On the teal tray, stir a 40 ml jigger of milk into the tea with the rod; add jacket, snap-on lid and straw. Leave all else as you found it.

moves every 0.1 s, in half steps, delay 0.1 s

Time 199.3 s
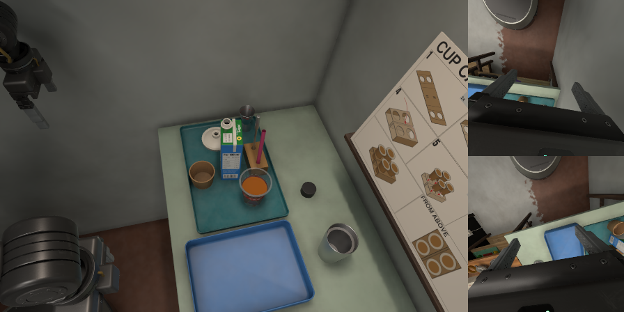C556 R452641273500600500484500599110e394578224 L393644379500600500484500599110e387581316

hold
B502500496
B506500487
B512500473
R505502497 L505500497 B518499460
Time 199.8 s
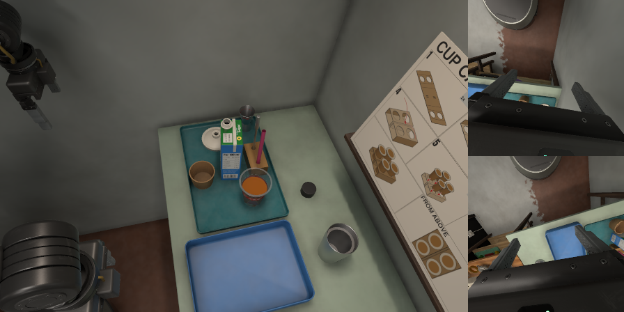C556 R454640270500600500486500599110e394578224 L397644378500600500486500599110e389581315

R506502496 L508500496 B523499448
R504502495 B527498439
B532498430
R501500496 L501500496 B534498425
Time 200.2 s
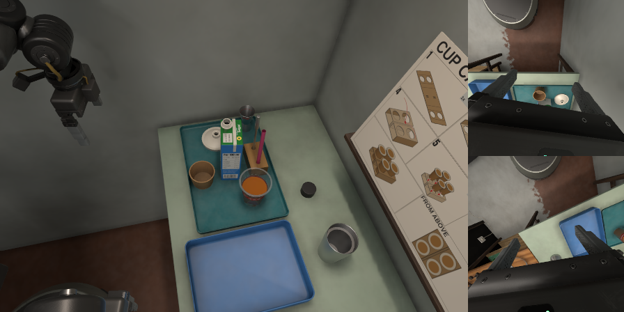C556 R465640250500600500502500600110e398578215 L426644366500600500502500600110e406581306

B535498422
B535497420
B535497423
B533498428
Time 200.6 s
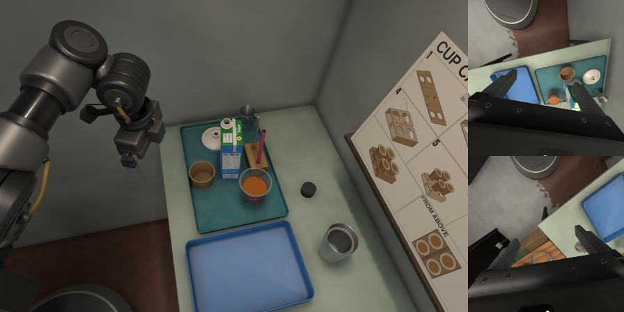C556 R475641219500600500525500597110e402578200 L464645340500600500525500597110e430581288

B530498436
R497498503 B526498443
B521499453
L497498501 B515499467
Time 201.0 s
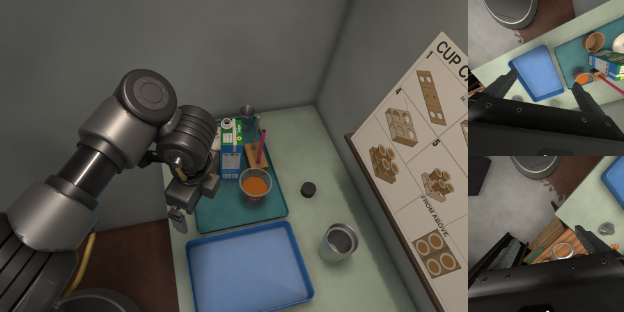C556 R478641193500600500542500591110e403578187 L489645314500600500542500591110e447581268

R497498503 L496498505 B509499480
R498498506
R500498506 L496500507
hold
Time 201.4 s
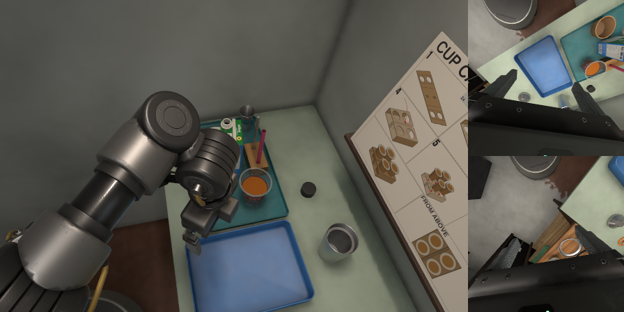C556 R478641186500600500546500589110e402578183 L495644307500600500546500589110e452581260

hold
hold
hold
hold
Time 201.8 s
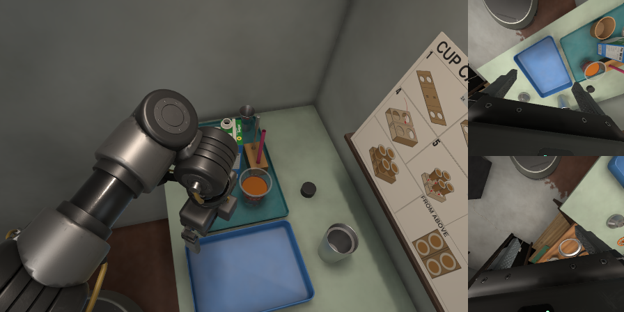C556 R478641187500600500546500589110e403578183 L494644307500600500546500589110e452581260

hold
hold
hold
L503506511506506500474e500504494
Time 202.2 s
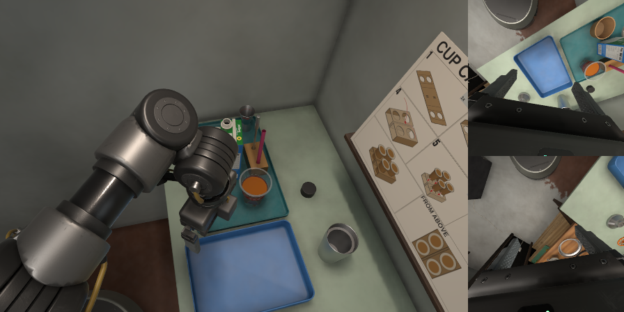C556 R478641187500600500546500589110e403578183 L494644307500600500546500589110e452581260

L504512527516514503500e506514481
L507522549530524506500e534542456
L511530567540532507500
L516536579547540511500
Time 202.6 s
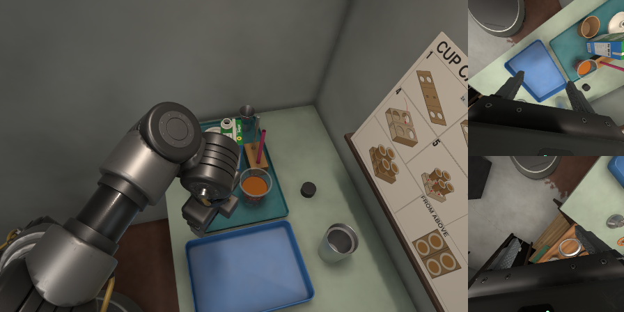C556 R478640187500600500546500589110e402578183 L495647314498599514556490582084e454584257

L516538585551542517500
L515536589552540520500
L515534589554540522500
L515534587552538526500
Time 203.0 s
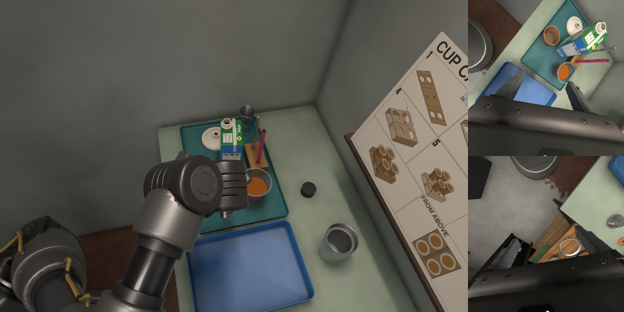C556 R478641187500600500546500589110e403578183 L498655332496588547578474557084e468604245

L516534585551534530500
L516532585552532534500
L516530585551530536500
L515530583551526538500
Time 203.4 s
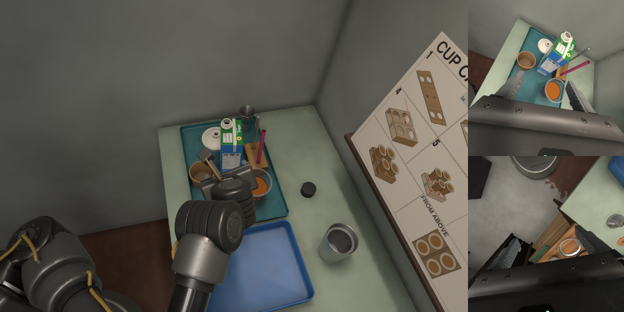C556 R478641187500600500546500589110e403578183 L502662349494566575594478527084e480629239

L515526577547522537500
L509522560539518530500
L506514538525512519500
L503508522515506511500
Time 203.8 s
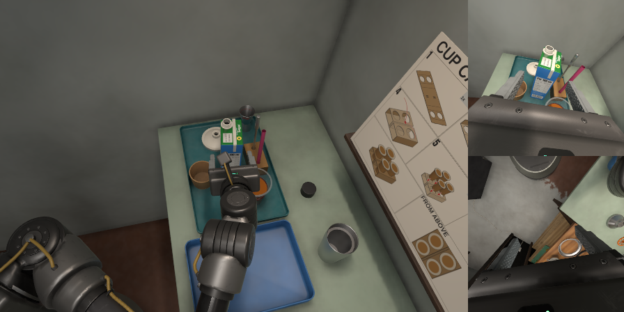C556 R478641187500600500546500589110e402578183 L504667362494540591600496509084e488655242

L502502513508502507500
L501502509505502504500
L501502504504502501500
hold
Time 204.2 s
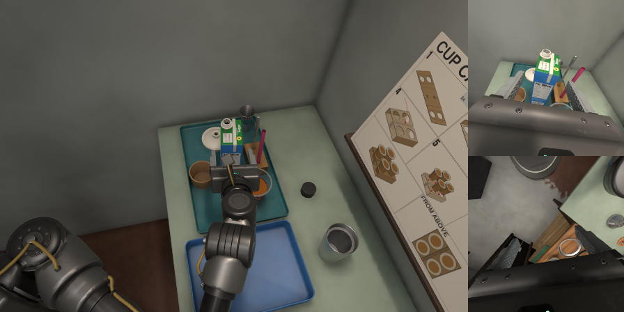C556 R478641187500600500546500589110e403578183 L505667365494535594600500507084e489662243

hold
hold
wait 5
L501504511500500500494
L501510523
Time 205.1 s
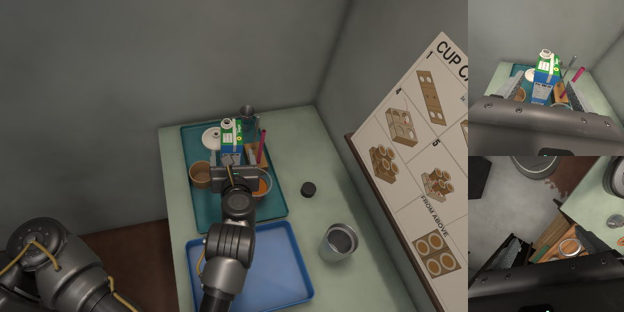C556 R478641187500600500546500589110e403578183 L505667365494534594600500506084e489663243

L497518546500500500494
L496524562
L496528575500500500494
L497528577e533512566
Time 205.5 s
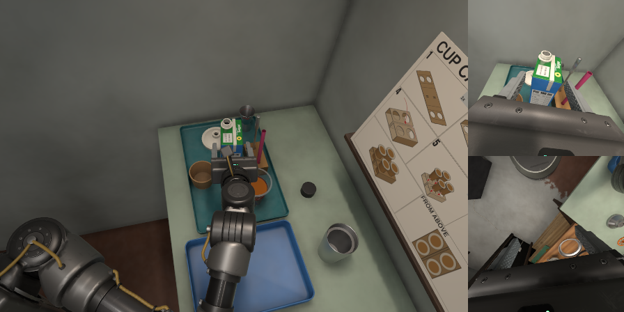C556 R478641187500600500546500589110e403578183 L505671375494534594600500507078e493665250

L496526568e527510558
L496520556
L496514537
L497506522
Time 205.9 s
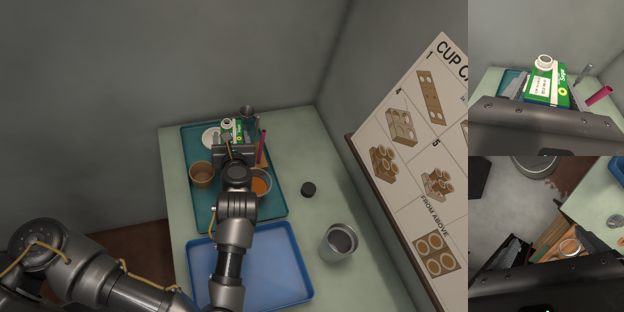C556 R478641187500600500546500589110e402579183 L504676388494534594600500507072e499668262

hold
L499500502
hold
L500500500500500500494
hold
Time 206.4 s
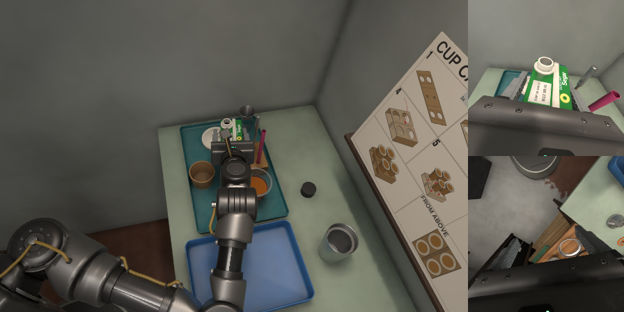C556 R478641187500600500546500589110e402579183 L504677390494534594600500506072e500668265

L500498500500500500494
L500498500500500500494
hold
L500500500500500500494
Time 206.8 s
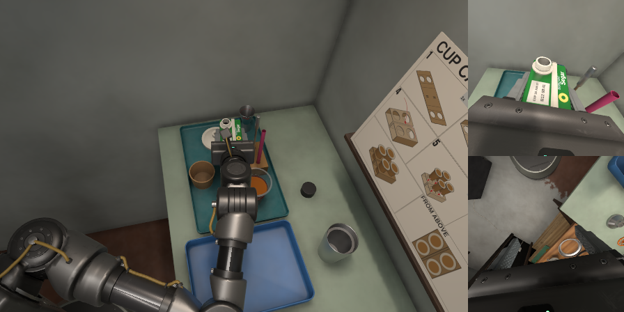C556 R478641187500600500546500589110e402579183 L504677390494534594600500506060e500668265

hold
hold
hold
L498500499500500500494
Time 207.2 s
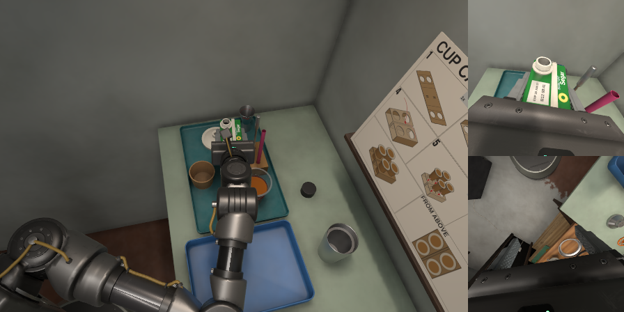C556 R478641187500600500546500589110e402579183 L504677390494534594600500506059e500668265

hold
hold
hold
L500488500
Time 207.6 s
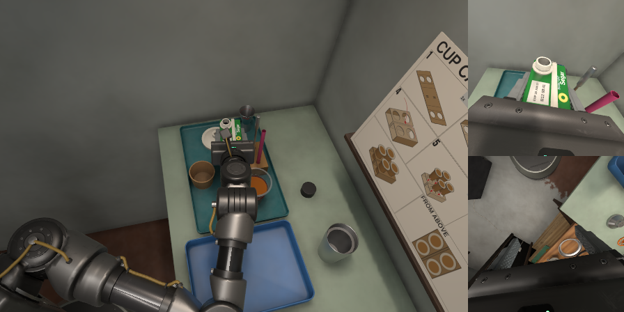C556 R478641187500600500546500589110e402579183 L504677390494534594600500506059e500668265

L500476500
L500456500
L498446499
L498446499
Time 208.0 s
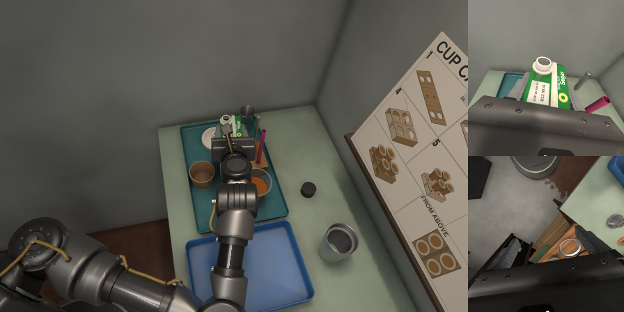C556 R478641187500600500546500589110e402579183 L504672390494534594600500506059e500665265

L498456499
L498474499
hold
hold
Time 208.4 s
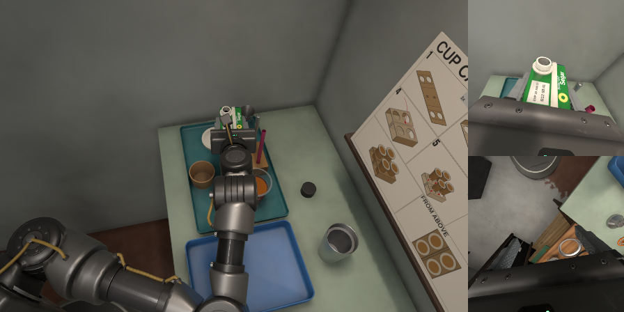C556 R478641187500600500546500589110e402579183 L504665390494534594600500506059e500658265

hold
hold
hold
hold
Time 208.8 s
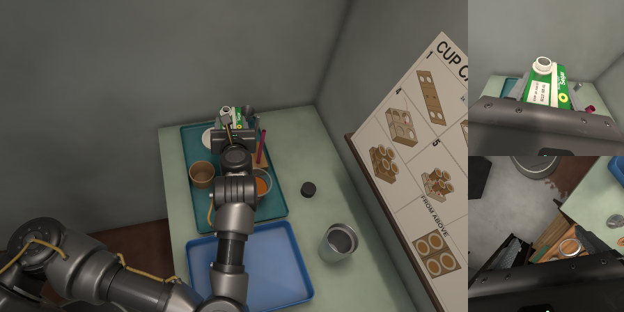C556 R478641187500600500546500589110e402579183 L504665390494534594600500506059e500659265

hold
hold
L498490499498500499500
L495480503
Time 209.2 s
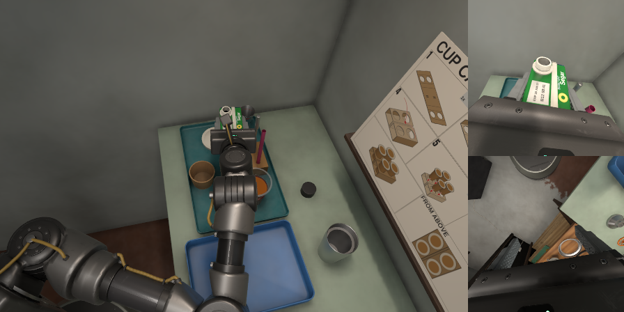C556 R478641187500600500546500589110e402579183 L504665390494534594600500506059e500659265

L492464506495498496500
L489452509494498494500
L485434512491498491500
L484422516489498490500
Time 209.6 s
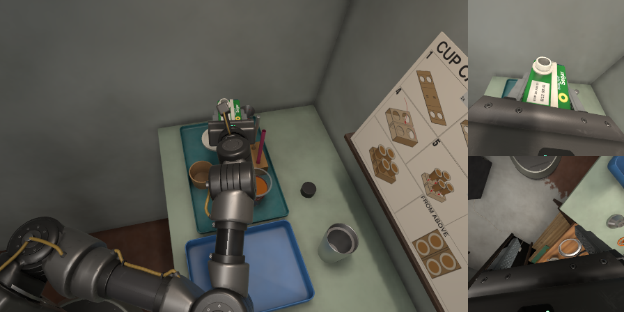C556 R478641187500600500546500589110e402579183 L502657392494538592600498508059e501651267

L484408522485496487500
L487402527485496487500
L491400535486496485500
L499402540486496485500
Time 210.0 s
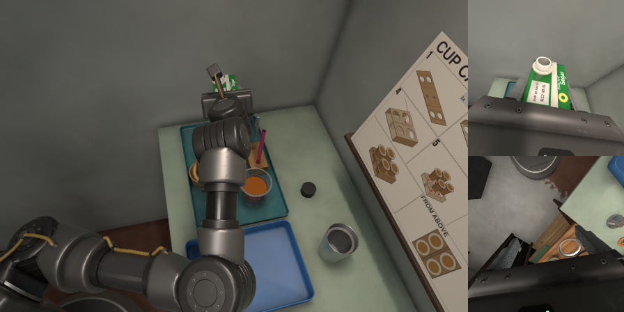C556 R478641187500600500546500589110e402579183 L500639396495548588599490511059e498629275

L509412547484496486500
L520422555484496486500
L534440562486496485500
L546460566486498485500
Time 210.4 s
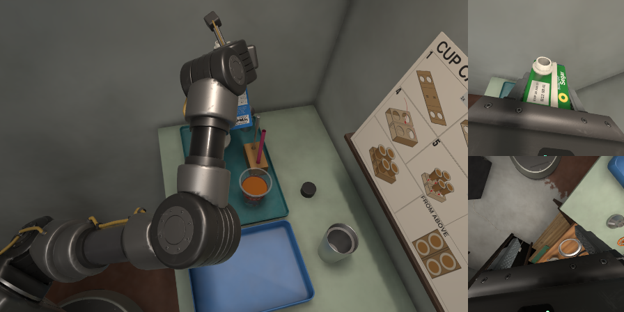C556 R478641187500600500546500589110e402579183 L502622406497558581597483516059e491607290

L554486565486498485500
L558510559484498484500
L559538549484496484500
L557558538484496484500
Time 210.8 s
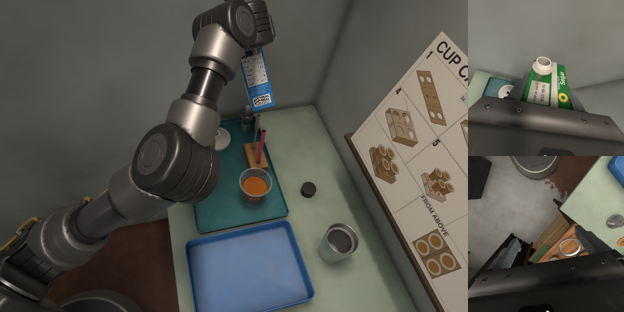C556 R478641187500600500546500589110e402579183 L513621419501567574595475521059e483597310

L552578522484498484500
L547592510484498484500
L539602498484498484500
L532606492484496484500
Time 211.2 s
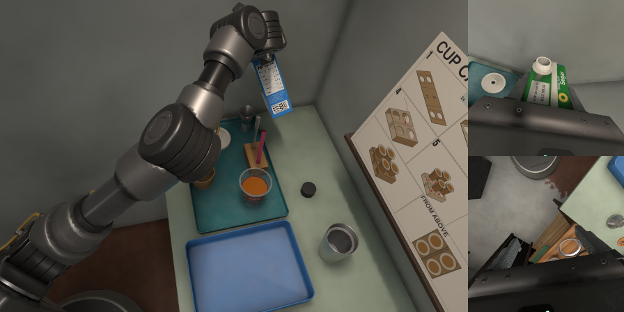C556 R478641187500600500546500589110e402579183 L523638424507574567591467526059e482601322

L528606486484496484500
L525606483484496486500
L523600482482498484500
L518588485482498484500
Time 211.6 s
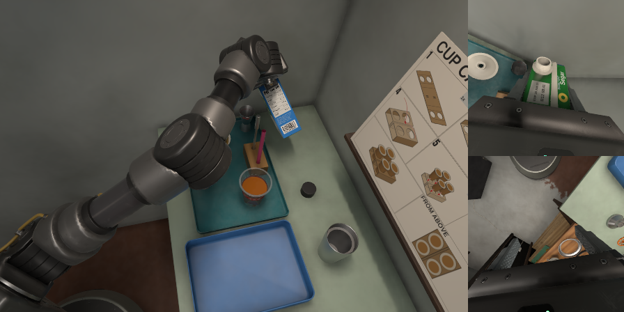C556 R478641187500600500546500589110e402579183 L529660422513579560586462533059e487607323

L512572489481498481500
L508562490481500481500
L505548491481500481500
L502538494481500481500
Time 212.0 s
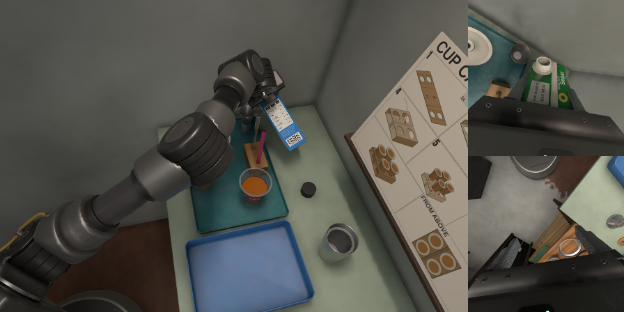C556 R478641187500600500546500589110e402579183 L532675420522584550581455539059e488611327

L499528497483500482500
L496522499485500482500
L498518499486500485500
L498516499486500485500
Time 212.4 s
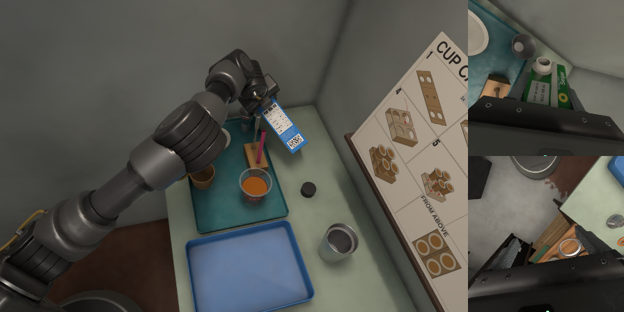C556 R478641187500600500546500589110e402579183 L532681420532585541575451544059e485610333

L498514499487500487500
L498510499491500491500
L498506499492500491500
L499504497494500492500
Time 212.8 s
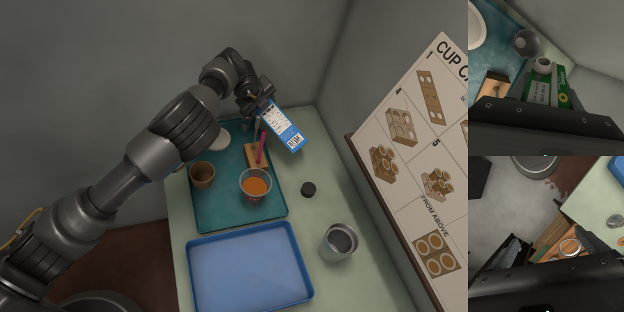C556 R478641187500600500546500589110e402579183 L532684420538586535572449547059e482610338

L499502497496500494500
L498500499
hold
hold
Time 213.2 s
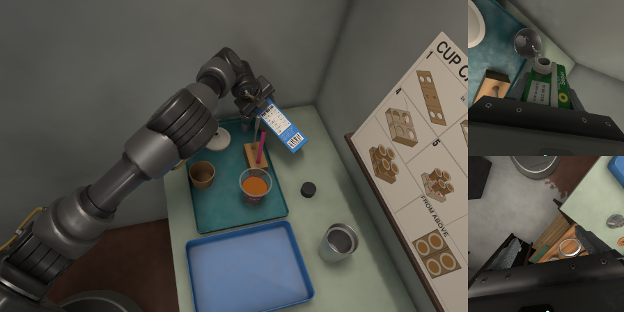C556 R478641187500600500546500589110e402579183 L531685420540586533571448548059e481610340

L499496497497500497500
hold
hold
hold
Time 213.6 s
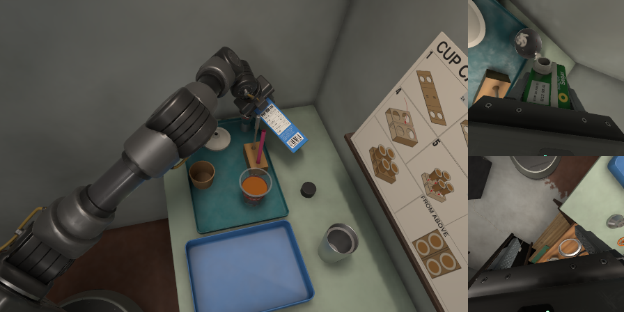C556 R478641187500600500546500589110e402579183 L531685420540586533570448549059e480610341

hold
hold
hold
hold
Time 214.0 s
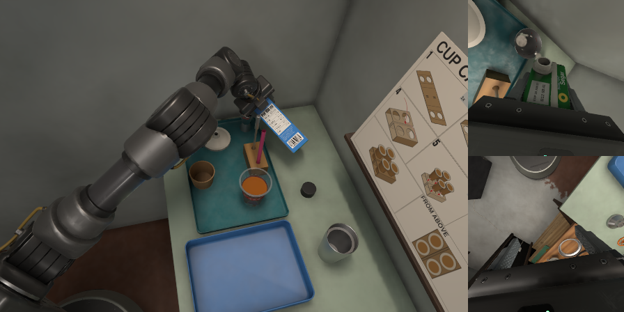C556 R478641187500600500546500589110e402579183 L531685420540586533570448549059e480610341

hold
hold
hold
hold
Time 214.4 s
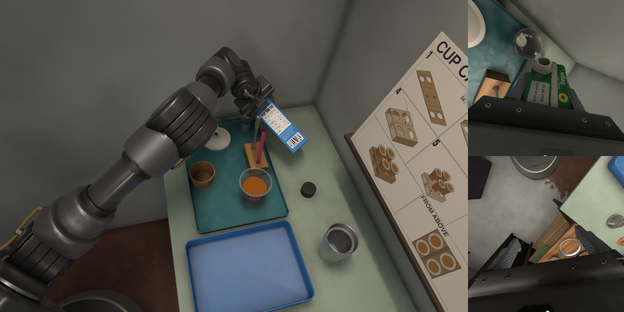C556 R478641187500600500546500589110e402579183 L531685420540586533570448549059e480610341

hold
hold
hold
hold
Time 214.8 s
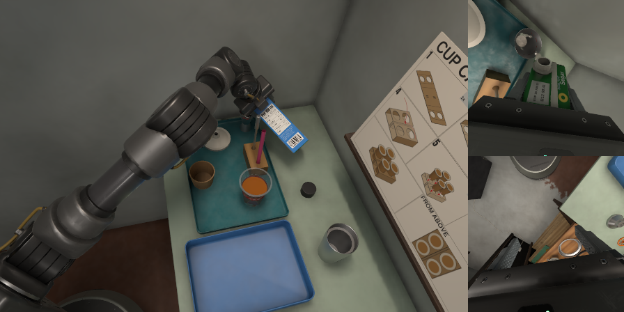C556 R478641187500600500546500589110e402579183 L531685420540586533570448549059e480610341

hold
hold
hold
hold
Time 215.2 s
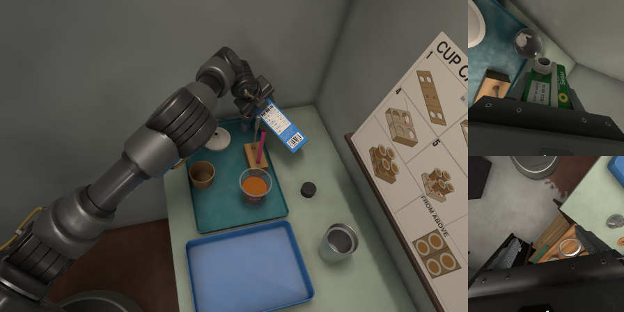C556 R478641187500600500546500589110e402579183 L531685420540586533570448549059e480610341

hold
hold
hold
hold
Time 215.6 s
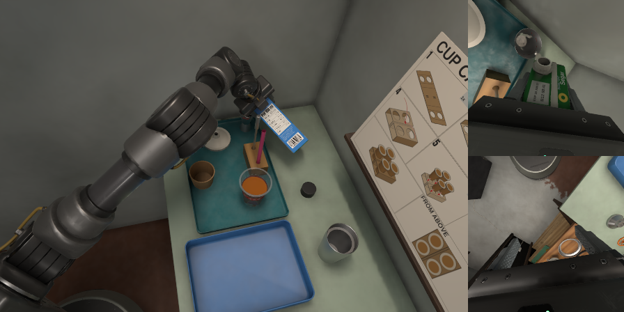C556 R478641187500600500546500589110e402579183 L531685420540586533570448549059e480610341

hold
hold
hold
hold
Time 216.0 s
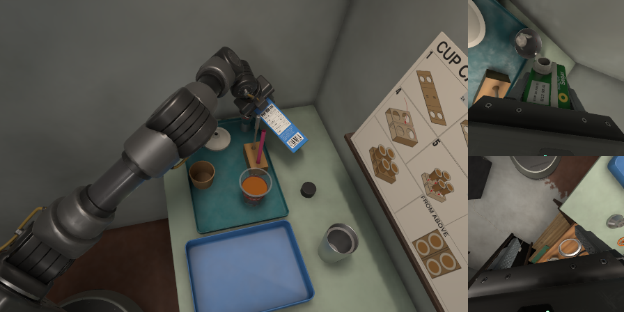C556 R478641187500600500546500589110e402579183 L531685420540586533570448549059e480610341

hold
hold
L499498497
L497498495497500497500
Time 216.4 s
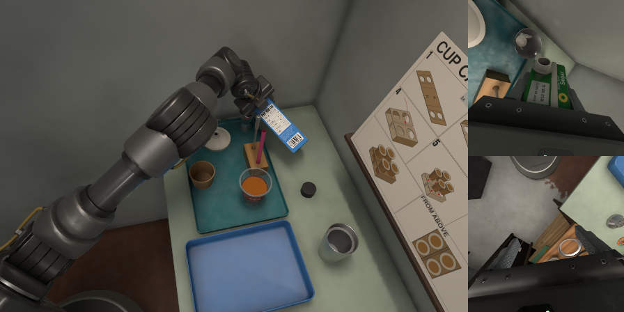C556 R478641187500600500546500589110e402579183 L531685420540586533570448549059e480610341

L497500495496500494500
L497502497496500494500
L498502499496500494500
L498500499496500494500
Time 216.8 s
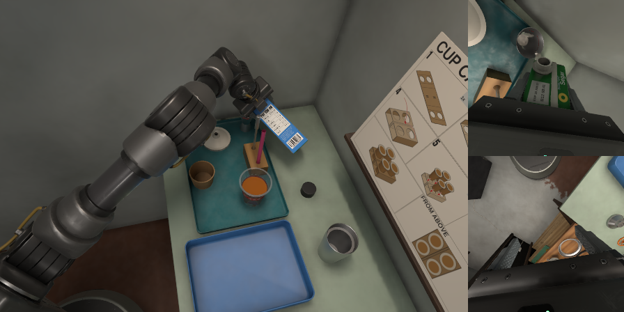C556 R478641187500600500546500589110e402579183 L531686420542585531569448550059e480609341

hold
hold
hold
hold
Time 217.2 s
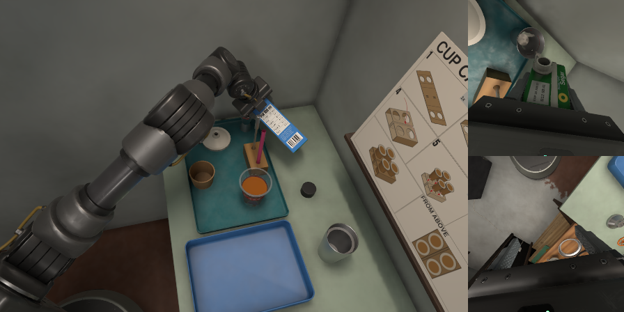C556 R478641187500600500546500589110e402579183 L531687420543585530569448550059e479609342

hold
L499496497
L499494497
hold
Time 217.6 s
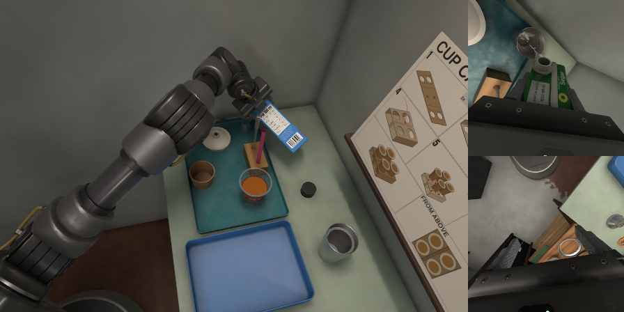C556 R478641187500600500546500589110e402579183 L531687420543585530569448550059e479609342

hold
hold
hold
hold
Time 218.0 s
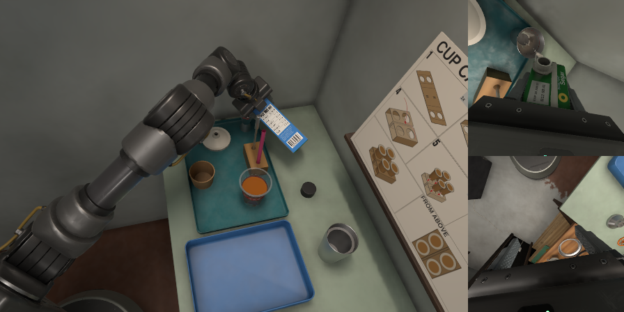C556 R478641187500600500546500589110e402579183 L531686420543585530569448550059e479609342

L499496497497500497500
hold
hold
hold
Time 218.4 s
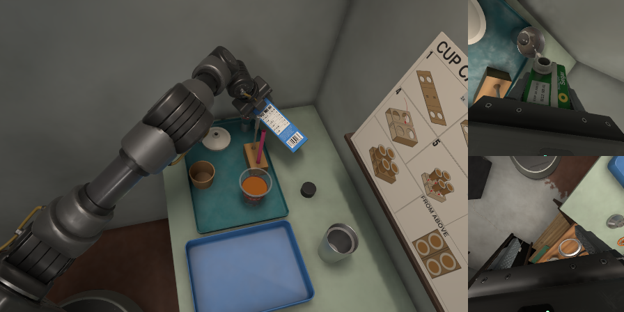C556 R478641187500600500546500589110e402579183 L531686419544585529568448551059e479609343

hold
hold
L498496499497500497500
hold
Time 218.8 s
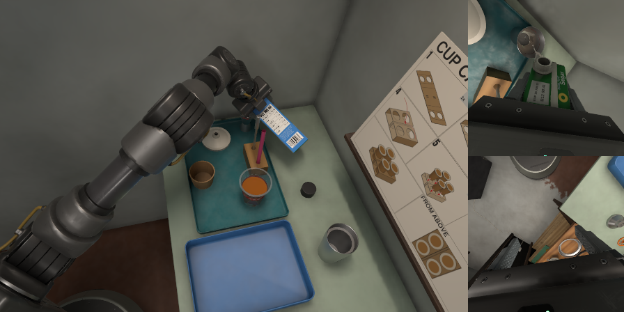C556 R478641187500600500546500589110e402579183 L531686419544585529568448551059e479609343

hold
L501496498
hold
hold
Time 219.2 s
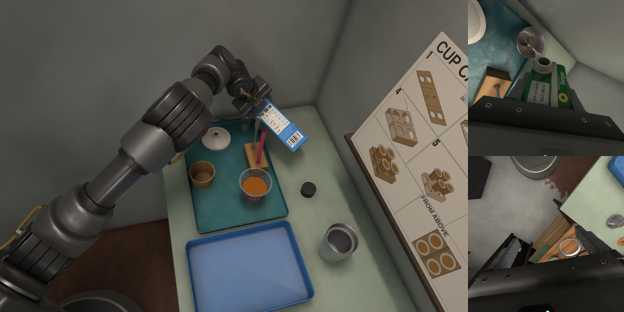C556 R478641187500600500546500589110e402579183 L531686420544585529568448551059e478609343

hold
hold
L498496499499500497500
hold
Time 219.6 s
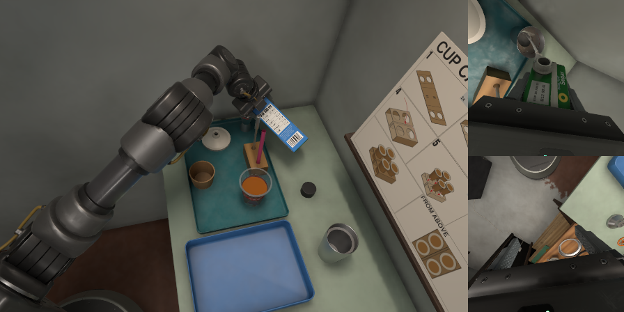C556 R478641187500600500546500589110e402579183 L531686420544585529568448551059e478609343

hold
L499496497
L499496497499500497500
hold
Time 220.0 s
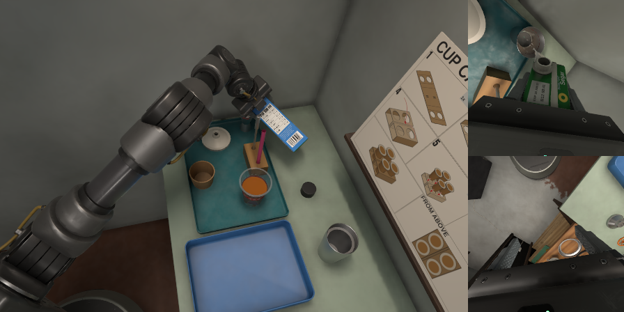C556 R478641187500600500546500589110e402579183 L531686420544585529568447551059e478609343

hold
hold
hold
L498496499497500497500
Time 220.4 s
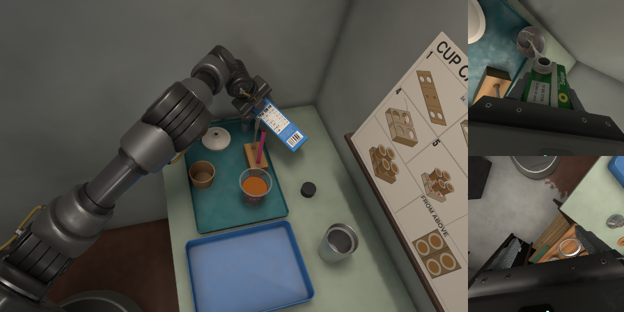C556 R478641187500600500546500589110e402579183 L531686420544585529568447551059e478609343

hold
hold
hold
L501496498
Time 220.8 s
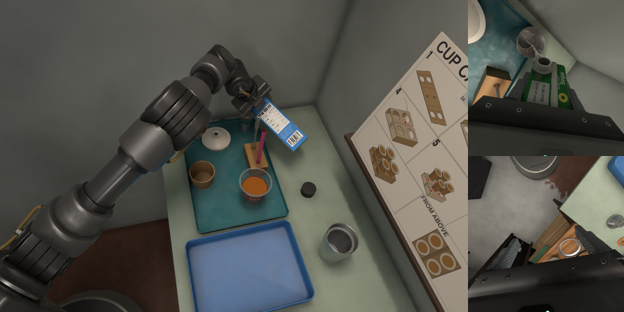C556 R478641187500600500546500589110e402579183 L531686420545585528567447552059e478609344

hold
hold
hold
hold
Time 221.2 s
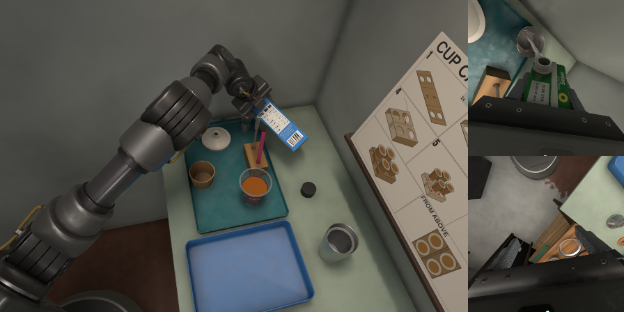C556 R478641187500600500546500589110e402579183 L531686420545585528567447552059e478609344

hold
L499496497499500497500
hold
hold
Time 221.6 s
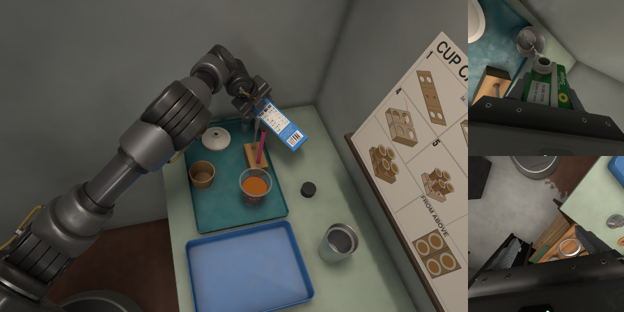C556 R478641187500600500546500589110e402579183 L531686420545585528567447552059e478609344

hold
hold
hold
hold
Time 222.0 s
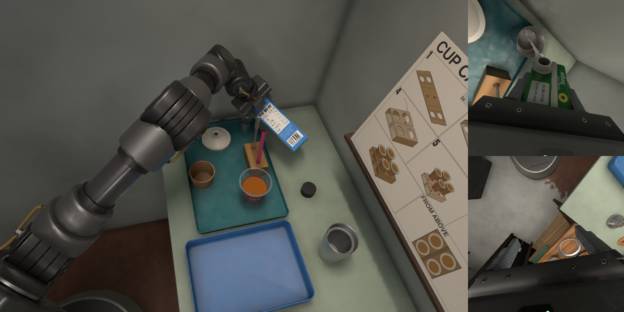C556 R478641187500600500546500589110e402579183 L531686420545585528567447552059e478609344

hold
hold
hold
hold
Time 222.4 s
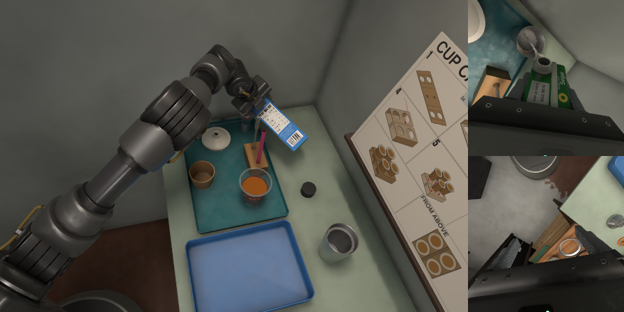C556 R478641187500600500546500589110e402579183 L531686420545585528567447552059e478609344

hold
hold
hold
hold
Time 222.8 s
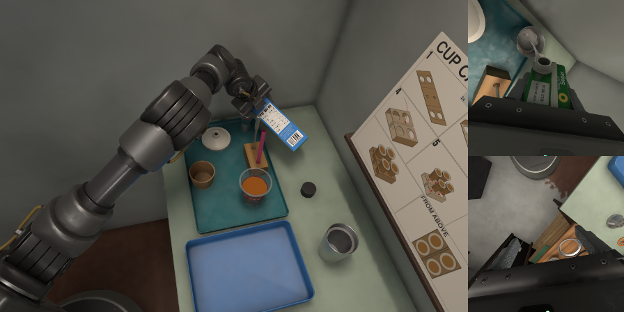C556 R478641187500600500546500589110e402579183 L531686420545585528567447552059e478609344

hold
hold
hold
hold
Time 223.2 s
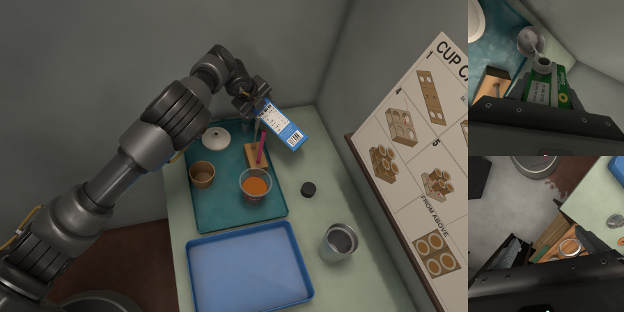C556 R478641187500600500546500589110e402579183 L531686420545585528567447552059e478609344

hold
hold
hold
hold
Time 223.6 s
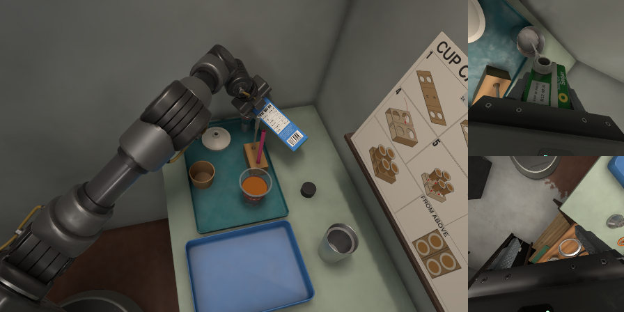C556 R478641187500600500546500589110e402579183 L531686420545585528567447552059e478609344

hold
hold
hold
hold
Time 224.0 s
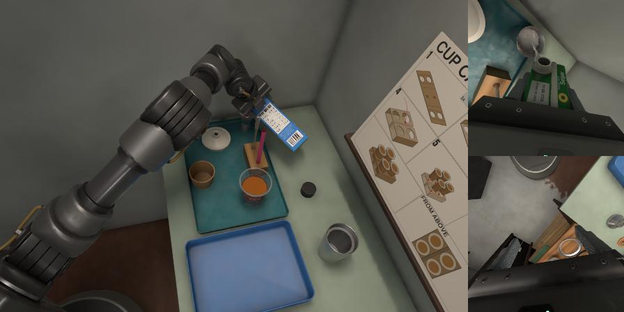C556 R478641187500600500546500589110e402579183 L531686420545585528567447552059e478609344

L498498499500500500500
L499498497503500503500
L501498496506500506500
L501492496506500506500
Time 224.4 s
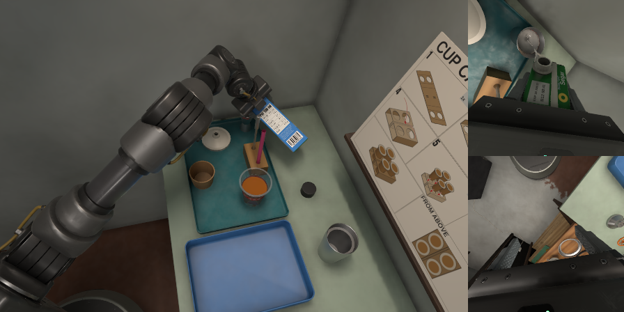C556 R478640187500600500546500589110e402579183 L531686420544585529568448551059e478609343

L501486496506500506500
L501486498
hold
hold
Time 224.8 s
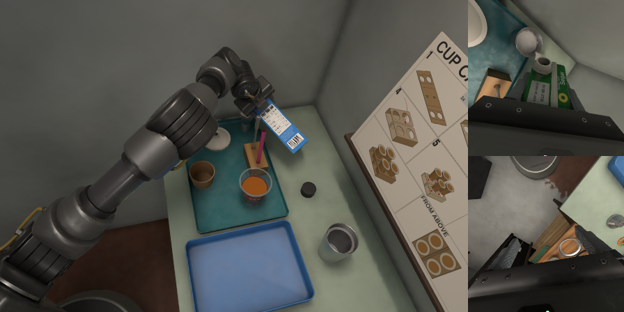C556 R478641187500600500546500589110e402579183 L531685419540586533571449549059e481609339

hold
hold
hold
hold
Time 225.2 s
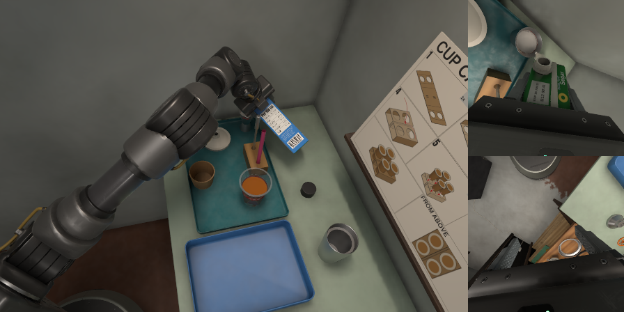C556 R478641187500600500546500589110e402579183 L531685419540586533571449549059e481609340

hold
hold
hold
hold
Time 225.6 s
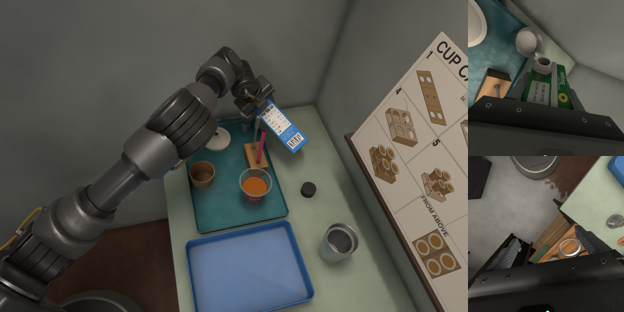C556 R478641187500600500546500589110e402579183 L531685419540586533571449549059e481609340

hold
hold
hold
hold
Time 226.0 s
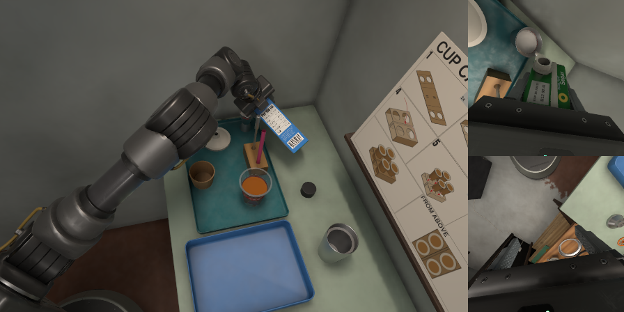C556 R478641187500600500546500589110e402579183 L531685419540586533571449549059e481609340

hold
hold
hold
hold
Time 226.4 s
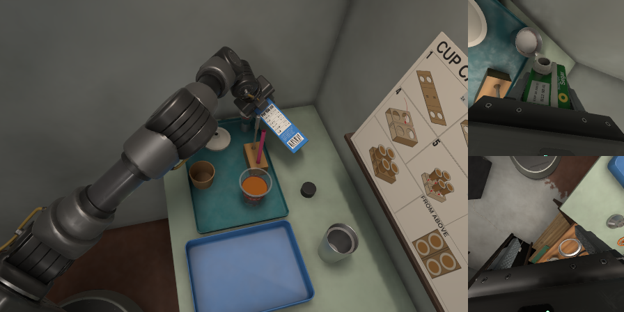C556 R478641187500600500546500589110e402579183 L531685419540586533571449549059e481609340

hold
hold
hold
hold
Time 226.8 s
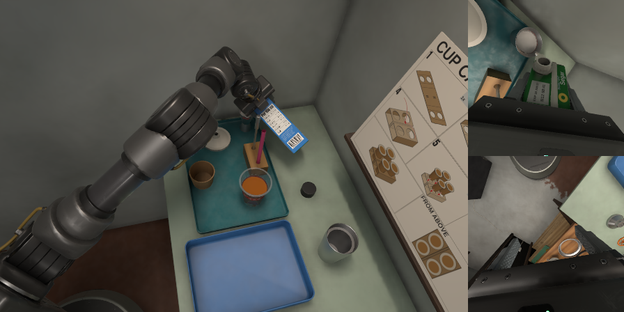C556 R478641187500600500546500589110e402579183 L531685419540586533571449549059e481609340

hold
L498492499502500501500
L499488497505500504500
L501480498509500509500
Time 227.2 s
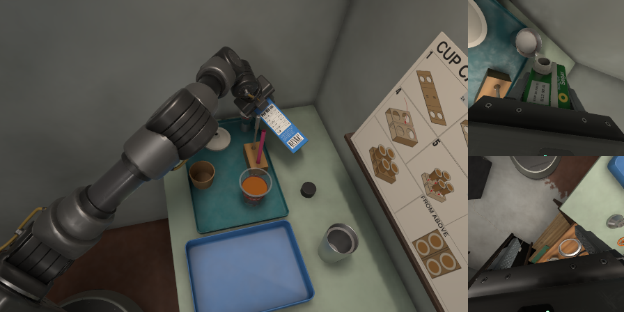C556 R478641187500600500546500589110e402579183 L531684419539586534571449548059e481609339

L501472496514500515500
L501462498519500519500
L499454497522500522500
L496442499522500522500
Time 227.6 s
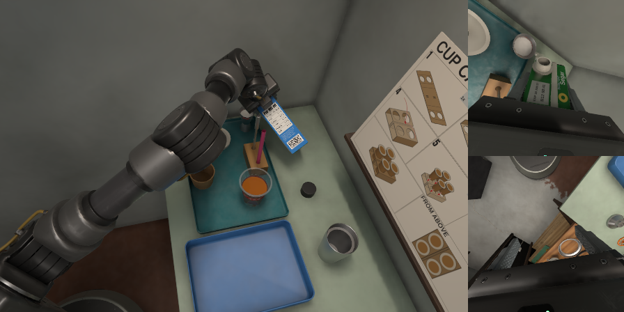C556 R478641187500600500546500589110e402579183 L531679419528585544577453542059e485609332

L492428504522502522500
L487412508521502520500
L479400512519502519500
L475388513516502516500
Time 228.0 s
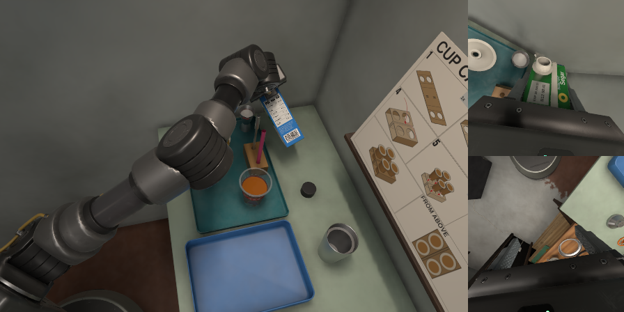C556 R478641187500600500546500589110e402579183 L530664420515581557585460534059e488609324

L472380514516504516500
L468378513515504513500
L464380507516504514500
L458384499516504514500
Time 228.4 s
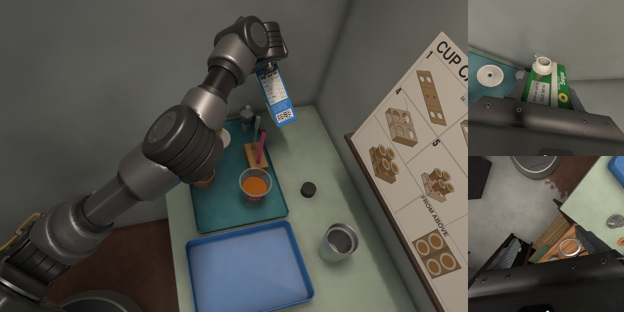C556 R478641187500600500546500589110e402579183 L524640423508576565590467527059e483602323

L452392486516504514500
L443410468517504512500
L436432453517504512500
L435466436516504514500
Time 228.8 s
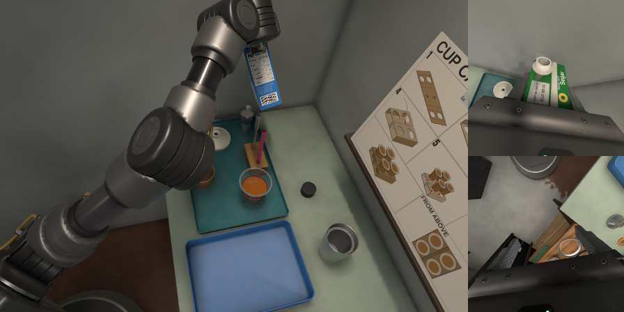C556 R478640187500600500546500589110e402579183 L514621419503567574594474520059e480596316

L436498428516504516500e547544383
L445534425516504516500e560574383
L457560427516504514500e558592389
L473584436516502514500e552606401
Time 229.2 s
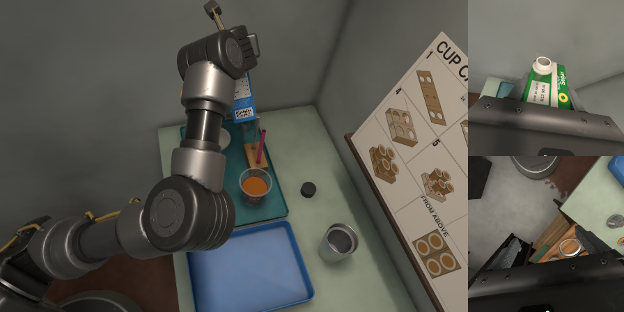C556 R478641187500600500546500589110e402578183 L502622405499558582597482514059e488603294

L486596447516502516500e545618416
L498606455516502516500e539626429
L508608463516504514500e530632441
L515610469515504513500e522632446
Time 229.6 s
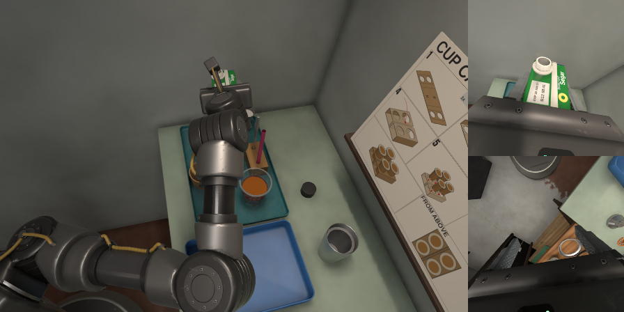C556 R478641187500600500546500589110e402579183 L500641395496546589599490510059e498626276

L516608476515504513500e512632458
L515604482511502512500e504622468
Re500500500 L511600485508502509500e496612473
L508584490504502506500e494586485
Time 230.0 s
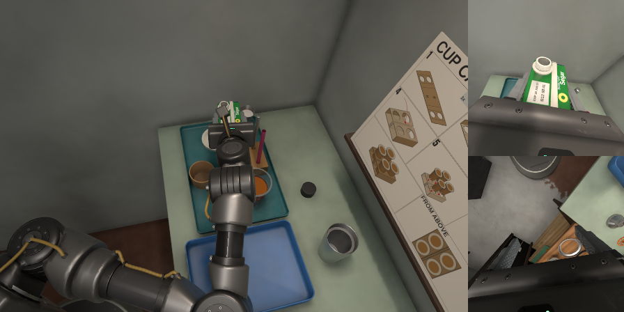C556 R478641187500600500546500589110e402579183 L503664391494537593600498507059e501654267

L504564495e493558489
L499546497e494538492
L498526499501500503525e496524494
L498512499e498512499
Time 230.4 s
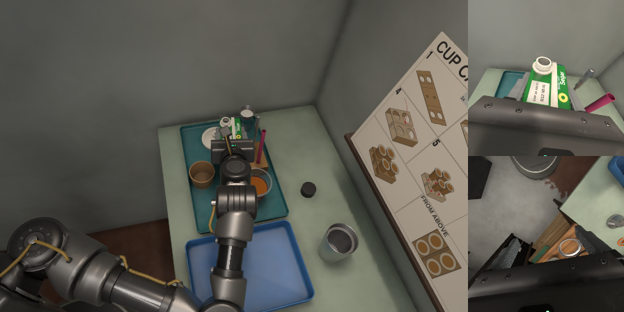C556 R478641187500600500546500589110e402578183 L504676390495535594600499506059e500668265

Le499504497
hold
hold
hold
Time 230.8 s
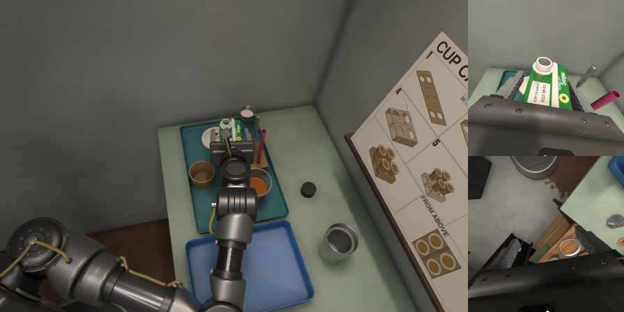C556 R478641187500600500546500589110e402578183 L504677390494534594600500506084e499669265

hold
hold
L500500500
hold
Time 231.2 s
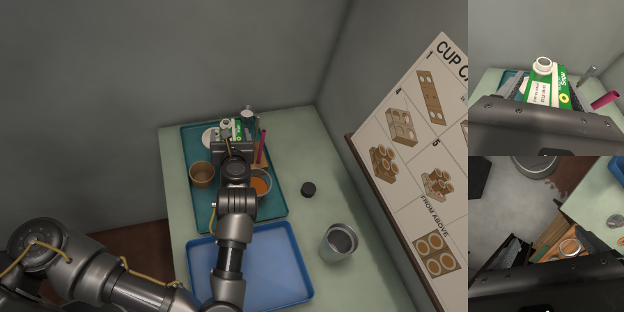C556 R478641187500600500546500589110e402578183 L504677390494534594600500506084e499669265

hold
L501494485
L503488465
L505476434
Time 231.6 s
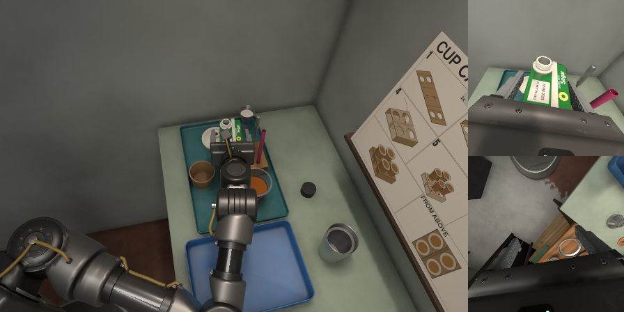C556 R478641187500600500546500589110e402578183 L504676388494535594600500506084e499669264

L504466413
L505458409498502506500
L505452422496504513500
L508448458488510530500
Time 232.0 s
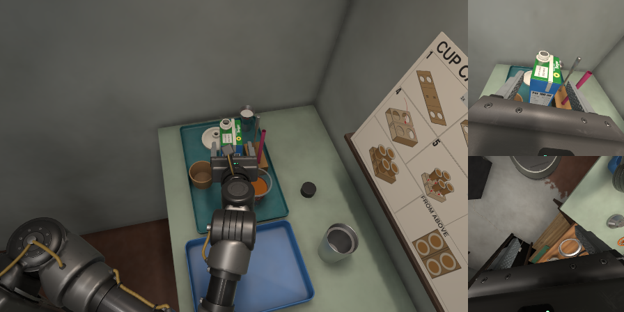C556 R478641187500600500546500589110e402578183 L505669372495535594600503505084e493665251

L508444494482514542492
L508446526478520552500
L511448544477524556500
L511454554475526557500
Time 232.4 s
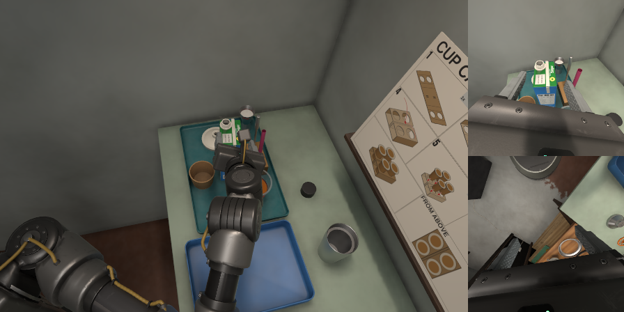C556 R478641187500600500546500589110e402578183 L507659371493544589594532492076e493652251

L513460561475528557500
L514468566473530554500
L516474566474532552500
L515480568475536551500
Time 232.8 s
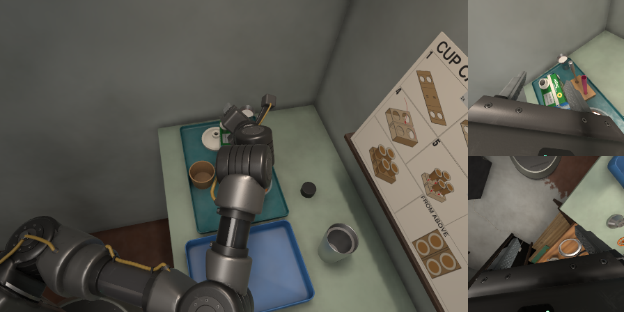C556 R478641187500600500546500589110e402578183 L510651384490556582571562467076e498636267

L517488569473538548500
L516496573473538548500
L516504573474540546500
L516514571472542546500
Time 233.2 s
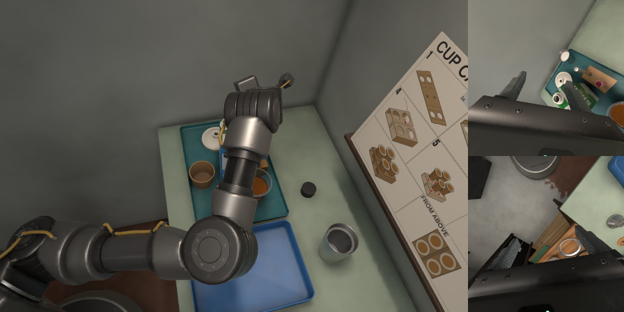C556 R478641187500600500546500589110e402578183 L513649398488567573535572440076e500625288

L518522567473542544500
L516532565472544541500
L514542559472546539500
L511550554471548537500
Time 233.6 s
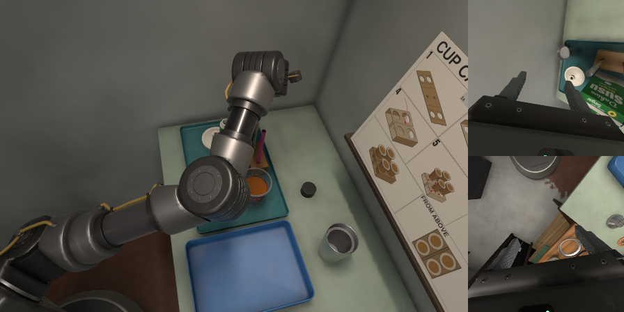C556 R478641187500600500546500589110e402578183 L516654411486576563493563422076e497619311

L511558548471548537500e465500604
L510564539472550535500e462504601
L510568533470552532500e460512594
L508572526471552530500e461524592
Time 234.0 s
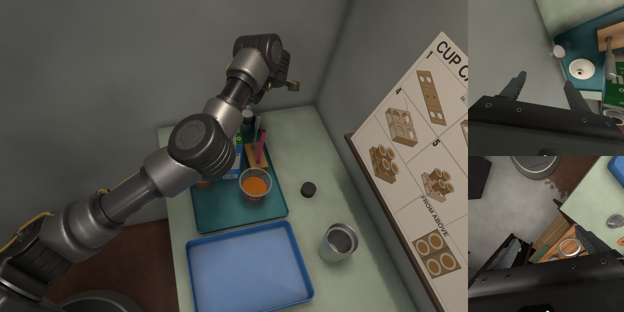C556 R478641187500600500546500589110e402578183 L518667420484584552452539422076e490619333

L506574519472552528500
L504574512470552526500
L503570509472550522500
L502556507478538516500
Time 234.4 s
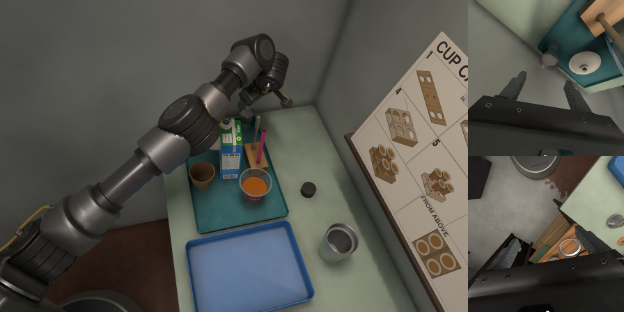C556 R478641187500600500546500589110e402579183 L520681424483591539421511440076e482625352

L499540502485528512500
L501518498492516506500
L501506498
hold
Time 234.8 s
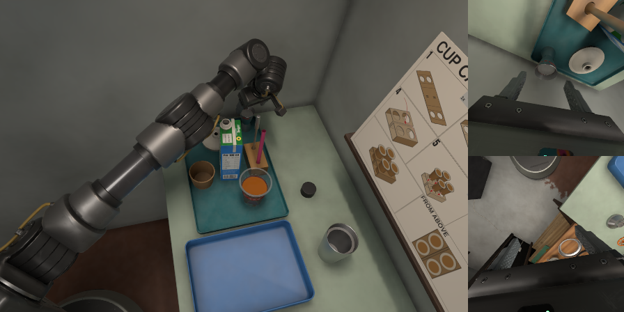C556 R478641187500600500546500589110e402579183 L520688424483593533411500454076e478632360

hold
hold
L497512503500500500494
L495526509
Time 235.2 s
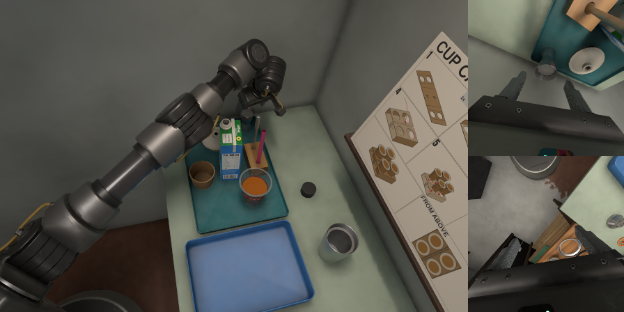C556 R478641187500600500546500589110e402579183 L520689425483593533411500454076e478632360

L492544516500500500494
L494552519500500500495
L492546516
L494530511
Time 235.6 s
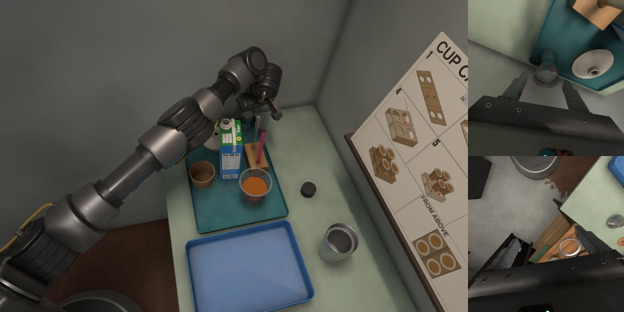C556 R478641187500600500546500589110e402579183 L518698428483593533411500454065e478637362

L496512505
hold
hold
L498500499500500500494
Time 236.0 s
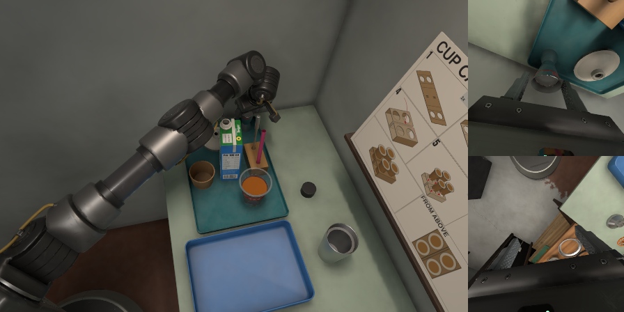C556 R478640187500600500546500589110e402579183 L518701429483593533411500454065e478640363

hold
L500498500500500500494
L501498498
L501498498500500500494
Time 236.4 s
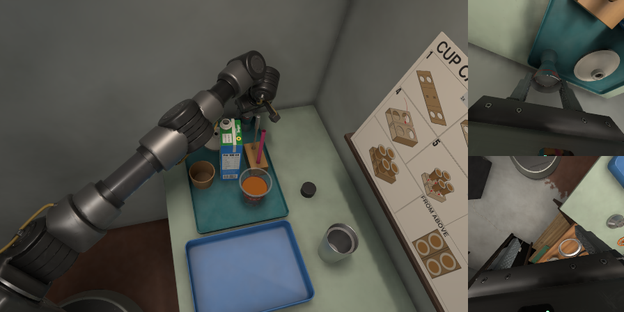C556 R478641187500600500546500589110e402579183 L518701429483593533411500454053e478640363

hold
L500498500500500500494
hold
hold
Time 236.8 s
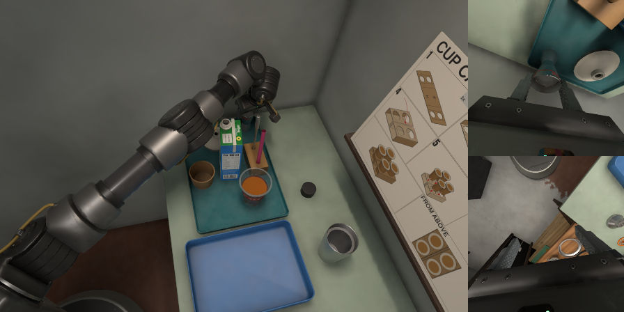C556 R478641187500600500546500589110e402579183 L518701429483593533411500454053e478640363

hold
L498490499
L499478497
L499462497500498500500
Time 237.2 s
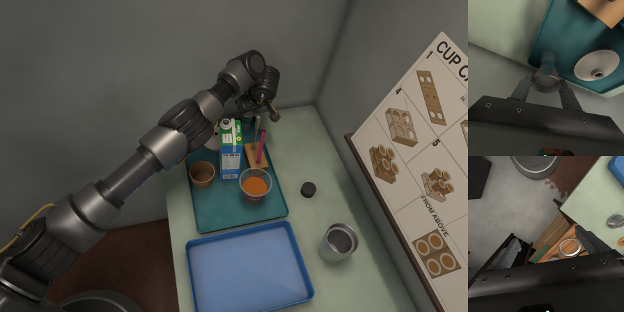C556 R478641187500600500546500589110e402579183 L518700429483593533411500454052e478640363

L499446496501494498500
L501426492499490497500
L504412489499486497500
L504404482499482497500
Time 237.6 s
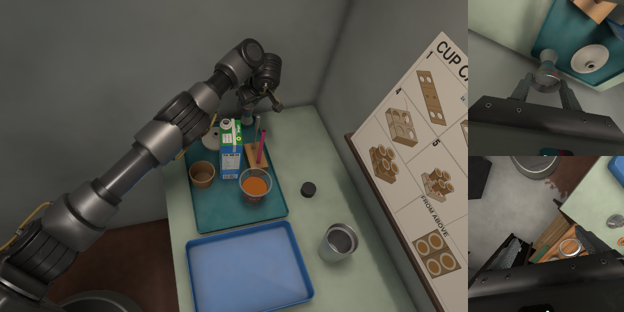C556 R478641187500600500546500589110e402579183 L518688428482593531413501450052e476633363

L504400476499480497500
L506396468499476497500
L508400463497474497500
L511406455497474497500
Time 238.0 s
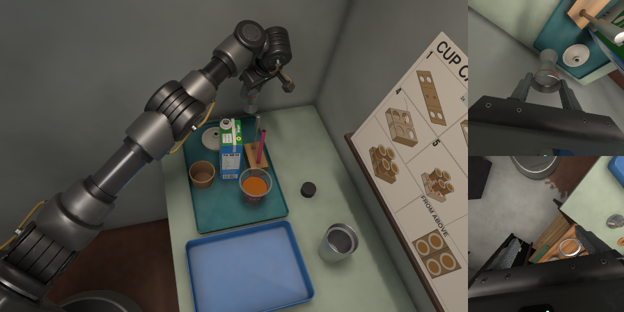C556 R478641187500600500546500589110e402579183 L519668423480594527422502437052e474624361

L513410448499474497500
L514414439499474497500
L516420432499476496500
L519428424497474495500
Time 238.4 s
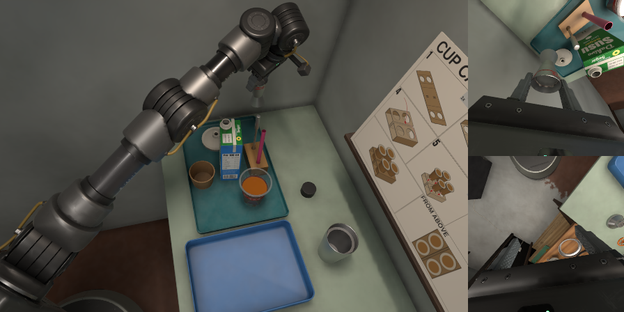C556 R478641187500600500546500589110e402579183 L522650412478595522435502424052e475618356

L519436418497474495500
L520450414499474496500
L522462408499474496500
L524480403499474496500
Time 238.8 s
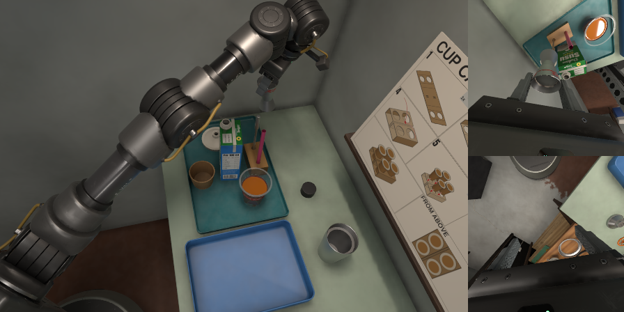C556 R478641187500600500546500589110e402579183 L526638395478596517450504414052e477610346

L524498403499474496500
L524520409500474494500
L522536415498474493500
L519554424498476493500
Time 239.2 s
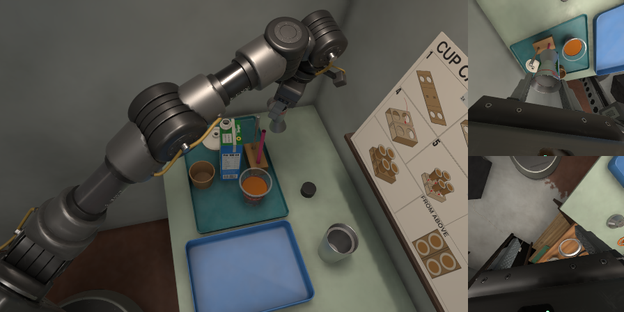C556 R478641187500600500546500589110e402579183 L531640376479597513467505406052e477599332

L517570436500476494500
L513582448501474496500
L511586460499476496500
L509580473499480496500
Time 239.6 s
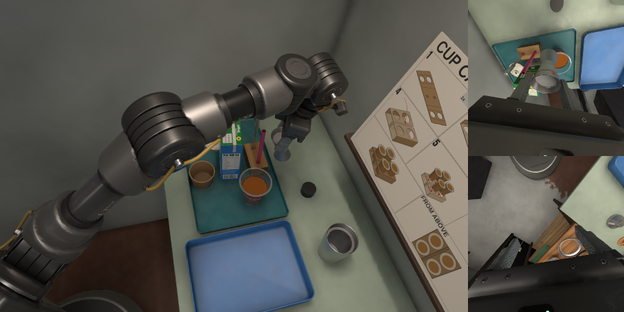C556 R478641187500600500546500589110e402579183 L534654364480598509484506401052e477594322

L504570482499484496500
L501554490501488496500
L500538494501492498500
L501520496
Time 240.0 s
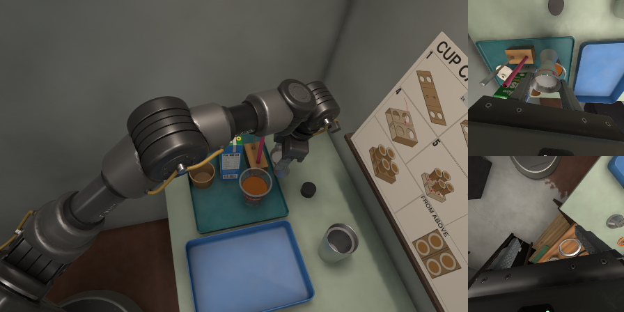C556 R478641187500600500546500589110e402579183 L535668361482598507495507400052e478595321

L501510498
hold
hold
hold
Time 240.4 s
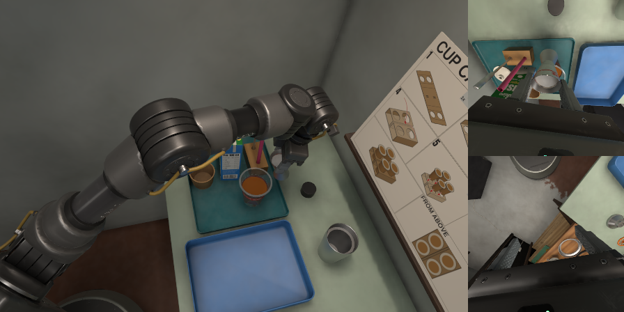C556 R478641187500600500546500589110e402579183 L535670360482598507496506400052e479596321

hold
hold
hold
hold
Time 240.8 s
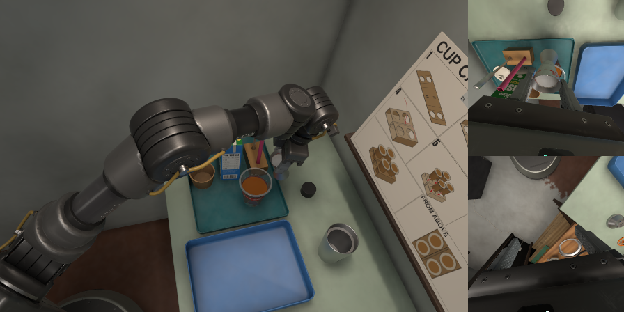C556 R478641187500600500546500589110e402579183 L535670360482598507496506400052e479596321

hold
hold
hold
hold
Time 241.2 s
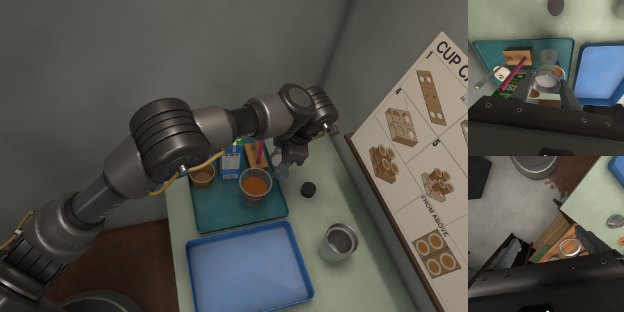C556 R478641187500600500546500589110e402579183 L535670360482598507496506400052e479596321

hold
hold
hold
hold
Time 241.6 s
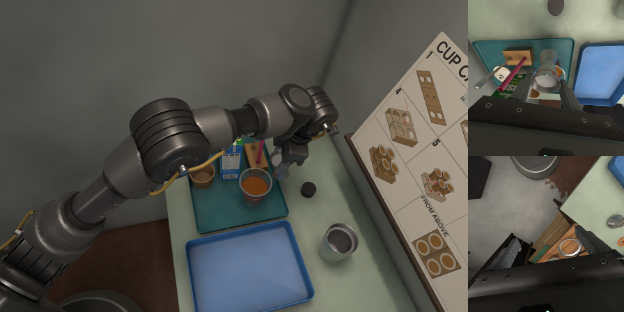C556 R478641187500600500546500589110e402579183 L535670360482598507496506400052e479596321

L496500499503500492500
L494504498505500485500
L489512496506500475500
L487524496508500469500
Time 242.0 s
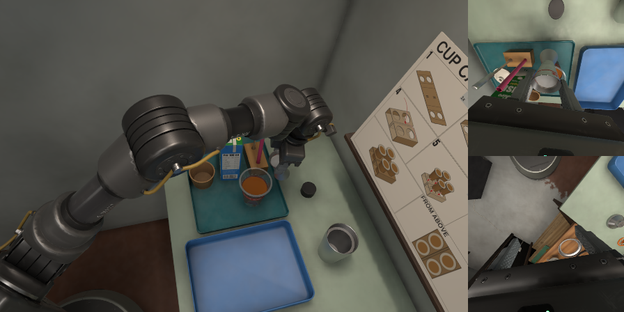C556 R478641187500600500546500589110e402579183 L535671360488599509496509400052e477593320

L485536495510500463500e462456475
L486542497511500461500e472466465
L491538497512500458500e481474456
L495528496513500456500e488482454
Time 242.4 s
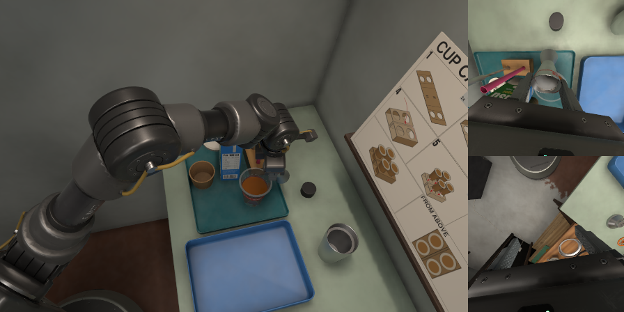C556 R478641187500600500546500589110e402578183 L532679360514598516499516401052e470585315

L497512497511500453500e484482465
L496504499511500453500e487486470
L496498501513500454500e492492474
L496498501513500456500
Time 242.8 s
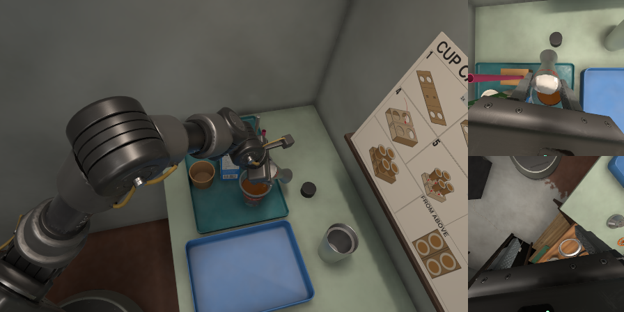C556 R478641187500600500546500589110e403578183 L531682359544587524506524403052e467582307

L498496499512500458500
L498496499511500460500
L498496499511500461500
L498498499511500461500e513512525
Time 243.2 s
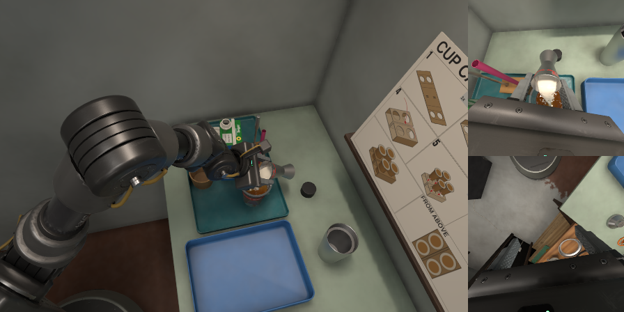C556 R478641187500600500546500589110e402578183 L531681359566568530513529405052e466581307

L496496499510500463500e523520527
L496496499510500463500
L496496499509500465500
L496498499509500467500e500528589
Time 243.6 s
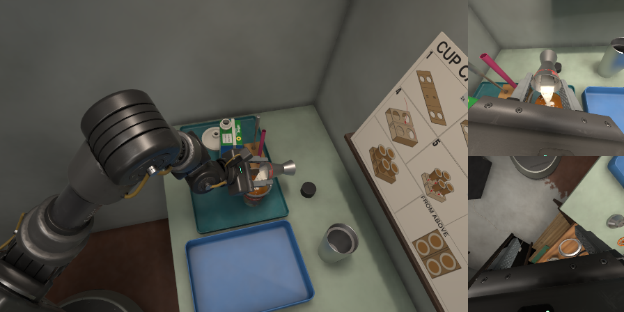C556 R478641187500600500546500589110e402578183 L530681359581547534521531407052e469584313

L496496499508502471500e489536614
L498496499507502473500e465552661
L497496501506500477500e442570692
L497498501504500482500e435588683
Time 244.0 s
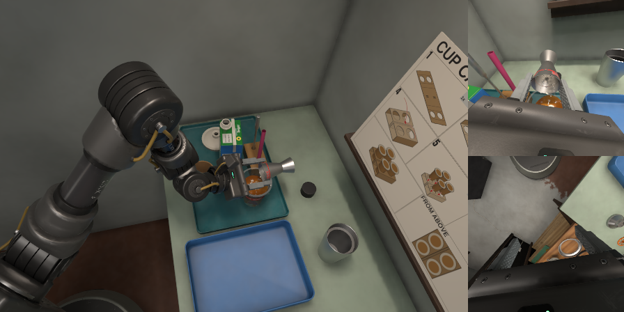C556 R478641187500600500546500589110e402578183 L529680359589529536527531409052e467591334

Le454574624
L505496497502502494500
hold
L501498496
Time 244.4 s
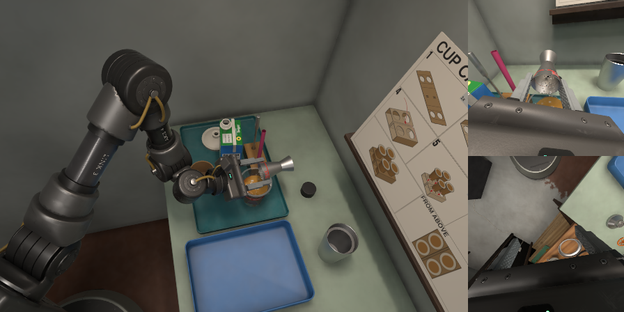C556 R478641187500600500546500589110e402578183 L529680359590523537529531409052e459603358

hold
hold
hold
hold
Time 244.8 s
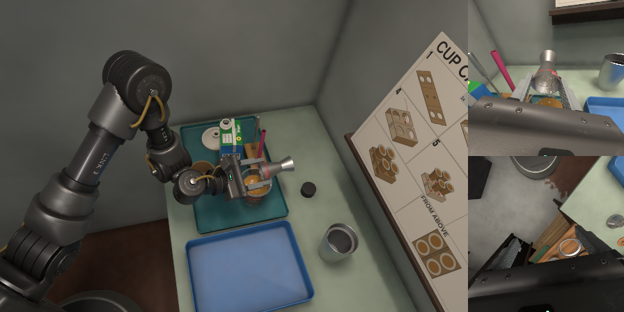C556 R478640187500600500546500589110e402578183 L529680359590523537529531409052e458605361

hold
hold
hold
hold
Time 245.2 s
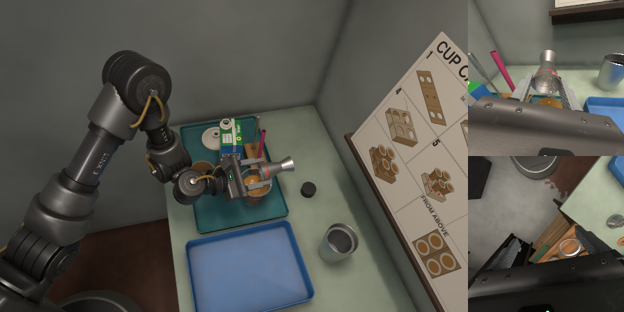C556 R478641187500600500546500589110e402578183 L529680359590523537529531409052e458604361

hold
hold
hold
hold
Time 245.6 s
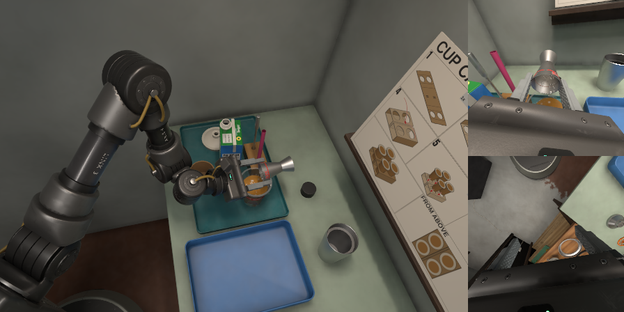C556 R478641187500600500546500589110e402578183 L529680359590523537529531409052e458604361

hold
hold
hold
hold
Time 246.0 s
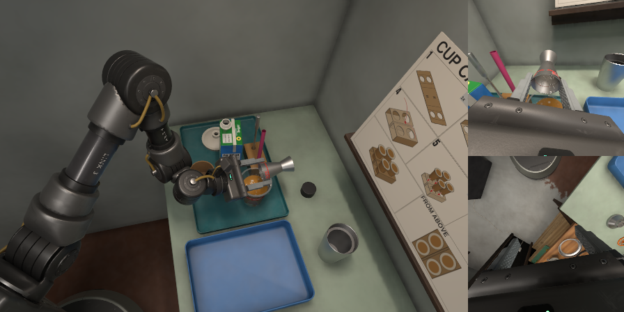C556 R478641187500600500546500589110e402578183 L529680359590523537529531409052e458604361

hold
hold
hold
L498498506498500506500e551448403
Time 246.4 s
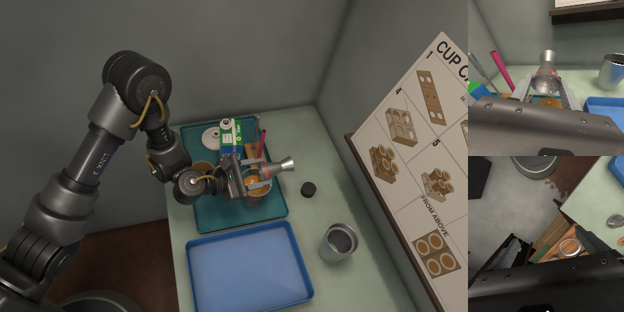C556 R478641187500600500546500589110e402578183 L529680359590523537529531409052e458604361

L501500503496500513500
L506500494494500523500
L506504489492500531500
L503504497490498537500
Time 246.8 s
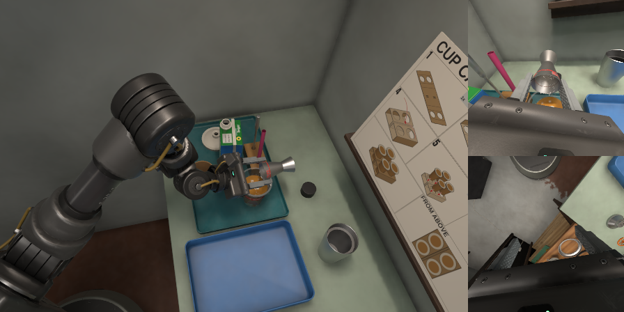C556 R478641187500600500546500589110e402578183 L530680359588533535525531408052e472593330

L503506505487498546500
L504504508485498556500
L503500505484498560500
L504498501484498560500
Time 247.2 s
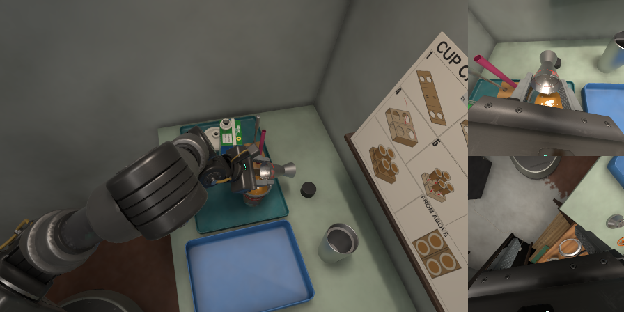C556 R478640187500600500546500589110e402578183 L531681359571563531515529405052e479591297

L504496501484498560500
L504492501484500560500
L504482501484500560500
L506470502484502560500
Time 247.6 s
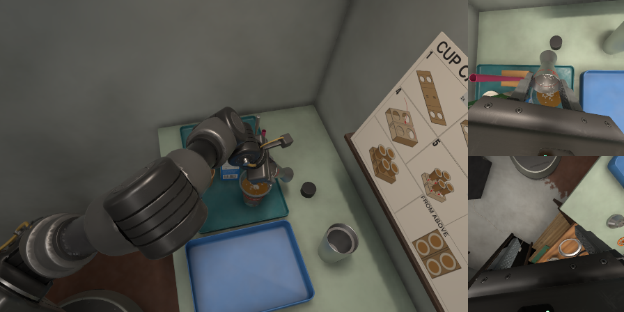C556 R478641187500600500546500589110e402578183 L532680359539589522505522403052e479592292

L509458505485504558500
L513448513487510552500
L516440528489522545500
L516436546494534536500
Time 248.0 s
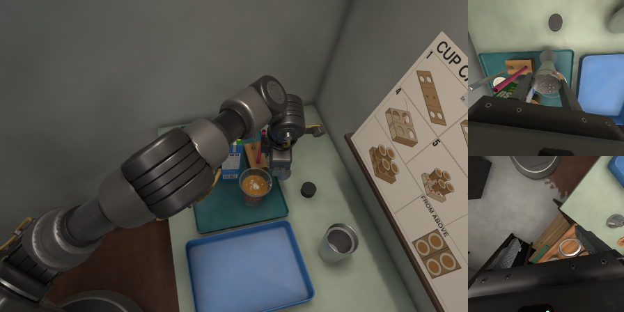C556 R478641187500600500546500589110e402578183 L534671361502599513493513401052e481594306

L515440570497546527500
L508450589499554521500
L501466606500556519500
L491482615503554518500
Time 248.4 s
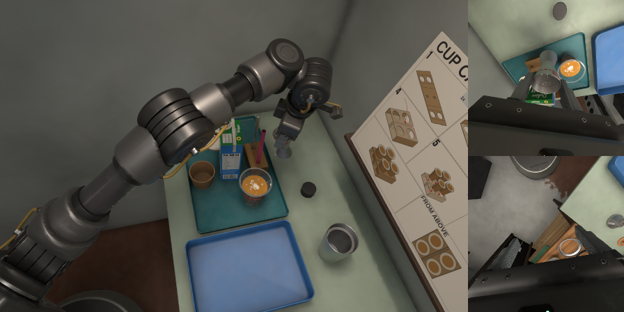C556 R478641187500600500546500589110e402578183 L537660376487598514460508409052e480602332

L483498621505552516500e504580577
L477512619506548515500e501564555
L471526617506544513500e496558549
L468538609507540511500e494548544
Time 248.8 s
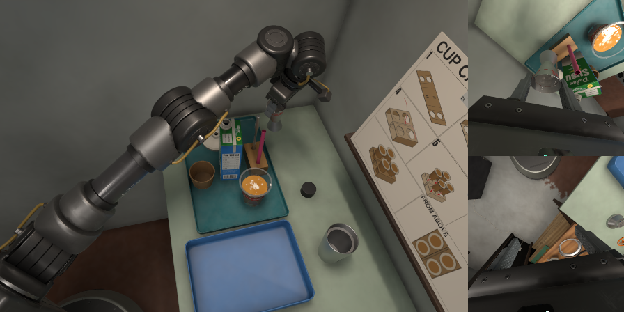C556 R478641187500600500546500589110e402578183 L533660400483596521431503427052e480618350

L463554604507536511500e488544542
L462566595508532509500
L461580580506526506500
L460590564505520504500
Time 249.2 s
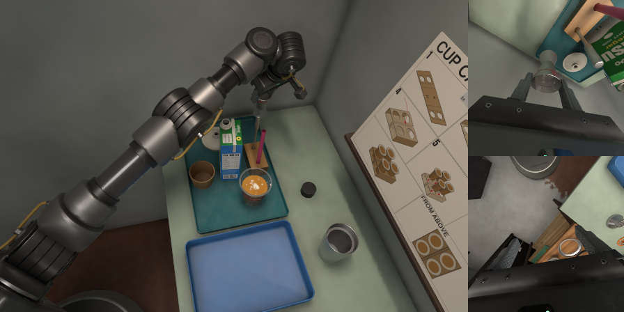C556 R478641187500600500546500589110e402578183 L526671420482594530416501445052e477627359

L461600546503514503500e484552535
L467600529501510503500e488556530
L478592514e496556524
L488576504e497544514
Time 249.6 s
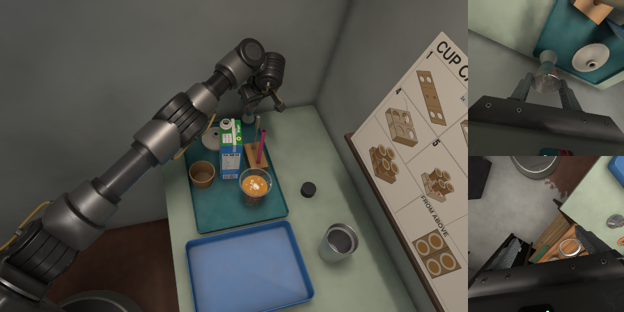C556 R478640187500600500546500589110e402579183 L519691428482593534411500454052e474637365

L494552500e499530508
L496530499500502500524e501516503
L498512499
hold
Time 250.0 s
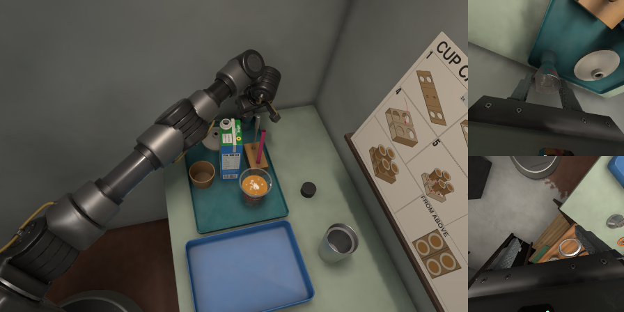C556 R478640187500600500546500589110e402578183 L518700429483592534411500454053e474644367

L500502500
hold
hold
hold
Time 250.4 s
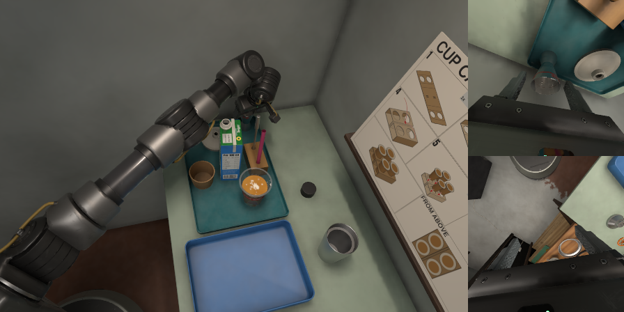C556 R478641187500600500546500589110e402578183 L518701429483593534411500454076e474644367

hold
hold
L502484494
L506464487498498499500
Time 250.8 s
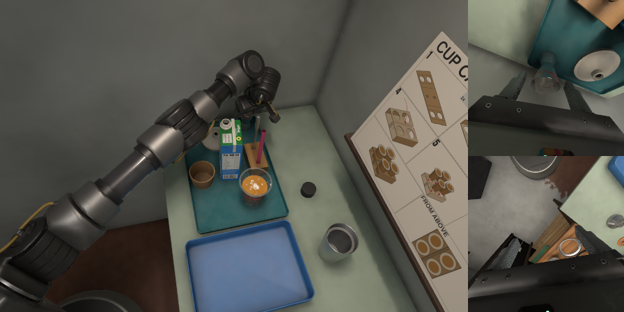C556 R478641187500600500546500589110e402578183 L518701429483593534411500454076e474644367

L509436472499496497500
L510416457499490497500e506444477
L510400446497482497500e506428468
L508396439494476494464e504418463
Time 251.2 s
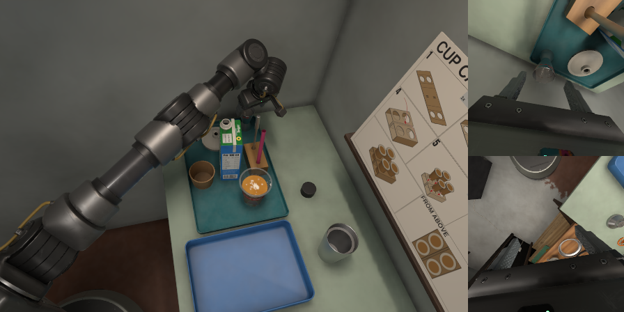C556 R478641187500600500546500589110e402578183 L520687422483593532413501450076e475636364

L507396435492472493500e496414461
L506400432492468493500
L506416426491468495500
L504438423491470495500
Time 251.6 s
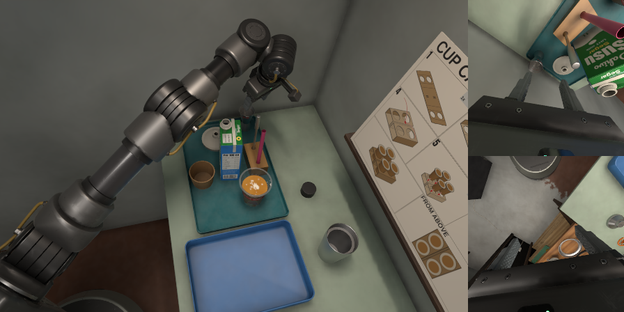C556 R478641187500600500546500589110e402579183 L521667409482596523425502434049e475620357

L505472434492474497500
L504494451494482498500
L503506473498490499500
L501504490
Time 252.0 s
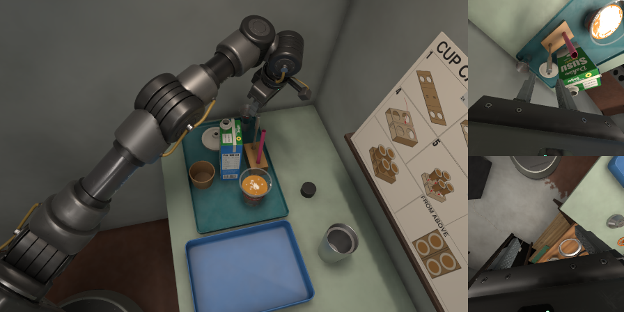C556 R478641187500600500546500589110e402578183 L522662397481597516437500423040e474609349

hold
L499500497
hold
hold
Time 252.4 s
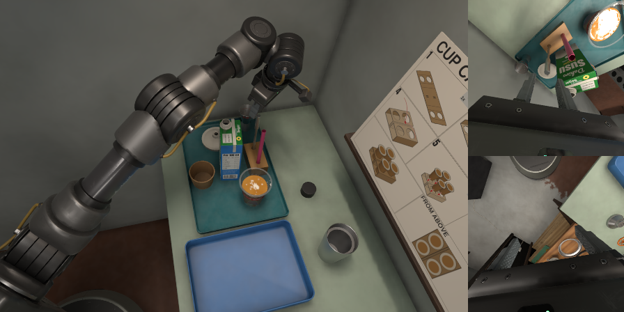C556 R478641187500600500546500589110e402578183 L522662397481597516437500422040e475608348

hold
L500512500498500499485
L498528499
L498552499
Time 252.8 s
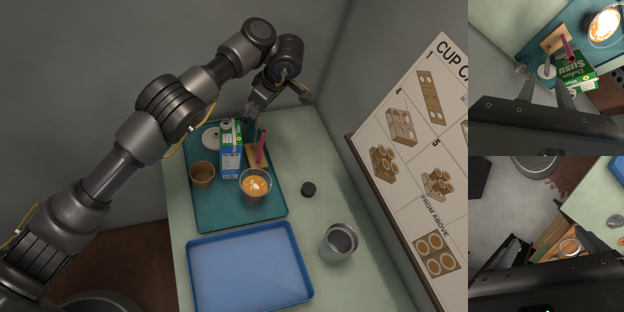C556 R478641187500600500546500589110e402578183 L522664397481597515437500422030e475608348

L500564500
L500562500
L500546500
L498524499e512514496
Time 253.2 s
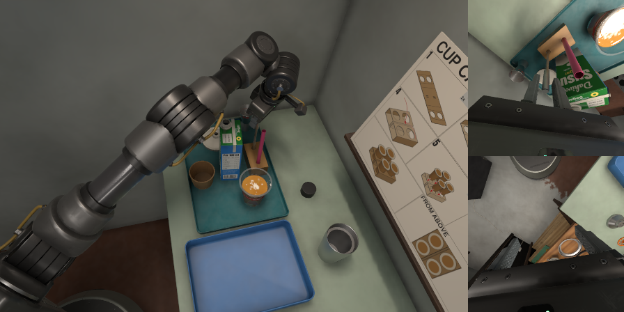C556 R478641187500600500546500589110e402578183 L522675397481597515437500422025e479612345

L498508499
hold
L500500500500498500475
hold
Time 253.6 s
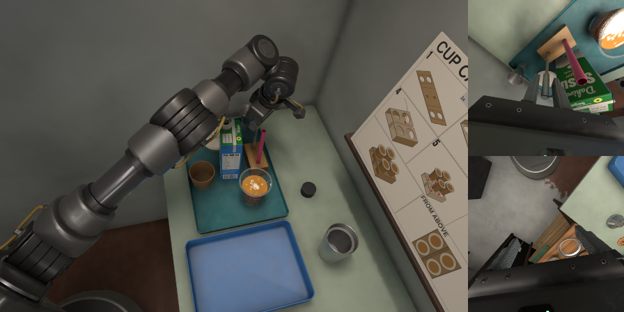C556 R478640187500600500546500589110e402578183 L522677397481597515437500422025e481614345

hold
hold
L499498497
hold
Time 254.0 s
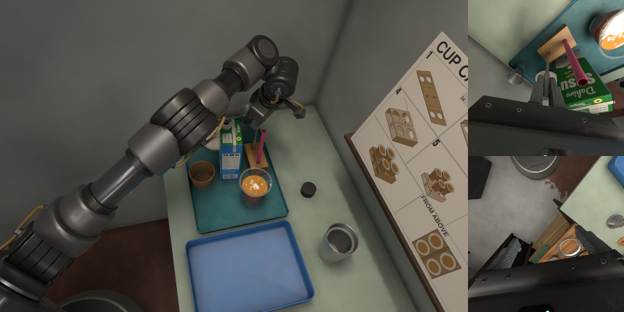C556 R478641187500600500546500589110e402578183 L522678397481597515438500422011e481614345

hold
hold
L500486500
L500468500
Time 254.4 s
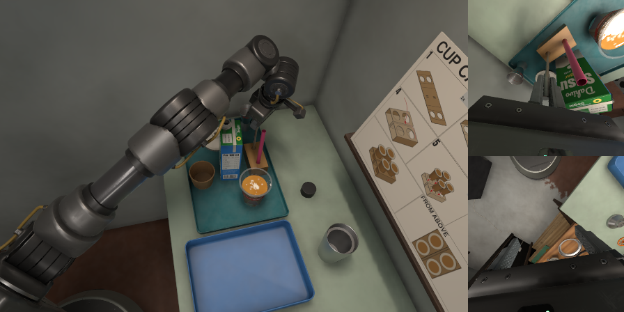C556 R478641187500600500546500589110e402578183 L522677396481597515438500422011e481614344

L500442500
L498420499
L498404499
L501400498
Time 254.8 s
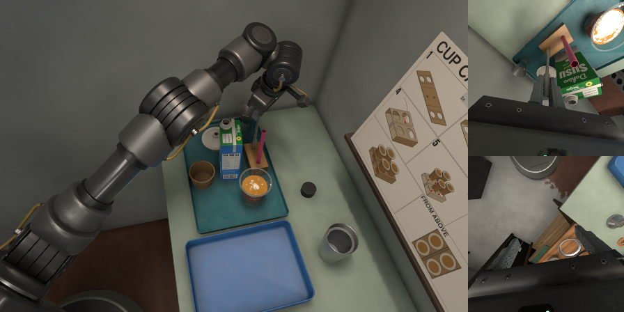C556 R478641187500600500546500589110e402578183 L522665397481597515438500422011e476610347

L513408498502500501500
L528422492502496501500e509510499
L546444475501490503500e534524480
L558464452502486501500e547526465
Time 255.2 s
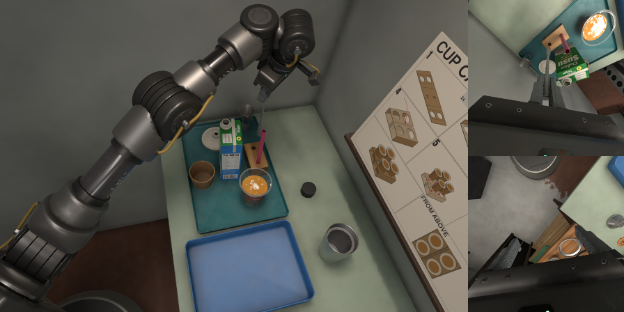C556 R478640187500600500546500589110e402578183 L526647396481597514440500420011e473609350

L554476425502482501500e541496440
L538478405500480500500e522460423
L515474393500480500500
L492472390501480498500
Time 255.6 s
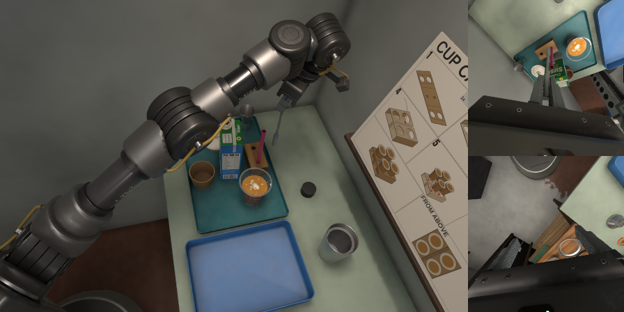C556 R479641187500600500546500589110e402578183 L535642380478597512450500413011e481608339

L471474398501480498500
L452480410500480500500
L441490436500482500500
L439498461498486499500
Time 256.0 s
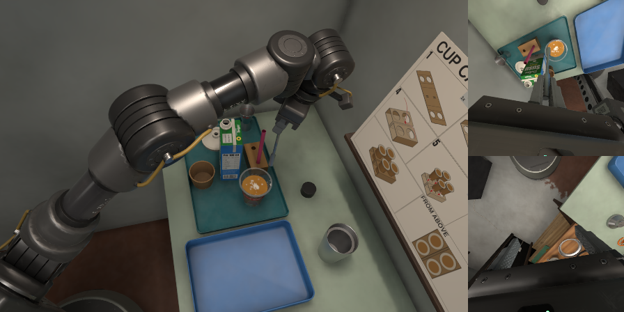C556 R478641187500600500546500589110e403578183 L529638360478597510463501407011e473590322

L456506481497492501500
L477508494499496502500
L492508499
L498504499
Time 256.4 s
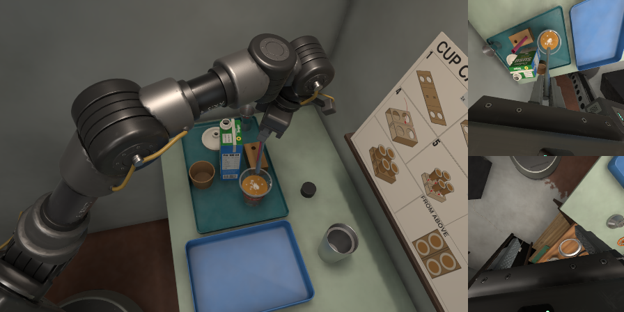C556 R478640187500600500546500589110e402578183 L521639357477597508468500405011e466582315

hold
hold
hold
hold
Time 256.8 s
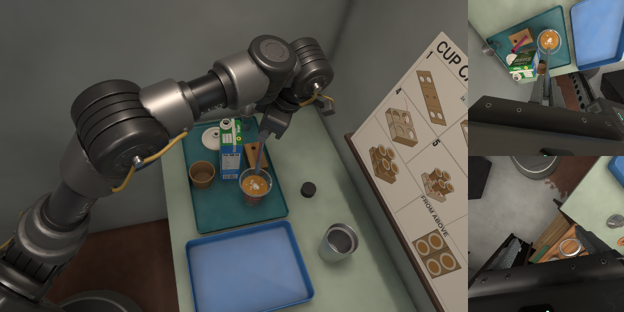C556 R478640187500600500546500589110e402578183 L521639357477597508468500405011e466582315

L500536500
L500572500
L498602499
L500612500
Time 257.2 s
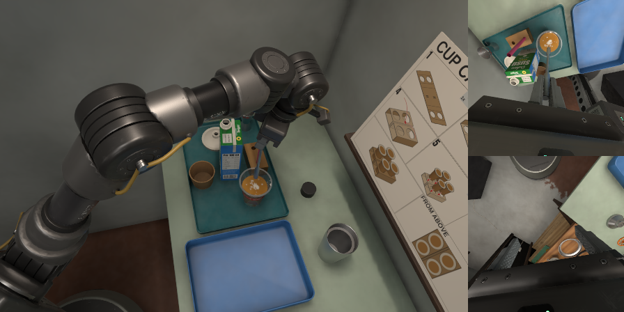C556 R478640187500600500546500589110e402578183 L521649357477597508468500405011e467583314

L504614499
L510602501
L516576508
L514554515
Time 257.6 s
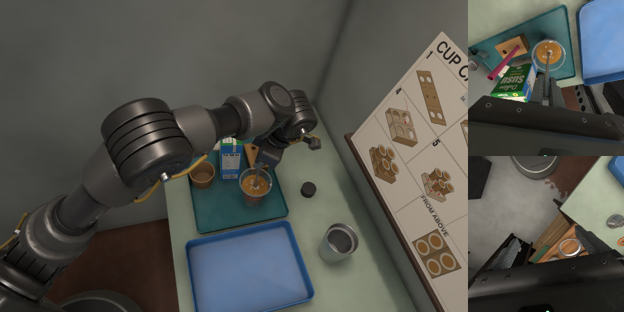C556 R478641187500600500546500589110e402578183 L522671357477597508468500405011e474588313

L496526520
L473508518
L461496497
L464496475
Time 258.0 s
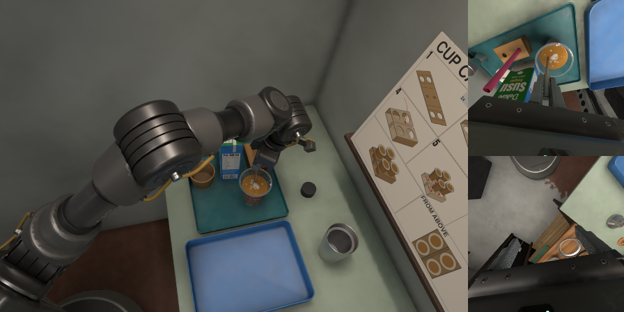C556 R478641187500600500546500589110e402578183 L520676361477597508468500405011e476591315

L487498458
L512498458
L535500476
L544500500
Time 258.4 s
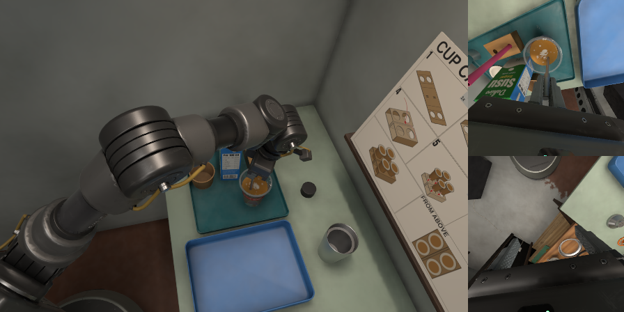C556 R478641187500600500546500589110e402578183 L519676353477597508467500405011e474588309

L534502526
L514500540
L485500539
L464498526
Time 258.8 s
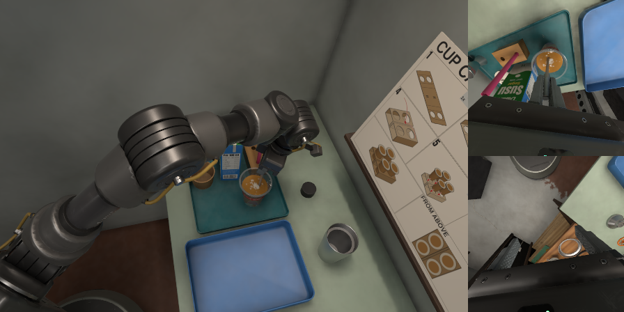C556 R478641187500600500546500589110e402578183 L524676359477597508468500405011e477592314

L456498500e476476490
L462496475e476474477
L487498458
L512498458
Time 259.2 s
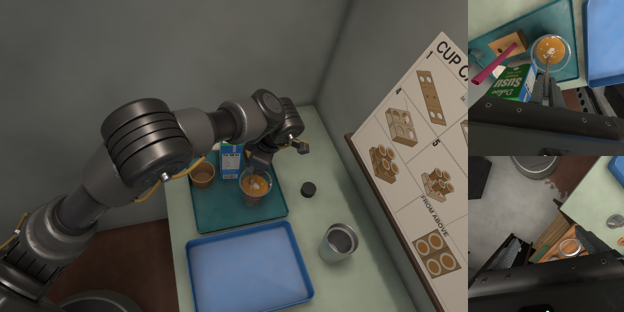C556 R478640187500600500546500589110e402579183 L517676358477597508468500405011e474588313

L535500476
L543500497
L534502526
L514500540
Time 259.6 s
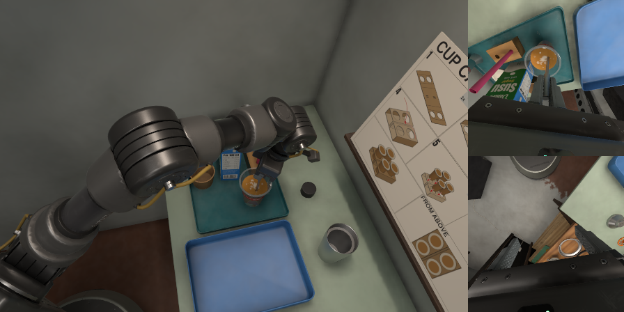C556 R478641187500600500546500589110e402578183 L523676354477597508468500405011e476590311

L486500542
L466498527
L456498498
L462496475
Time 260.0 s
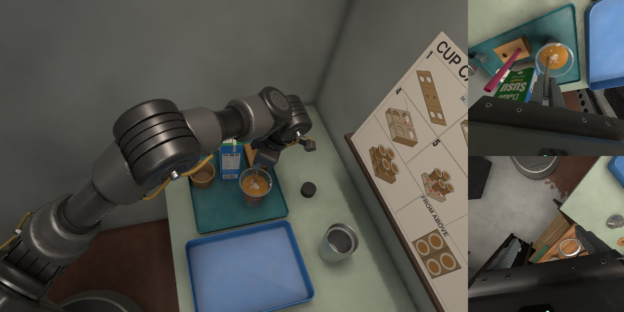C556 R478640187500600500546500589110e402578183 L520676361477597508468500405011e476591315

L486498460
L510498457
L534500473
L545500498
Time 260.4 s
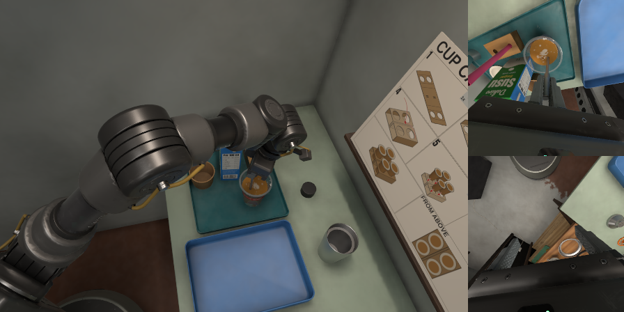C556 R478641187500600500546500589110e402579183 L519675353477597508468500405011e474588310

L534502526
L516502541
L487500540
L466498527
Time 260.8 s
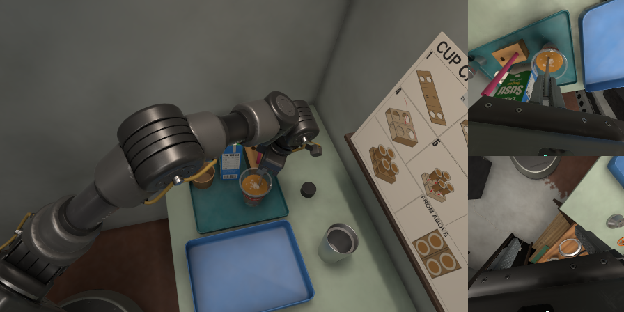C556 R478641187500600500546500589110e402578183 L524676359477597508468500405011e477592314

L456496500
L462496475
L486498460
L510500457
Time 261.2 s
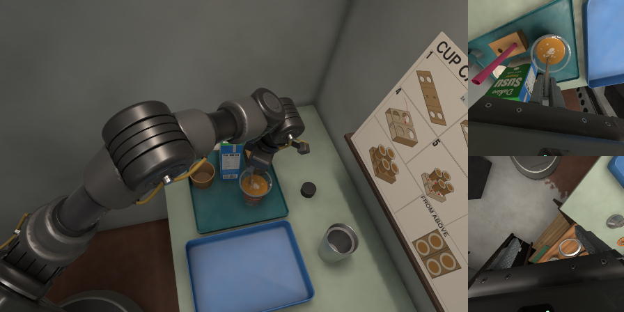C556 R478640187500600500546500589110e402579183 L517676358477597508468500405011e474589312

L534500475
L543500497
L534500524
L516500541
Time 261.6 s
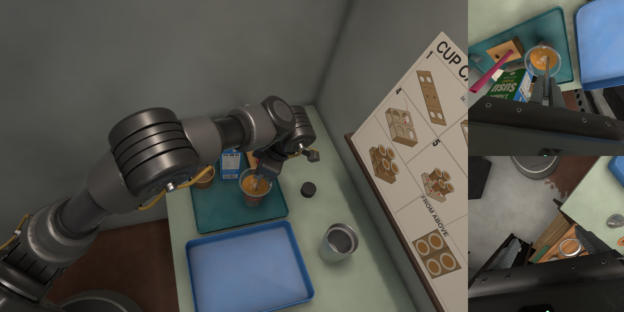C556 R478641187500600500546500589110e402578183 L523676354477597508468500405011e476590311

L489500540
L466498527
L456498500
L461498477
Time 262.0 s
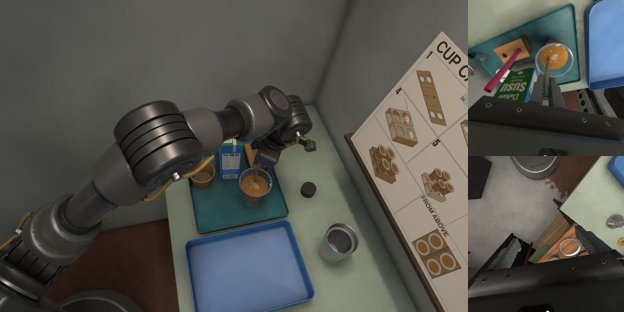C556 R478641187500600500546500589110e402578183 L520676361477597508468500405011e476591315

L484498459e485480474
L510498457
L532500473
L544502496
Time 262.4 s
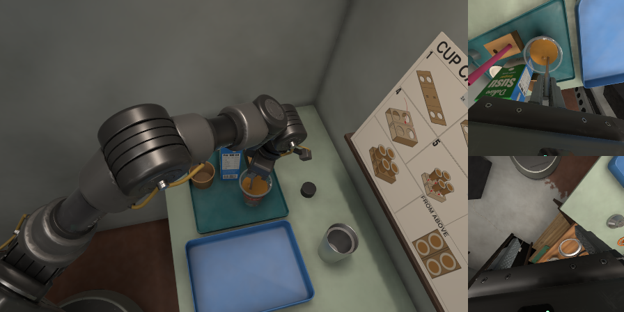C556 R478641187500600500546500589110e402578183 L519675353477597508468500405011e474588310

L536502518
L523500531
L508498526
hold
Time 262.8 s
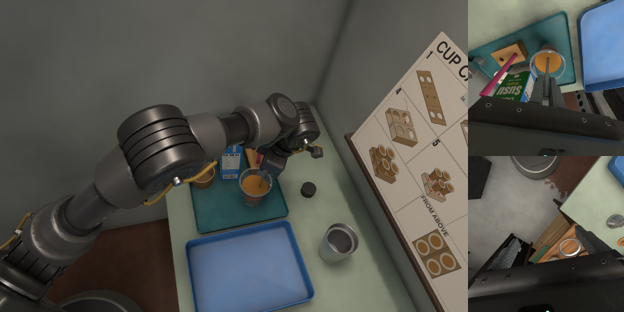C556 R478641187500600500546500589110e402578183 L525676357477597508468500405011e477592314

hold
hold
hold
hold
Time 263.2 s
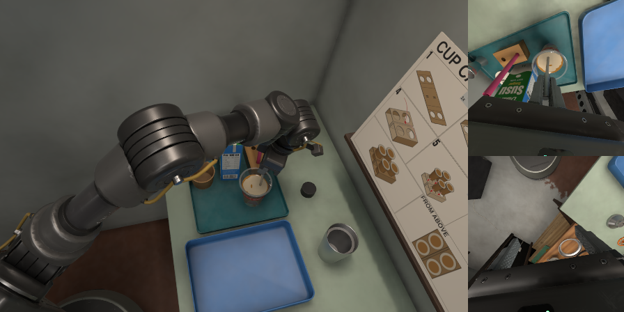C556 R478641187500600500546500589110e402578183 L525676358477597508468500405011e477592315

L500500500
hold
L494500504
L482500521
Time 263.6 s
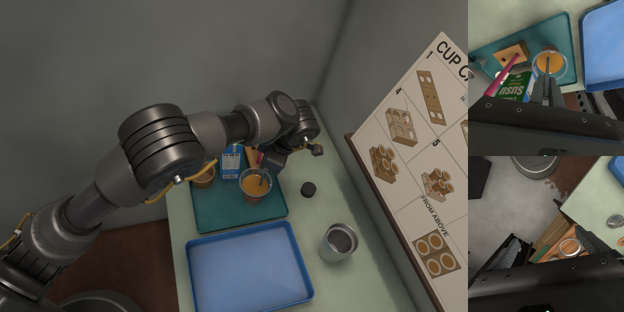C556 R478641187500600500546500589110e402578183 L525676358477597508468500405011e478592315

L466498527
L453498509
L456498479
L478498453
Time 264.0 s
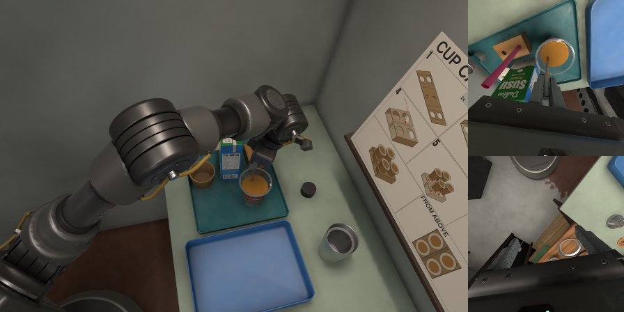C556 R478640187500600500546500589110e402578183 L518676361477597508468500405011e475590315

L507498448
L535500463
L549502493
L544500525
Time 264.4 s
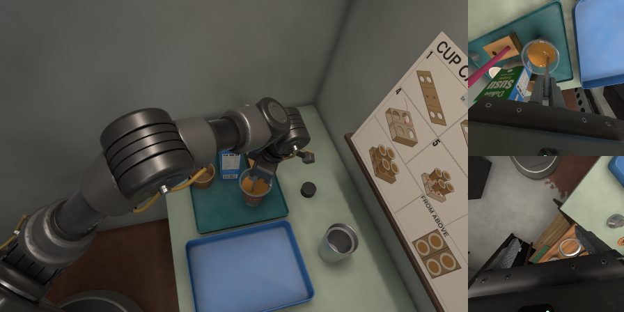C556 R478641186500600500546500589110e402578183 L521675352477597509468501405011e474588309

L523500546
L492500550
L465498535
L449498506
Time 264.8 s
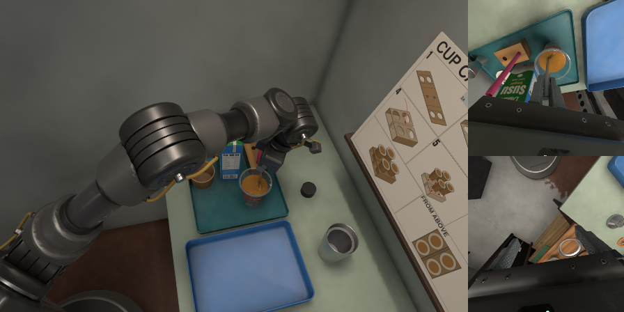C556 R478641187500600500546500589110e402578183 L523676361477597508468500405011e478593315

L453496476
L475498454
L506498449
L537500466
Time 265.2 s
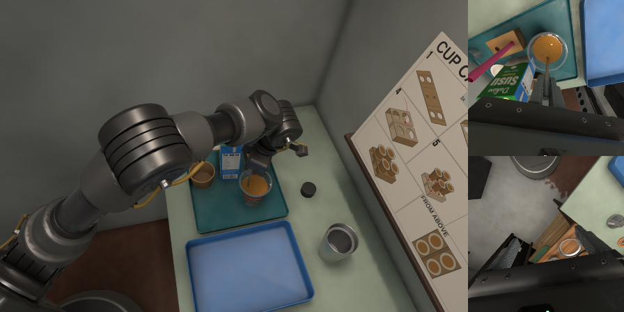C556 R478640187500600500546500589110e402578183 L516676355477597508468501405011e474588310

L549500493
L545502523
L523502544
L492500550
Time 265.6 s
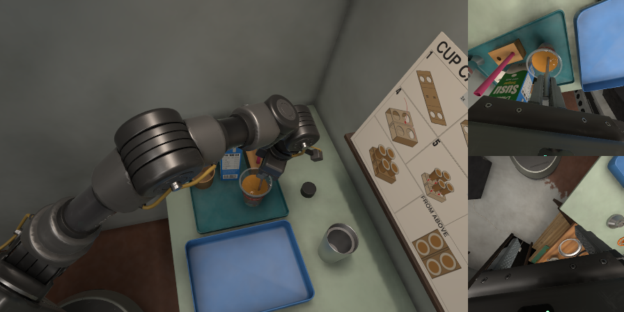C556 R478641187500600500546500589110e402578183 L525676355477597508468500405011e477591312

L463498536
L449496506
L455496477e473468472
L478498453
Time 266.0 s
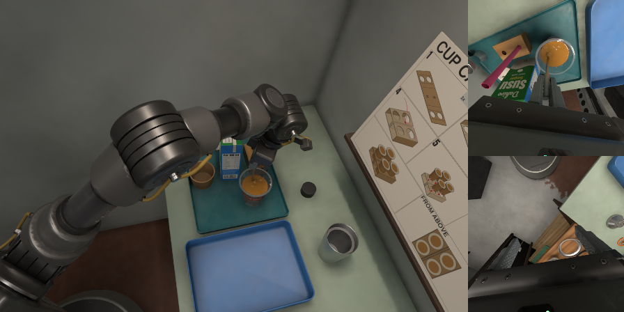C556 R478640187500600500546500589110e402578183 L518676361477597508468500405011e476591314

L506500449
L537500466
L547500492
L540500524
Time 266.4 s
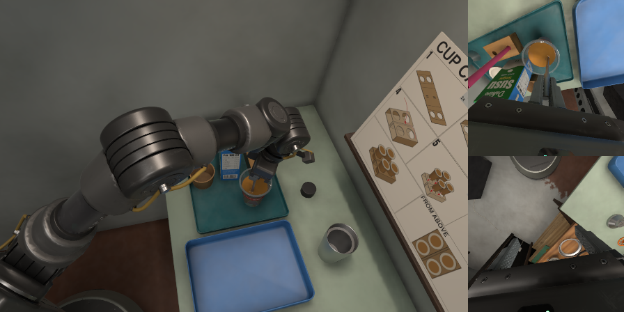C556 R478641187500600500546500589110e402578183 L521675352477597508467500405011e474588309

L521498539
L502490526
L488474504
L478454495
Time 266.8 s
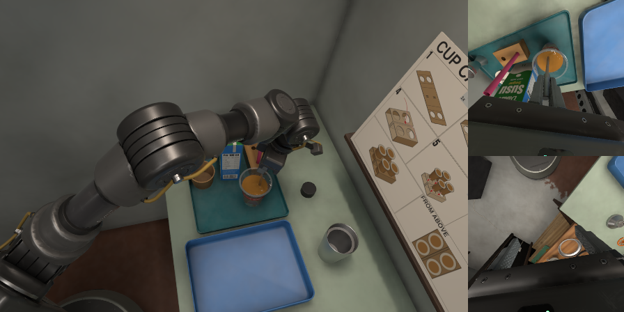C556 R478640187500600500546500589110e402578183 L524675358477597508468500405011e477592314

L478434495
L484418497
L492408499
L500404500
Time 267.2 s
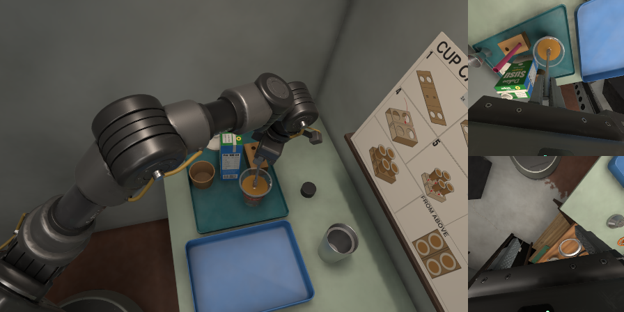C556 R478641187500600500546500589110e402578183 L521661357477597508468500405011e471586313

L512412502500502500500
L533436509500506500500
L551466525500510500500
L561502550499514502500
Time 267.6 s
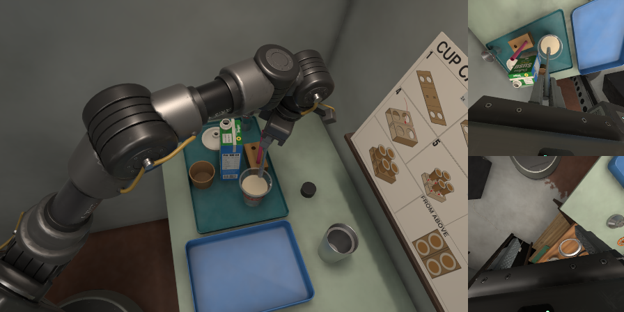C556 R478640187500600500546500589110e402578183 L525645358478597509465501406011e469584316

L560528573499518502500
L542544594500520500500
L520548606501520498500
L498546607501520498500
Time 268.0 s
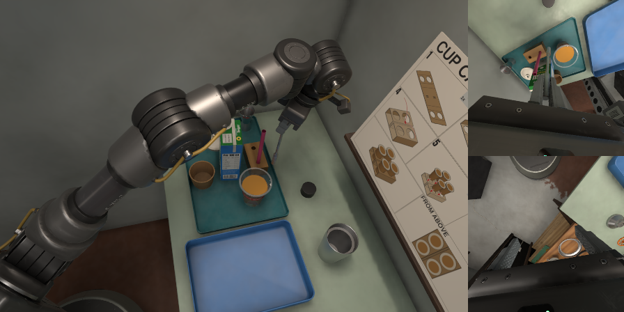C556 R479641187500600500546500589110e402578183 L535650373478597511454500411011e478598328

L479544601501520498500
L458540587500520500500
L444536568500518500500
L444530540500514500500
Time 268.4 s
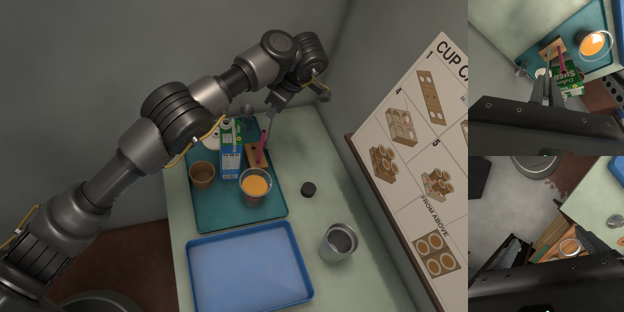C556 R478641187500600500546500589110e402578183 L530659393480597514442500419011e479606340

L456526519502510501500
L475520504
L492516499
L500510500
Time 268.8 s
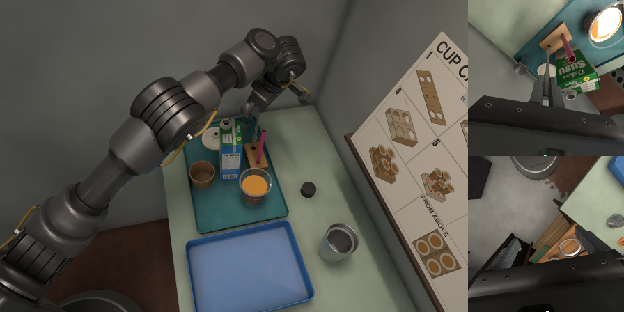C556 R478641187500600500546500589110e402578183 L522664396481597516437500422011e476602339

hold
hold
hold
hold
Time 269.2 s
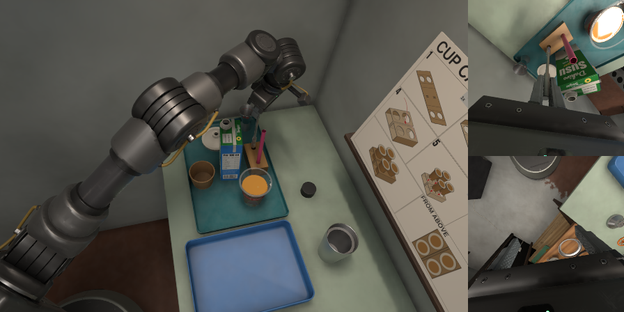C556 R478640187500600500546500589110e402578183 L522665397481597515437500422011e476602339

hold
L501504498
L503510499
L501516498
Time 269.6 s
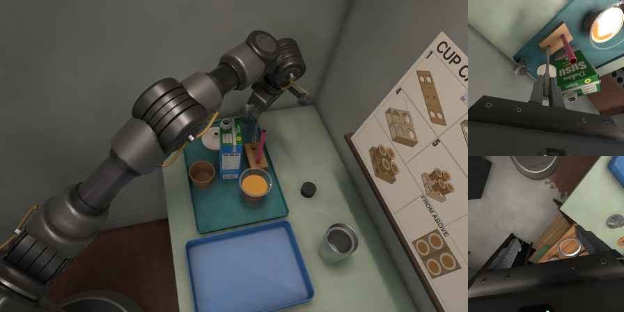C556 R478641187500600500546500589110e402578183 L522666397481597515437500422011e477602338

L501520498
L500514500
hold
hold
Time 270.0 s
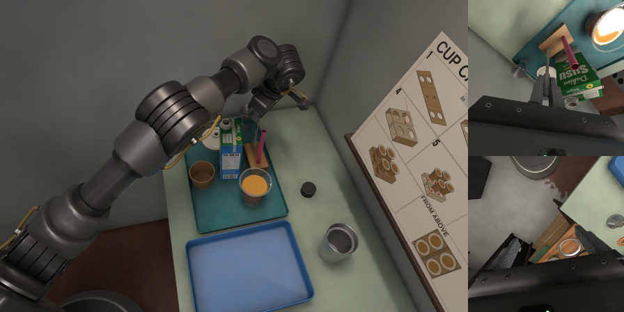C556 R478641187500600500546500589110e402578183 L523669396481597516437500422011e478603338

hold
L499506497
L499516497
L500530500
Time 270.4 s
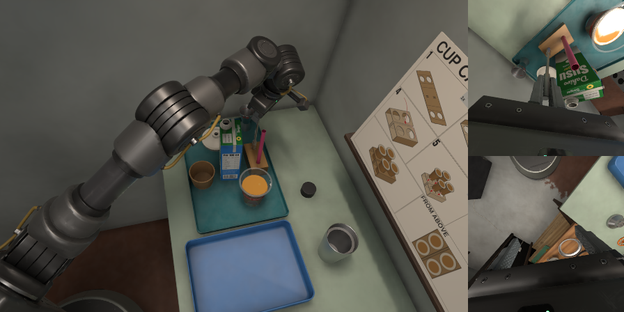C556 R478640187500600500546500589110e402578183 L523670396481597516437500422011e478604338

L500538500
L500534500
L500524500499500497529
L498512499
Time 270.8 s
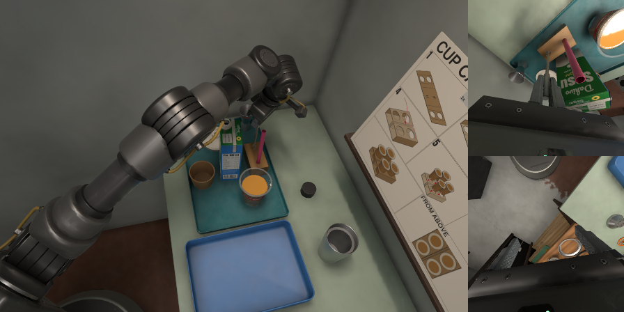C556 R478641187500600500546500589110e402578183 L523676396481597516437500422011e480606337

L498504499500500500500
hold
hold
hold
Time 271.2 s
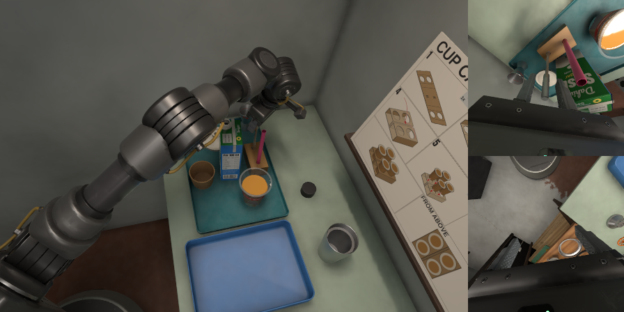C556 R478641187500600500546500589110e402578183 L523677396481597515437500422040e480606337

hold
hold
hold
L500482500
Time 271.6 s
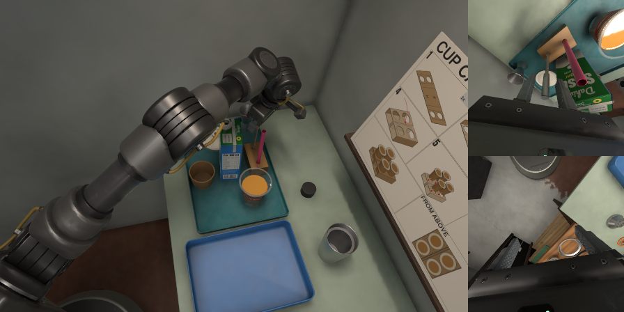C556 R478641187500600500546500589110e402578183 L523677396481597515437500422040e480606337

L501462498
L503434497499500497500
L508416490497498495500
L522426472495496490500
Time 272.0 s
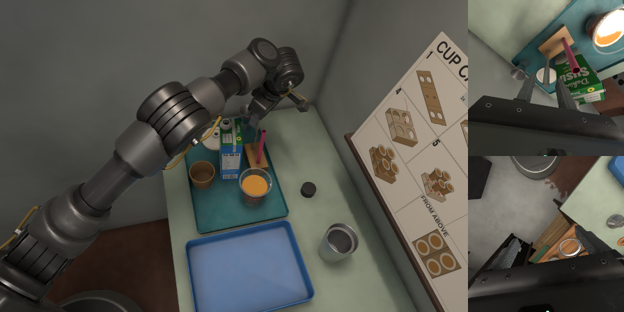C556 R478641187500600500546500589110e402578183 L523668396482597515437500422040e478604338

L536454449492492487540
L540500425489490482540
L535536408487488477540
L519560399484488473540
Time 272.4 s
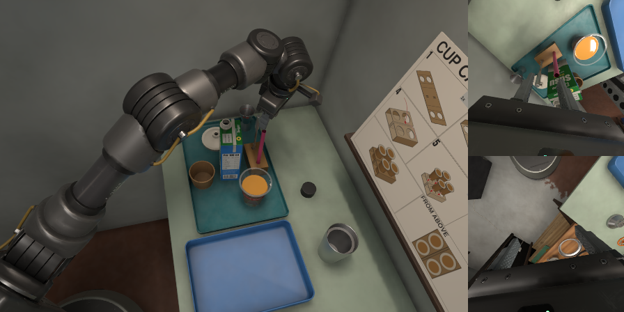C556 R478641187500600500546500589110e402578183 L530663385492599508442502419053e474599337

L502566399482488471540e475452449
L484570404482486473535e468452458
L472568415483486475500
L465554434484490480500
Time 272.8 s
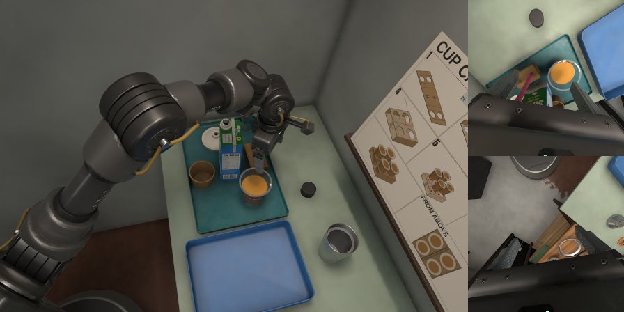C556 R478640187500600500546500589110e402578183 L530676365510599497450502413109e470589327

L465538454489494484500
L473522472491496489500
L482512485496496494500e496494492
L492506493e505502491
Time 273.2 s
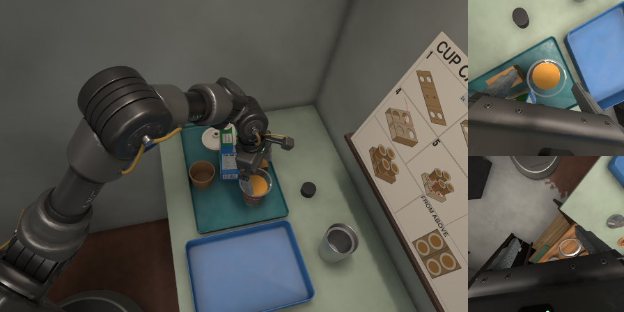C556 R478641187500600500546500589110e403578183 L524683357521597490455501411110e465584324

L497504497498500499500e509504491
hold
hold
hold
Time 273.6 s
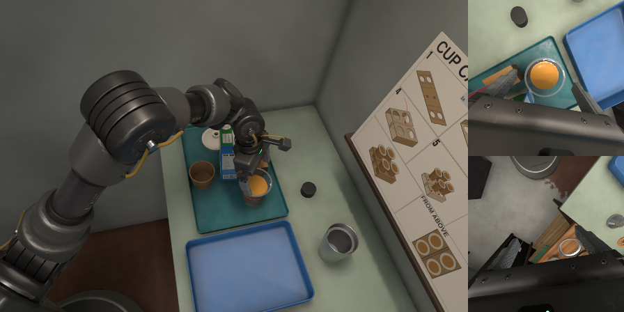C556 R478641187500600500546500589110e402578183 L523684356522597489455500411110e466585322

hold
hold
L499512497500500500497
L498524499
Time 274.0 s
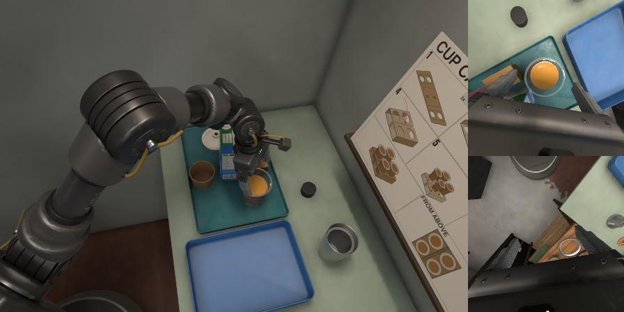C556 R478641187500600500546500589110e402578183 L523684356522597489455500411110e466585322

L500540500
L502546501500500500497
L500540500
L498526499
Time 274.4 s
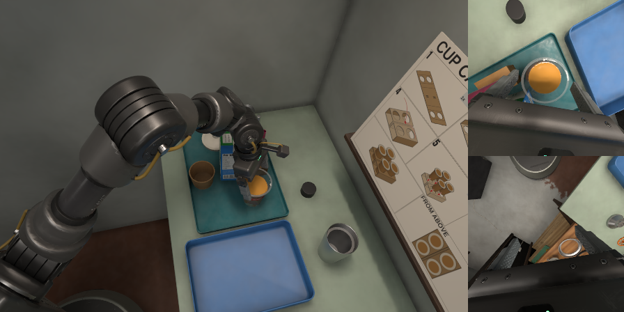C556 R478641187500600500546500589110e402578183 L523692356522597489455500411104e470588323

L498510499
hold
hold
L500500500500500500497
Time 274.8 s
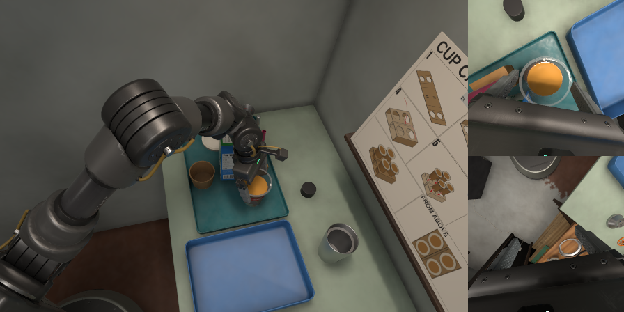C556 R478640187500600500546500589110e402578183 L523694356522597489455500411104e472589323

hold
hold
L500498500500500500497
hold
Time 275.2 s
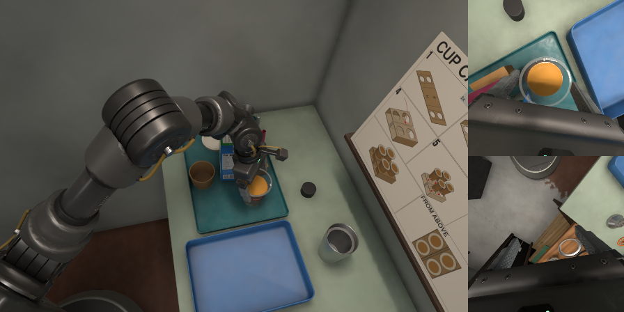C556 R478641187500600500546500589110e402578183 L523694356522597489455500411098e472589323

L500500500500500500497
hold
L500500500500500500497
hold
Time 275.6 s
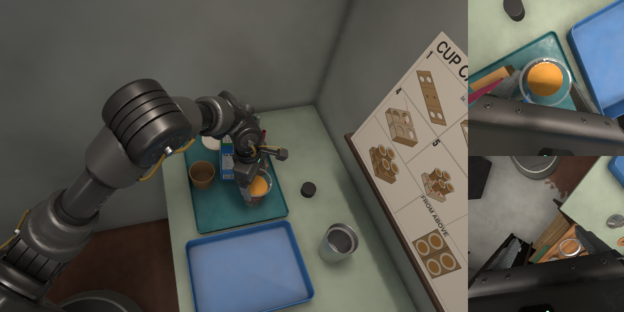C556 R478641187500600500546500589110e402578183 L523695356522597489455500411093e472590323

L498500499500500500497
hold
hold
L500500500500500500497
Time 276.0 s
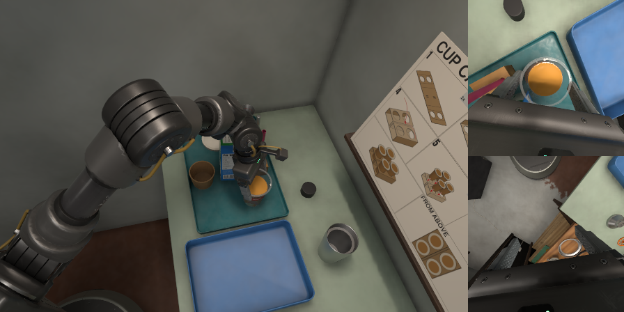C556 R478641187500600500546500589110e402578183 L523694356522597489455500411091e472589323

hold
hold
L498492499
L497482497
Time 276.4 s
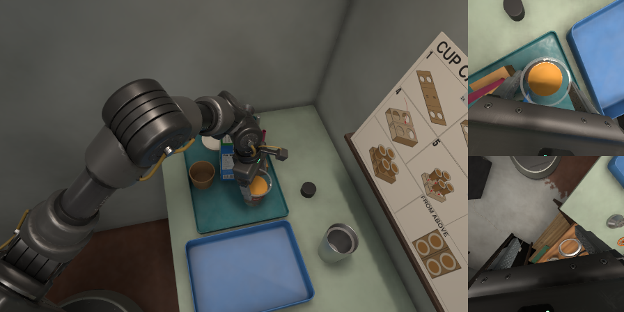C556 R478641187500600500546500589110e402578183 L523694356522597489455500411090e472590323

L492472491500498500500
L482466485500496500500
L468460477500494500500
L455456470500492500500
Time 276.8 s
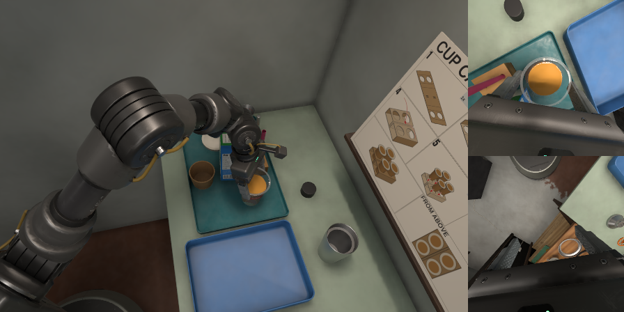C556 R478641187500600500546500589110e402578183 L520690354522597489457500410090e469587321

L442454466500488500500e462460443
L429454468500486500500e469466429
L422458476500484500500e474472426
L418460487500484500500e480480434
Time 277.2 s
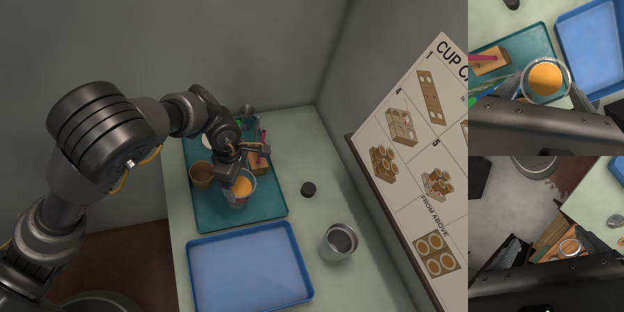C556 R478641187500600500546500589110e403578183 L508681348523597491464500407090e462579310

L419464509500484500500e480486458
L424468532500484500500e487492481
L435474554499484502500e489494513
L446482568499484502500e499502534
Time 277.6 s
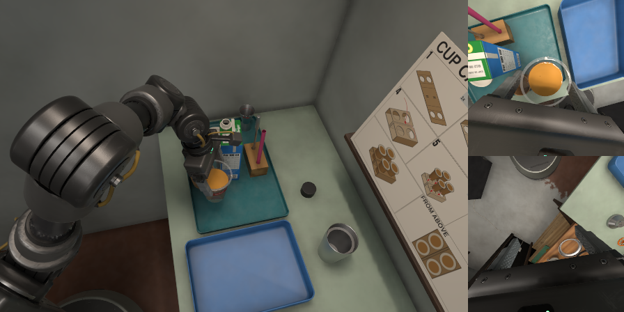C556 R478641187500600500546500589110e403578183 L493674351524597494475500403090e458576301

L459494577500486500500e511510548
L469502574500488500500
L481508563500490500500
L487510551500492500500
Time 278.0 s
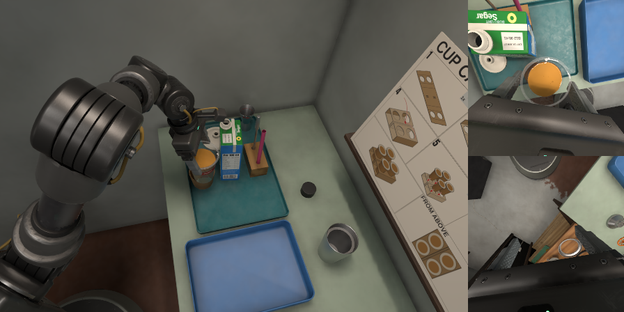C556 R478641187500600500546500589110e402578183 L485673366524597496484500401090e459577309

L494510532502494501500
L498506518e517514512
L498504506e520514503
L499502502e518512502
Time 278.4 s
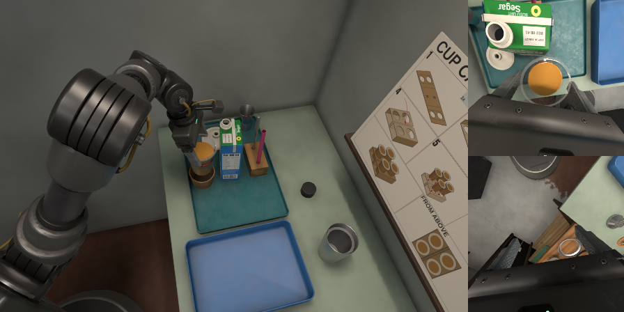C556 R478641187500600500546500589110e402578183 L484675372524597497488500401090e460579316

Le510506501
hold
L497496501500498500500
hold
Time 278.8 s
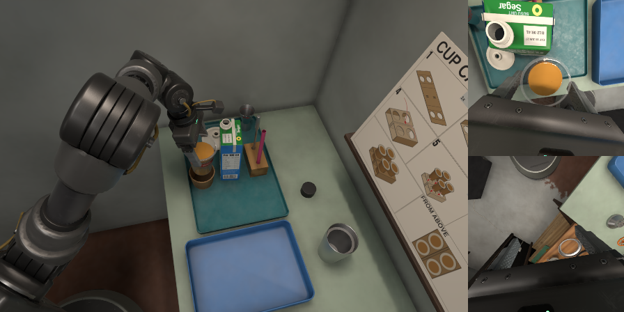C556 R478640187500600500546500589110e402578183 L484676372524597497488500401090e463580316

hold
L500504500
L501510498
L499522497
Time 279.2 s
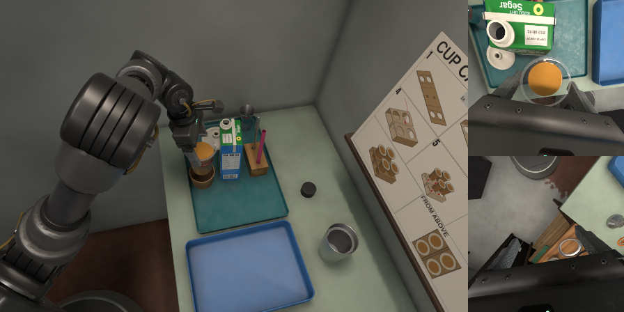C556 R478641187500600500546500589110e402578183 L484676372524597497489500401090e463580316

L498532499
L498544499
L500550500
L498550499
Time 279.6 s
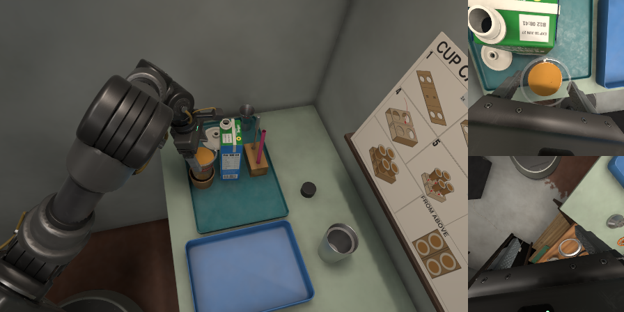C556 R478641187500600500546500589110e402578183 L484684372524597497489500401090e466583318

L498542499
L499532497
L501522498
L498514499
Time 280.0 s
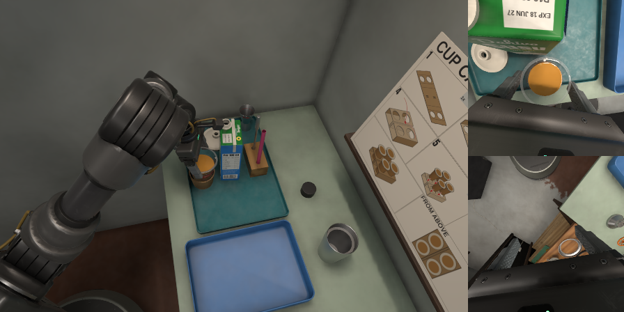C556 R478641187500600500546500589110e402578183 L484692372524597497489500401090e471588322

L500508500500500500520
hold
L501502498
hold
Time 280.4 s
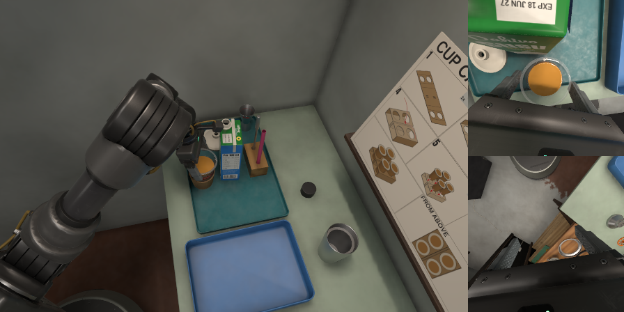C556 R478640187500600500546500589110e402578183 L484694372524597497489500401101e472589323

hold
hold
hold
hold
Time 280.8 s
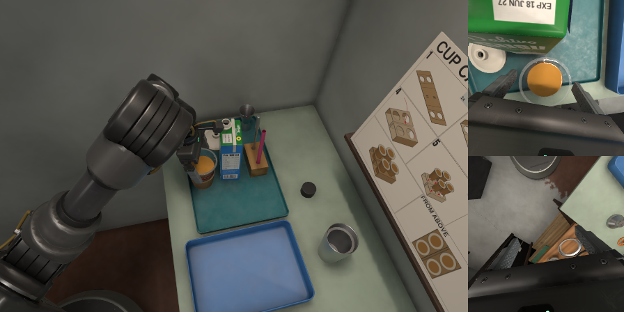C556 R478641187500600500546500589110e402578183 L484694372524597497489500401110e472590323

hold
L499484502
L497466503500502500500
L490446518501504503500e469474492
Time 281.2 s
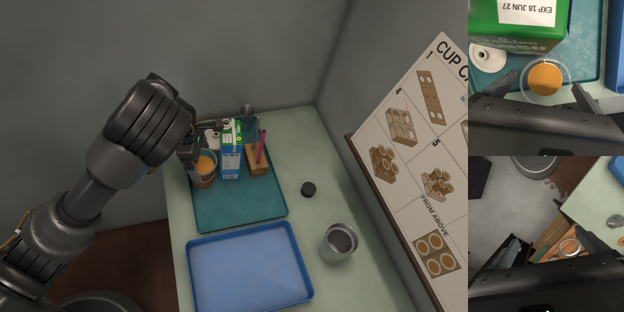C556 R478641187500600500546500589110e402578183 L484692372524597497489500401110e472589323

L481438538503508505500
L477446570503512509500
L479466594504518512460
L493496609504520514460
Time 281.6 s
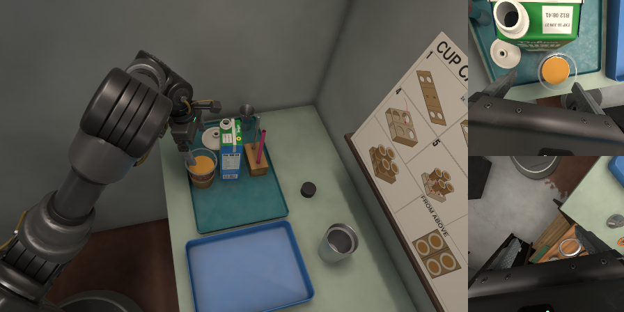C556 R478640186500600500546500589110e402579183 L480681382519598498482501402110e466585324

L509520611506520515460
L528544598506520515460
L540562583506522515461
L547576566504522514500
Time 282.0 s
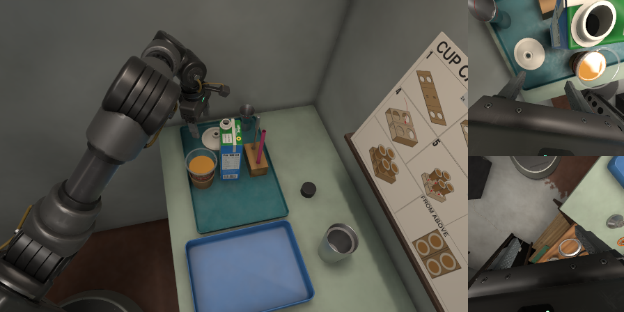C556 R478640187500600500546500589110e402578183 L483686403509600498468501405071e466594341

L546580551504518512500
L537566534504514508500
L525544519503510505500
L512520508
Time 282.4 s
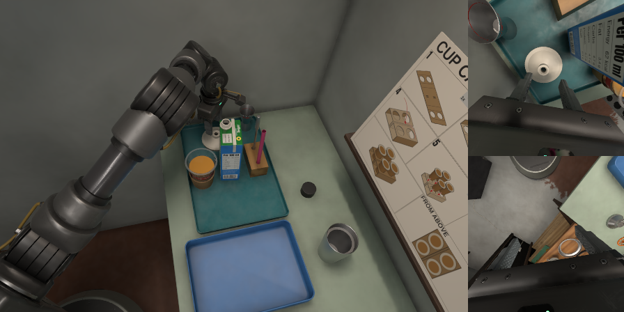C556 R478641187500600500546500589110e402578183 L491700412501600499456500410054e472609352

L504508501
hold
hold
hold
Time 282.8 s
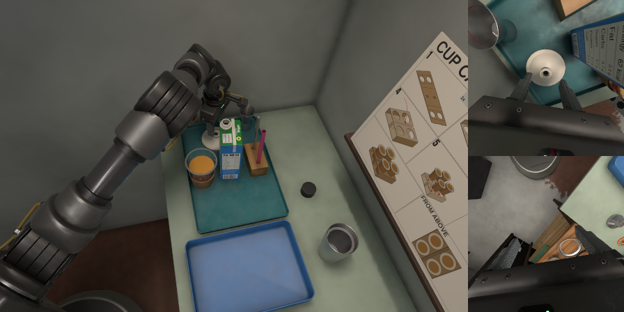C556 R478640187500600500546500589110e402578183 L492702413500600500455500411054e473612353

L500510500500500500494
L500522500
L500536500500500500494
L500542500500500500494
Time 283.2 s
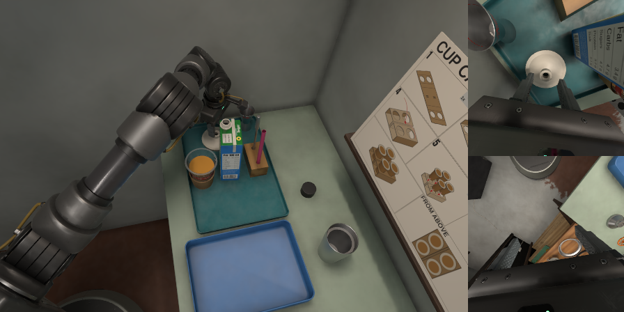C556 R478641187500600500546500589110e402578183 L492705413500600500455500411048e473613354

L498536499
L498524499500500500494
hold
L500502500500500500496
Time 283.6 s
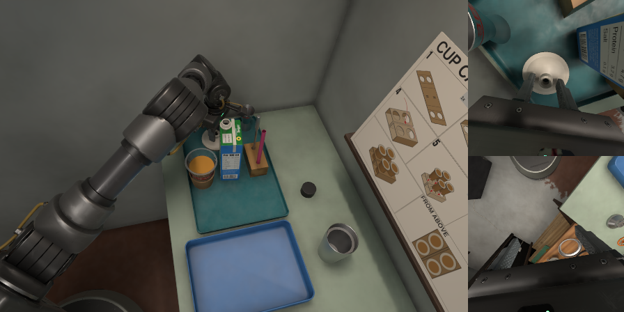C556 R478641187500600500546500589110e402578183 L492712413500600500455500411042e475617355

hold
L500500500500500500494
hold
L501498498500500500494
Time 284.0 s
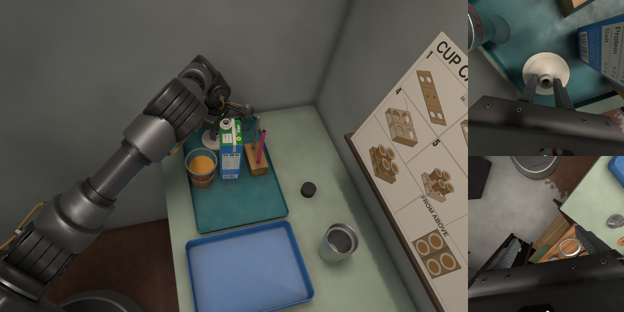C556 R478641187500600500546500589110e402578183 L492712413500600500455500411032e475617355

hold
L500498500500500500494
L500500500
L498500499500500500494
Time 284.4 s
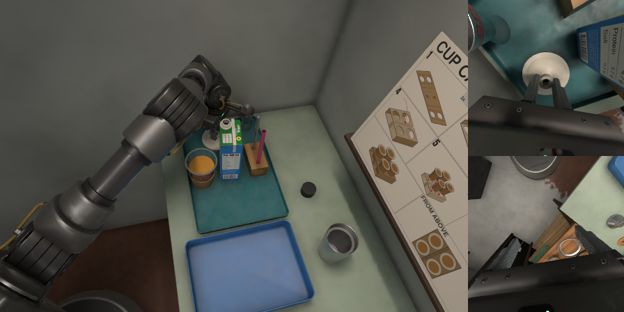C556 R478641187500600500546500589110e402578183 L492711413500600500455500411026e475617355

hold
hold
hold
L500486500e492486497
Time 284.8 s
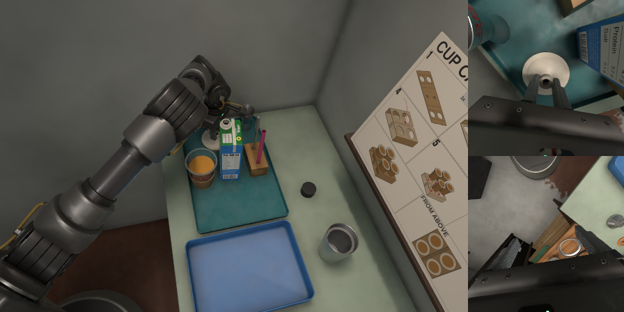C556 R478641187500600500546500589110e402578183 L492712413500600500455500411026e475617355

L498470499
L487446496
L469428492
L451420484
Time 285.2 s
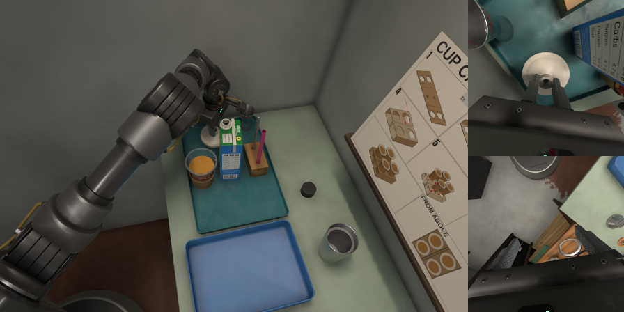C556 R478641187500600500546500589110e402578183 L491704412500600500455500411026e473613354

L436420477500500500500
L427422467
L425424458
L434430444
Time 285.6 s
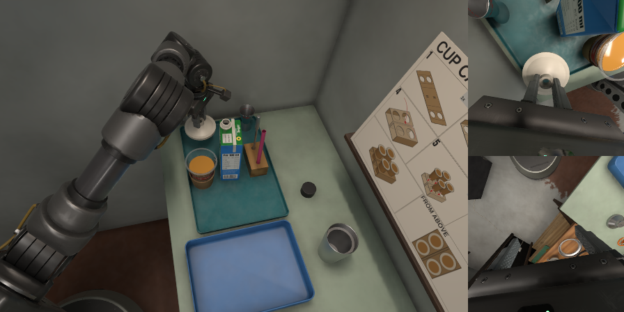C556 R478641187500600500546500589110e402578183 L478688407501600500455501411026e470601346

L448440430e497448427
L474456413e507458416
L500470405
L530486403
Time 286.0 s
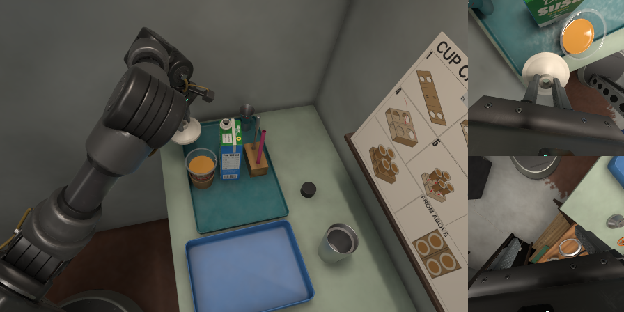C556 R478640187500600500546500589110e402578183 L470677393501600500455501411026e469591332

L552498408
L561512423
L555518442
L537516466
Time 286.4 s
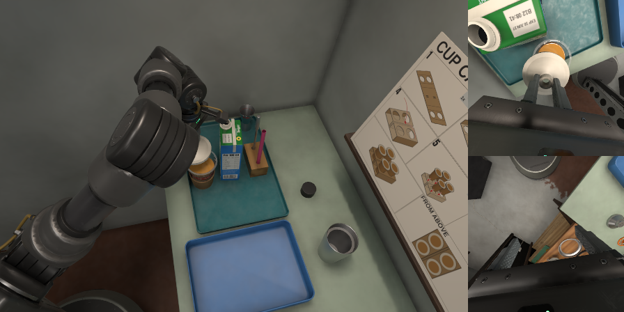C556 R478641187500600500546500589110e402578183 L479677376500600500455500411026e475590315

L518512483
L506506494
L503504497
hold
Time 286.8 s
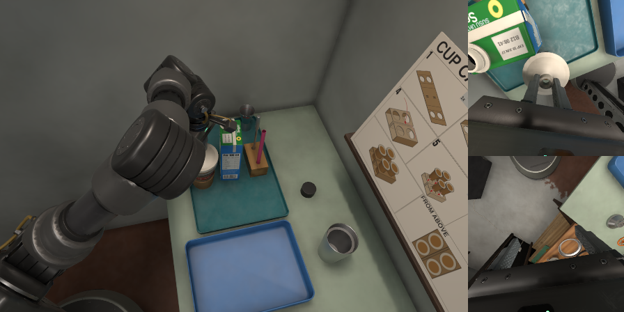C556 R478640187500600500546500589110e402578183 L483680372500600500455500411026e477591311

hold
hold
hold
L498506499
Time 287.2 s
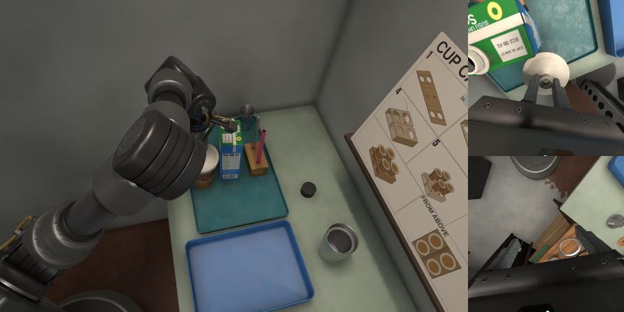C556 R478641187500600500546500589110e402578183 L483680372500600500455500411026e477591311

L498512499
L500518500
L500520500
L500522500
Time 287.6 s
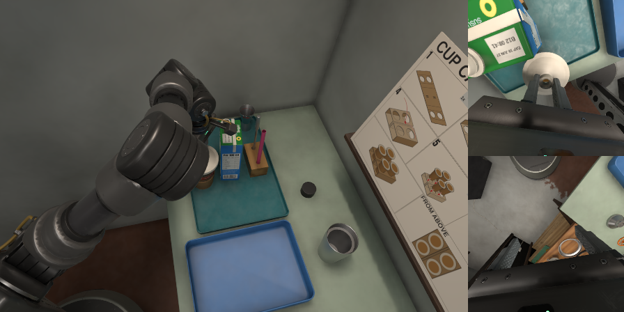C556 R478641187500600500546500589110e402578183 L483683372500600500455500411026e478592311

L498520499
L500516500
L500518500
L502520501
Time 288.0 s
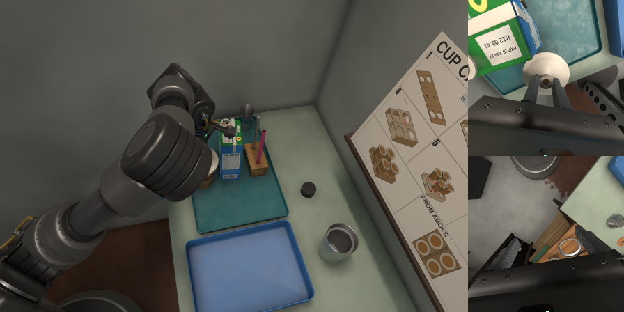C556 R478640186500600500546500589110e402578183 L483685372500600500455500411025e480594312

L502520501
hold
hold
L502512501
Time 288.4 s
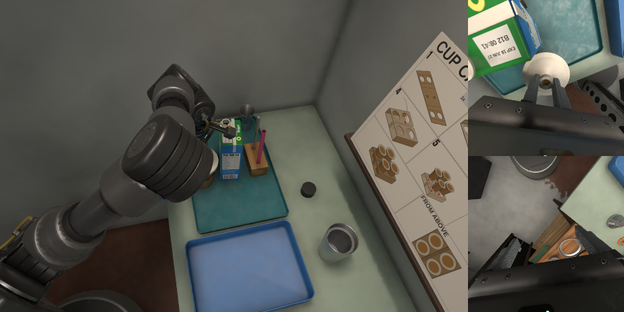C556 R478641186500600500546500589110e402578183 L483685372500600500455501411025e480595312

L502508501
L502502501
L500496500
L501494498
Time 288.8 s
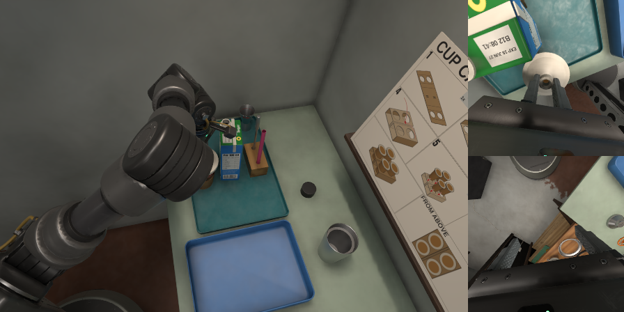C556 R478641187500600500546500589110e402578183 L483685372500600500455500411025e480594312

hold
hold
hold
hold
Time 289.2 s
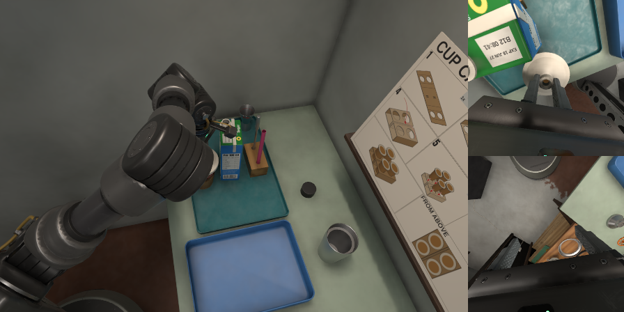C556 R478640187500600500546500589110e402578183 L483685372500600500455500411025e480594311

hold
L500500500
L500504500500500500523
hold
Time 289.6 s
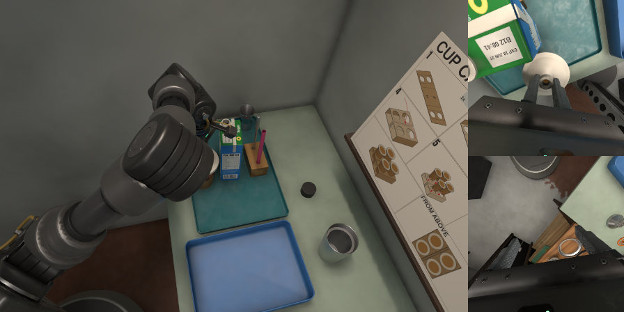C556 R478640187500600500546500589110e402578183 L483685372500600500455500411025e480594311

hold
hold
hold
hold
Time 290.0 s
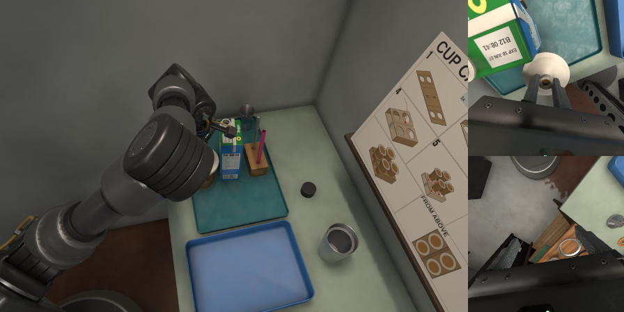C556 R478641187500600500546500589110e402578183 L483685372500600500455500411026e480594312

hold
hold
hold
hold
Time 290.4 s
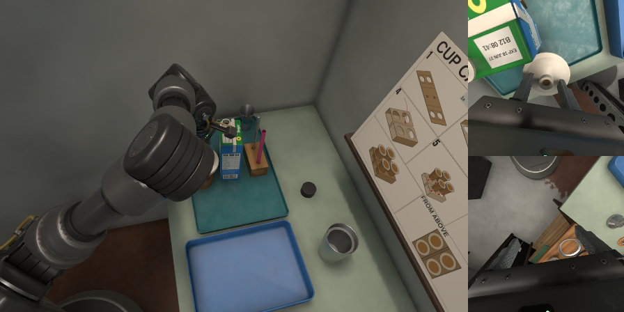C556 R478641187500600500546500589110e402578183 L483685372500600500455500411048e480594312

L498484499
L500462500500496500500e477474492
L504430501503488497500
L511406504504476495500
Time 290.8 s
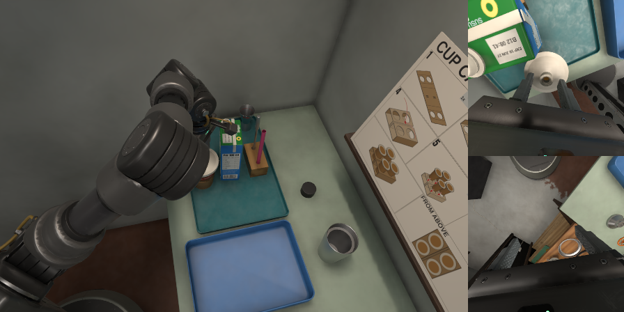C556 R478641187500600500546500589110e402578183 L484681372500600500457500410048e478592311

L527396507503460491500
L547400511504446489492
L572422518504440487500
L595444523503438484500
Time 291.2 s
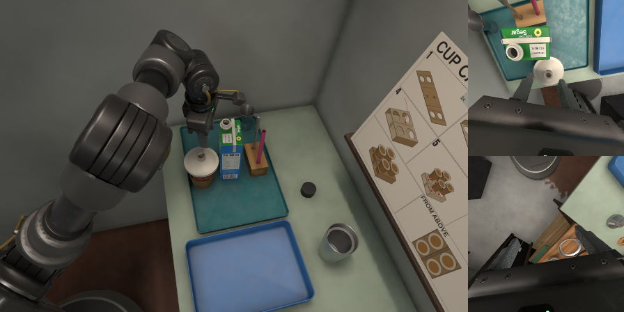C556 R478640187500600500546500589110e402578183 L490660374506600504486505401048e467582309

L609478526501438484500
L617502529499438483500
L613524527499440483500
L608532525500444481500
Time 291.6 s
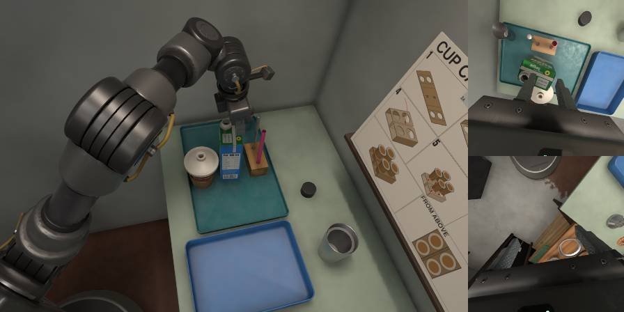C556 R478641187500600500546500589110e402578183 L512656379514599509529505404040e465582316

L580528518499458485500
L554520514499470489500
L527512507500484494500
L511506504
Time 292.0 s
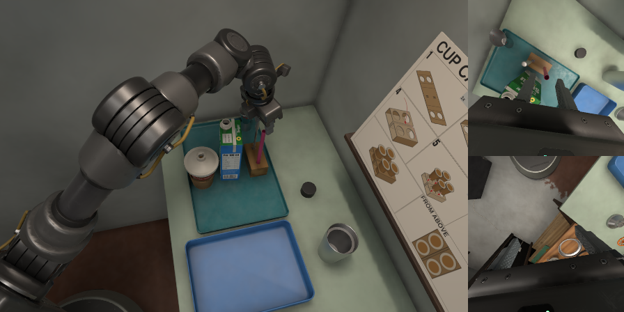C556 R478641187500600500546500589110e402578183 L527661383519597513554501416040e470587322

hold
hold
hold
L500514500500500500497e500500500
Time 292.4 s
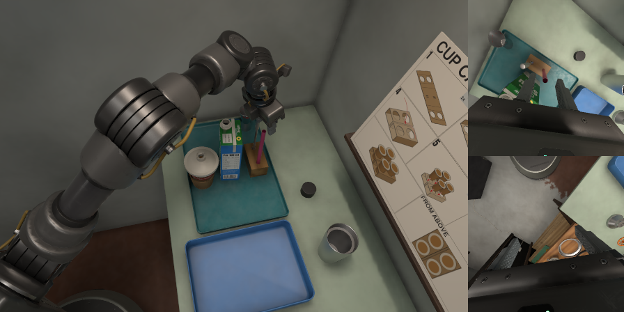C556 R478641187500600500546500589110e402578183 L528662383520597513555500416040e470588322

L501530498
L500552500
L500564500500500500497
L500562500
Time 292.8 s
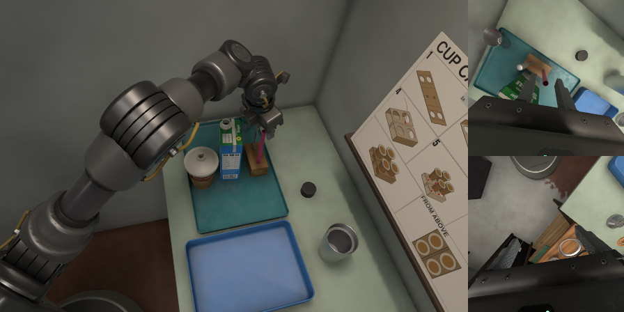C556 R478640187500600500546500589110e402578183 L528669383520597513555500416034e472589322

L500548500500500500497
L498526499
L498508499500500500497
hold
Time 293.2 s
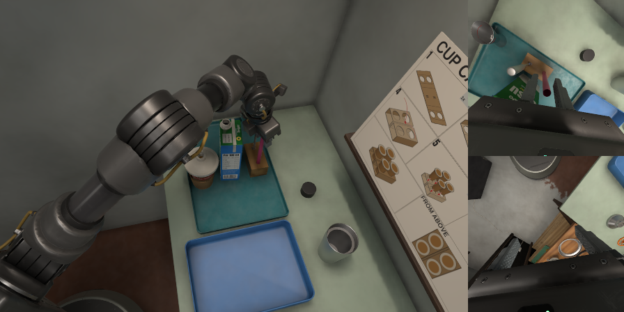C556 R478641187500600500546500589110e402578183 L528678383520597513555500416028e476593322

L500498500501500498497
hold
L500500500500500500497
hold
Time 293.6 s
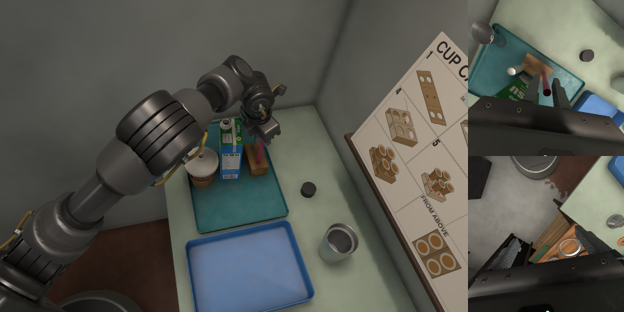C556 R478641187500600500546500589110e402578183 L528677383521597513555500416022e476593322

L500500500500500500497
hold
L500500500500500500497
hold
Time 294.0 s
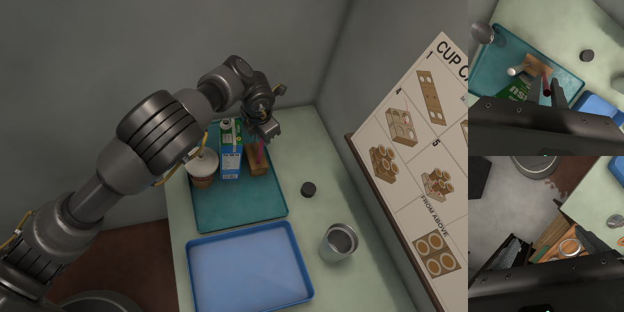C556 R478641187500600500546500589110e402578183 L528677383520597513555500416019e476593322

L499500497500500500497
hold
L500498500500500500497
hold
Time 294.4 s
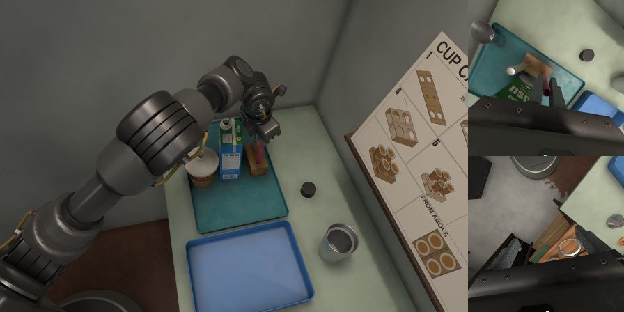C556 R478641187500600500546500589110e402578183 L528678383520597513555500416012e476593322

L500500500500500500497
hold
hold
hold
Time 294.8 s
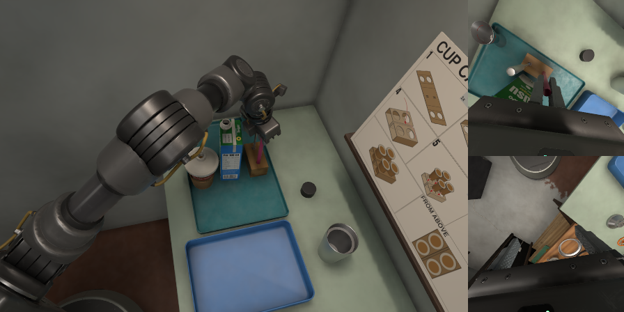C556 R478641187500600500546500589110e402578183 L528678383520597513555500416011e476593322

L500484500
L500466500
L498436499
L498414499
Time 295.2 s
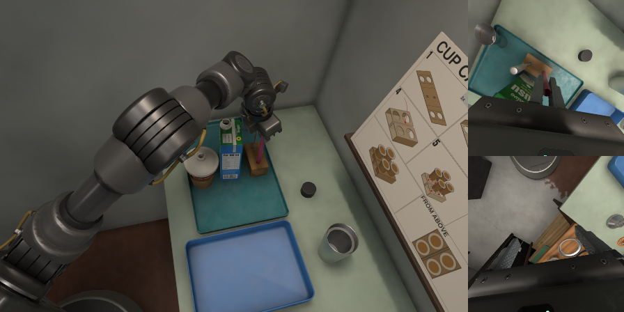C556 R478641187500600500546500589110e402578183 L528673383520597513555500416011e475592322

L498398499
L497396495
L494404481500496500500
L489420463500494500500
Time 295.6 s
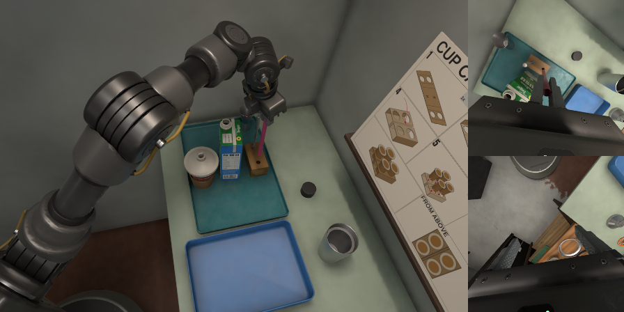C556 R478641187500600500546500589110e402578183 L528653382520597513555500416011e467586323

L477436435500490500500
L463450414500486500500
L446454410500482500500
L432452420499482502500
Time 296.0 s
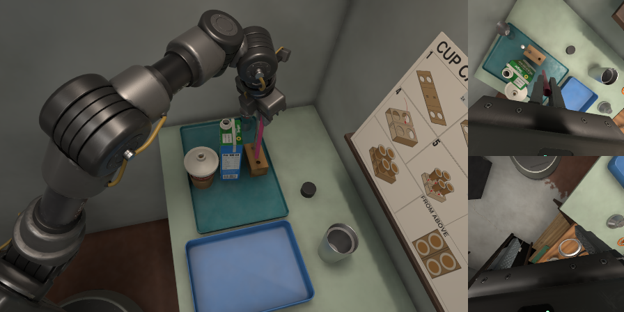C556 R478641187500600500546500589110e403578183 L522641369520597515562500421011e460578312

L415452446499482502500
L403454474499482502500e428468444
L396462508498482499500
L396474533497482501500
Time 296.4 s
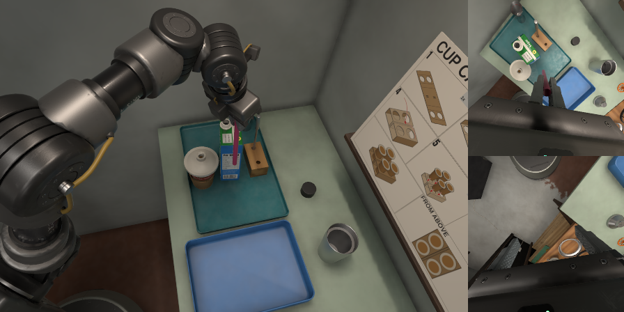C556 R478641187500600500546500589110e403578183 L505632359517597518571500430011e448571296

L406492555499482502500
L420508562499484502500e503500511
L444518553499488502500e516504514
L467520535e518506510
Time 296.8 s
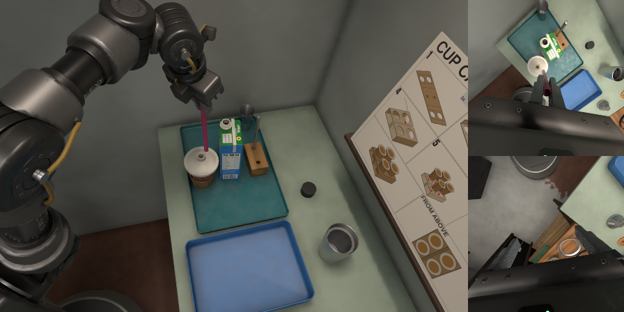C556 R478640187500600500546500589110e402578183 L487630370515597519579499438011e441568296

L484514516502496501500
hold
hold
hold
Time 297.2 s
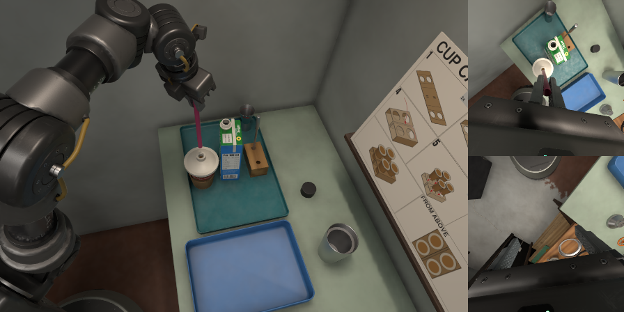C556 R478641187500600500546500589110e402578183 L484633373515597520580500440011e443569297

L499500502
hold
hold
L500512500
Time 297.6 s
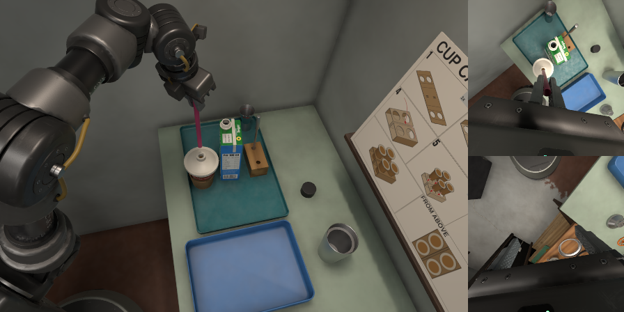C556 R478641187500600500546500589110e402578183 L484633373515597520580500440011e443569297

L500526500
L500542500
L500550500
L500548500
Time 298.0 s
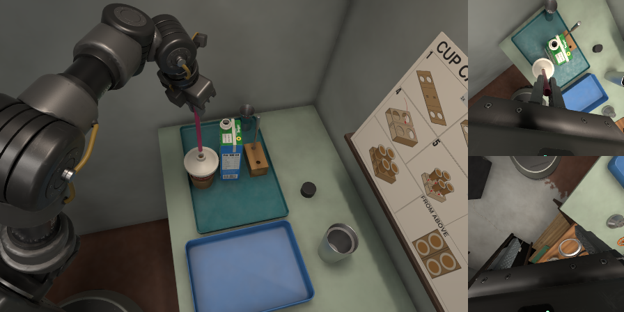C556 R478641187500600500546500589110e402578183 L484639373515597520580500440011e446570296

L500540500
L500540500
L498546499
L500562500497500501500
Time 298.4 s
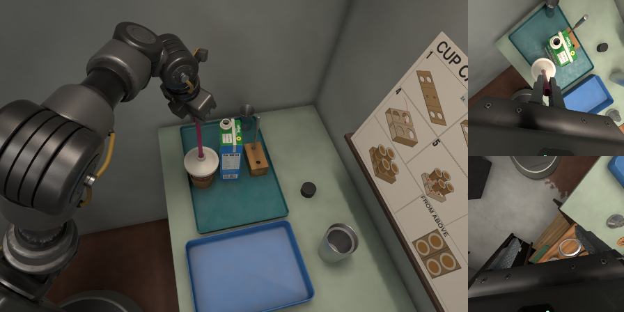C556 R478640187500600500546500589110e402578183 L484648373515597520580500440011e451572296

L502576501
L503582503494500504500
L503578505491500508500e535522541
L503570505486500510500
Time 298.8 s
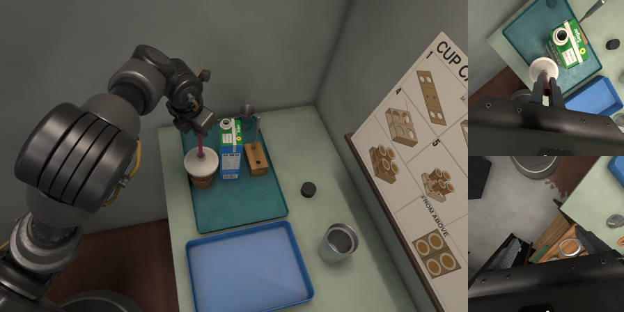C556 R478641187500600500546500589110e402578183 L485663374512598517580500440011e459576299

L503562505484500509500
L501546503487500508500
L502530501491500508500
L501514498
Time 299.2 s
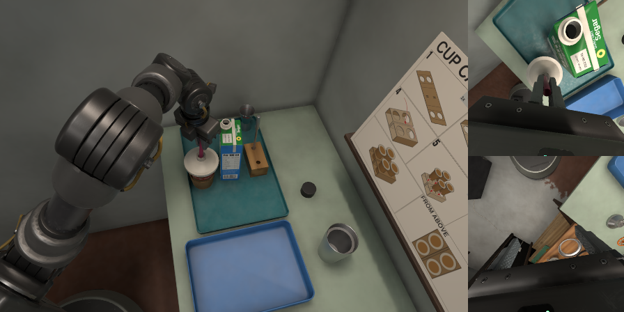C556 R478640187500600500546500589110e402578183 L485674375506600507580500440011e464580309

hold
L500506500
hold
hold
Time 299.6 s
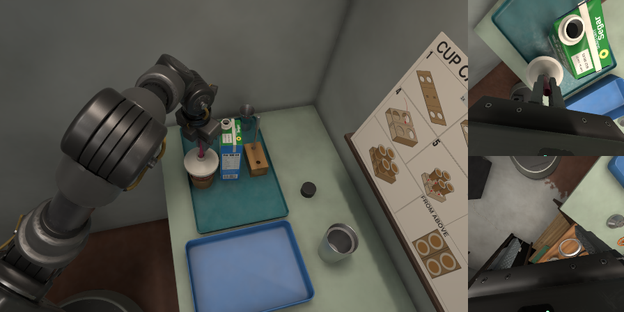C556 R478641187500600500546500589110e402578183 L485675374505600507580500440011e465581310

L500500500 B500500500
hold
hold
hold
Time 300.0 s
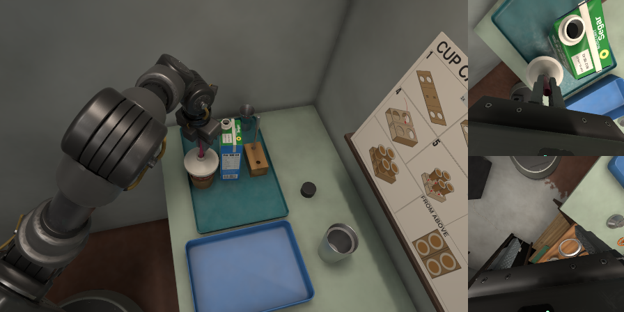C556 R478641187500600500546500589110e402578183 L485675375505600507580500440011e465581310

hold
hold
hold
hold
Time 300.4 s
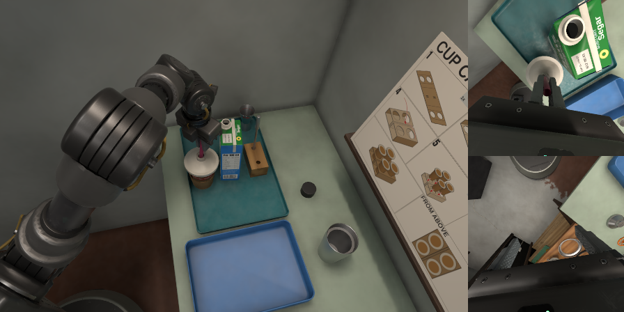C556 R478641187500600500546500589110e402578183 L485675374505600507580500440011e465581310

L500500500500500500539
hold
hold
hold
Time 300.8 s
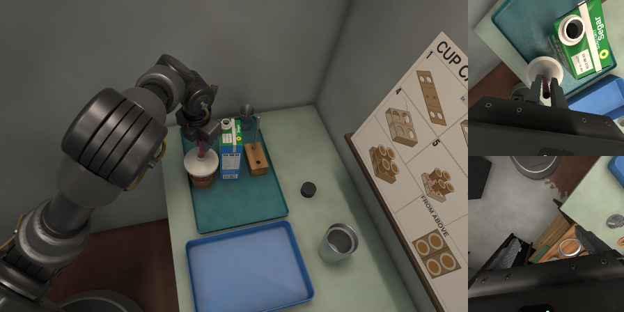C556 R478641187500600500546500589110e402578183 L485675374505600507580500440025e465581310

hold
hold
L500496500
L499482497
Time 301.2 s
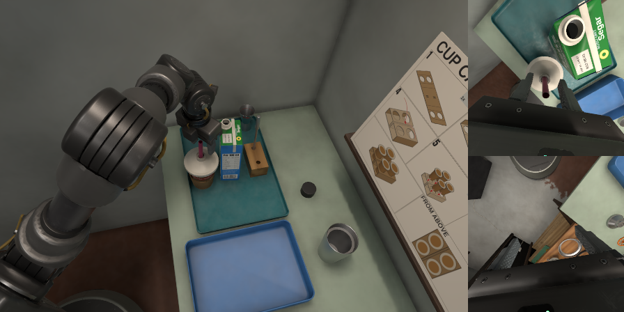C556 R478641187500600500546500589110e402578183 L485675375505600507580500440050e465581310

L497464495
L489434488
L482412479
L469400466
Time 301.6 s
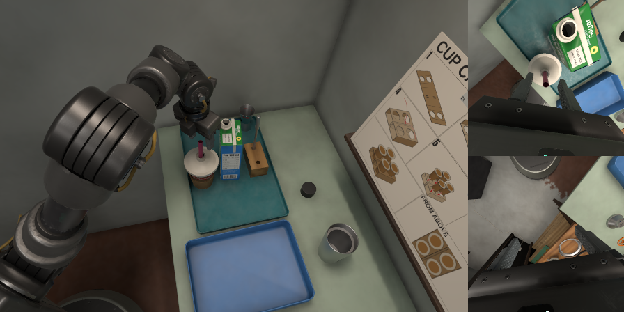C556 R478641187500600500546500589110e402578183 L484666373505600507580500440050e462579308

L463404460
L464420463
L472442472
L484470484
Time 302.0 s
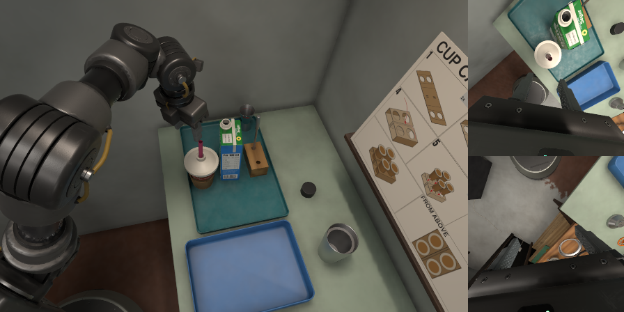C556 R478640187500600500546500589110e402578183 L477648366505600507580500440050e450572298

hold
hold
hold
hold
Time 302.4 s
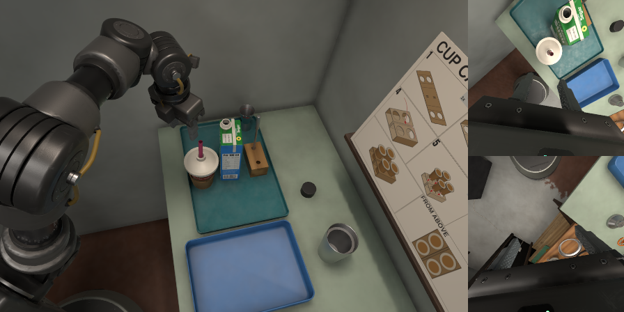C556 R478641187500600500546500589110e402578183 L476646365505600507580500440050e447570295

hold
hold
hold
hold
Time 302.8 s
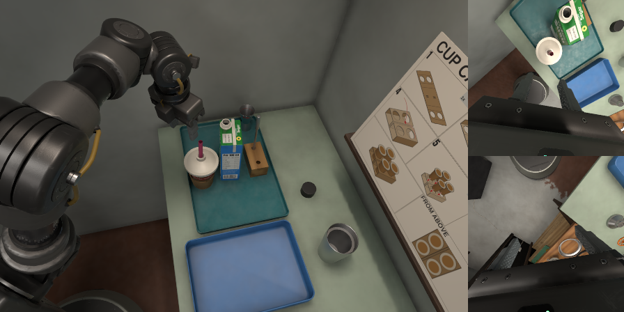C556 R478641187500600500546500589110e402578183 L476646364505600507580500440050e447570295

hold
hold
hold
hold
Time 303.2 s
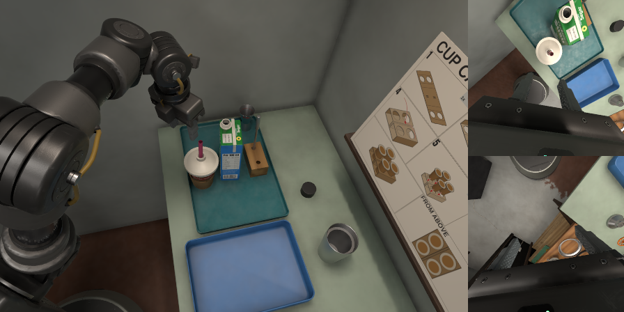C556 R478641187500600500546500589110e402578183 L476646364505600507580500440050e447570296

hold
hold
hold
hold
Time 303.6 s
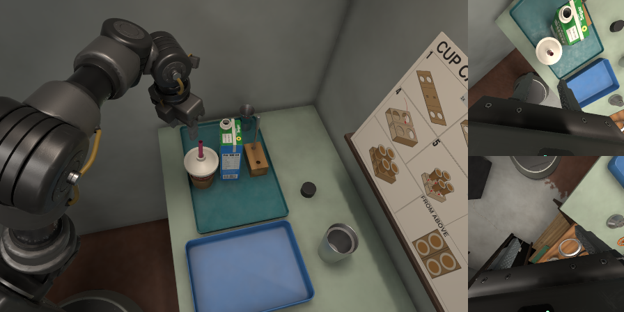C556 R478641187500600500546500589110e402578183 L476646364505600507580500440050e447570296

done
